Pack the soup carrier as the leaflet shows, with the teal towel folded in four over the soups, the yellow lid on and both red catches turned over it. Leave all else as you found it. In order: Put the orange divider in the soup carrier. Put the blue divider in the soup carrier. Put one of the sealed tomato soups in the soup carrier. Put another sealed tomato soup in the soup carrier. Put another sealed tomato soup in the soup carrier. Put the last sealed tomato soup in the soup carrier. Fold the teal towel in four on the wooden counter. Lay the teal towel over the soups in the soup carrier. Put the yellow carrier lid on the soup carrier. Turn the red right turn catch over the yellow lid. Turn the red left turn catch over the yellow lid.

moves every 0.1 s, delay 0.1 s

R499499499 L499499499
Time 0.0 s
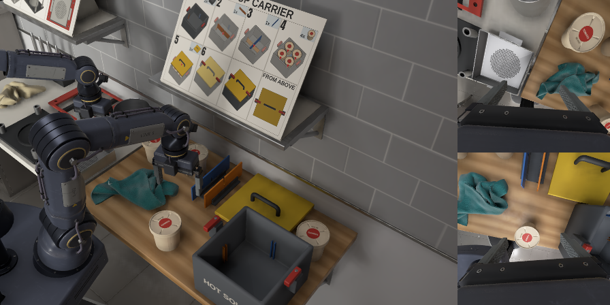C542 R464735480500600500593500463110e416647426 L393741549500600500593500463110e328654516

R499495499 L497495497
R499488500 L494489494
R498482500 L490479489
R498482499 L486469484
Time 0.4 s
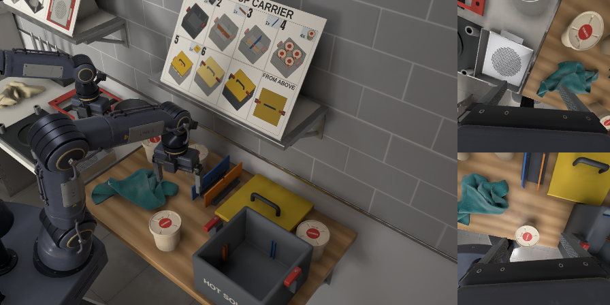C542 R464731480500600500593500463110e415647425 L391736547500600500593500463110e324652514

R499487499 L486469484
R499494499 L489478488
L494488494
L497495497
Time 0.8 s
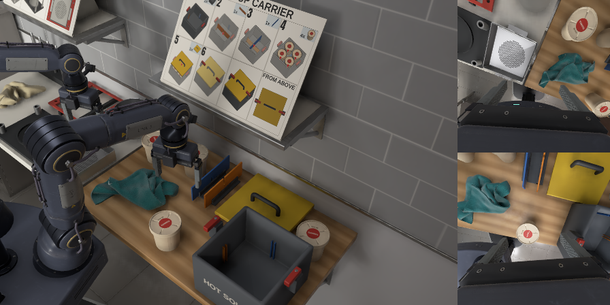C542 R464727480500600500593500463110e414647424 L387726542500600500593500463110e318649510

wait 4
R498499499 L498499499
hold
hold
R498499499
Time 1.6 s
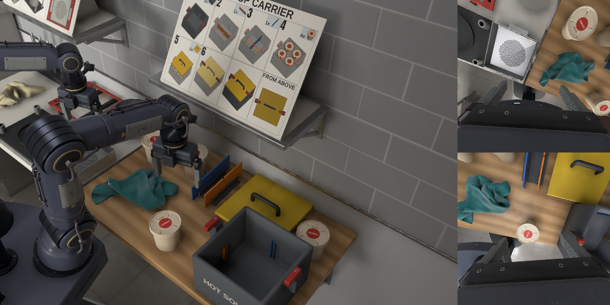C542 R464727480500600500593500463110e414647424 L386726542500600500593500463110e317649509

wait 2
B500497498
B500489493
B500477487
B500466481
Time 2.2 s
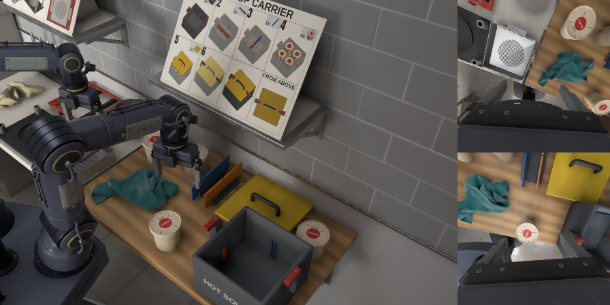C542 R466727478500600500592500462110e415647422 L389726541500600500592500462110e320649509

B499456475
B499449471
B498442467
B498440465
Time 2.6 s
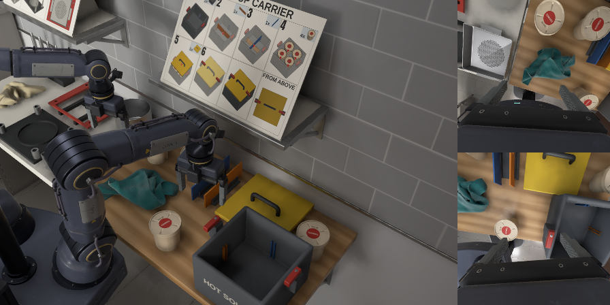C542 R485727462500600500589500455110e430647410 L412726530500600500589500455110e341649503

R499499499 B498436463
B498435463
L499499499 B498436464
B499442466
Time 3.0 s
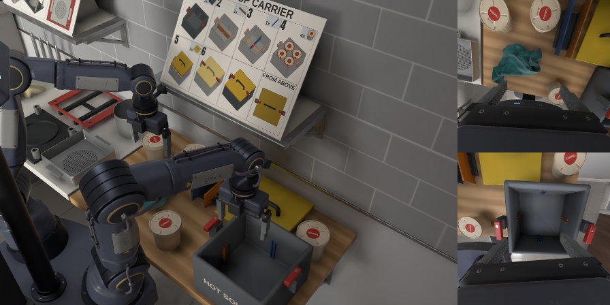C542 R511727434500600500584500446110e451647389 L447726510500600500584500446110e373649491

B499448469
B499454474
B500464480
B500473484
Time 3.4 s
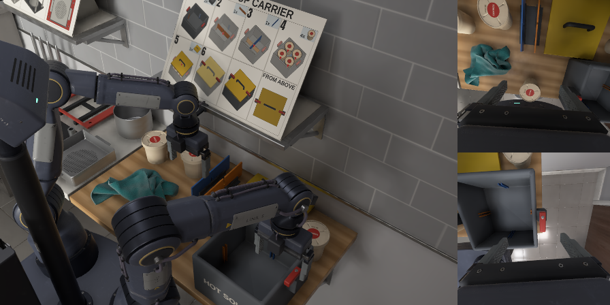C542 R530727409500600500578500438110e466647370 L474726490500600500578501438110e398649479

B500485491
hold
hold
hold
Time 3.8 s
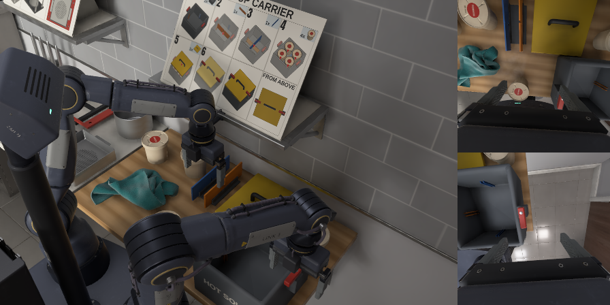C542 R536727400500600500576500435110e470647363 L482726483500600500576500436110e406649474

hold
L500499499
R498498500
Re498504499 Le498504500
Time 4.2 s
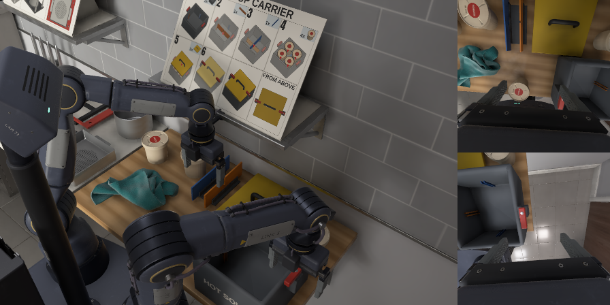C542 R536727400500600500576500436110e471647363 L482726483500600500576500436110e406649474

Re498508499 Le498507499
Re498511499 L498498500e497510499
Re497514498 Le497512499
Re497516498 Le498515499
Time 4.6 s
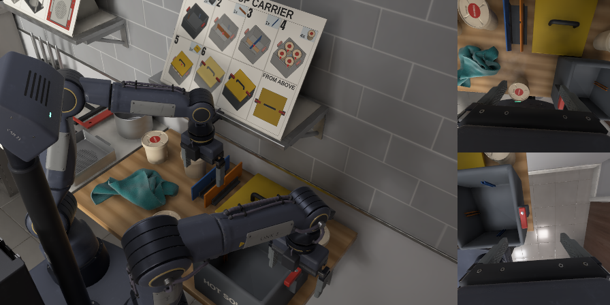C542 R536727401500600500576500436110e470650363 L481726484500600500577500436110e405652474

Re497518499 Le498517499
Re498520499 Le498519499
Re498521498 Le498519498
Re499520499 Le499519498
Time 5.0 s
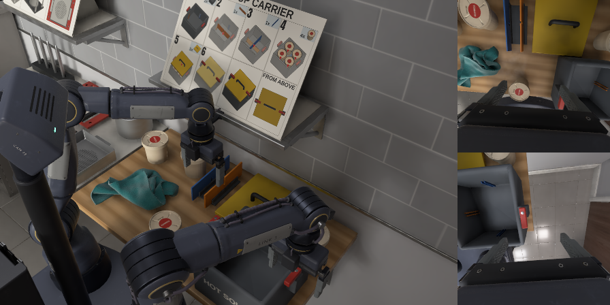C542 R536727401500600500576500436110e468660362 L481726484500600500577500436110e404661474

Re499520499 Le500520499
Re500520500 Le500520499
Re501519500 L499500499e501519499
Re501517500 Le501517499
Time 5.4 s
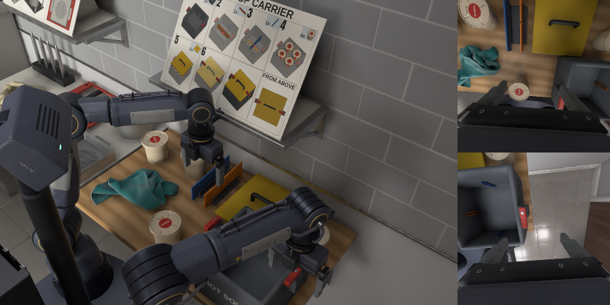C542 R536727401500600500576500436110e468667362 L481725484500600500577500436110e404668473

Re501514500 Le501514499
R499500500e501512500 Le501512499
Re501508500
L498501500
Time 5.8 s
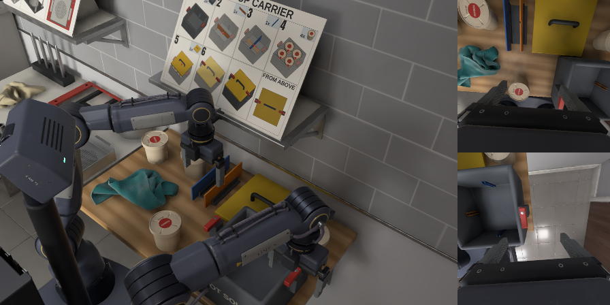C542 R536727401500600500576500436110e468674362 L481725483500600500577500436110e404674473

hold
L499500500
hold
hold
R498500501500500500460 L498500501
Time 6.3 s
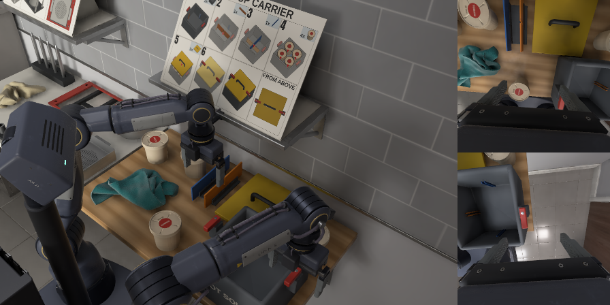C542 R536727401500600500576500436110e468674362 L481726483500600500577500436110e404675473

R495501507501500499460 L493502506501500499500
R490502516502500499460 L487506514502500498500
R483503530502500498460 L477512527503500497500
R477504543503500497460 L469517538504500497500
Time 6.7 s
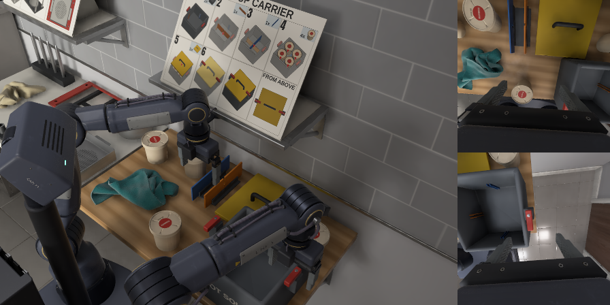C542 R533728406501600502576501435084e468675361 L478728488502600502577500436110e401675473

R473504551504500497460 L464519543504500496500
R470505554504500497465 L461520545504500496500
R469505555503500498500 L460521546504500497500
R471506554502500498500 L462521545504500498500
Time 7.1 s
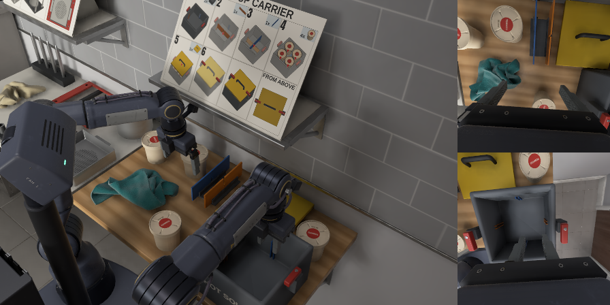C542 R520731432506600507576500435028e474675362 L460738510508599509576500436110e383674477

R471507554502500499500 L463521546504500497500
R471508553502500499500 L463521546504500497500
R471510553503500499500 L464521547504500497500
R470512554503500498500 L466521549504500497500
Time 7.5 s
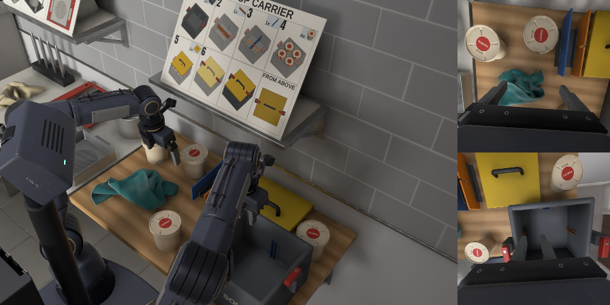C542 R509734453508599508576500435028e485675370 L446747528512598513576500435110e376674477

R471515553504500498500 L470520551
R473518552505500497500 L475518552500500501500
R477523551505500497500 L484516553495499505500
R481527550505500497500e514513548 L494513547490499509500
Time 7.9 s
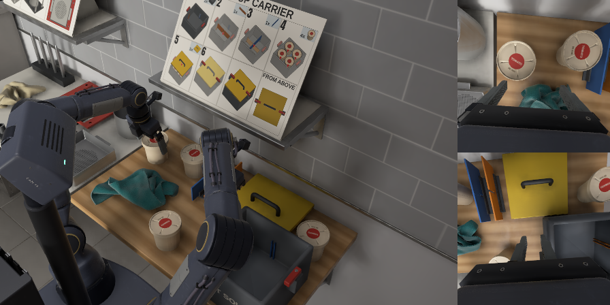C542 R497741477512598513576500435028e496678389 L434756552512598514576500435110e379676483

R487532549504500497500 L500510534489500509500
R491535547503500497500 L502506519492500506500
R496534548501500499500 L502502508
R500530549498499502500
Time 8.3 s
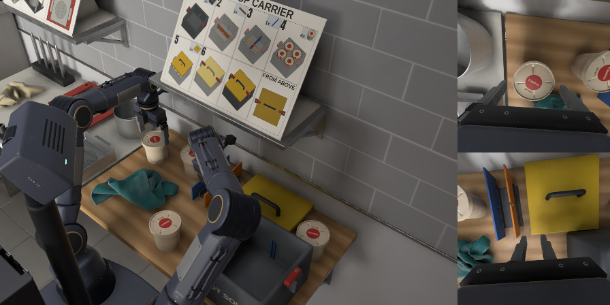C542 R491758502515597517576499435028e501687417 L434760566501600500577499436110e395685499

R505523547493498506500
R508514543489497509500
R508507533490497509500
R506502520493498506500
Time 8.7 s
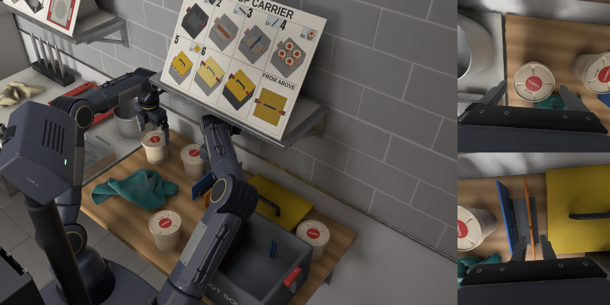C542 R493765521503600504579500438028e501702440 L434760566501600500577500436110e395685499

R504499509496499503500
R502499502
R501499499500500500500
hold
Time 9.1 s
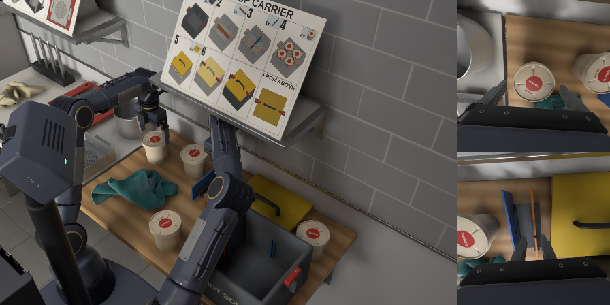C542 R494765523500600500579500439028e499706445 L434760566501600500577500436110e395685499

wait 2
L500499499500500501500
R501499498 L501498498
hold
R501499498
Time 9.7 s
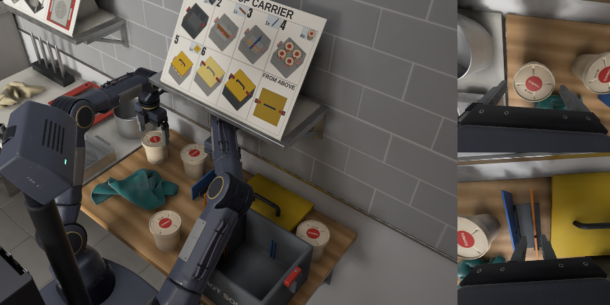C542 R495765523500600500579500439028e499706445 L434760566500600500577500436110e395685499

L500499499
hold
R500502498
R501509498
R501514498500501500500
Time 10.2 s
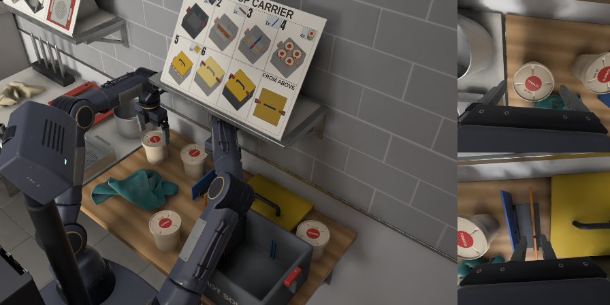C542 R495765523500600500579500439028e500706445 L435760566500600500577500436110e395685499

R501517498
R501514498501501500472
hold
hold
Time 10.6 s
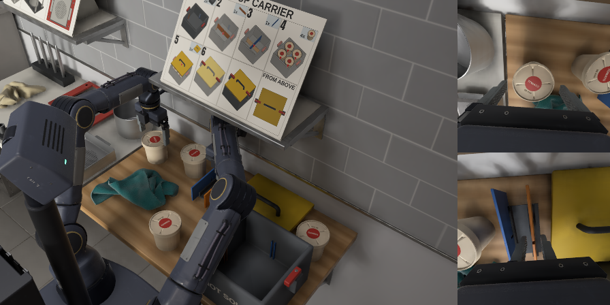C542 R495772523500600500578500438028e501707445 L435760566500600500577500436110e395685499

R500499499
hold
hold
R500497499e502504502
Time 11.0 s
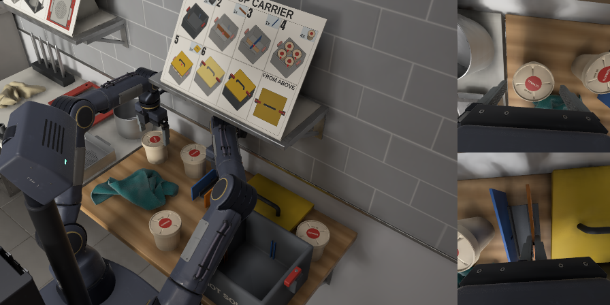C542 R495773523500600500578500438004e502707444 L434760566500600500577500436110e395685499

R500489499
R499483496
R497483491503498498500
R495485484507495494500
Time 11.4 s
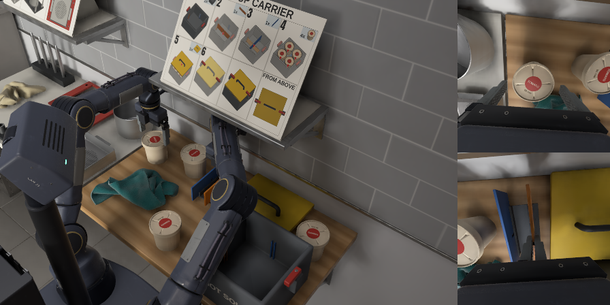C542 R495769522500600501578500438004e502707444 L435760566500600500577500436110e395686499

R492483472511490489500
R490479463512486487500
R494468460511482487500
R500457461507480488500
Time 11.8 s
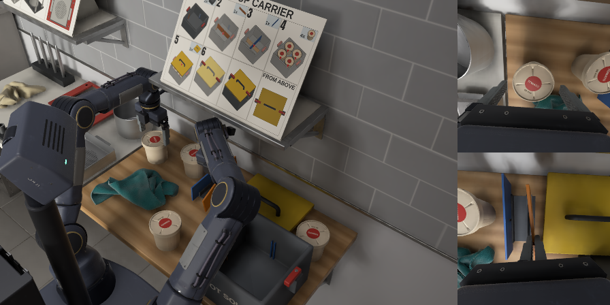C542 R492761511514598517586496450004e502692426 L434760566500600500577500436110e395686499

R504449463501479491500
R507448467495480495500e499489465
R510448465492480497500e500493470
R512453461491480498500
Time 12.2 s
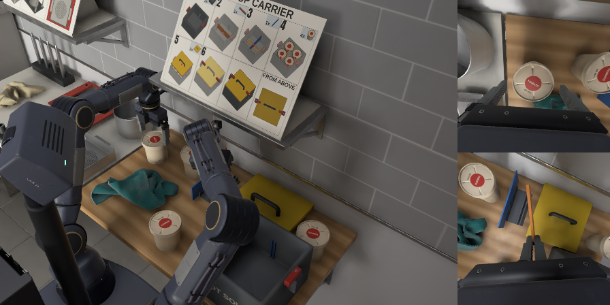C542 R493740496520594526596485478004e500682404 L435760566500600500577500436110e395686499

R515461454491479499500
R519472448491478499500
R521484442491480501500
R522495439490482503500
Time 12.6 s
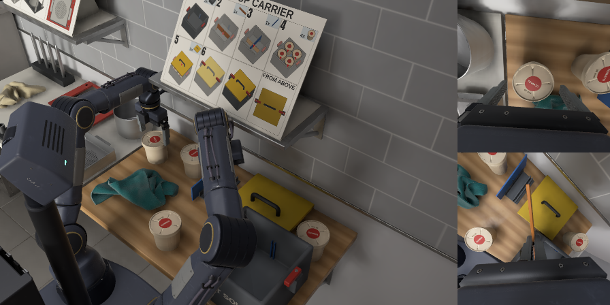C542 R500724476516597520598482512004e497679387 L435760566500600500577500436110e395686499

R522504439489484505500
R521511441488485506500
R520517445490483506500
R518520453492483505500
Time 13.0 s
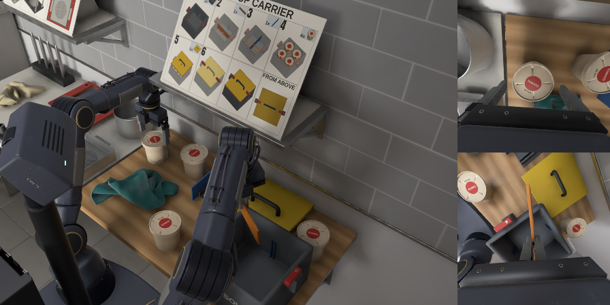C542 R509725450506599508592491538004e485676370 L435760565500600500577500436110e395686499

R513517467495486503500
R507512481497490502500
R503505491
hold
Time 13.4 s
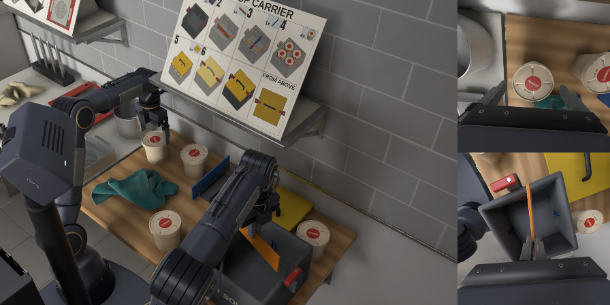C542 R515733435500600500582500558004e477675366 L435760565500600500577500436110e395686499

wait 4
R499500500
hold
hold
R499500499
R499507499
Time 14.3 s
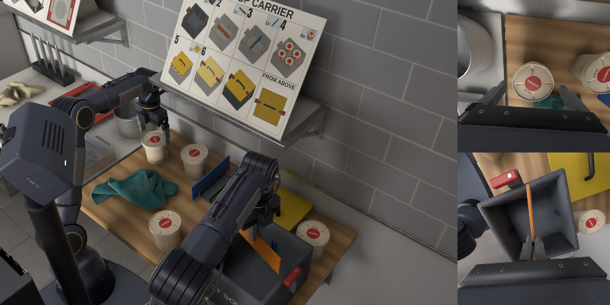C542 R515733435500600500582500558004e478675366 L435760565500600500577500436110e395686499

R499516500500498500500
R500525500500492500500
R500529500500486500500
R499527500500484500500
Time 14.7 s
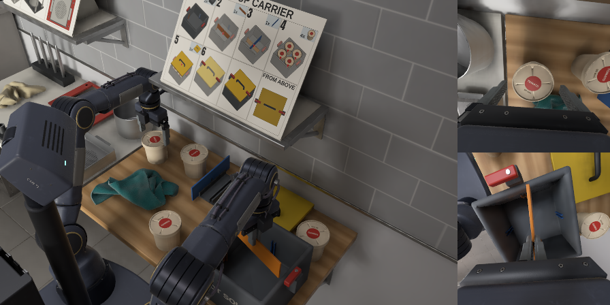C542 R515742435500600500577500564004e479675366 L435760565500600500577500436110e395686499

R500522500500485500500
R500517500501491500500
R499512499
R498506498
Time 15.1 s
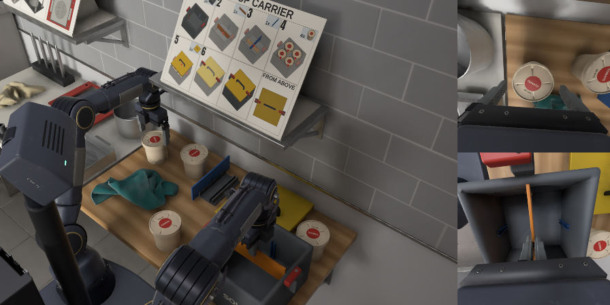C542 R515750435499600500564500577004e480675367 L435760565500600500577500436110e395686499

R498501497
R497501496499500500500
R497501496
R497502496
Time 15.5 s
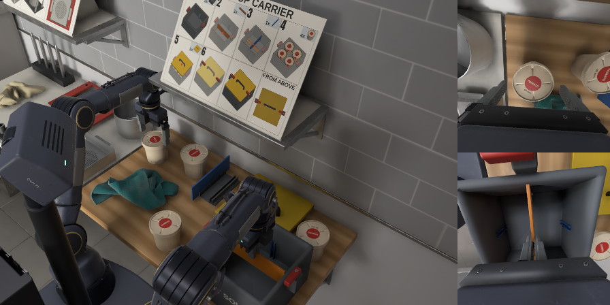C542 R515752435500600501564499577004e479675367 L435760565500600500577500436110e395686499

R497501497
R498502497
R498503498
hold
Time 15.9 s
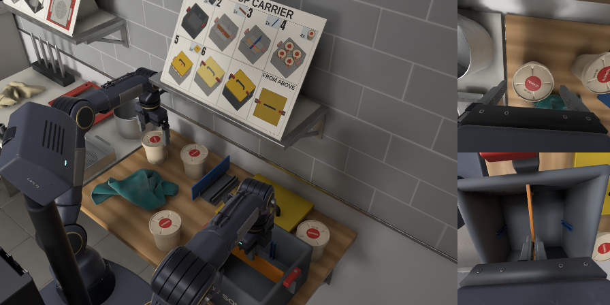C542 R514753434500600501564499577004e478675366 L435760566500600500577500436110e395686499

hold
hold
R499507499
R498516499
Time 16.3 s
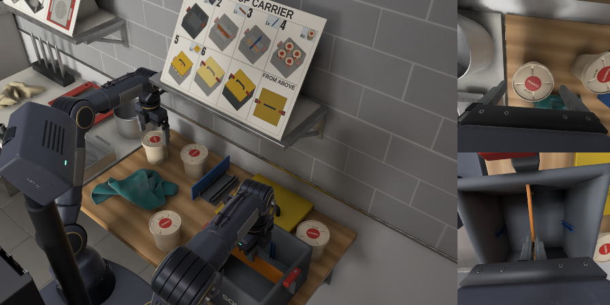C542 R514754434500600500564500577004e479675366 L435760565500600500577500436110e395686499

R498523499
R497527499
R497526500
R497521500
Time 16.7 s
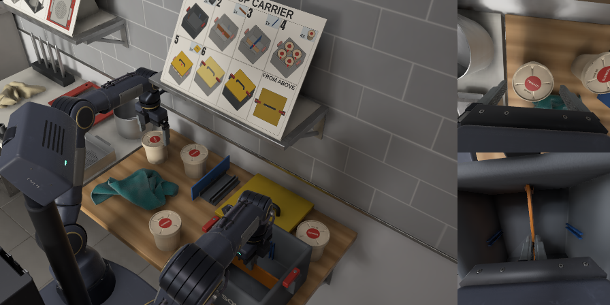C542 R514764434500600500564500577004e482676368 L435760565500600500577500436110e395686499

R498515500
R498510500500500500516
hold
hold
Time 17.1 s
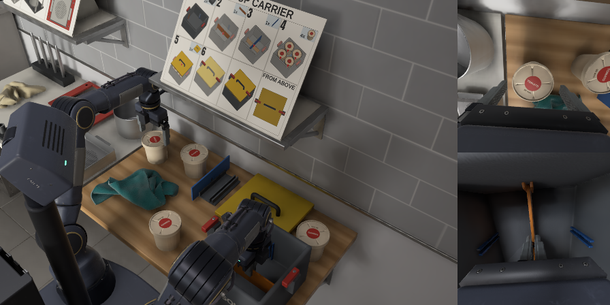C542 R513770434500600500564500577004e486676370 L435759565500600500577500436110e395686499

hold
R500500499
hold
R500498499
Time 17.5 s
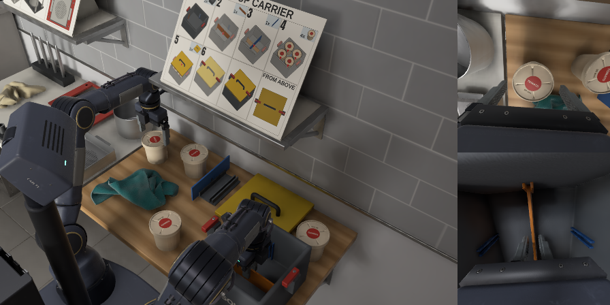C542 R513771434500600500564500577020e486676370 L435760565500600500577500436110e395686499

R499491500
R499482500
R500468499
R500456499
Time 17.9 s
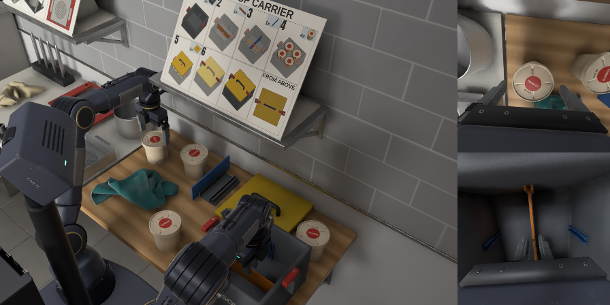C542 R513765434500600500564500577020e484676369 L435760566500600500577500436110e395686499

R499453501
R498455504501503499508
R495463516503510498500
R490473530505517497500
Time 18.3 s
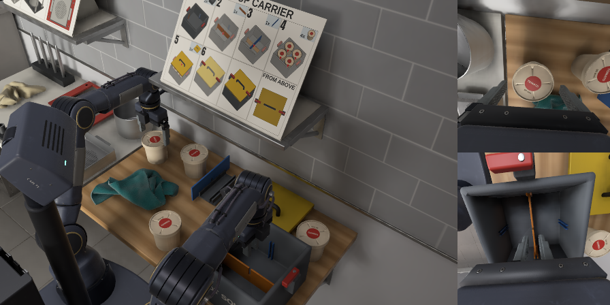C542 R513745436501600501567498574020e478675366 L435760565500600500577500436110e395686499

R486483544507522497500
R482491553508526496500
R479499556510529497500
R477506555511529498500e532507534
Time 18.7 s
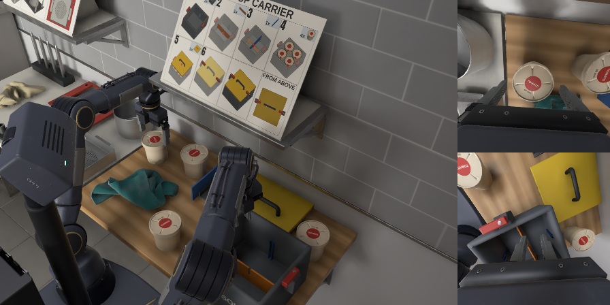C542 R506739457509599510588487545028e487676372 L435760566500600500577500436110e395686499

R476512552511529499500
R476517552511530500500
R477521551511529501500
R478524549511528502500
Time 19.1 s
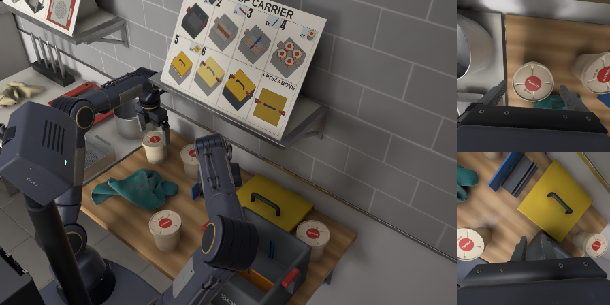C542 R496745480517597520598483500028e499679389 L435760566500600500577500436110e395686499

R479524548510527503500
R479524549508526505500
R480523549502523508500
R481521548496519511500
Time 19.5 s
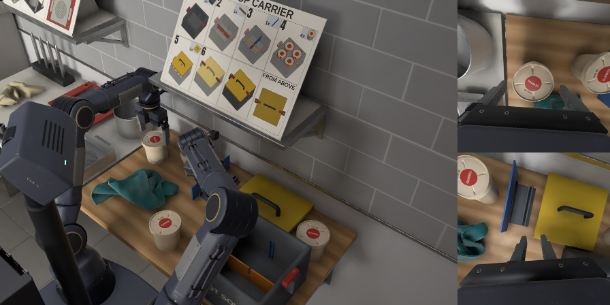C542 R487756502520595523591491460028e500684412 L435760566500600500577500436110e395686499

R483519546490516513500e493537565
R485516541487513514500e490543563
R490511528489508511500
R493507516493504507500
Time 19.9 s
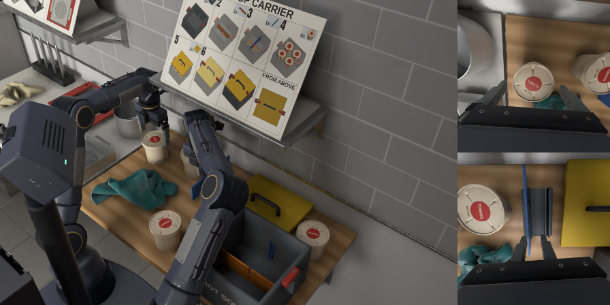C542 R479764523502600502580499440028e495703445 L435760566500600500577500436110e395685499

R497502506
R500500501500500501500
R501499499500500500500
hold
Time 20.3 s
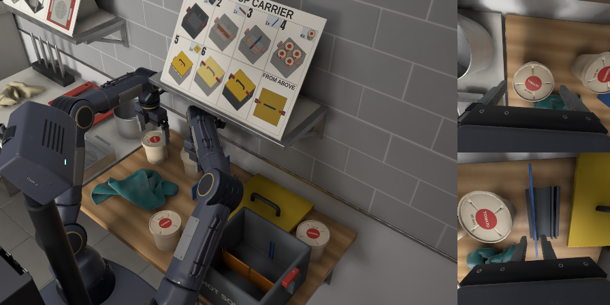C542 R479765525500600500579500439028e493705448 L434760566500600500577500436110e395685499

R500500499
R501506498500501500500
R502513498500502500500
R502517498501502500500
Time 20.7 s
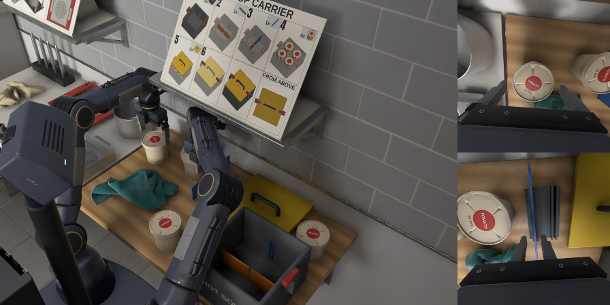C542 R479767525500600500579500438028e493706448 L434760566500600500577500436110e395686499

R502515498501502500472
R502508498
hold
R500500499
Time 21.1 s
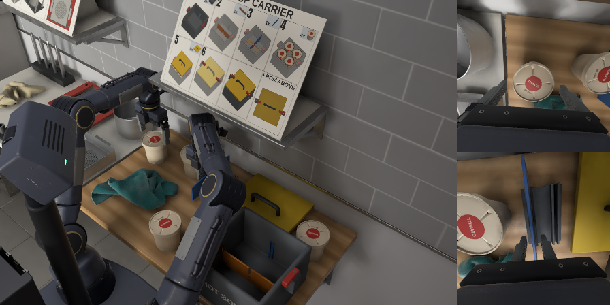C542 R480772525500600500577500437028e495707448 L435760566500600500577500436110e395686499

hold
hold
hold
hold
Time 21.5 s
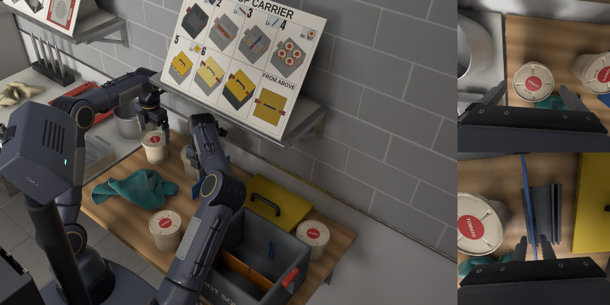C542 R479773525500600500577500437020e495707448 L434760566500600500577500436110e395686499

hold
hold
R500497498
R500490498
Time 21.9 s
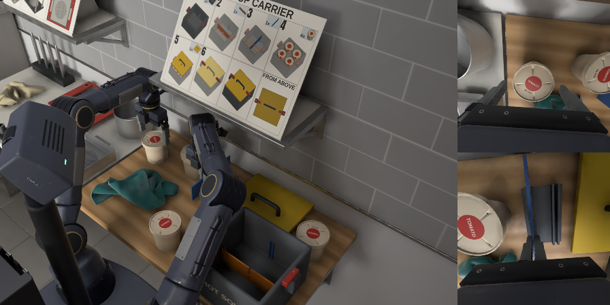C542 R479773525500600500577500437004e495707448 L434760566500600500577500436110e395686499

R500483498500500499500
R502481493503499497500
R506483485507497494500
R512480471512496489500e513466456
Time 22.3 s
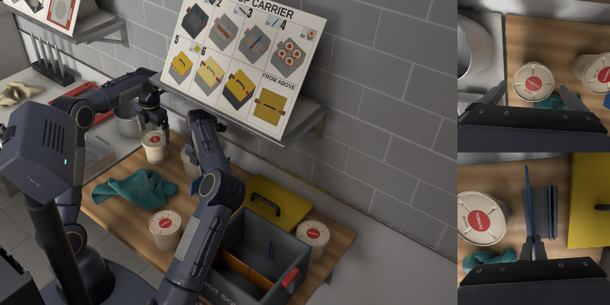C542 R481765522505600505579500438007e495700442 L434760566500600500577500436110e395686499

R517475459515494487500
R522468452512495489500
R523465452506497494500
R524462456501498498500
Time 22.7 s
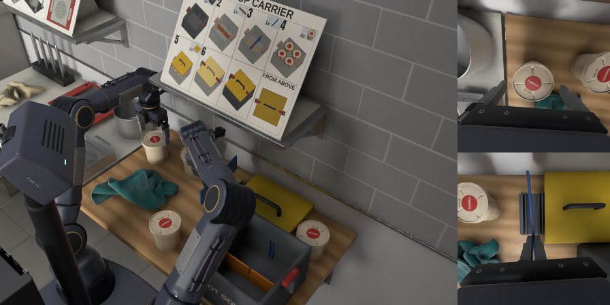C542 R488754505519596522582497443004e499687421 L435759565500600500577500436110e395685499

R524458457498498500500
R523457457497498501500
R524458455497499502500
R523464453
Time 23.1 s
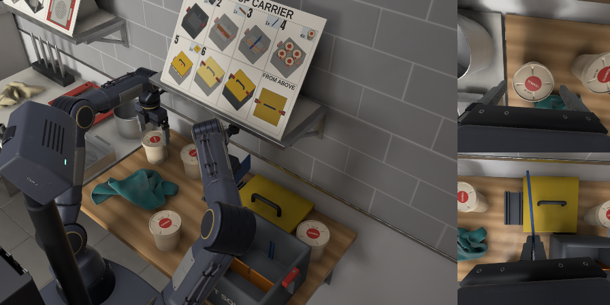C542 R500734484518596522584497446004e497679393 L435760566500600500577500436110e395685499

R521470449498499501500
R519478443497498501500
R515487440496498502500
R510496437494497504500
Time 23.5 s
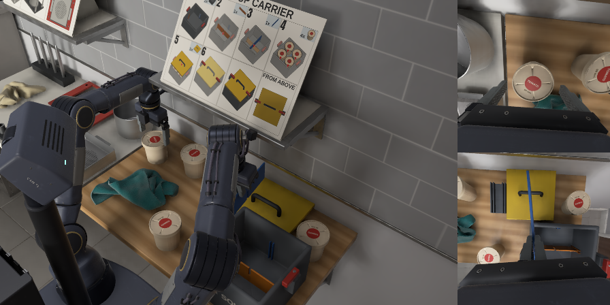C542 R507725463516597519585496447004e489676376 L435760565500600500577500436110e395685499

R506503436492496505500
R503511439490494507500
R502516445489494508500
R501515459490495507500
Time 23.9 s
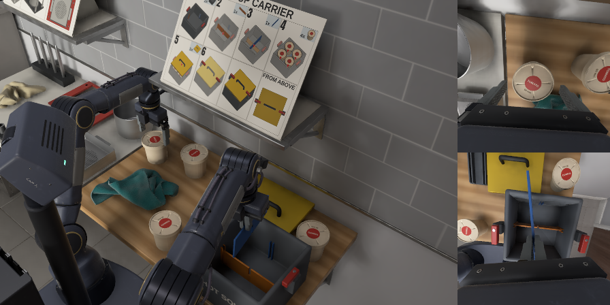C542 R510728436507599509589498454004e474676361 L435759565500600500577500436110e395686499

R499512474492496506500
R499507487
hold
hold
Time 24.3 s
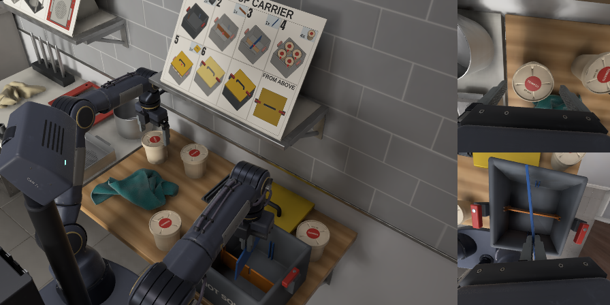C542 R510732426500600500591500458004e470676358 L435760566500600500577500436110e396686499

R499499500500500500500
R500501500
R500508500
R499516500500501500500
R497524500500507500500
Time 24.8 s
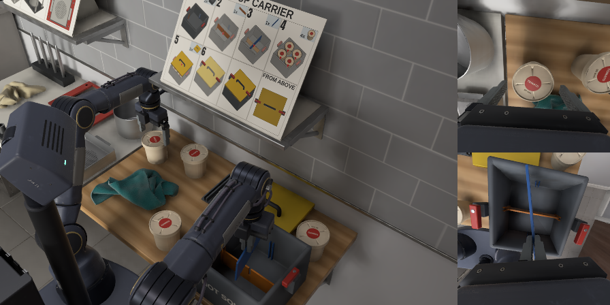C542 R510734426500600500591500458004e470676359 L435760565500600500577500436110e396686499

R496529501500514500500
R495530501501516500500
R495527500501516500500
R497521499501510500500
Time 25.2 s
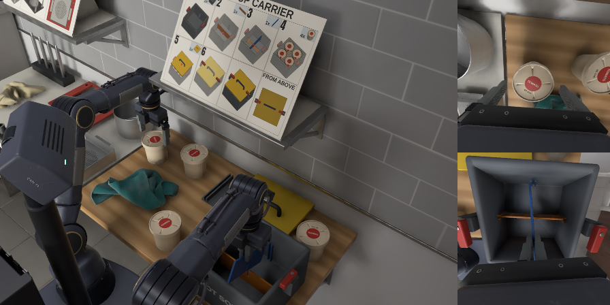C542 R509745427500600499582499443005e471676360 L435760566500600500577500436110e396685499

R498521498
R498522498500503501500
R497518499
R496517500
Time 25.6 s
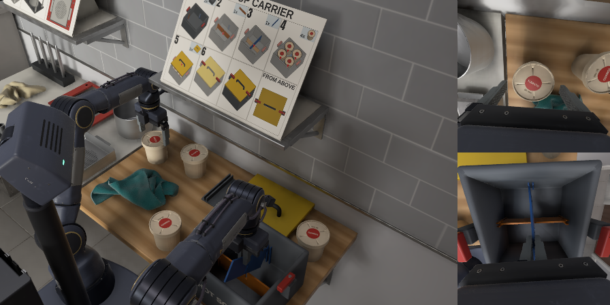C542 R509748428501600501578499437004e471675360 L434760565500600500577500436110e396685499

R495517501
R495518501
R495519501
R495520500
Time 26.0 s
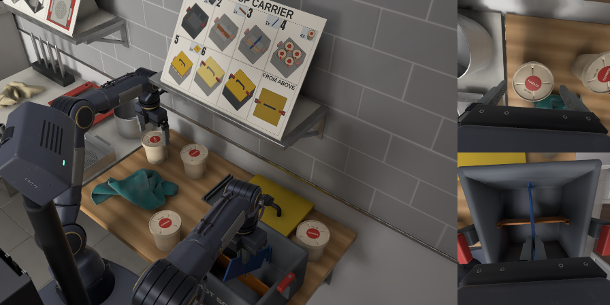C542 R508748428503600499577497436004e472676360 L434760565500600500577500436110e396686499

R496521500
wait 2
R497519499
R497516499
hold
R496516500
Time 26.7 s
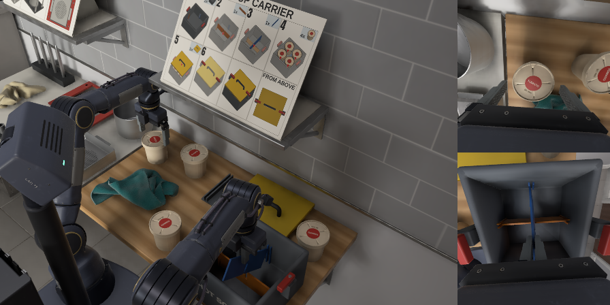C542 R508748429503600499577497436004e472676360 L434760565500600500577500436110e396686499

R495516500
R494516501
R494517502
R494518502
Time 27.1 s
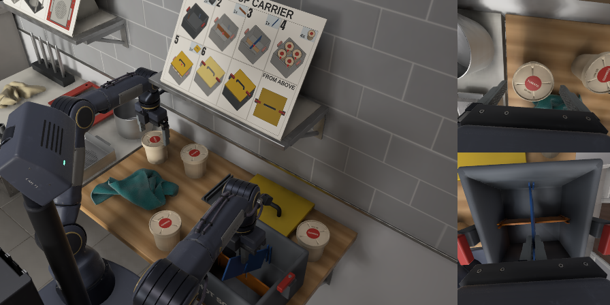C542 R507748429503600499577496436004e472676360 L434759565500600500577500436110e396686499

R494519501
R495521501
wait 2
R497520499
R499519497
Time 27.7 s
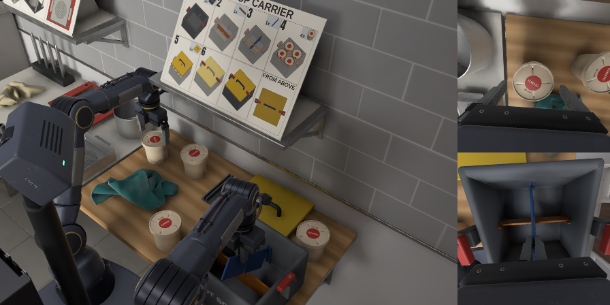C542 R507748429503600498576496436004e472675361 L434759565500600500577500436110e396686499

R501517495
R503516494
R505514493
R505500493
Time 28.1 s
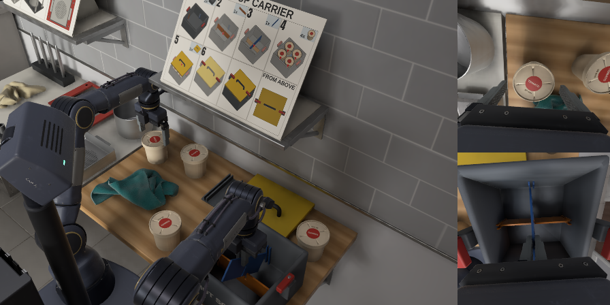C542 R508751428500600499577500436005e472676361 L434760566500600500577500436110e395686499

R503500495
R501501498
R500501500
R498501500499500500500
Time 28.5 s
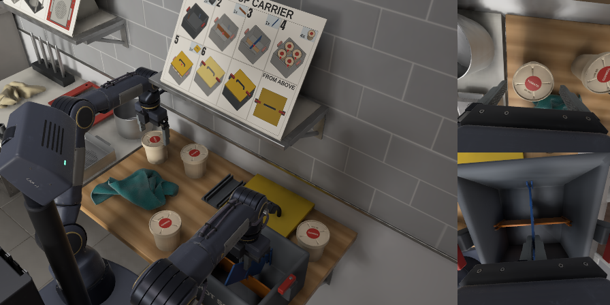C542 R509752427500600501577501436004e471676360 L435759566500600500577500436110e395686499

R497501501
R496501502
R496501502
R496501502
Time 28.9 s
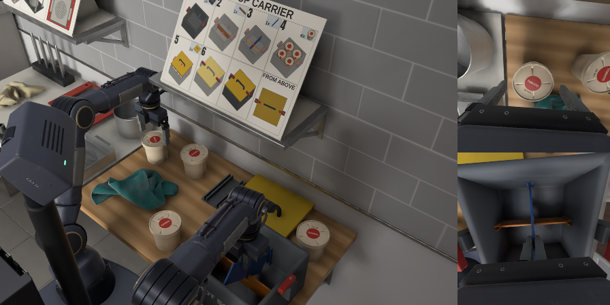C542 R509752427501600500576500435004e471676360 L435759565500600500577500436110e396686499

R496502502
R496503502
R497504501
R497506501
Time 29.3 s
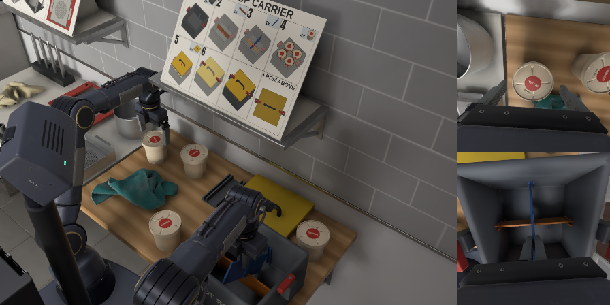C542 R508752428501600500576499436004e472675360 L435759565500600500577500436110e396685499

hold
hold
R500499500500501502500
R501492499500502502500
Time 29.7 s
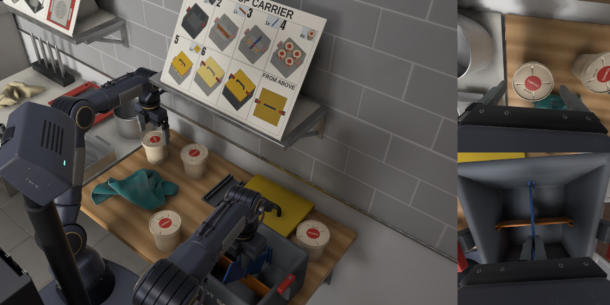C542 R508752428502600500576499435004e472676360 L435759565500600500577500436110e396686499

R501484499
R500478499
R500474500
R500470500
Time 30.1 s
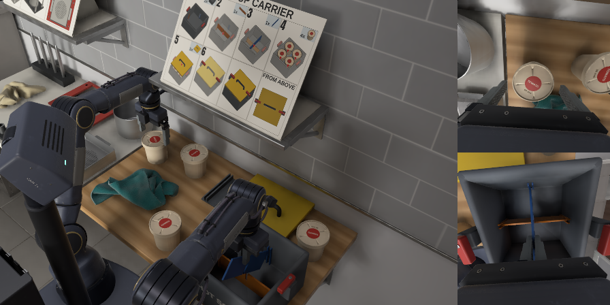C542 R508746428500600500575500434004e471676360 L435759566500600500577500436110e395686499

R500465500
R501460500
R503460502
R506462506
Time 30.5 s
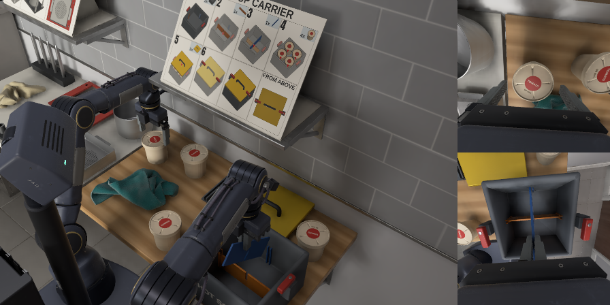C542 R509731428500600500575500434004e471676359 L435759565500600500577500436110e395686499

R512470514
R517479520
R517486519
R511491513
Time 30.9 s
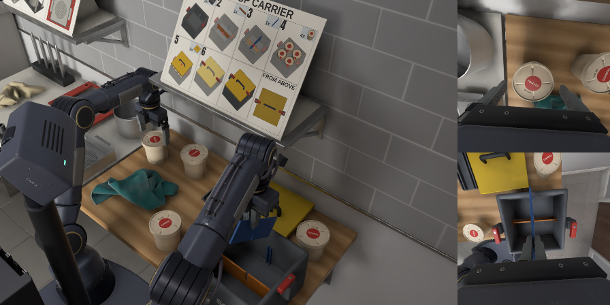C542 R515716435500600500575500434004e482675368 L435760566500600500577500436110e396686499

R505495506
hold
hold
R499504499
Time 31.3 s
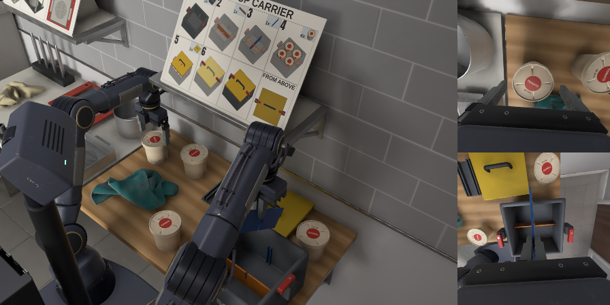C542 R517715438500600500575500434004e484676369 L435760565500600500577500436110e395685499

R499508498
R497510496
R495510494
R493510491
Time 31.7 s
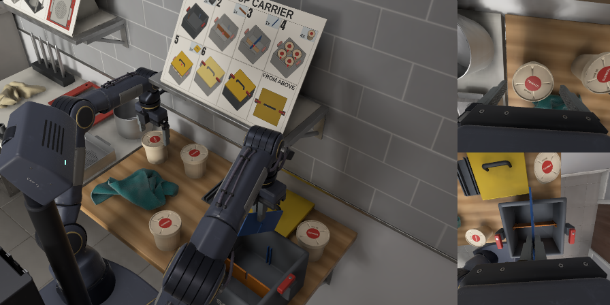C542 R517718437500600500575500434004e483675368 L435760565500600500577500436110e395685499

R491513489
R491514489498501502500
R491515490
R492515490
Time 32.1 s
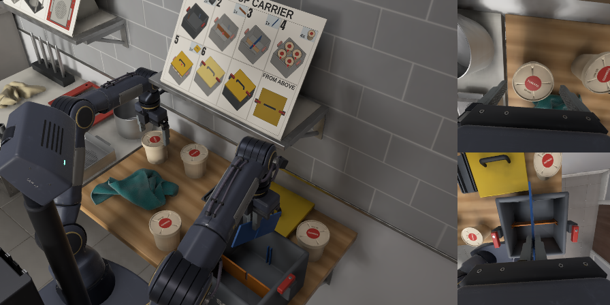C542 R513721433501600502575500434005e477675364 L435760565500600500577500436110e396686499

R492515490
R493515490
R493516491
R493516492
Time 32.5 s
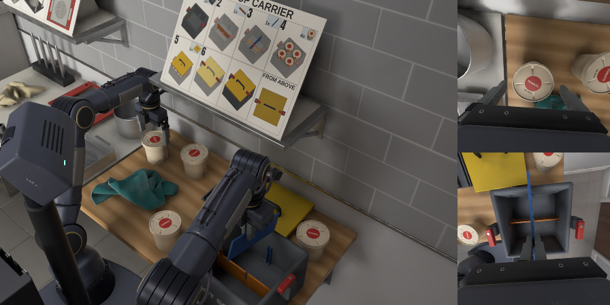C542 R510728429501600502575500434004e471676360 L435760566500600500577500436110e396686499

R494516492e492500499
R495515493
R495513494
R496511495
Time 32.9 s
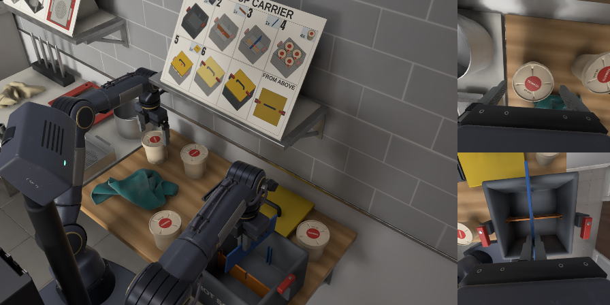C542 R508733427501600502575500434004e468676358 L435760566500600500577500436110e396686499

R497509495
hold
hold
R499497498
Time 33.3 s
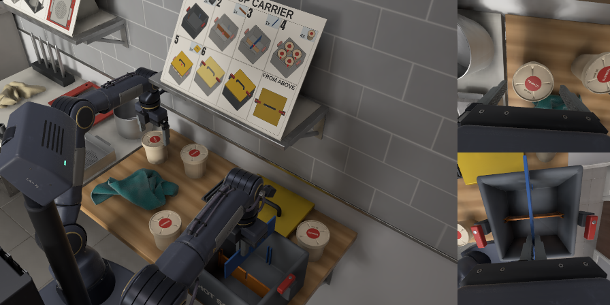C542 R507736426501600502575500434004e467676358 L435760566500600500577500436110e396686499

R499493498498498501500
R500491496499491500500
R500491493500484500500
R500494493501483500500
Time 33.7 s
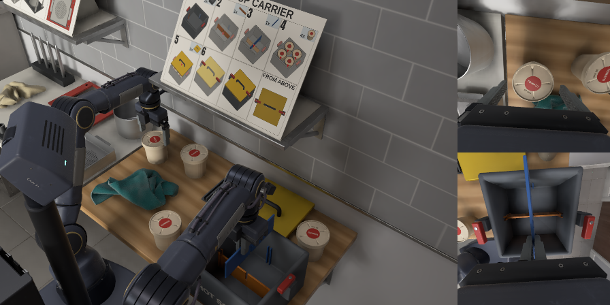C542 R507734425500600500579500438004e467676358 L435760566500600500577500436110e396686499

R500497494500486500500
R500499496500492500500
hold
hold
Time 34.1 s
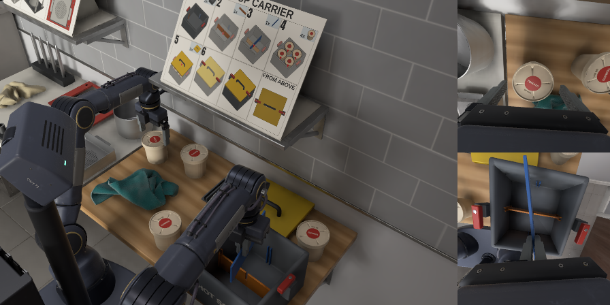C542 R507733423500600500590500456004e466677356 L435760565500600500577500436110e396686499

hold
R499507499501500499500
R499517498502502499500
R498525499502508498500
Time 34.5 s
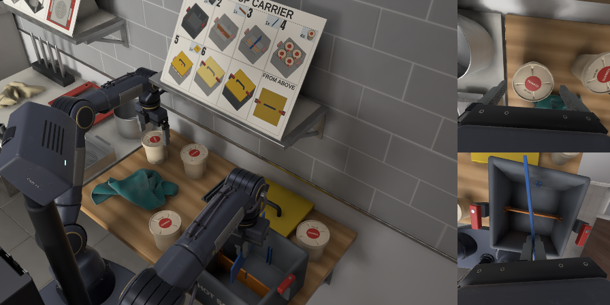C542 R507735423501600501590500455004e466677356 L435760565500600500577500436110e396686499

R497530500502514498500
R496528501502516499500
R496523501501515500500
R498517500500509500500
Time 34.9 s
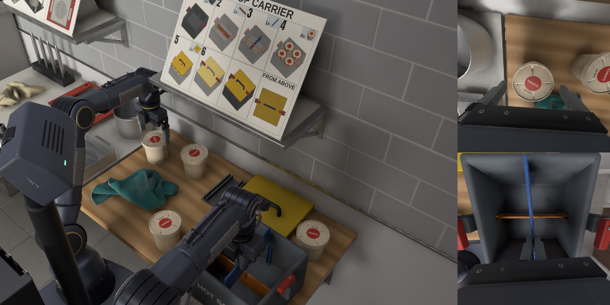C542 R506749423503600503577500436004e464677356 L435760565500600500577500436110e396686499

R499512500
R498507500
R497503501
R497503502
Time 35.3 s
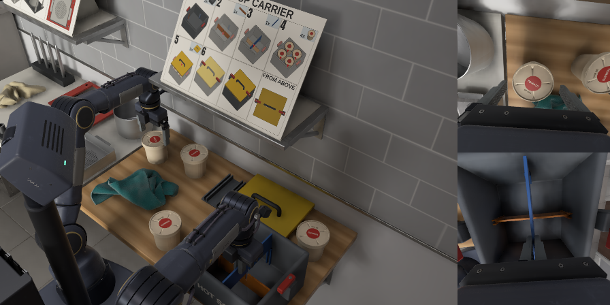C542 R506752424503600502575499434004e465676357 L435760566500600500577500436110e396686499

R496503502
R496503502502501500500
R497502502
R498501501
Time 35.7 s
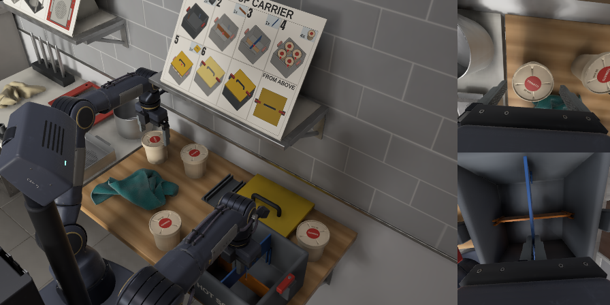C542 R505753425503600503574500433004e465676357 L435760565500600500577500436110e396686499

R499502500
hold
R499500500
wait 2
R498507499
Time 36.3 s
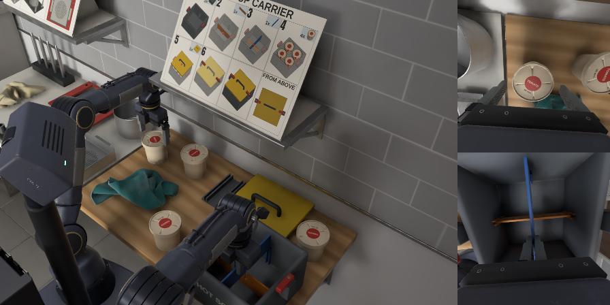C542 R505754425503600503574500433004e465676357 L435760565500600500577500436110e396686499

R497516499
R497520499
R498519499
R498516498
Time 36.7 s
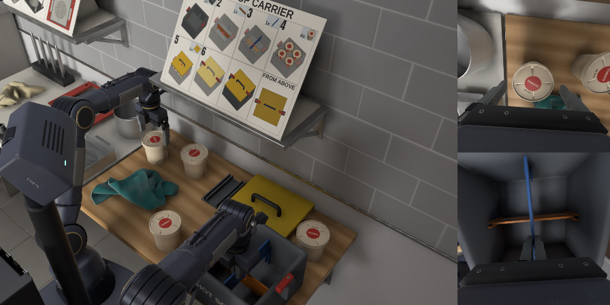C542 R504759425503600503574500433004e467676358 L435760565500600500577500436110e396686499

R498512498
R498506498
hold
hold
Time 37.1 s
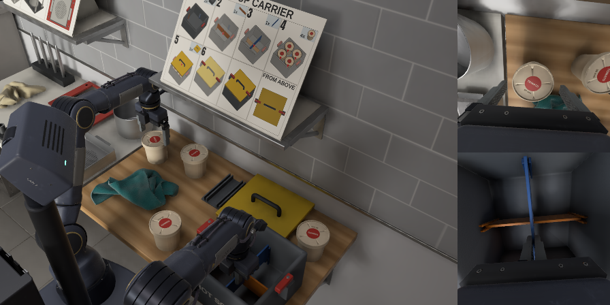C542 R504765425503600503575500433004e468676359 L435760566500600500577500436110e395686499

R499505499
R499509499
R499511499
R499510499
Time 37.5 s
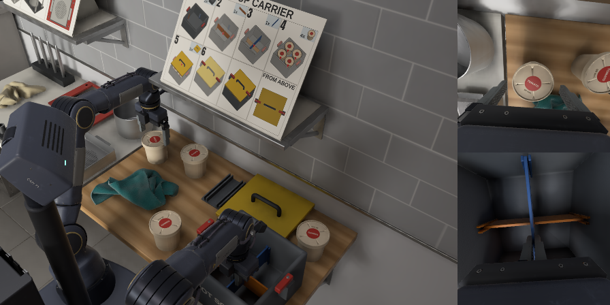C542 R504767425503600503575500433004e469676360 L435760565500600500577500436110e395686499

R499508499
R499506499500500500516
hold
hold
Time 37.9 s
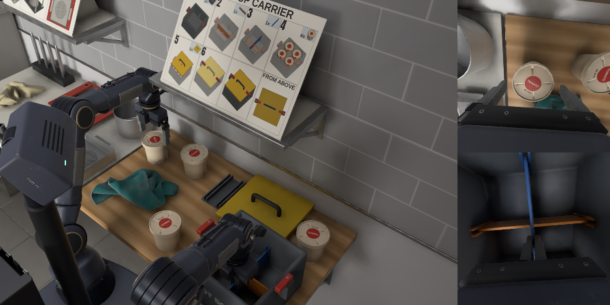C542 R504770425503600503574500433004e471675361 L435760565500600500577500436110e395686499

hold
hold
hold
R500498499
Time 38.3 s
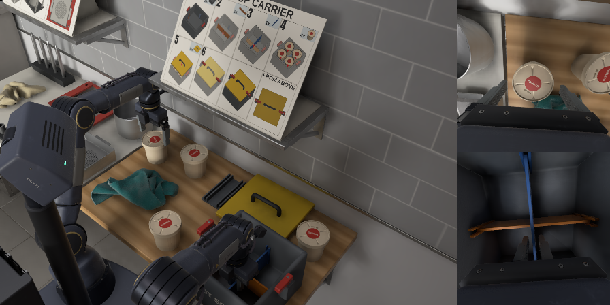C542 R504771424502600503575500433020e471675361 L435760565500600500577500436110e396686499

R500491499
R499480499
R499464499
R499451500500500500540
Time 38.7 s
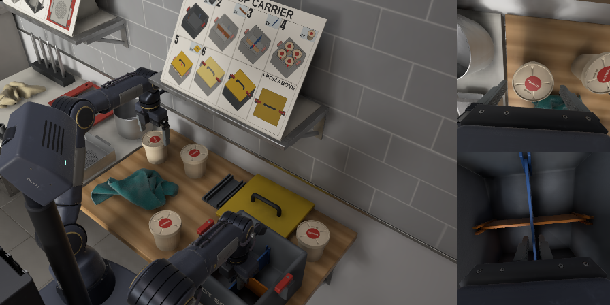C542 R504767424503600503574500433020e469676359 L435760566500600500577500436110e395686499

R497445502500499500540
R492447506499499500540
R481451516499499500540
R469458525499499501540
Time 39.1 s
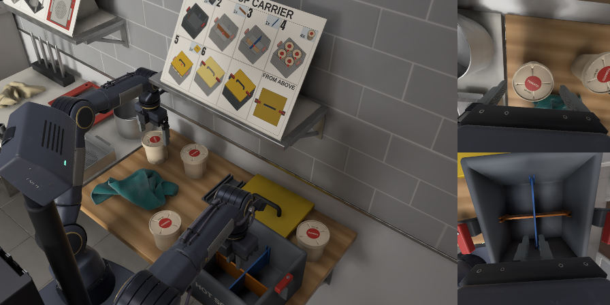C542 R502744426503600503575500434020e464677355 L435760565500600500577500436110e396686499

R461469532499499501540
R456479538499500501540
R453490540500500501540
R452499541500500501540
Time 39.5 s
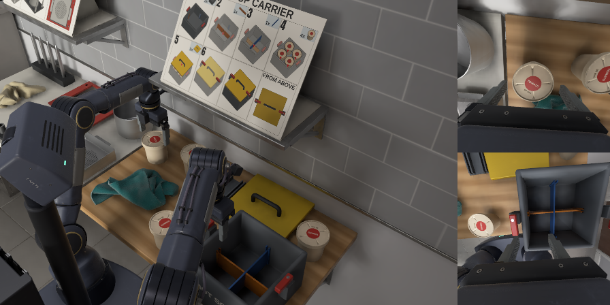C542 R486729440502600501576499435060e475676361 L435760565500600500577500436110e396686499

R453509541500500501540
R455520540500499501530
R460533536
R467543530500500501500e517510554
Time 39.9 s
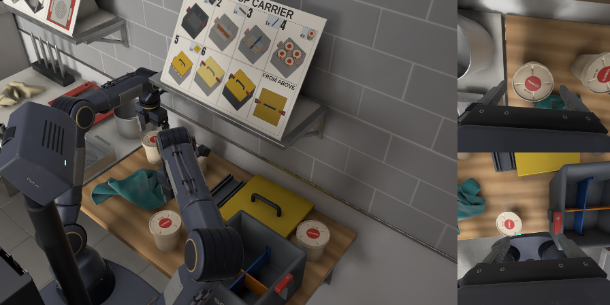C542 R466733458502600500576499435108e493677384 L435760566500600500577500436110e395686499

R473550523e512512548
R480550518500499501500
R487539512
R492525507
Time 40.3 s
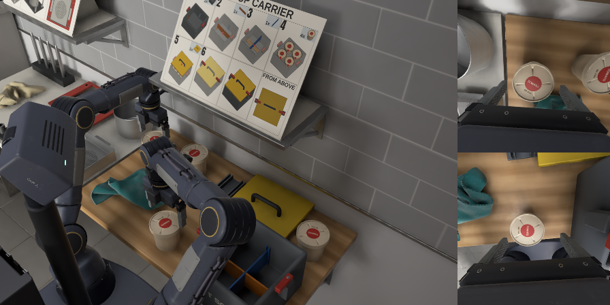C542 R455753469501600499576499436109e498681406 L435760566500600500577500436110e395686499

R496512502501500501500
hold
hold
hold
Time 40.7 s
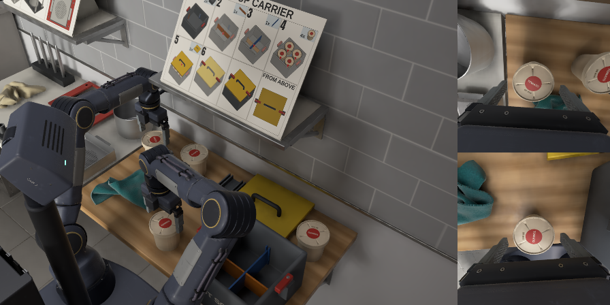C542 R453760471500600500577500436109e498683410 L435760566500600500577500436110e395686499

R499507499
R499513498500499501500
R500515498
R500514499500500500475
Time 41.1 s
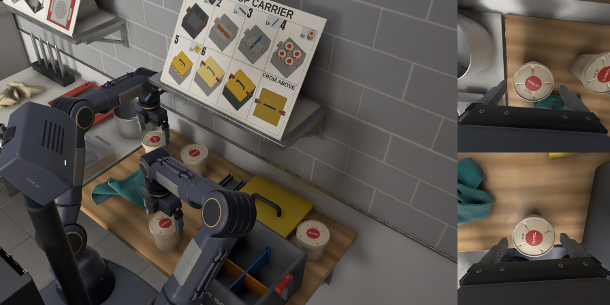C542 R453763471500600500577500436109e499683411 L435760566500600500577500436110e395686499

R500509499
hold
hold
hold
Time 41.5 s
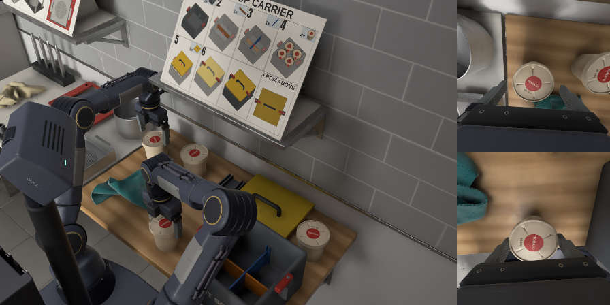C542 R453767471500600500577500436093e499684412 L435760566500600500577500436110e395686499

hold
R500498499
R500491499
R500480498500501500500
R503465493500503500500
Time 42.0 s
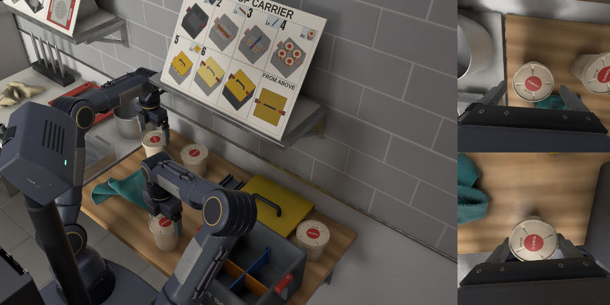C542 R453764471500600499577500436093e499684412 L435760566500600500577500436110e395686499

R506452487500506500500e497491473
R509444483500508501500
R511442480499508501500
R514443476499509500500
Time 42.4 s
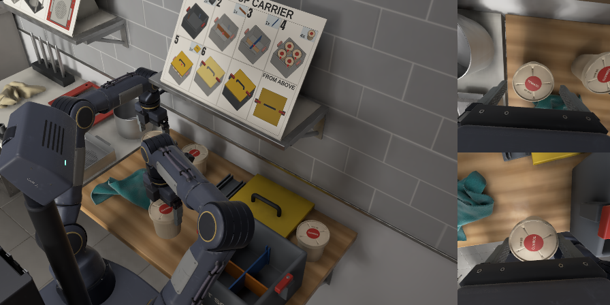C542 R456743465499600499570501429093e497680400 L435760566500600500577500436110e395686499

R517444473499510500500
R523450470499511500500
R530457467499512500500
R537469463500512500500
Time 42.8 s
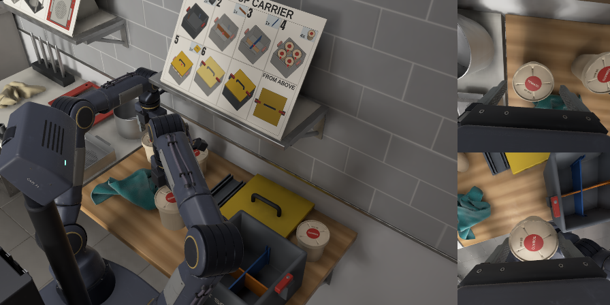C542 R465720453498600498559500419093e491676383 L435760566500600500577500436110e395686499

R544481460500512499500
R548493459500512498500
R549502461500513499500
R550508461500515499500
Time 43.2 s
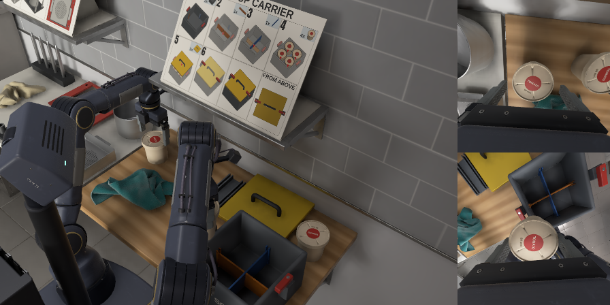C542 R484714436498600500543500410093e478676363 L435760565500600500577500436110e395686499

R549512463499516499500
R546518465499517499500
R541522468500518499500
R529518477500515499500
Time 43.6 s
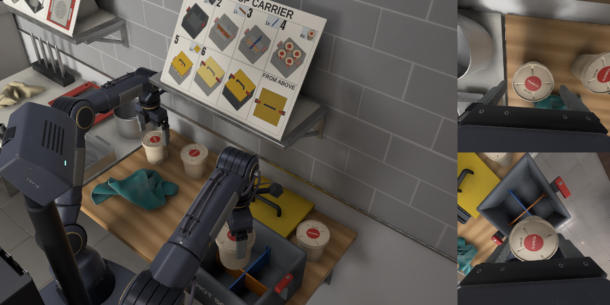C542 R506722419499600500516500401093e464677355 L435760566500600500577500436110e396686499

R517512486500510499500
R508506493500505499500
hold
hold
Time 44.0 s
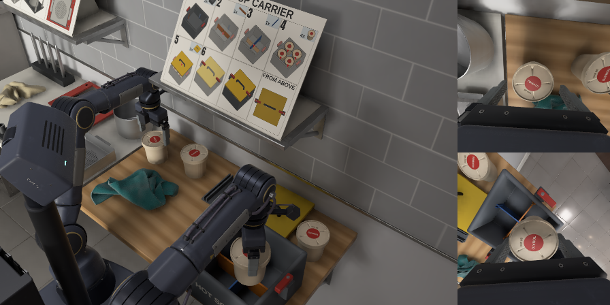C542 R511725415499600500506500400093e462677355 L435760565500600500577500436110e396686499

hold
R499506500500501500500 L499506500
R498515500 L499513500500499499500
R498525499 L499516500
R499533498499500499500 L499514499500500500475
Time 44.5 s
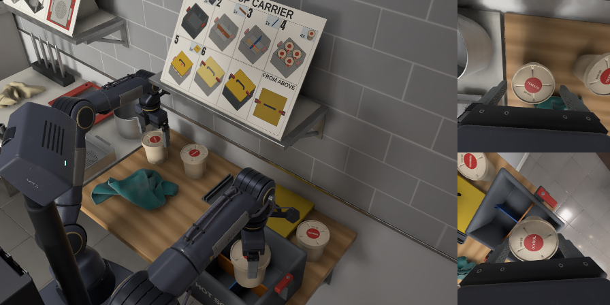C542 R511729416500600500506500400093e462677355 L435763566500600500577500436110e396686500

R499537498 L499508499
R499537499499500500500 L499502500
R499534497498500500500
R500530496
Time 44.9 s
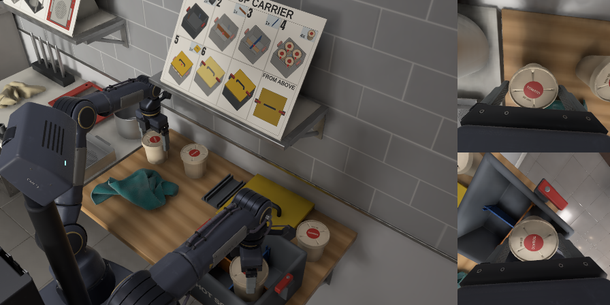C542 R511747415500600498506498400093e463677356 L434767566500600500577500436093e396687501

R500525496499500499500
R499521496499500500500
R499515497499500500500 L500500499500500500492
R500512498
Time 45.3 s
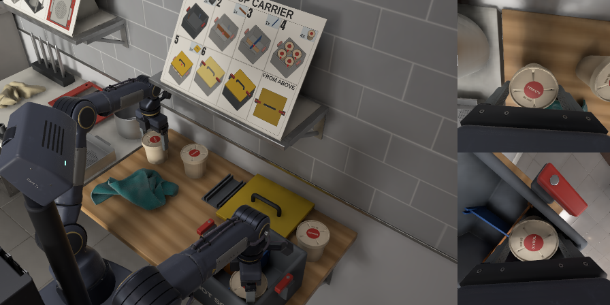C542 R511758414500600496506496400093e464676357 L434767566500600500577500436093e396687501

R500509499
R499507499
R499504499
hold
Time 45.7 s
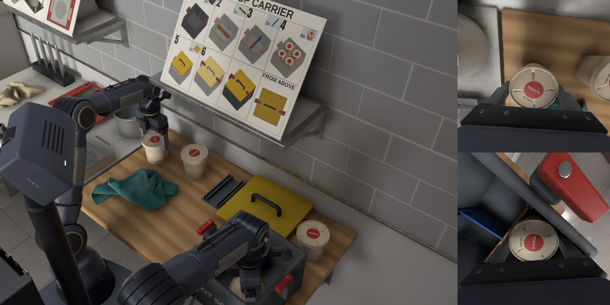C542 R511763414501600495506495400093e466676358 L434767566500600500577500436093e396687501

hold
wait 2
R500500499500500500510 L500492498501500499500
R500499499500500500507 L500483495502499497500
R499492499 L499474484509495492500
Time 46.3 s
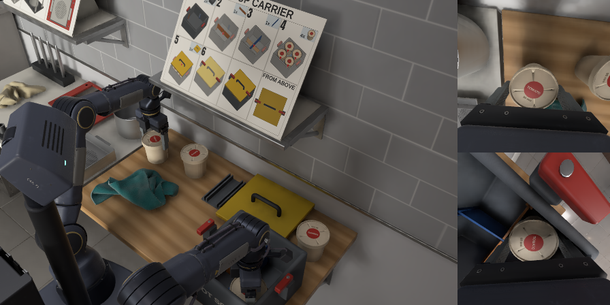C542 R511763414500600496506496400093e466676358 L435764565502600501577499437093e394685499

R499482500 L500468472515491487500
R499469501 L504464460514489486500
R500462502500499500500 L510465453508488489500
R505458498500490501500 L517468450503488493500
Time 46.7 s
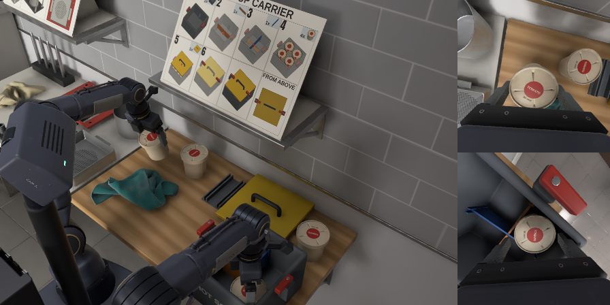C542 R511753414501600496506496400100e464676357 L436752552517596520585496447093e380677484

R510458492500481501500 L522471449498489497500
R516466485501474501500 L524474449496491500500
R522473480502468501500 L526474447495492501500
R525483478502466501500 L527476448495494501500
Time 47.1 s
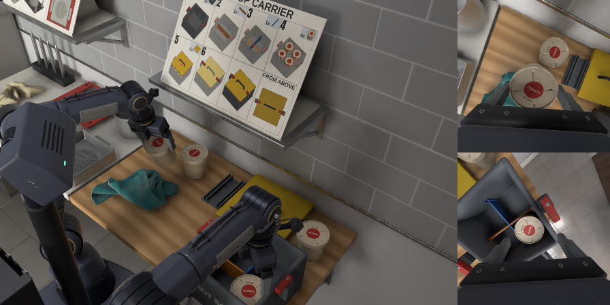C542 R516737410500600497537497407100e462677355 L445740529518596521592492462093e370675474

R526490480501467501500 L527477448496496501500
R522495484501474500500 L527477448497496502500
R515498489501482499500 L527478449497496502500
R507499494500490499500 L527478448496496501500
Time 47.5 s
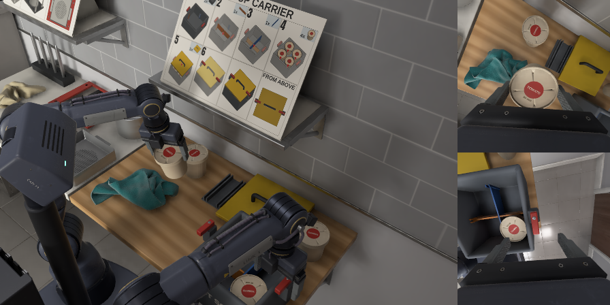C542 R527733401500600500575500434100e465677355 L459728503513598517595492470093e375674473

R502499498 L526478447496495501500
L526478447496494501500
L527479446496493501500
L526481448496493501500
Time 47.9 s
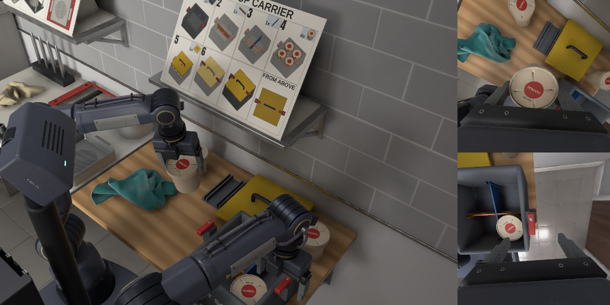C542 R528733401500600500577500436100e465677355 L471719480510599512598492480093e387673471

L527483446497494501500e535499483
L527486448497495501500e536501480
L528490446497496501500
L528497446497496501500
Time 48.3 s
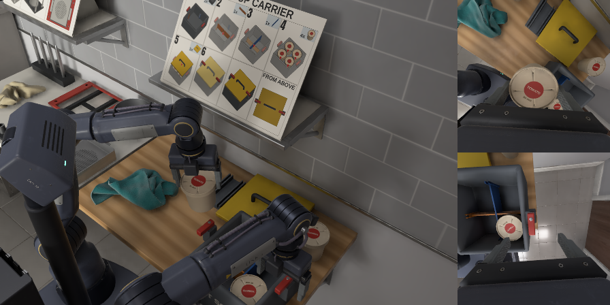C542 R528733401500600500577499436100e465677355 L482714459507599509599494488093e399673465

L526504447497495502500
L522515451495492503500
L516525460495490503500
L509523473496491502500
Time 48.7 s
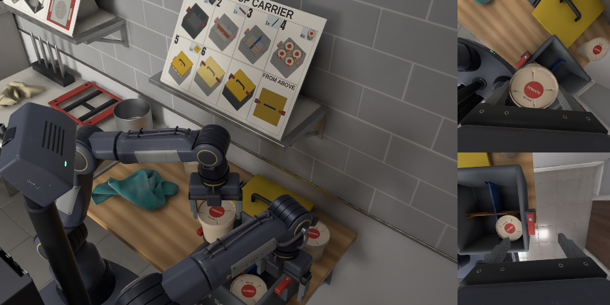C542 R528733401500600500577500436100e465677355 L493718436502600503600498498093e416677455

L503516485497494501500
L500507494
L499502499499499500500
L498499501
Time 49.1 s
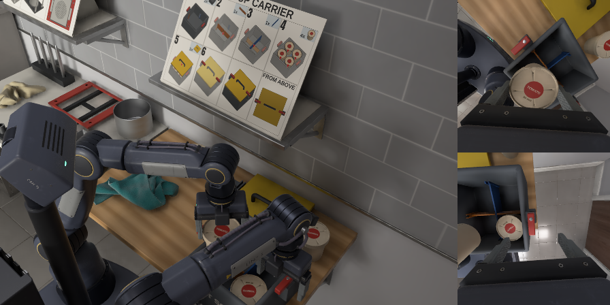C542 R528733401500600500577500436100e465677355 L495725430501600500600499506093e420679452

hold
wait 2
R498499501 L498499501
L497499501
hold
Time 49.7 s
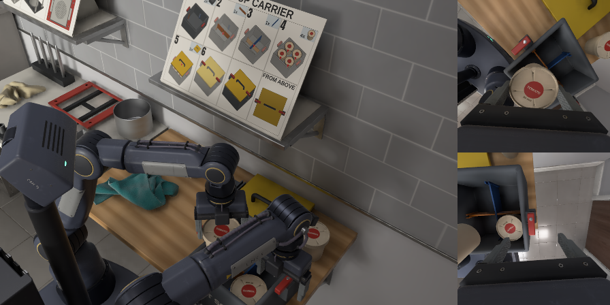C542 R528733401500600500577500436100e465677355 L494725430500600500600500506093e420678452

hold
hold
L499506499500501500500
L499514498
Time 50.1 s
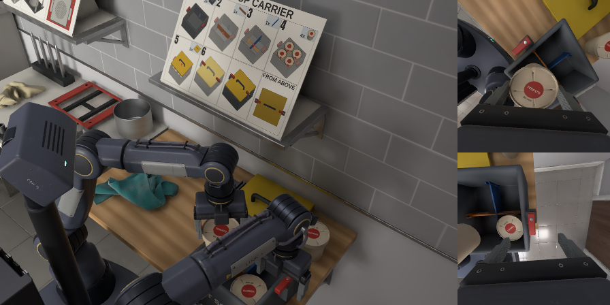C542 R528733401500600500577500436100e465677355 L494725430500600500600500506093e420678452

L498524498501501501500
L498533498
L498538499500501501500
L497539500500500501500
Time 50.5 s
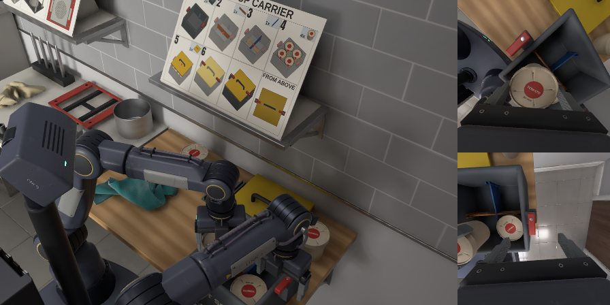C542 R528733401500600500577500436100e465677355 L494738430499600501600501504093e420678452

L497535500500500502500
L496530500
L495525500500500501500
L495521500500500501500
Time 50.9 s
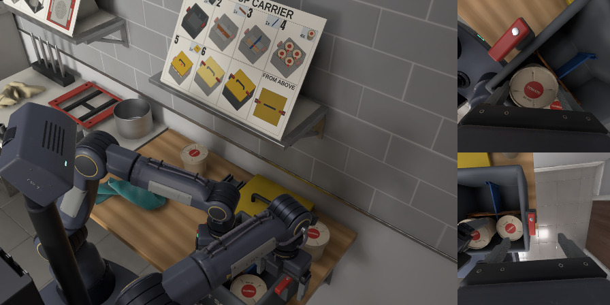C542 R528733401500600500577500436100e465677355 L493754430497600500600503504093e422679453

L496516500
L497512500
L498509500
L499509500
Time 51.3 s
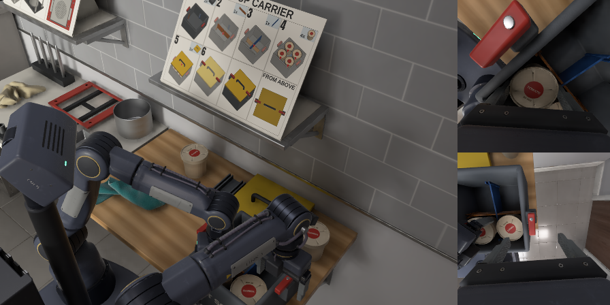C542 R528733401500600500577500436100e465677355 L492761430496600500600504504093e423680452

L499504500
hold
hold
L499501500500500500510
L499501500500500500507
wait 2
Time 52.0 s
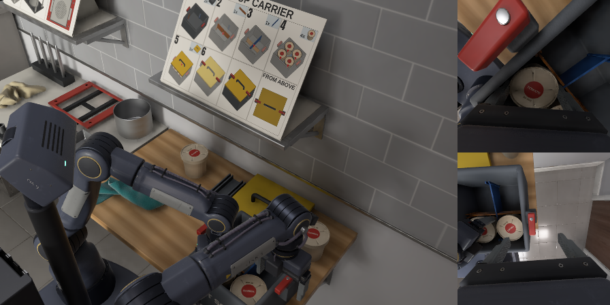C542 R528733401500600500577500436100e465677355 L492763430496600500600504504094e424680452

hold
R498499500
R500500504500500500510 L499494500
R505501511 L499486500
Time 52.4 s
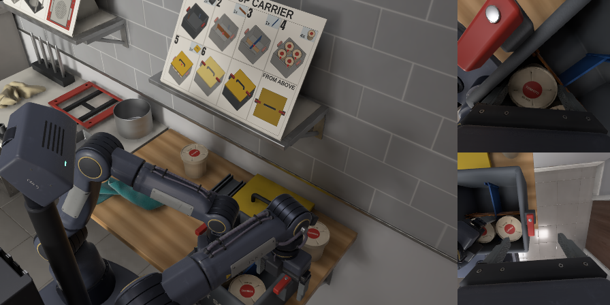C542 R528733402500600500577500436100e465677355 L492762430496600500600504504100e424680452

R512502523 L500476500
R519504537 L502466501
R525507548 L501461505500500500510
R527508553 L495463512
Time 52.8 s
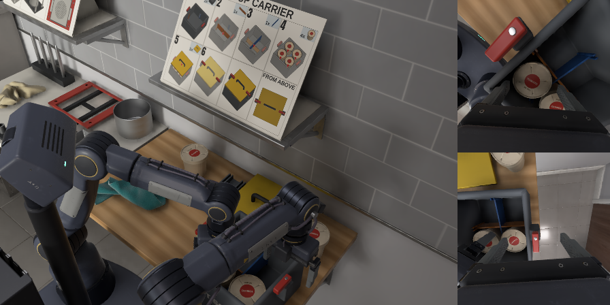C542 R535734414500600500577500436110e474676361 L493751430496600500600504504100e422679453

R527511554 L487468525
R525516553 L478475541500501499500
R524521552 L475484552501503498500
R522526549 L477494557503505498500
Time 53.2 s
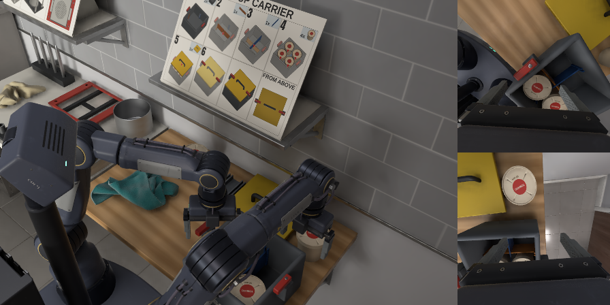C542 R547741437500600499577500436110e493677378 L487738444497600500600503503110e413676458

R521532546 L481501560504507497500
R518535542 L484506563505509496500
R514530533 L486509563506512496500
R509520521 L488511562508514495500
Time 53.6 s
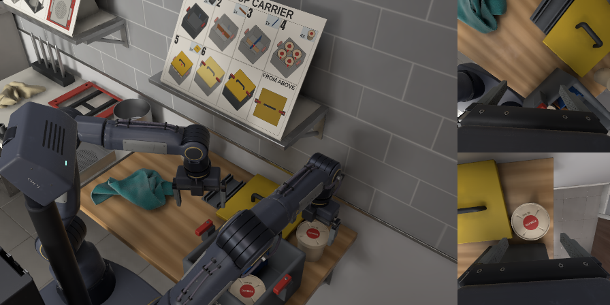C542 R556755457499600499577500436110e506684396 L479740471503600506600498491110e401674468

R505511512 L488512563510515494500
R501503504501500500500 L489513562511516494500
L490513562512517495500
L489514563513517496500
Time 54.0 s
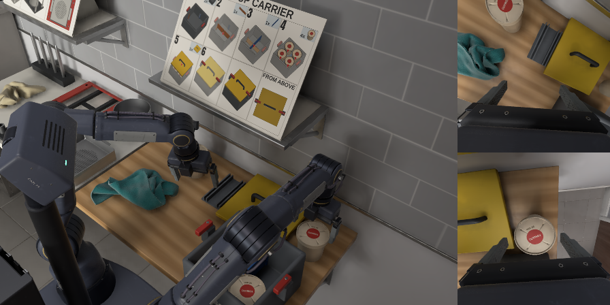C542 R559760461499600500577500436110e510688401 L475745499514597519594493466110e392674474

L489514563513516496500
L490514562511514496500
L491514560510512497500
L492516558509510498500
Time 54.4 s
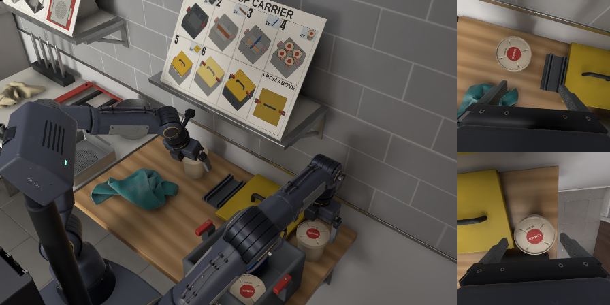C542 R559760461500600500577500436110e510688401 L471752527525592531583496444110e387675479

L494514546507507499500
L496510531505504499500
L498505517503502499500
L499502506
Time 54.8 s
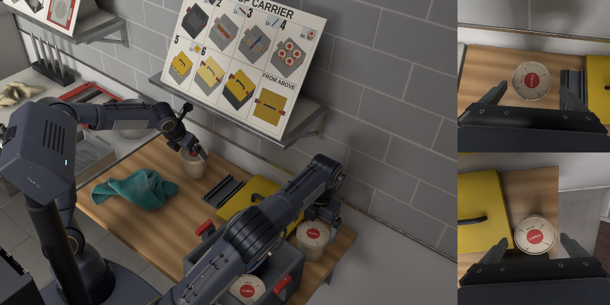C542 R559760461500600500577500436110e510688401 L469758545530588536577500436110e389677485

hold
L500499499500500500500
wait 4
L500499499
hold
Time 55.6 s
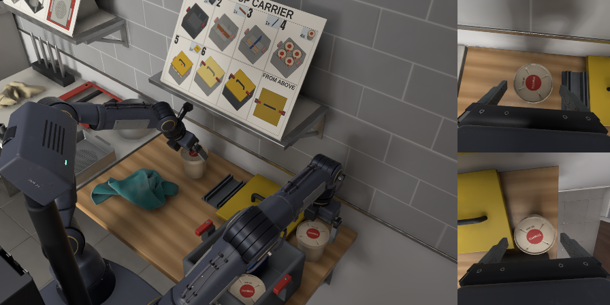C542 R559760461500600500577500436110e510688401 L469758546530588536577500436110e389677485

hold
hold
R500506499
R500513498500500499500
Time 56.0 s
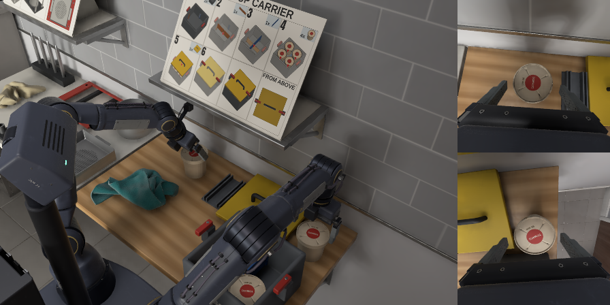C542 R559761461500600500577500436110e510688401 L469758546530588536577500436110e390677485

R500516498
R499513498500500500475
R499508499
Re504503498
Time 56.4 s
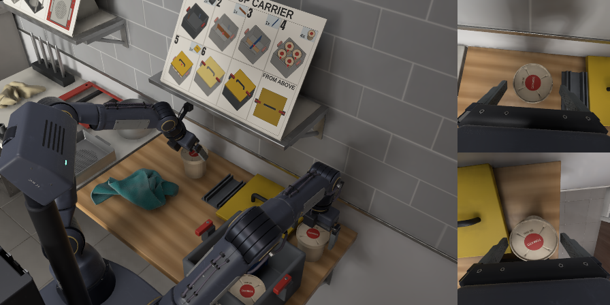C542 R559767461500600500577500436110e511688402 L469758546530588536577500436110e390677485

hold
hold
hold
R499497500
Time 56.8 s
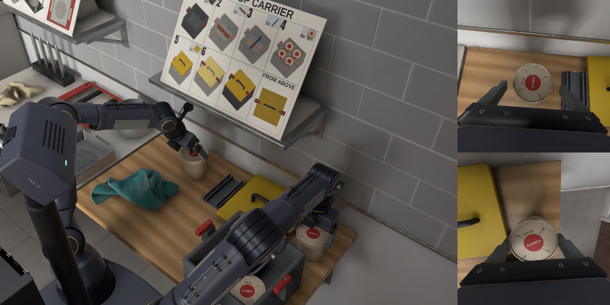C542 R559767461500600500577500436093e512689401 L469758546530588536577500436110e389677485

R499490499
R498480499501498499500
R495464496502496498500
R491450493502493498500
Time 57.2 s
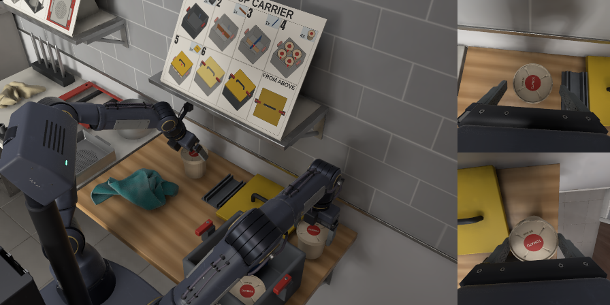C542 R558761461501600501578500437093e511688400 L469758546530588536577500436110e389677485

R486443490503490497500
R483442487504488496500
R478444482503487496500
R473447477502484497500
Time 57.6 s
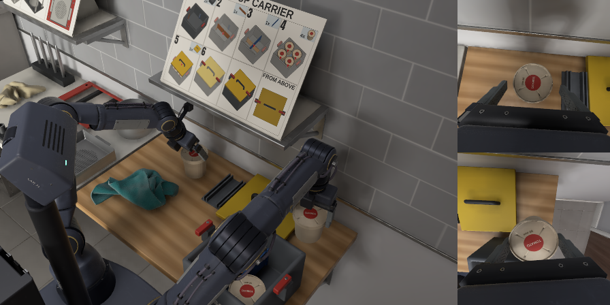C542 R552737456505600506587498450093e503682391 L469758546530588536577500436110e389677485

R465459469500481498500
R459474463497478500500
R458490461495476502500
R461503462494475503500
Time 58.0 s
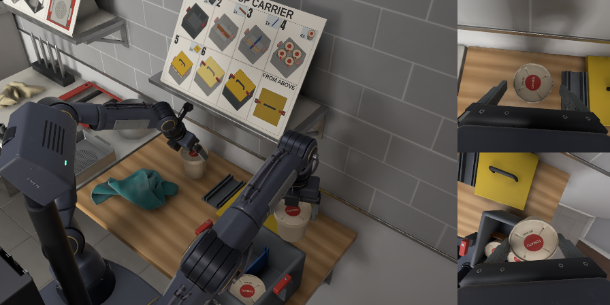C542 R536722442505600506598496479093e490677377 L469758546530588536577500436110e390677485

R471509471494481503500
R483508483496488502500
R492504493498494502500
R497501497
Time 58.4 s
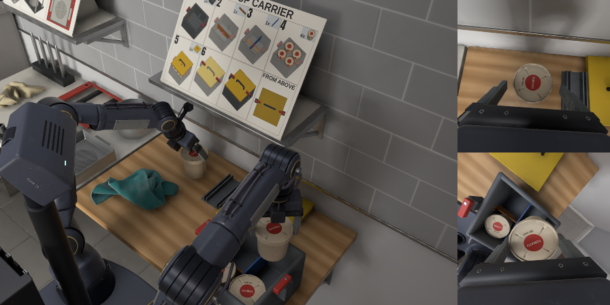C542 R526725431501600500600499504093e482676367 L469758546530588536577500436110e390677485

hold
hold
R498505499 L499501500495500504500
R497514499500500499500 L500503501489500509500
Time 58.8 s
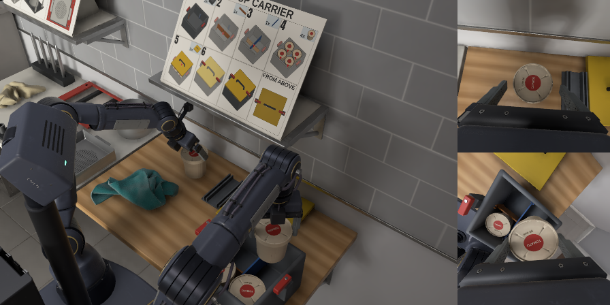C542 R526726431500600500600500505093e481676367 L469758546529589536577500436110e390677485

R497525500 L501505502483500513500
R498533499500500499500 L501506501480500516500
R499537499500500499500 L500510500481500515500
R500537499501500498500 L500514500485500512500
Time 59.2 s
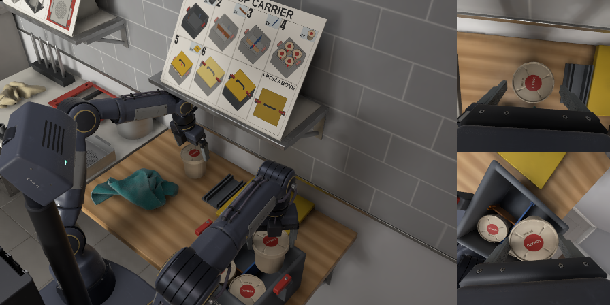C542 R525739431501600500600499505093e480676366 L470761547509599511577500436110e401683494

R501534499 L499514500491500507500
R502530499500500498500 L499512500497500503475
R503525500 L499506500
R503520500500500499500 L499502500
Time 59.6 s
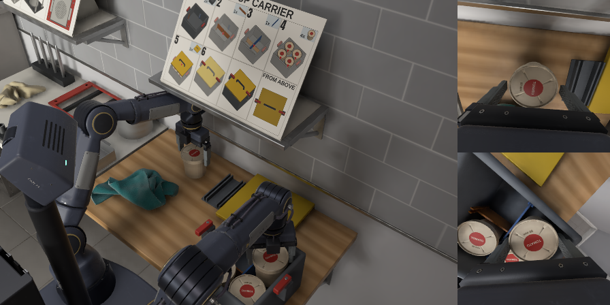C542 R526754431504600500600496505093e481676367 L470767547500600500577500436110e409690500

R501515499
R500512499
R500509499
R500507499
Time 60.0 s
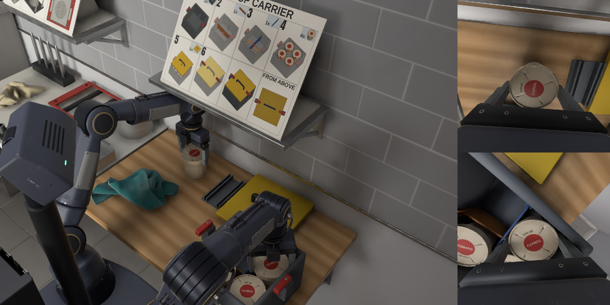C542 R527762431505600500600495505093e484676369 L470767547500600500577500436094e410690500

R500504499500500500500
hold
hold
R499500499500500500510 L499493498501501499500
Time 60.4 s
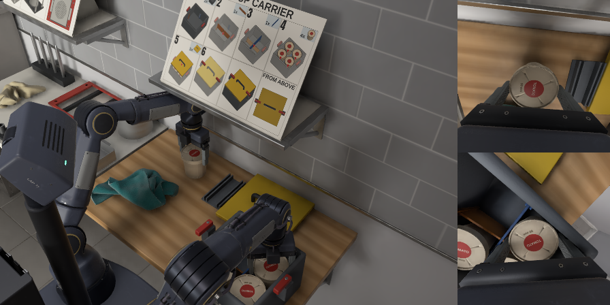C542 R527763431505600500600495505093e484676370 L470767547500600500577500436094e410690500

R499499499500500500506 L499486495503502497500
R499492499 L501484484510504492500
R498482499 L502485472516507489500
R497470499 L504482457517509489500
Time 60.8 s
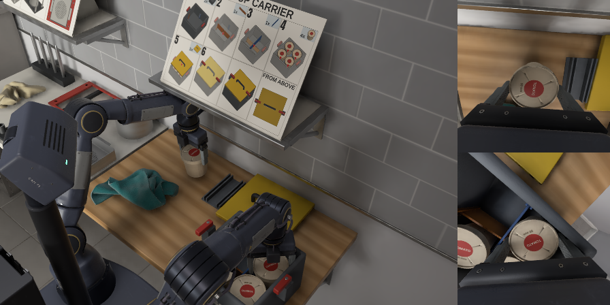C542 R526761431504600500600496505101e484676369 L470762542508599510574501432094e404685496

R497463499500501500500 L507480449514510491500
R500461496501508500500 L510477446508511496500
R505461491501517501500 L513473445503511501500
R513468486501525502500 L516470447500510504500
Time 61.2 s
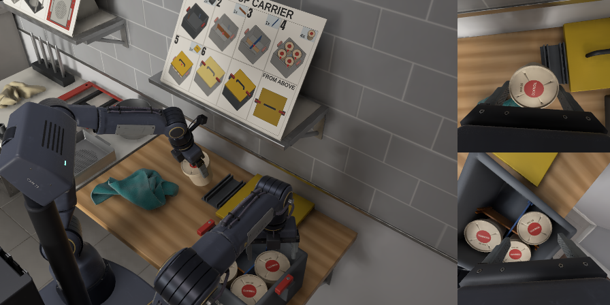C542 R527745430505600501600495496099e480676366 L474753520521595525562507422094e391676482

R520476482501531502500 L519468450498510505500
R526482477500532502500 L521467451497510506500
R528485476500531502500 L522465452498510506500
R522490480500524501500 L523465452498509505500
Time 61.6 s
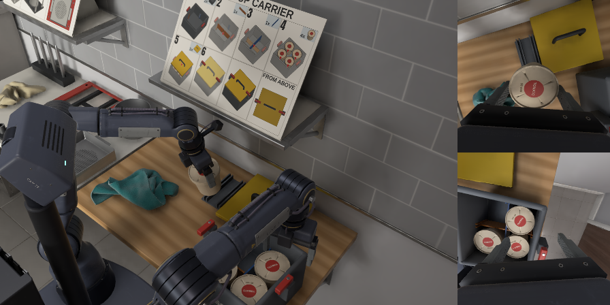C542 R536735421502600500588499453099e479676366 L482740498516597520549509414094e394675477

R514494487500515501500 L524466452498509504500
R506497494500507500500 L525470453498508503500
L526474451498508503500
L525481449497510504500
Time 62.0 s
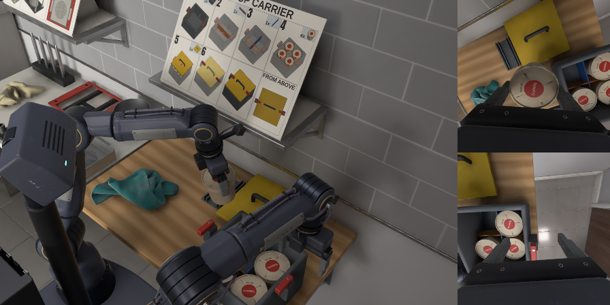C542 R542733416500600500577500436099e481675367 L493726477512598515537510408094e406676472

R498499500500500500500 L525487447495513506500
L524497449494515507500
R499499500 L521506454493516507500
L514508466494513505500
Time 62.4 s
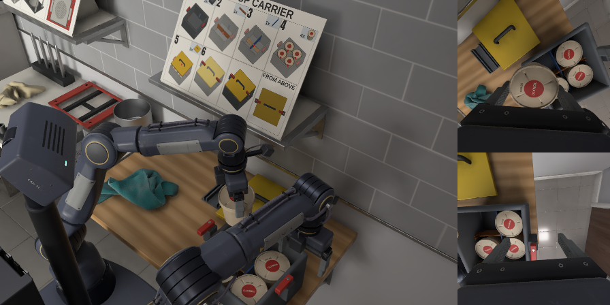C542 R542733416500600500577500436099e481675367 L504723454504600506516505401094e425682464

L508506480495509503500
L502503491
hold
hold
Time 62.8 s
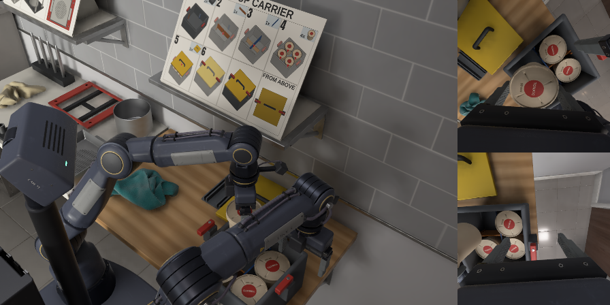C542 R542733416500600500577500436099e481675367 L508725446500600500505500400094e433687461

L499498500
hold
L499500500
L499506500
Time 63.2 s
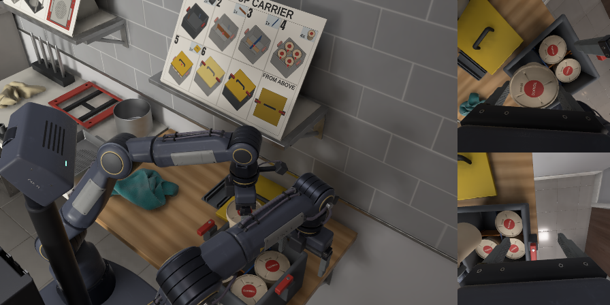C542 R542733416500600500577500436099e481675367 L508725446500600500505500400094e434687461

L500513501
L500524501501500501500
L499533501
L499538500502500500500
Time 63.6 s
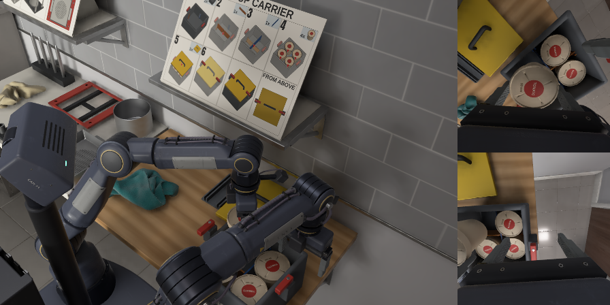C542 R542733416500600500577500436099e481675367 L509736446499600501505501400094e433687463

L498537501
L498534502501500500500
L498530503501500500500
L499525503502500500500
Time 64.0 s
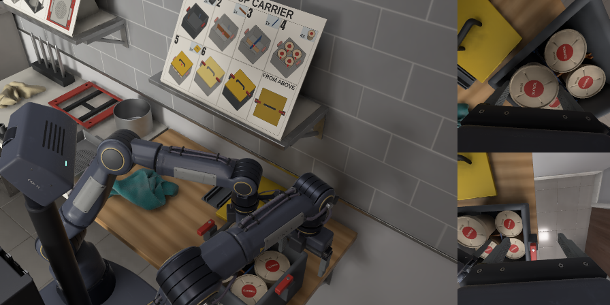C542 R542733416500600500577500436099e481675367 L509751447499600503505503400094e433687464

L498521503
L498515502
L498512502
L498510502
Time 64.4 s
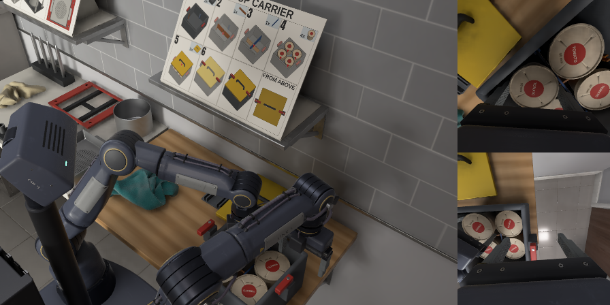C542 R542733416500600500577500436099e481675367 L509760448499600505505505400094e434688465

L498508501
L498504501
L498501501
hold
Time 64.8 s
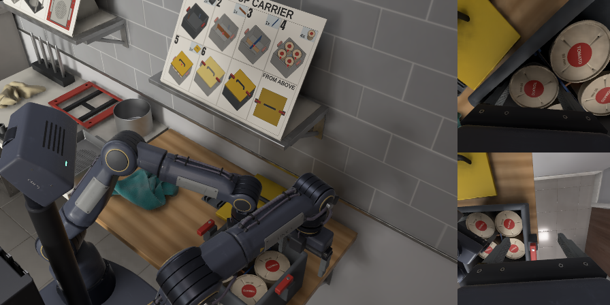C542 R542733416500600500577500436099e481675367 L509763448499600504505504400094e435689465

hold
L498500501501500500510
L498500501501500500506
hold
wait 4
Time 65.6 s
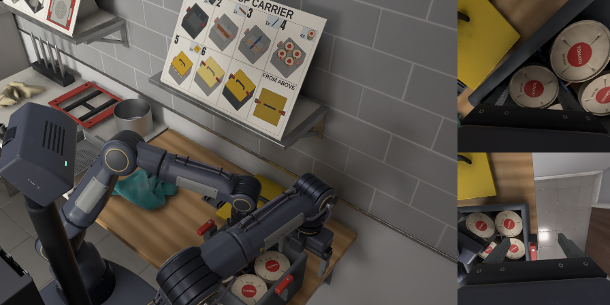C542 R542733416500600500577500436099e481675367 L509763448499600505505505400094e435689465

hold
hold
hold
L499495500
L499487500
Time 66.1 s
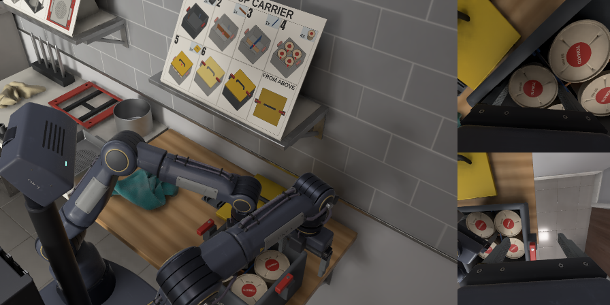C542 R542733416500600500577500436099e481675367 L509763448499600505505505400099e435689465

L498475499
L498465497
L495460497500497500460
L488460501499492500500
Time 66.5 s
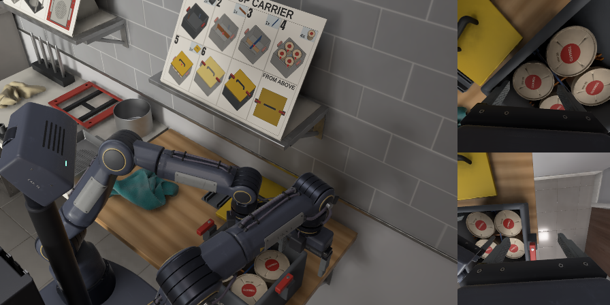C542 R542733416500600500577500436099e481675367 L509753447499600505505505400100e433687464

R496500503500500500460 L476463509499486500500
R490500509500499500500 L462467518499479500500
R480501518500498500500 L451473524499476500500
R469503528500497500500 L447481528499476500500
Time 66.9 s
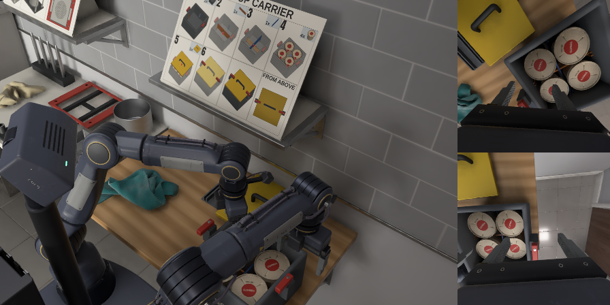C542 R540733418500600500577500437099e481675367 L499737451499600503526503403070e422681465

R462505536500496500500 L446490530499477501500
R458505541500496500500 L446499530499478501500
R456505543500495500500 L445508531500478501500
R456505542500495500500 L445515530500480501500
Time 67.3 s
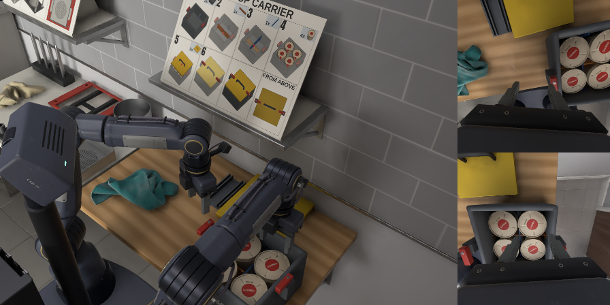C542 R525735433500600500580500441059e482676368 L476733464498600501558502418060e399674471

R455506542500496500500 L446520529500481500500
R457506541501496500500 L449523527500483500500
R456507542501495501500 L449525527500485500500
R456508542500495501500 L450526527501486500500
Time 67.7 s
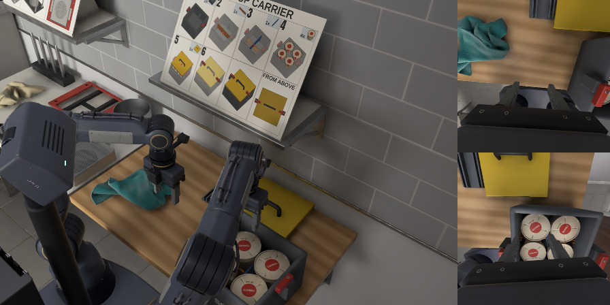C542 R506738452501600500584499446059e488676376 L453741478498600500579502439060e376673473

R457509541500496500500 L451526527501487500500
R456510542501496500500 L449526528501488500500
R457510541501496500500 L449525527501489499500
R457512540501496500500 L450526527501489499500
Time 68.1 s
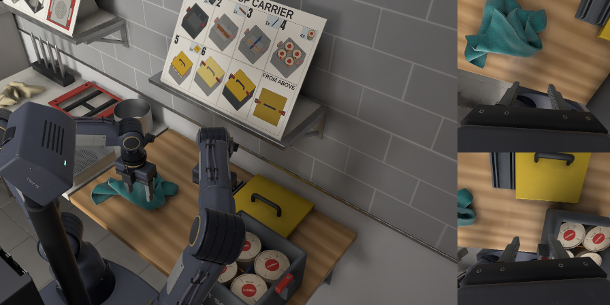C542 R488742471501600499588499452059e493677394 L431753490499600500590501456060e358676470

R458514540501496500500e498511548 L451526527500489500500
R457515540501496501500e494513550 L450527527500490501500
R457515540501497501500e488514550 L452526526500491500500
R458515539501497500500 L455524525501491500500
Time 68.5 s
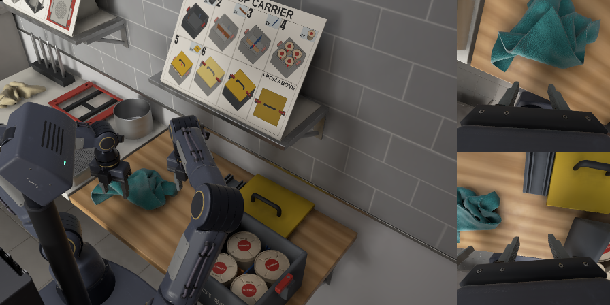C542 R466749492500600500591500458059e490683421 L406767504500600500596500473060e346680462

R459516539500496500500 L462520521501492500500
R460516539500496500500 L475513514501495500500
R460516539501495500500 L487506507
R459515539501495500500 L495502502501499501500
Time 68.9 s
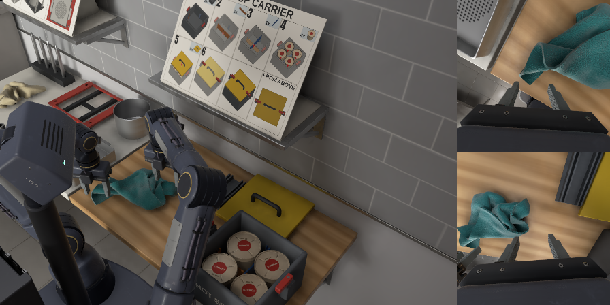C542 R450755508500600499593499462059e482690437 L393775512501600500598499482060e346680460

R461514537501495500500
R462514536501494501500 L500499499
R470511530501495501500
R479508520501497500500
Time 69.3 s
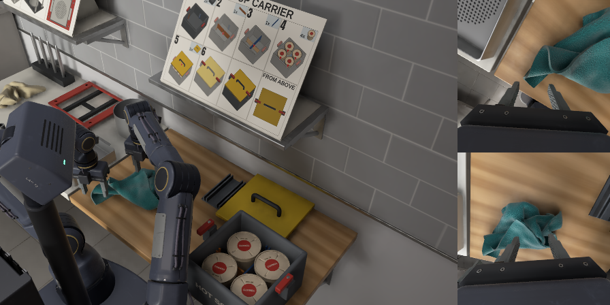C542 R432762525500600499595500470059e465704454 L391775513500600501599500483060e346680460

R489504510
R497500503
hold
hold
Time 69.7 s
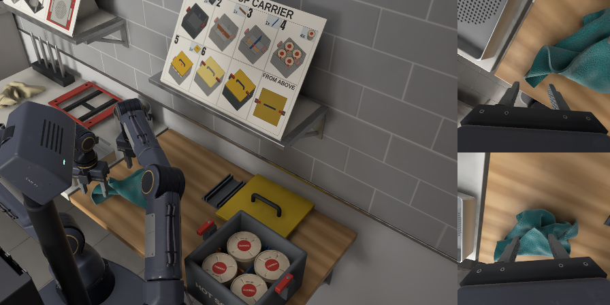C542 R426765531500600499596500473059e457711459 L391775513500600501599500483060e346680460

hold
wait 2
R501499498 L501499499
R502499498
hold
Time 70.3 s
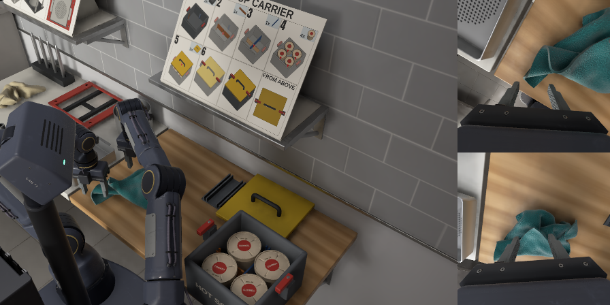C542 R427765531500600500596500472059e458710459 L392775513500600501599500483060e346680460

hold
hold
R500506499 L500506496
R500513499 L500513494499500500500
R500516499 L500516493
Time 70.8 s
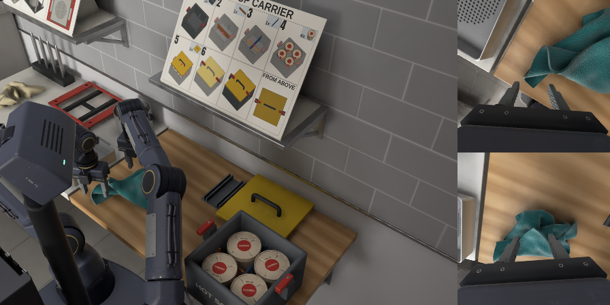C542 R427766531500600500596500473059e458711459 L392776512500600501599500483060e347679460

R500515498 L500516493
R500511498 L499513495
R500507499 L500507498
L500503499
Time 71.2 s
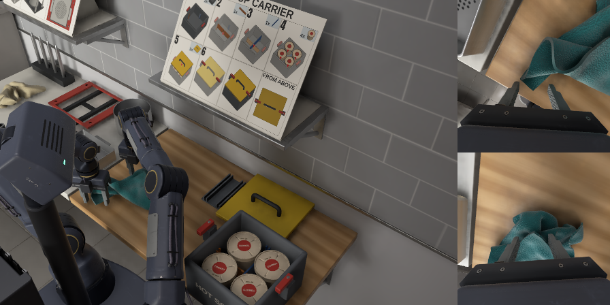C542 R427772531500600500596500473059e459711460 L391783510500600500599500483060e350678462

hold
hold
R500499499501499500460 L500499499500500500460
R500499499501499500460 L500499499500500500460
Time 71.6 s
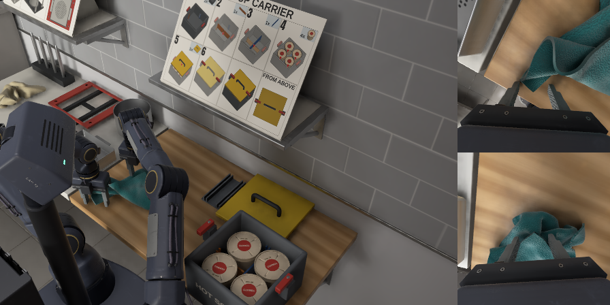C542 R427773531500600500596500473059e460712460 L391784510500600500599500483060e351678463

R501499498500500500460 L500499499500500500460
L501499499500500500460
R500499499500500500460 L501500499500500500490
R500499499500500500460 L500500499500500500490
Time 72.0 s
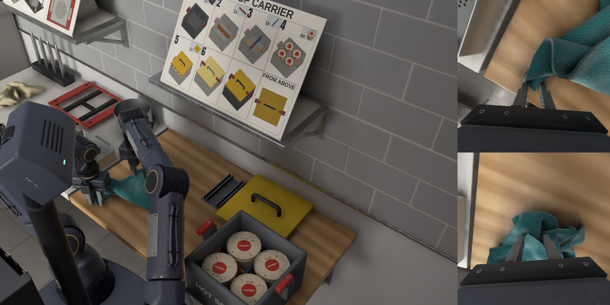C542 R427773531500600500596500473032e460711460 L392784510500600499599500483020e351678463

L500499499500500500490
L500499498500500500493
L500499498501500500494
L500500499501500500490
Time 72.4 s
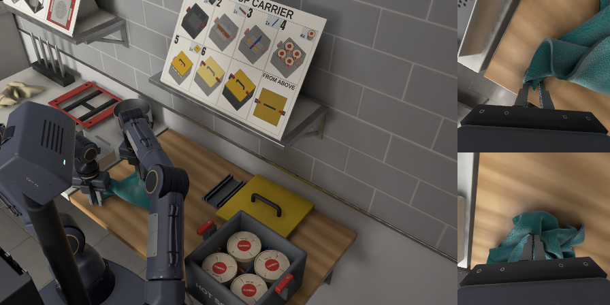C542 R427773531500600500596500473002e460711460 L391784510500600499599500483013e351678463

L500500499500500500495
hold
hold
hold
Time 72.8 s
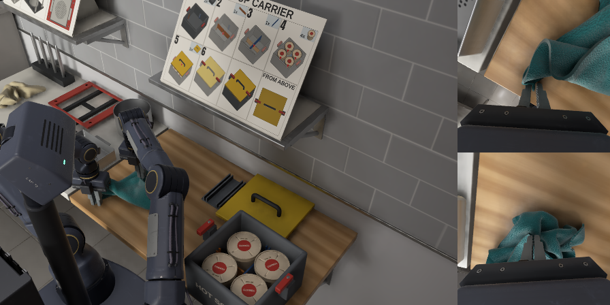C542 R427773531500600500596500473002e460711460 L391784510500600500599500483005e351678463

hold
hold
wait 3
R503493497 L502492500
R507485495e508494496 L503483502
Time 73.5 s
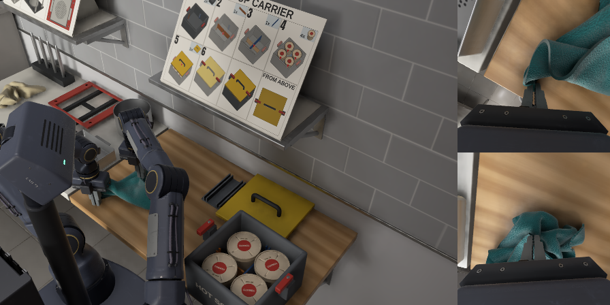C542 R427773531500600500596500473002e460711460 L391784510500600499599500483004e351678463

R513476491e513488492 L506472506
R519470488501502500500e515482487 L510465510501503499500
R525469485504506498500e519474479 L515464516504513497500
R531471484507511495500e520469473 L518467521508523496500
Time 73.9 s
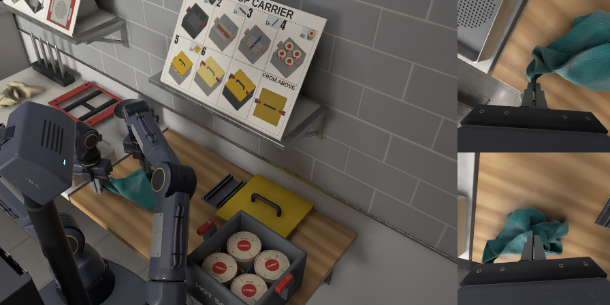C542 R434762527501600502596500471002e465706456 L395771514501600501598499478004e347679461

R531476485509515494500 L519474522510529495500
R529482488511517493500 L518480521512532495500
R526485489512518494500 L517483520514534496500
R523486490512517495500 L516484518515534497500
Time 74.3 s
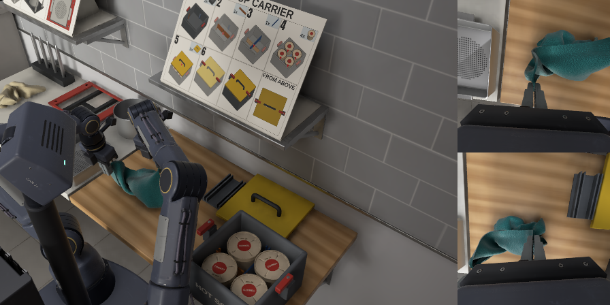C542 R448752521513598517584498446002e473690440 L404760525513598516574501432003e344681461

R523487491512517496500 L515485517516533499500
R522487491513517496500 L514486517517532501500e491506504
R522486490513516497500 L514485517518532502500
R521486491514516498500 L514484516518532503500
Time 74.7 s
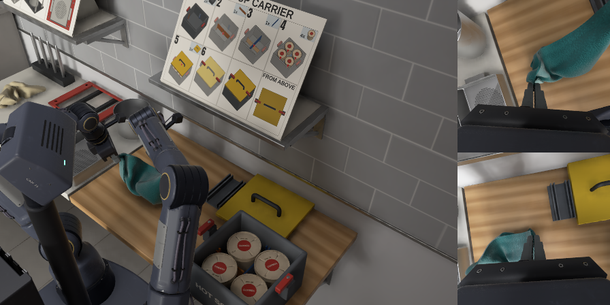C542 R458747517525592531568506427002e474682428 L411754533525592530532521408003e341683463

R521485491514516499500 L514482516519531504500
R521483490514516500500 L515481516519531505500
R521481490514515501500 L514479515520530507500
R521480490513515501500 L513477514520529509500
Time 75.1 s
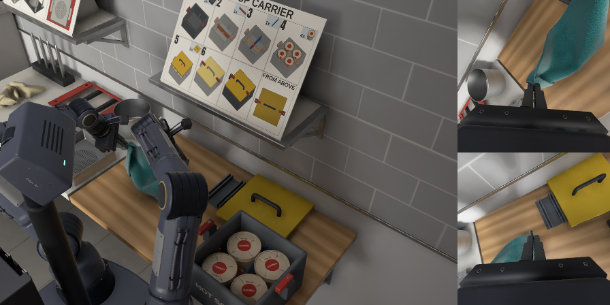C542 R467740514534584542549523416002e475677417 L417746541535584541486548413003e339685465

R521480490513515502500 L513476514521530510500
R519481491513515503500 L513478514520528511500
R518480491514514504500 L512478514521527512500e498503510
R517479491514513504500 L512477513521527513500
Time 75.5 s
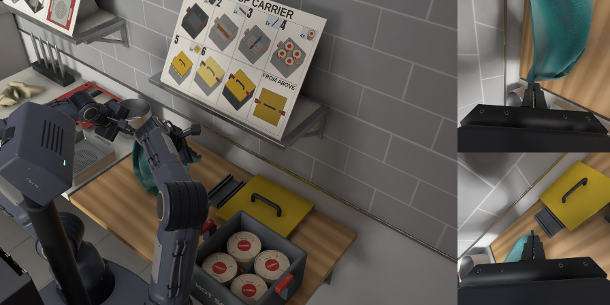C542 R475732510541577549530539413001e476675409 L422737547541577549449563442003e339685467

R517477491513513504500 L511474512521526513500
R517475491512512504500 L510470511520523512500
R515470492509509503500 L507465507515516509500
R511466492506505502500 L504461504509510506500
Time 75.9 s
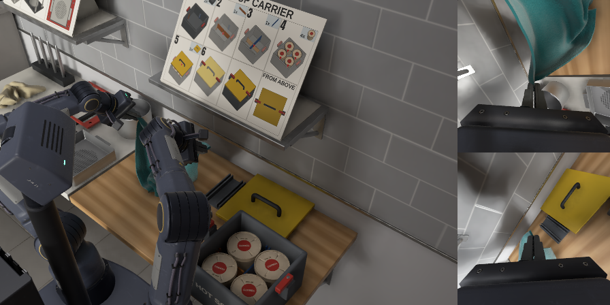C542 R482722507546570555512557419001e477673400 L427725552546570555423562485003e338686471

R507465493 L502459501504505503500
R505466495 L501460499
R503475497 L501471498
R501490497499501501500 L500487498499500501500
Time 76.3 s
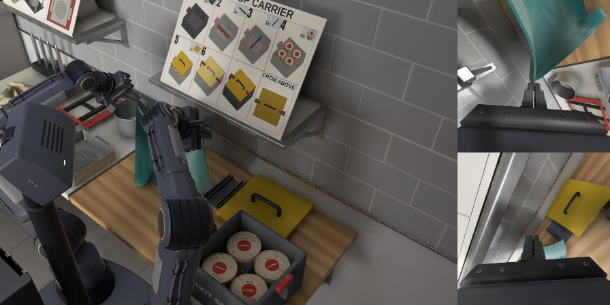C542 R485707505546568556509560420001e478673396 L427708553547569556420560494003e340686473

R499508496497501503500 L498506497497500503500
R497523495495500504500 L497522495495500504500
R495526493493500505500 L495526493494500506500
R492522489492500507500 L491522489492500507500e502500502
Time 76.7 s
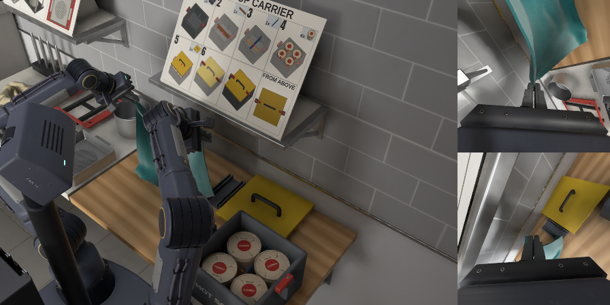C542 R485713504543573552506555417001e478673397 L427713552544574552417556490003e342685473

R483515478490500509500 L483515478489500509500e495504502
R475509467487500511500 L475509467487500511500
R468507460485500512500 L468507460485500513500
R467509458484500513500 L466509457484500514500
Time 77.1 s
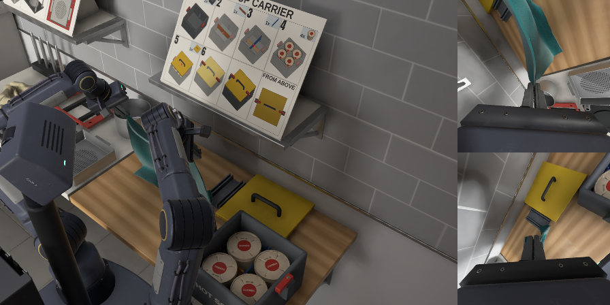C542 R476719493532587539499541409001e478673396 L418719542532587538410541482003e340686473

R466512458483500514500 L466512457483500514500
R467516458484500514500 L467515459483500513500
R471525462486500512500 L470524463485500512500
R475534468488500509500 L475533468488500511500e487509498
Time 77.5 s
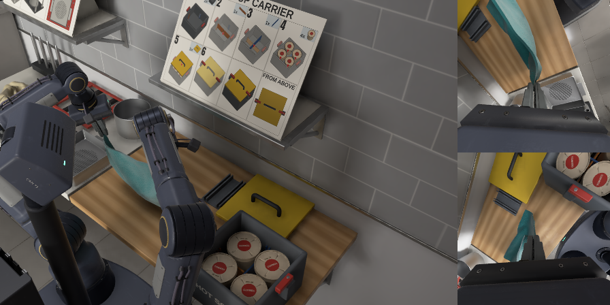C542 R461725475513598517493518402001e479673392 L403726524514598516405518475003e335689471

R480541475490500508500 L480540474490500508500
R485544480492500506500 L485544480493500506500
R489547484494500505500 L488547484495500505500
R492544489496500504500 L491543489496500504500
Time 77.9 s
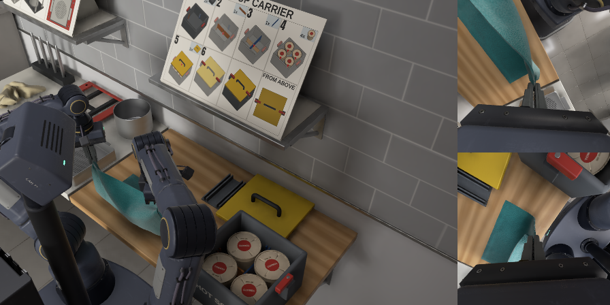C542 R453744465503600503492503400001e480673391 L395744514502600503403503474003e329693470

R496534493 L495533493
R498522497499500501500 L499521496
R499510499 L500510498500500500500
hold
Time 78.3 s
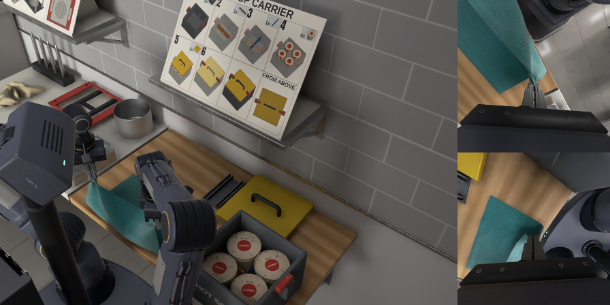C542 R451758463500600500492500400001e479673395 L393757512500600500403500474003e328694468

hold
R501499499
hold
hold
hold
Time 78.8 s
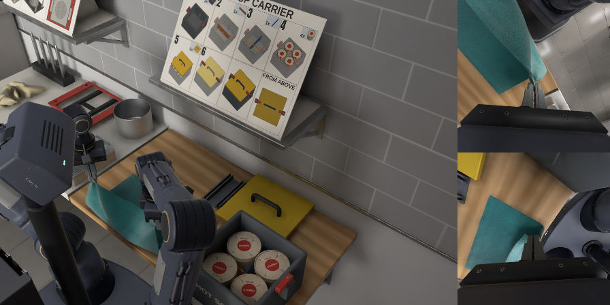C542 R451758463500600500492500400001e480673395 L393758512500600500403500474003e328694468

hold
R505500505 L506500505e507495506
R511501513 L512501512
R520504524 L522503522
R526507531e507506526 L528506528500500500500
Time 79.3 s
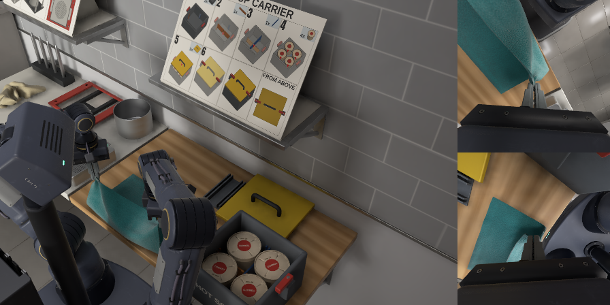C542 R455758468500600500492500400001e480673400 L397758516500600499403500474003e337688472

R528510531 L529510530
R525513528 L526513528
R522518526 L523517526e588475495
R520523524 L520522525
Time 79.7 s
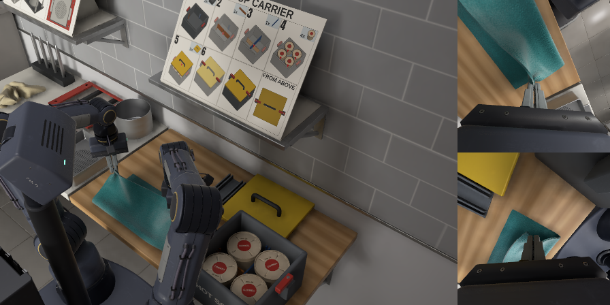C542 R466763481500600500492500400001e483677412 L409763529499600499403499474003e372673470

R516525520 L516526521
R513525516 L513526517
R509522510 L509524511
R505519506 L506520505
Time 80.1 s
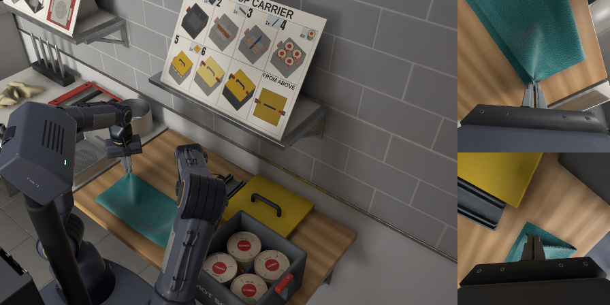C542 R473774489500600500492500400001e485681420 L415773537499600500403499474003e390674475

R503516503 L504516502
R502514502500500500534 L502514502500499500533
R501508500 L501508501
hold
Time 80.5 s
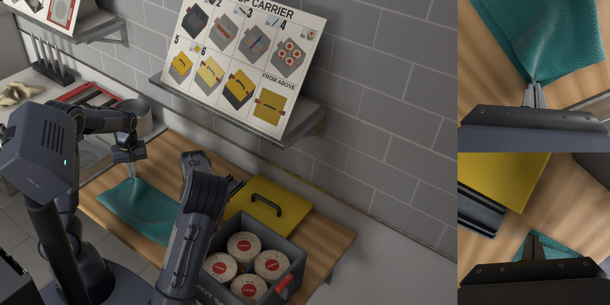C542 R474781492500600500492500400001e485683425 L417781539500600500404500474003e396676480

hold
R500500499
hold
R500498499
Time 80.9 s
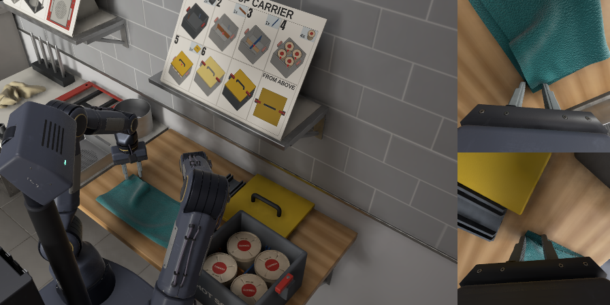C542 R475782492500600500492500400035e485683425 L417782539500600500404500473036e397676480

R500491499 L500493499
R499484500500499500515 L499486499
R492481502500495500500 L495479497e489496490
R483483504500489500500 L490474496e483495488
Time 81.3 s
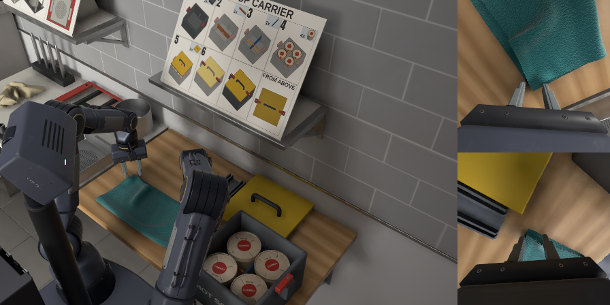C542 R475778492500600500493500400035e485683424 L417779539500600500404500473036e395676479

R470489509500479500500 L482471495e471494487
R459497513500471500500 L473474493e462495488
R453500515501468500500 L476481494
R452500515501467500500 L484488495
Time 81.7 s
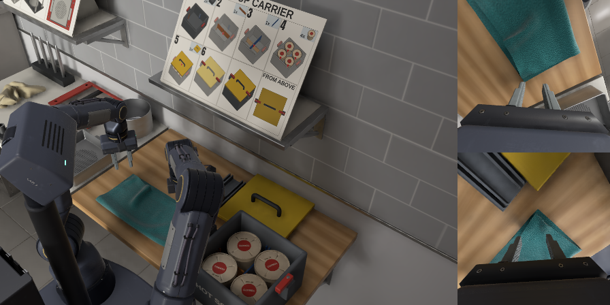C542 R459774497500600500529500404050e481684430 L408767537500600500404500473036e378673472

R453500515500467500500 L493494497
R454499514500468500500
R466499510500476500500 L500499499
R477499506500484500500
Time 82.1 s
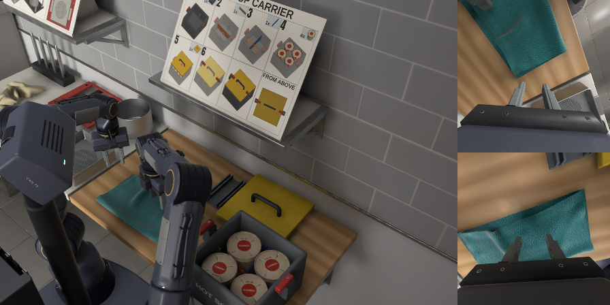C542 R440774504500600500570500428050e473689439 L405765537500600499404500473036e375673472

R488499503501492501500
hold
R501500499500500500500
hold
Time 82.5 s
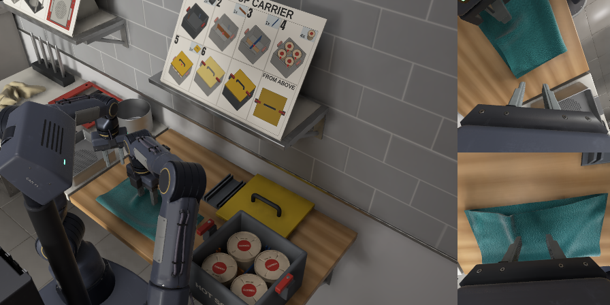C542 R435774505500600500577500436050e472690441 L405765537500600499404500473036e375673472

hold
R501505498
R501512498
R501516499e503506506
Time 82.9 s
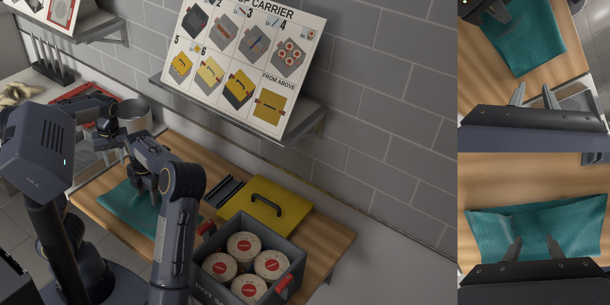C542 R435776505500600500577500436050e472691442 L405765537500600499404500473036e375673472

R500517499e503507507
R500514499
R500509499501500500460
R500504499501500500490
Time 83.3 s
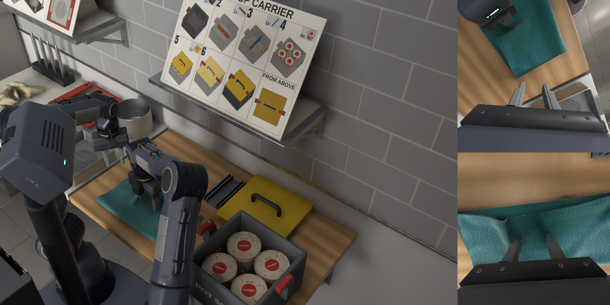C542 R435782505500600500577500436050e473693444 L405765537500600499404500473036e375673472

R500503499500500500490
R500503499500500500490
R500502498500500500490
R500503498500500500490
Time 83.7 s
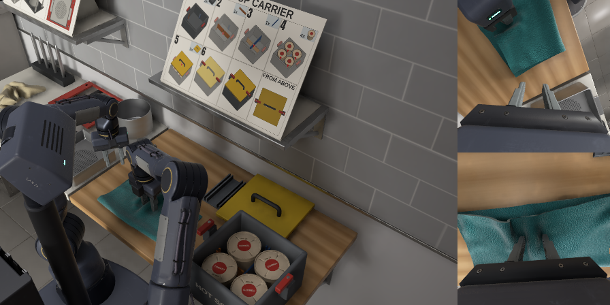C542 R435783505500600501577500436021e473693444 L405765537500600499404500473036e376673472

R500503498499500500491
R501502498499500500490
R501503499500500500490
R500503499500500500490
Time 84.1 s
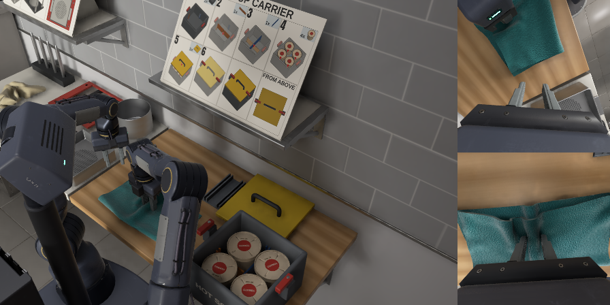C542 R435783505500600500577500436022e473693444 L405765537500600499404500473036e376673472

R500502498500500500493
R500503498500500500490
R500503498500500500490
R500502498500500500492
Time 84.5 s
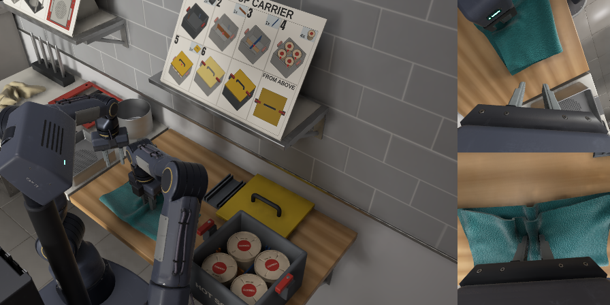C542 R435783506500600501577501436015e473693444 L405765537500600499404500473036e376673472

R501502498499500500494
R501496498499500500494
R500486498500500500494
R500471498
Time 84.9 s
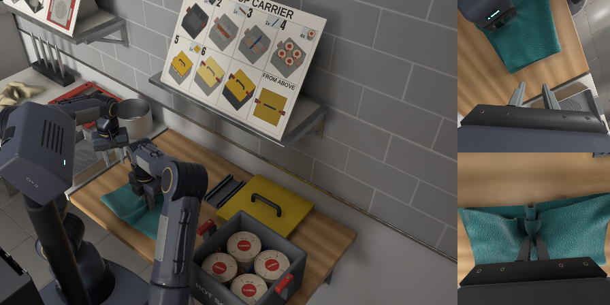C542 R436782505500600500577500436011e473693443 L405765537500600499404500473036e376673472

R501457498
R501450498
R501448497
R503446496500500499495
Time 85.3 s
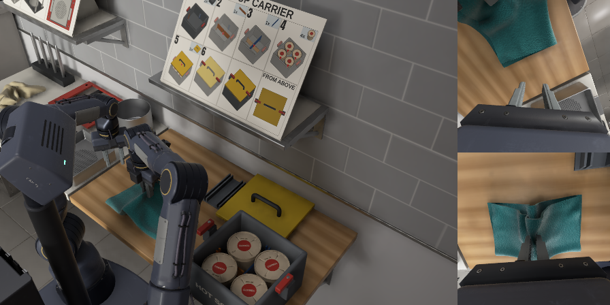C542 R436762505500600501577501436010e473687436 L405765537500600499404500473036e375673472

R505444495500501499495
R508443492499501500495
R512444489499501500500
R516455485
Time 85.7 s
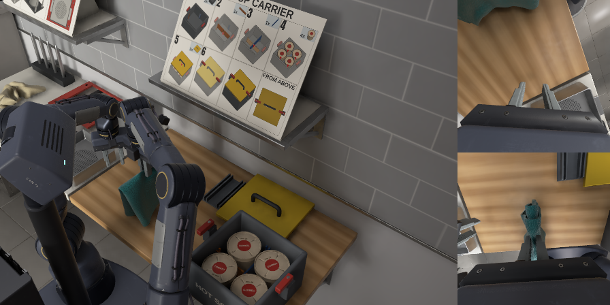C542 R438741503500600500576500436009e472684432 L405765537500600499404500473036e375673472

R521464479500501500500e512491481
R528473469e520489471
R534479461500501500500
R538484456
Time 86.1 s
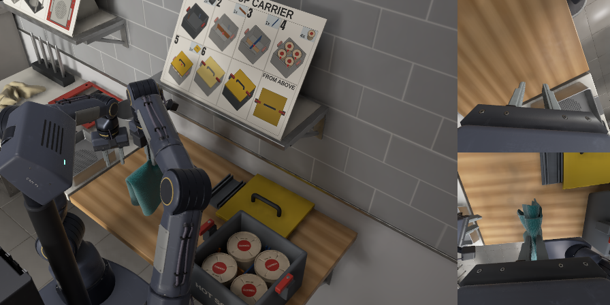C542 R449723492500600500576501434009e479678417 L405765537500600499404500473036e375673472

R539488455
R540491456499501499500
R540494459
R537498464
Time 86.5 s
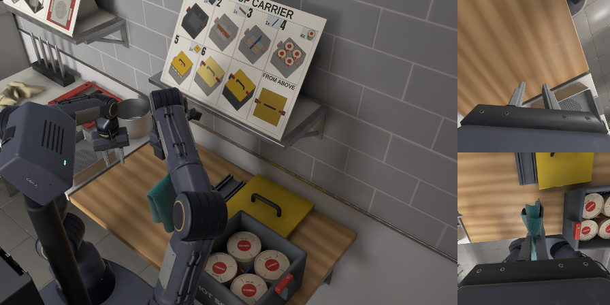C542 R464719475500600501575501434009e485675401 L405765536500600499404500473036e375673472

R536501466
R535503468
R534504469
R532506471
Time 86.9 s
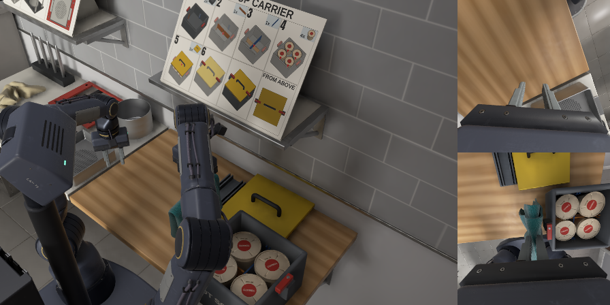C542 R480719460500600500575500434009e486675383 L405765536500600499404500473036e376673472

R530508473
R527511476
R525515477
R523518478
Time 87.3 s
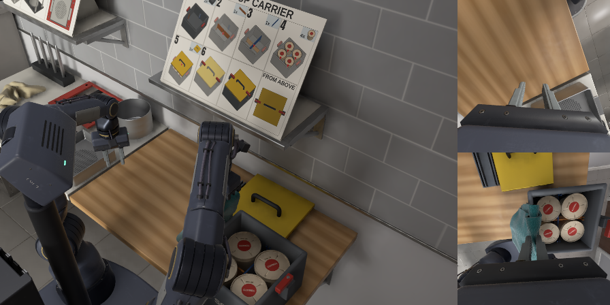C542 R493723448500600500575500434009e484675371 L405765536500600499404500473036e376673472

R522519480
R520519481
R518518483
R516518485
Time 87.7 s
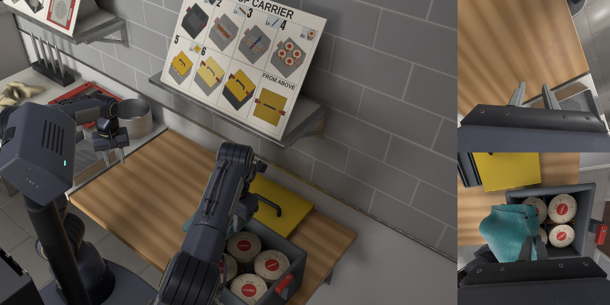C542 R504733439500600500575500434009e480676364 L405765536500600499404500473036e376673472

R514518486
R514518487
R514519487
R514518487
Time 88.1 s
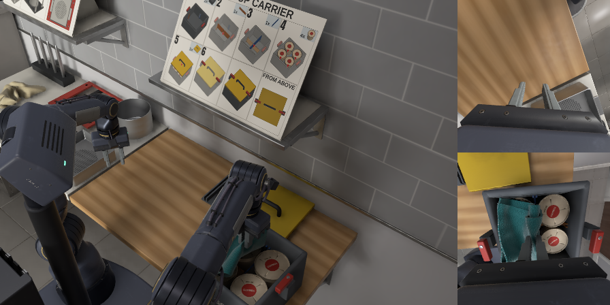C542 R511741433500600500575500434009e479677362 L405765536500600499404500473036e376673472

R514516487
R513513487
R512511487
R512510488
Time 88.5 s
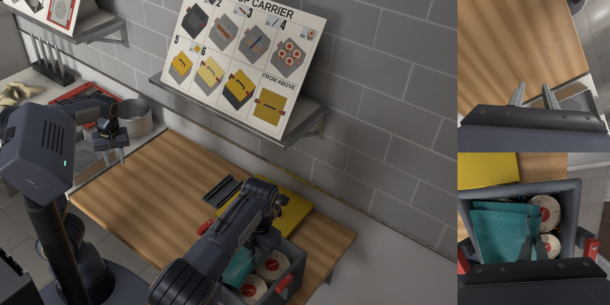C542 R516747428500600500575500434009e478677361 L405765536500600499404500473036e376673472

R513509488
R512508489
R509506491
R506504494
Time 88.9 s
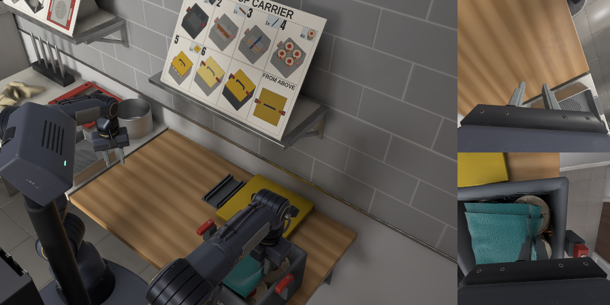C542 R522752423500600500575500434009e477676361 L405765536500600500404500473036e376673472

hold
hold
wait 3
R498500499
hold
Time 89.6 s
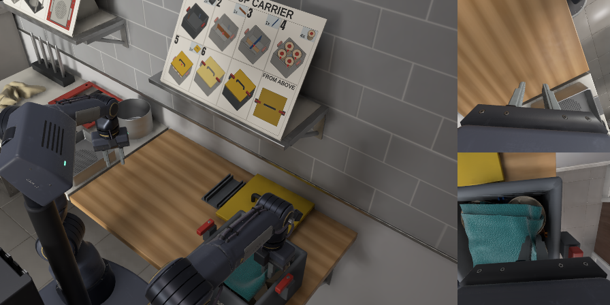C542 R524753422500600500575500434009e477676361 L405765536500600500404500473036e376673472

hold
hold
R499500500500500500519
hold
R500500499
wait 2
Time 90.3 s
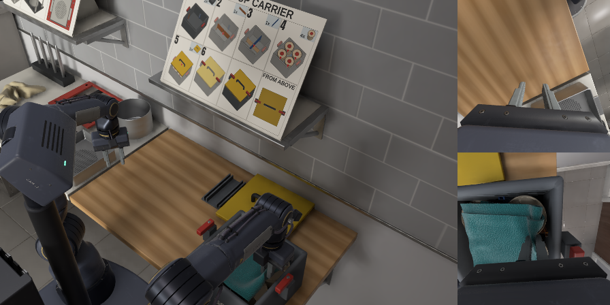C542 R523753422500600500575500434008e477676361 L405765536500600500404500473036e376673472

hold
R499496500
R498489500
R498481500
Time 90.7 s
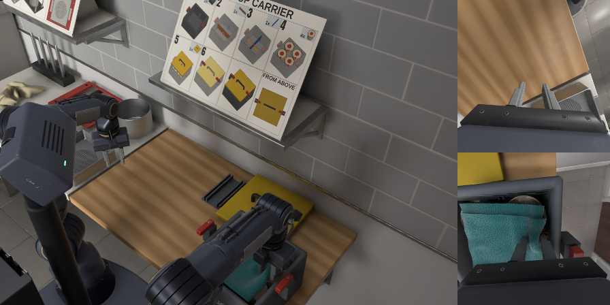C542 R523752422500600500575500434028e477677361 L405765536500600500404500473036e376673472

R499474501
R501472507501495499517
R505473516503487497500
R510477527505480494500
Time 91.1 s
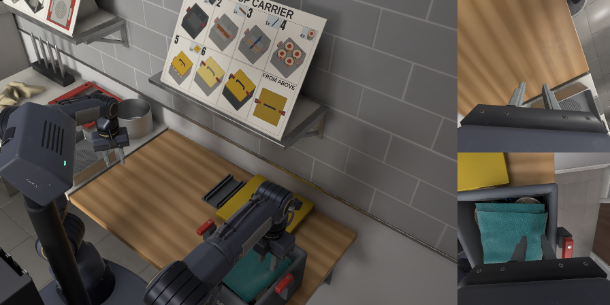C542 R524741424501600501578500438027e477677361 L405765536500600500404500473036e376673472

R515484538507475492500
R519492547507471491500
R521501551506470489500
R520511551505471488500
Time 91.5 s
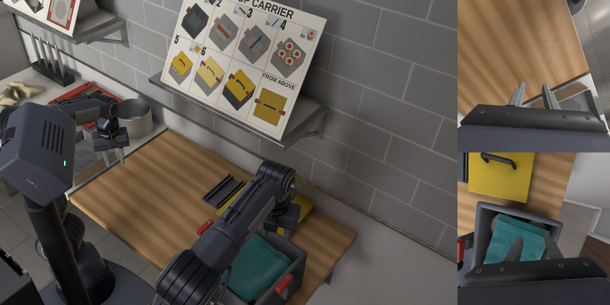C542 R530735440509599512595495468044e482676367 L405765536500600500404500473036e376673472

R517521549504471488500
R513530547503471487500
R507536542501471487500
R502538541498471488500
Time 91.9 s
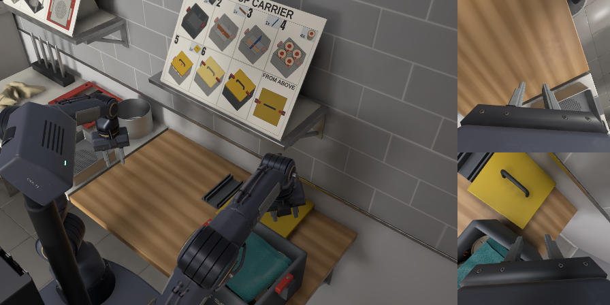C542 R538746464520595524596476516044e491676383 L405765537500600500404500473036e375673472

R498539543496470490500
R496534543493470493500
R496526542490472496500
R496517536490477499500
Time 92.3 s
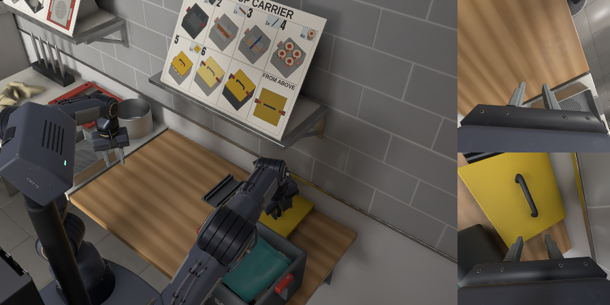C542 R538760481521594526578468554044e498680396 L405765536500600500404500473036e375673472

R496510526492484501500
R498503513496491501500
R499500505
hold
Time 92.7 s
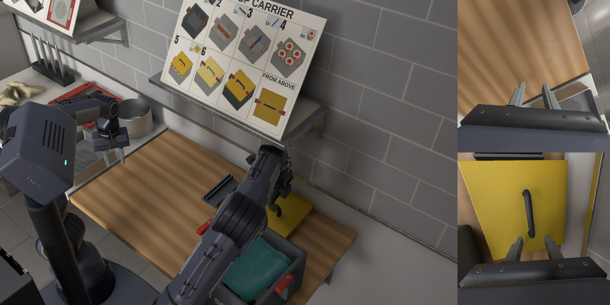C542 R537765493515597519560476576044e504686410 L405765537500600500404500473036e375673472

hold
R500507498493500505500
R500515498487500509500
R501520499487501510500
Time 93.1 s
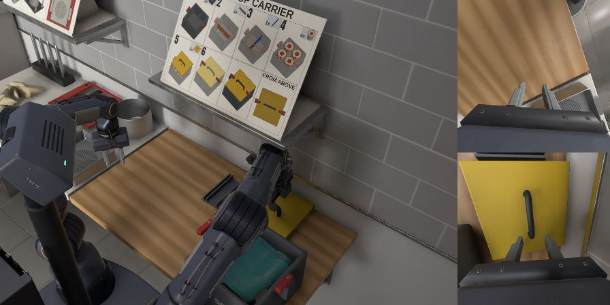C542 R537766493512598515561481577044e505688413 L405764536500600500404500473036e375673472

R500520498490501508500
R500519498495500504500
R500516498498500501460
R500508499500500500460
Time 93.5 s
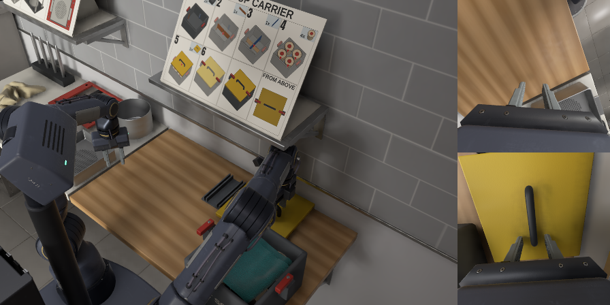C542 R537775493500600500563500578044e510695422 L405765537500600500404500473036e375673472

R499502499500500500460
hold
R500499499500500500466
hold
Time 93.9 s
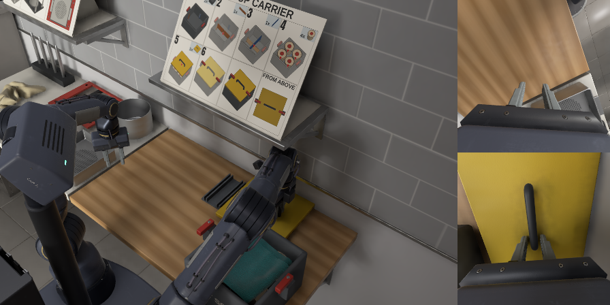C542 R537778492500600499563500578019e510696423 L405765537500600499404500473036e375673472

hold
hold
R500499499
R500493497
R500487495
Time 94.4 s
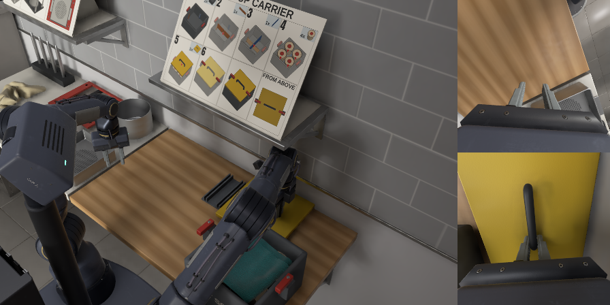C542 R537777492500600499563500578013e510696423 L405765537500600499404500473036e375673472

R498480495
R495476498
R488481504
R481488511
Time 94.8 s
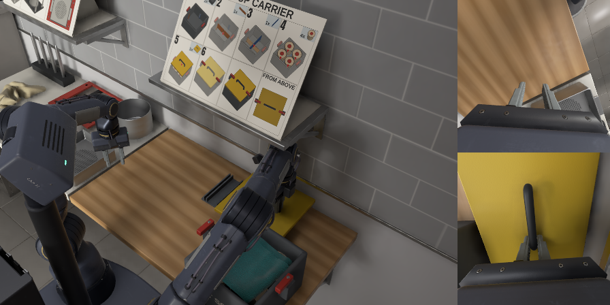C542 R536769491501600499563500578013e509693420 L405765536500600500404500473036e375673472

R475492518
R471495523
R465497527
R463497527
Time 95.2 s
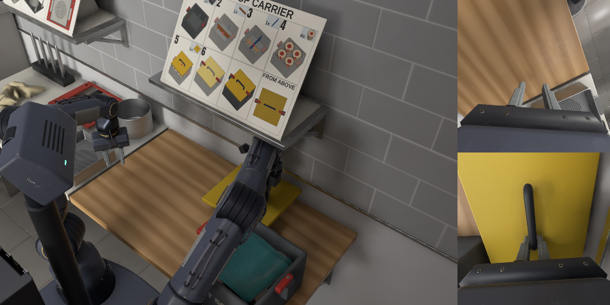C542 R525767500501600499563500578013e505693425 L405765537500600500404500473036e375673472

R463497523
R464498513
R460499495
R455498479501501501500
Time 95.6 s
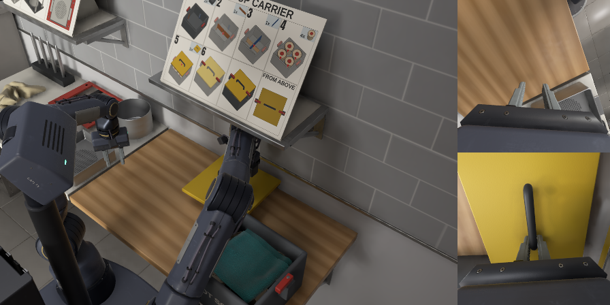C542 R508767508501600499563500578013e499694432 L405765537500600499404500473036e375673472

R450493470
R451487467500501500500
R455476466500502500500
R461464468
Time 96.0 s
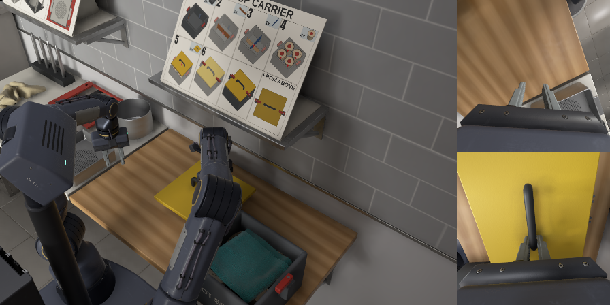C542 R487763496501600500564499577013e492684422 L405765537500600499404500473036e375673472

R470453471500501501500
R481447473500501501500
R491444473500501501500
R501444469
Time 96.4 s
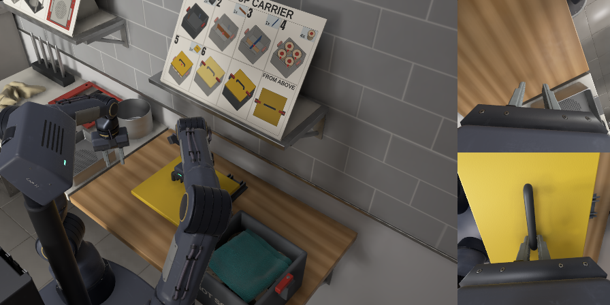C542 R475739482501600500566499575013e486676404 L405765537500600499404500473036e375673472

R513454462
R524465456
R533477452
R537487451
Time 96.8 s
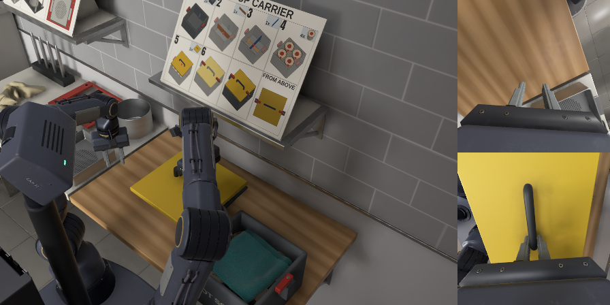C542 R482725466500600501566499575013e486674390 L405765536500600499404500473036e376673472

R540494450
R541499450
R542505452
R542510454500501500500
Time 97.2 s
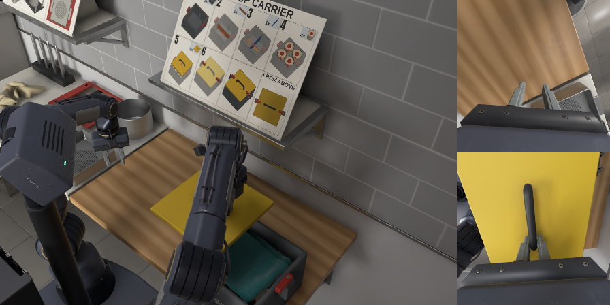C542 R499724445500600500566500575013e484675371 L405765536500600499404500473036e376673472

R539516457
R534519461
R526516470
R515510482
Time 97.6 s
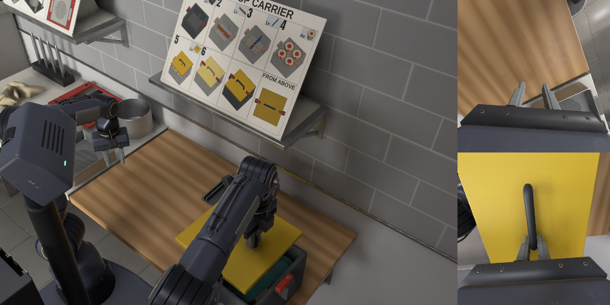C542 R515732427500600500567500575013e478677359 L405765536500600499404500473036e376673472

R506504492
hold
R500499499500500500500
hold
hold
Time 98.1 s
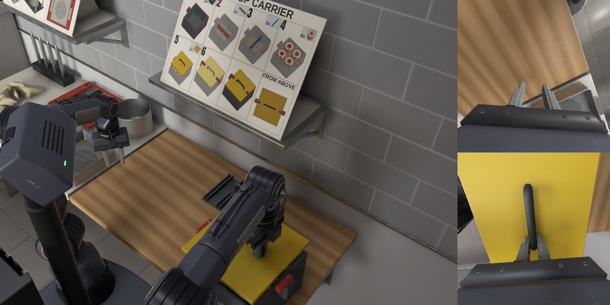C542 R518734424500600500566500575013e476678357 L405765536500600500404500473036e376673472

R499501499501499501500
R500505499502499502500
R500507498502499503500
R499507499
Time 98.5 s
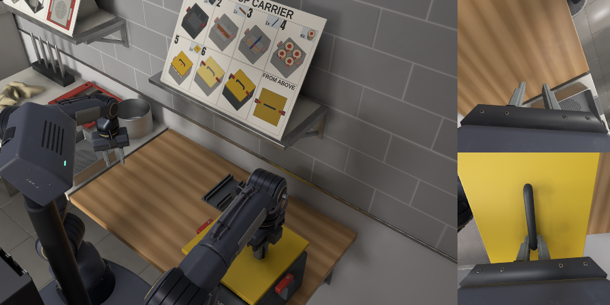C542 R518736424499600501566500575013e476678357 L405765536500600500404500473036e376673472

R499505499
R499503499
R500501499
R501500498
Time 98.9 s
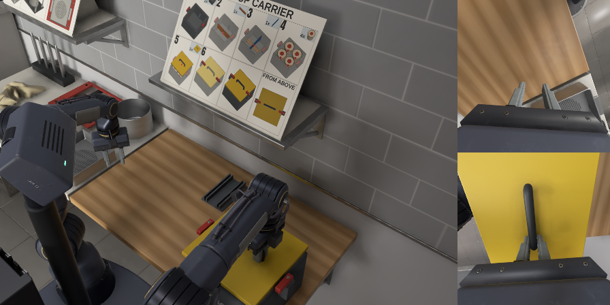C542 R518738423498600502565500576013e476678357 L405765536500600500404500473036e376673472

R501499497500500499500
R501499497499500498500
R501500498498500498500
R501500498497501498500
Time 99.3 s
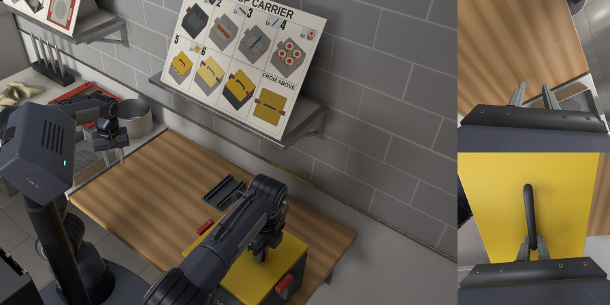C542 R518739423499600502565500576013e476678357 L405765537500600499404500473036e376673472

R502500498498501498500
R502499498498501498500
R502499498498502498500
hold
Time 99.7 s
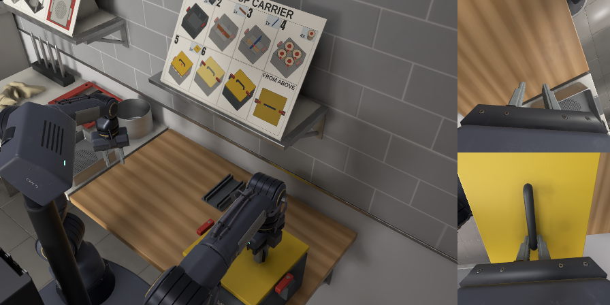C542 R518739424500600499567501575014e476677358 L405765537500600499404500473036e376673472

hold
R501499498499500498500
R501499497499499498500
R500499497
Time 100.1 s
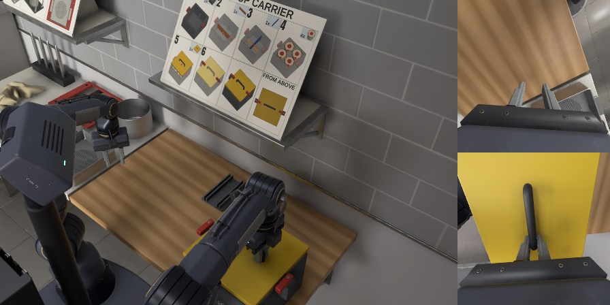C542 R518739424501600498567501575013e477677358 L405765537500600499404500473036e376673472

R500499498499499499500
R500500498
R500502499499500498500
R499504499
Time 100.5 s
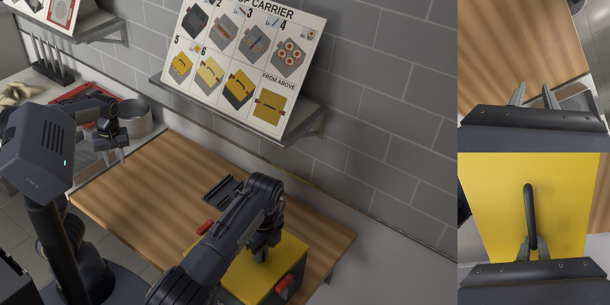C542 R518739423503600498566500575013e477677358 L405765536500600500404500473036e376673472

R499505499
R499508499499500500500
R499509499499500500500
R499508500
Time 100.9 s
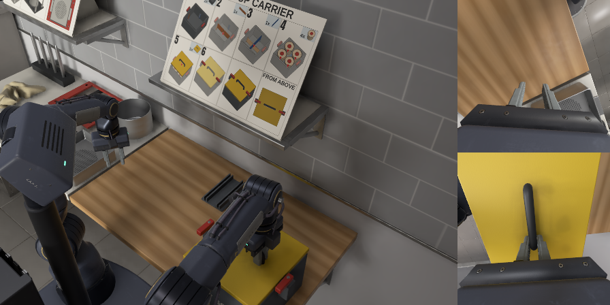C542 R518741423503600498566500575014e477677358 L405765536500600500404500473036e376673472

R499505500500500500500
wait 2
R499502500500500500516
R500500500
hold
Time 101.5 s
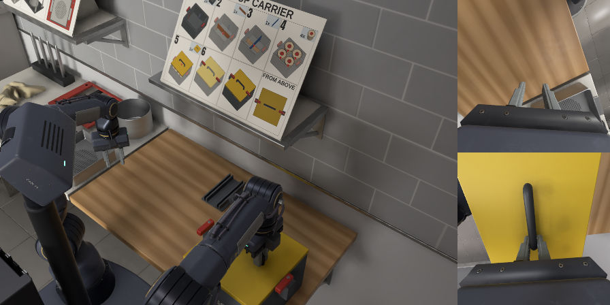C542 R518742423502600498567500575013e477677358 L405765536500600500404500473036e376673472

R500499499
R504496494
R509494488501500501470
R513492482
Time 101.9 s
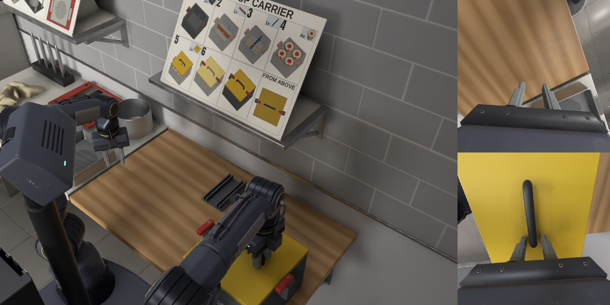C542 R520741422502600498566500575029e476678358 L405765536500600500404500473036e376673472

R515490477501500502500
R515489469
R513490463
R513493462
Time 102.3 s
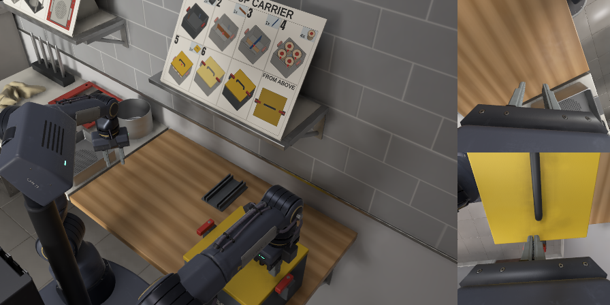C542 R526737410500600500566500575000e473678355 L405765536500600499404500473036e376673472

R513499465
R510508475
R506515488
R499513500
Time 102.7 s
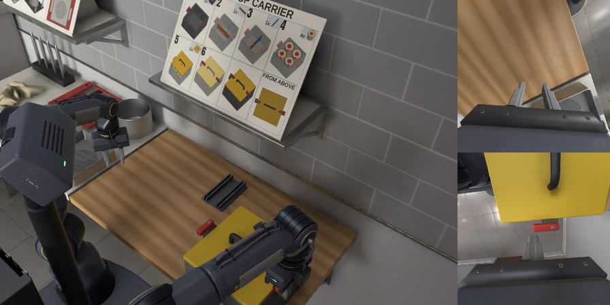C542 R531739398500600500566500575000e469679351 L405764536500600500404500473036e376673472

R491506508
R488502512
R488500514
R491500517
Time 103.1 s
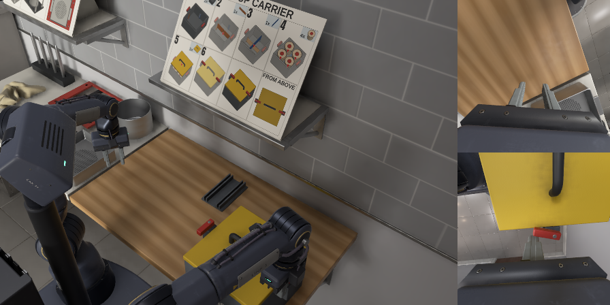C542 R528742401500600499566501575000e469679351 L405764536500600500404500473036e376673472

R495500519
R500500518
R503499514501500500500
R502499508
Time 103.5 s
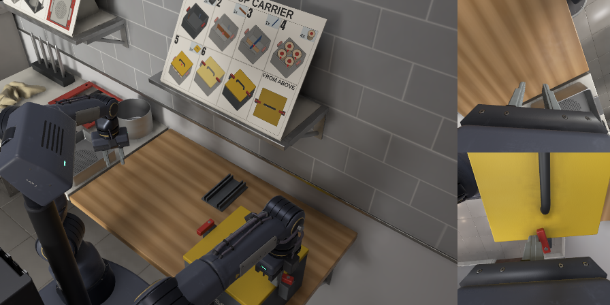C542 R527742409500600499566501575000e472678354 L405765536500600500404500473036e376673472

R499499502
R493498499
R485496499
R475494508
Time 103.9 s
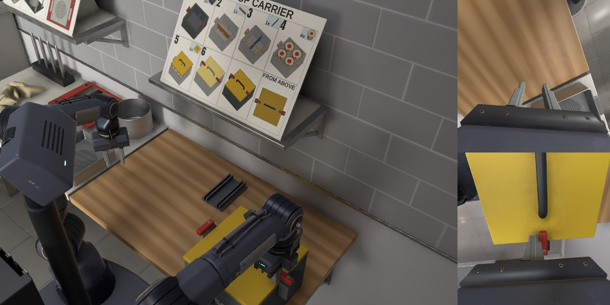C542 R525741410500600500566500575000e472678354 L405765536500600500404500473036e376673472

R466493519
R459492528
R454492534
R452492536
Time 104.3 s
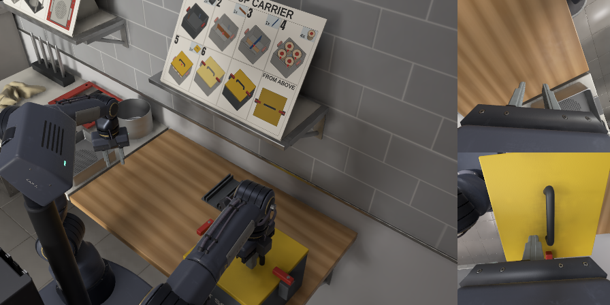C542 R510738420501600500566500575000e472680351 L405765536500600500404500473036e376673472

R451492537
R452493536
R453495536
R456498534
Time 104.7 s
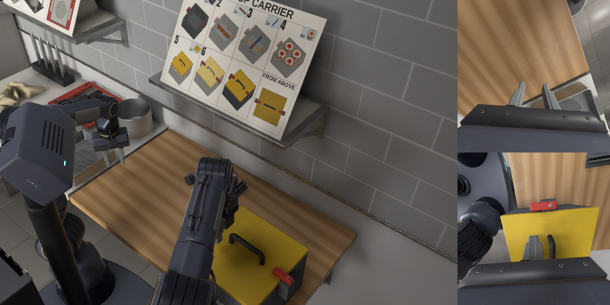C542 R489735436501600499566500575000e478678357 L405765536500600500404500473036e376673472

R461503530
R473511521
R485518512
R499515501
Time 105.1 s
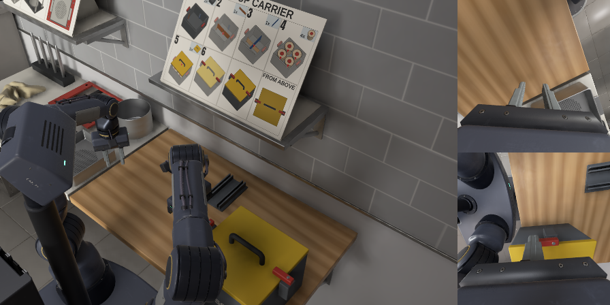C542 R475738448501600499566500575000e483676370 L405765537500600500404500473036e376673472

R508509494
R513503490
R516501490
R519500493
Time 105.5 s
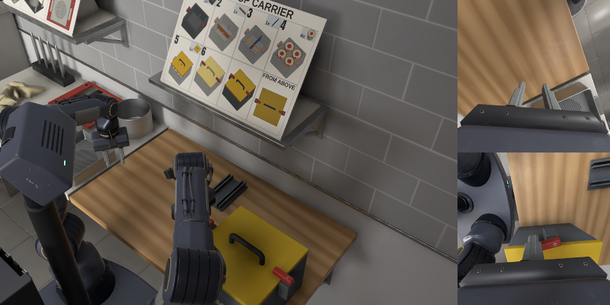C542 R478742445500600500566500575000e483676368 L405765536500600499404500473036e376673472

R519499498
R517499502
R514499504
R508500503
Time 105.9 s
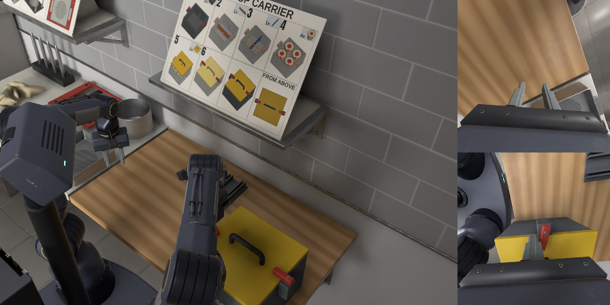C542 R486742445500600500566500575000e482676367 L405765536500600500404500473036e376673472

R502499500500500500540
R498496495500500499540
R496489491500500499540
R497476488500500500540
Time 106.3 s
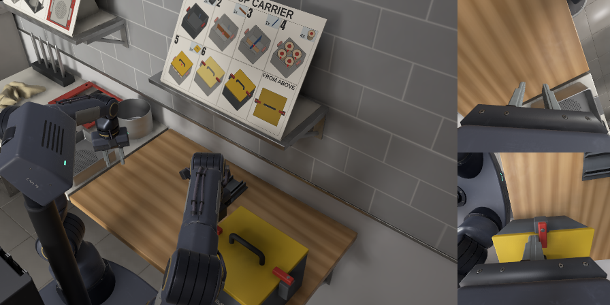C542 R487740444500600500566500575000e482676367 L405765537500600499404500473036e376673472

R500464487500500500540
R503457486500500500540
R505456487500500500529
R504467490
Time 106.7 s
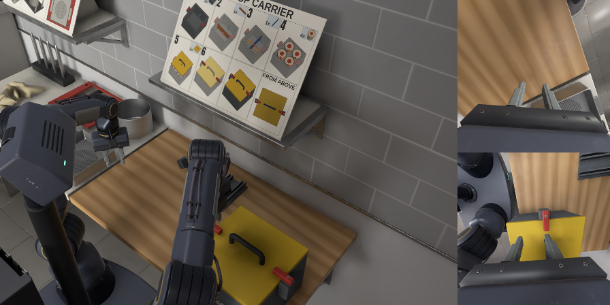C542 R487724439500600500566500575052e480677362 L405765536500600499404500473036e376673472

R502478493
R500490496
R500497499
hold
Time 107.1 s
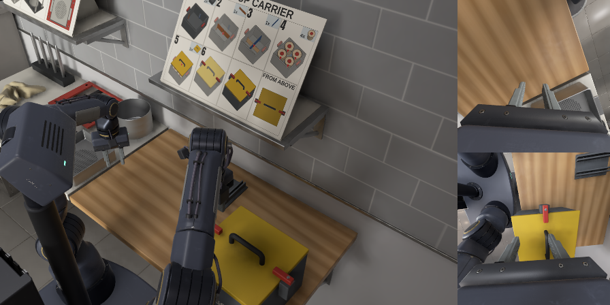C542 R488716437500600500566500575059e480677361 L405765536500600500404500473036e376673472

hold
hold
hold
hold
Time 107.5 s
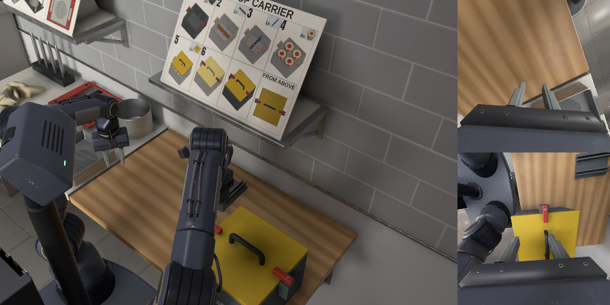C542 R488716437500600500566500575059e480677362 L405765536500600500404500473036e376673472

hold
hold
hold
hold
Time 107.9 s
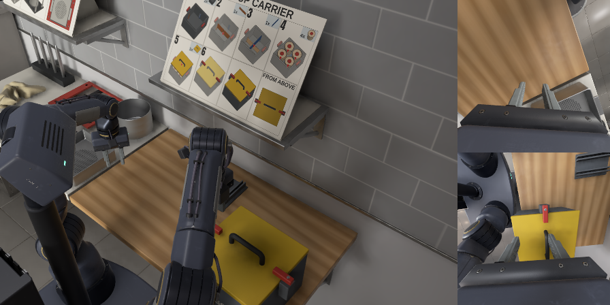C542 R488716437500600500566500575059e480677362 L405765536500600500404500473036e376673472

done
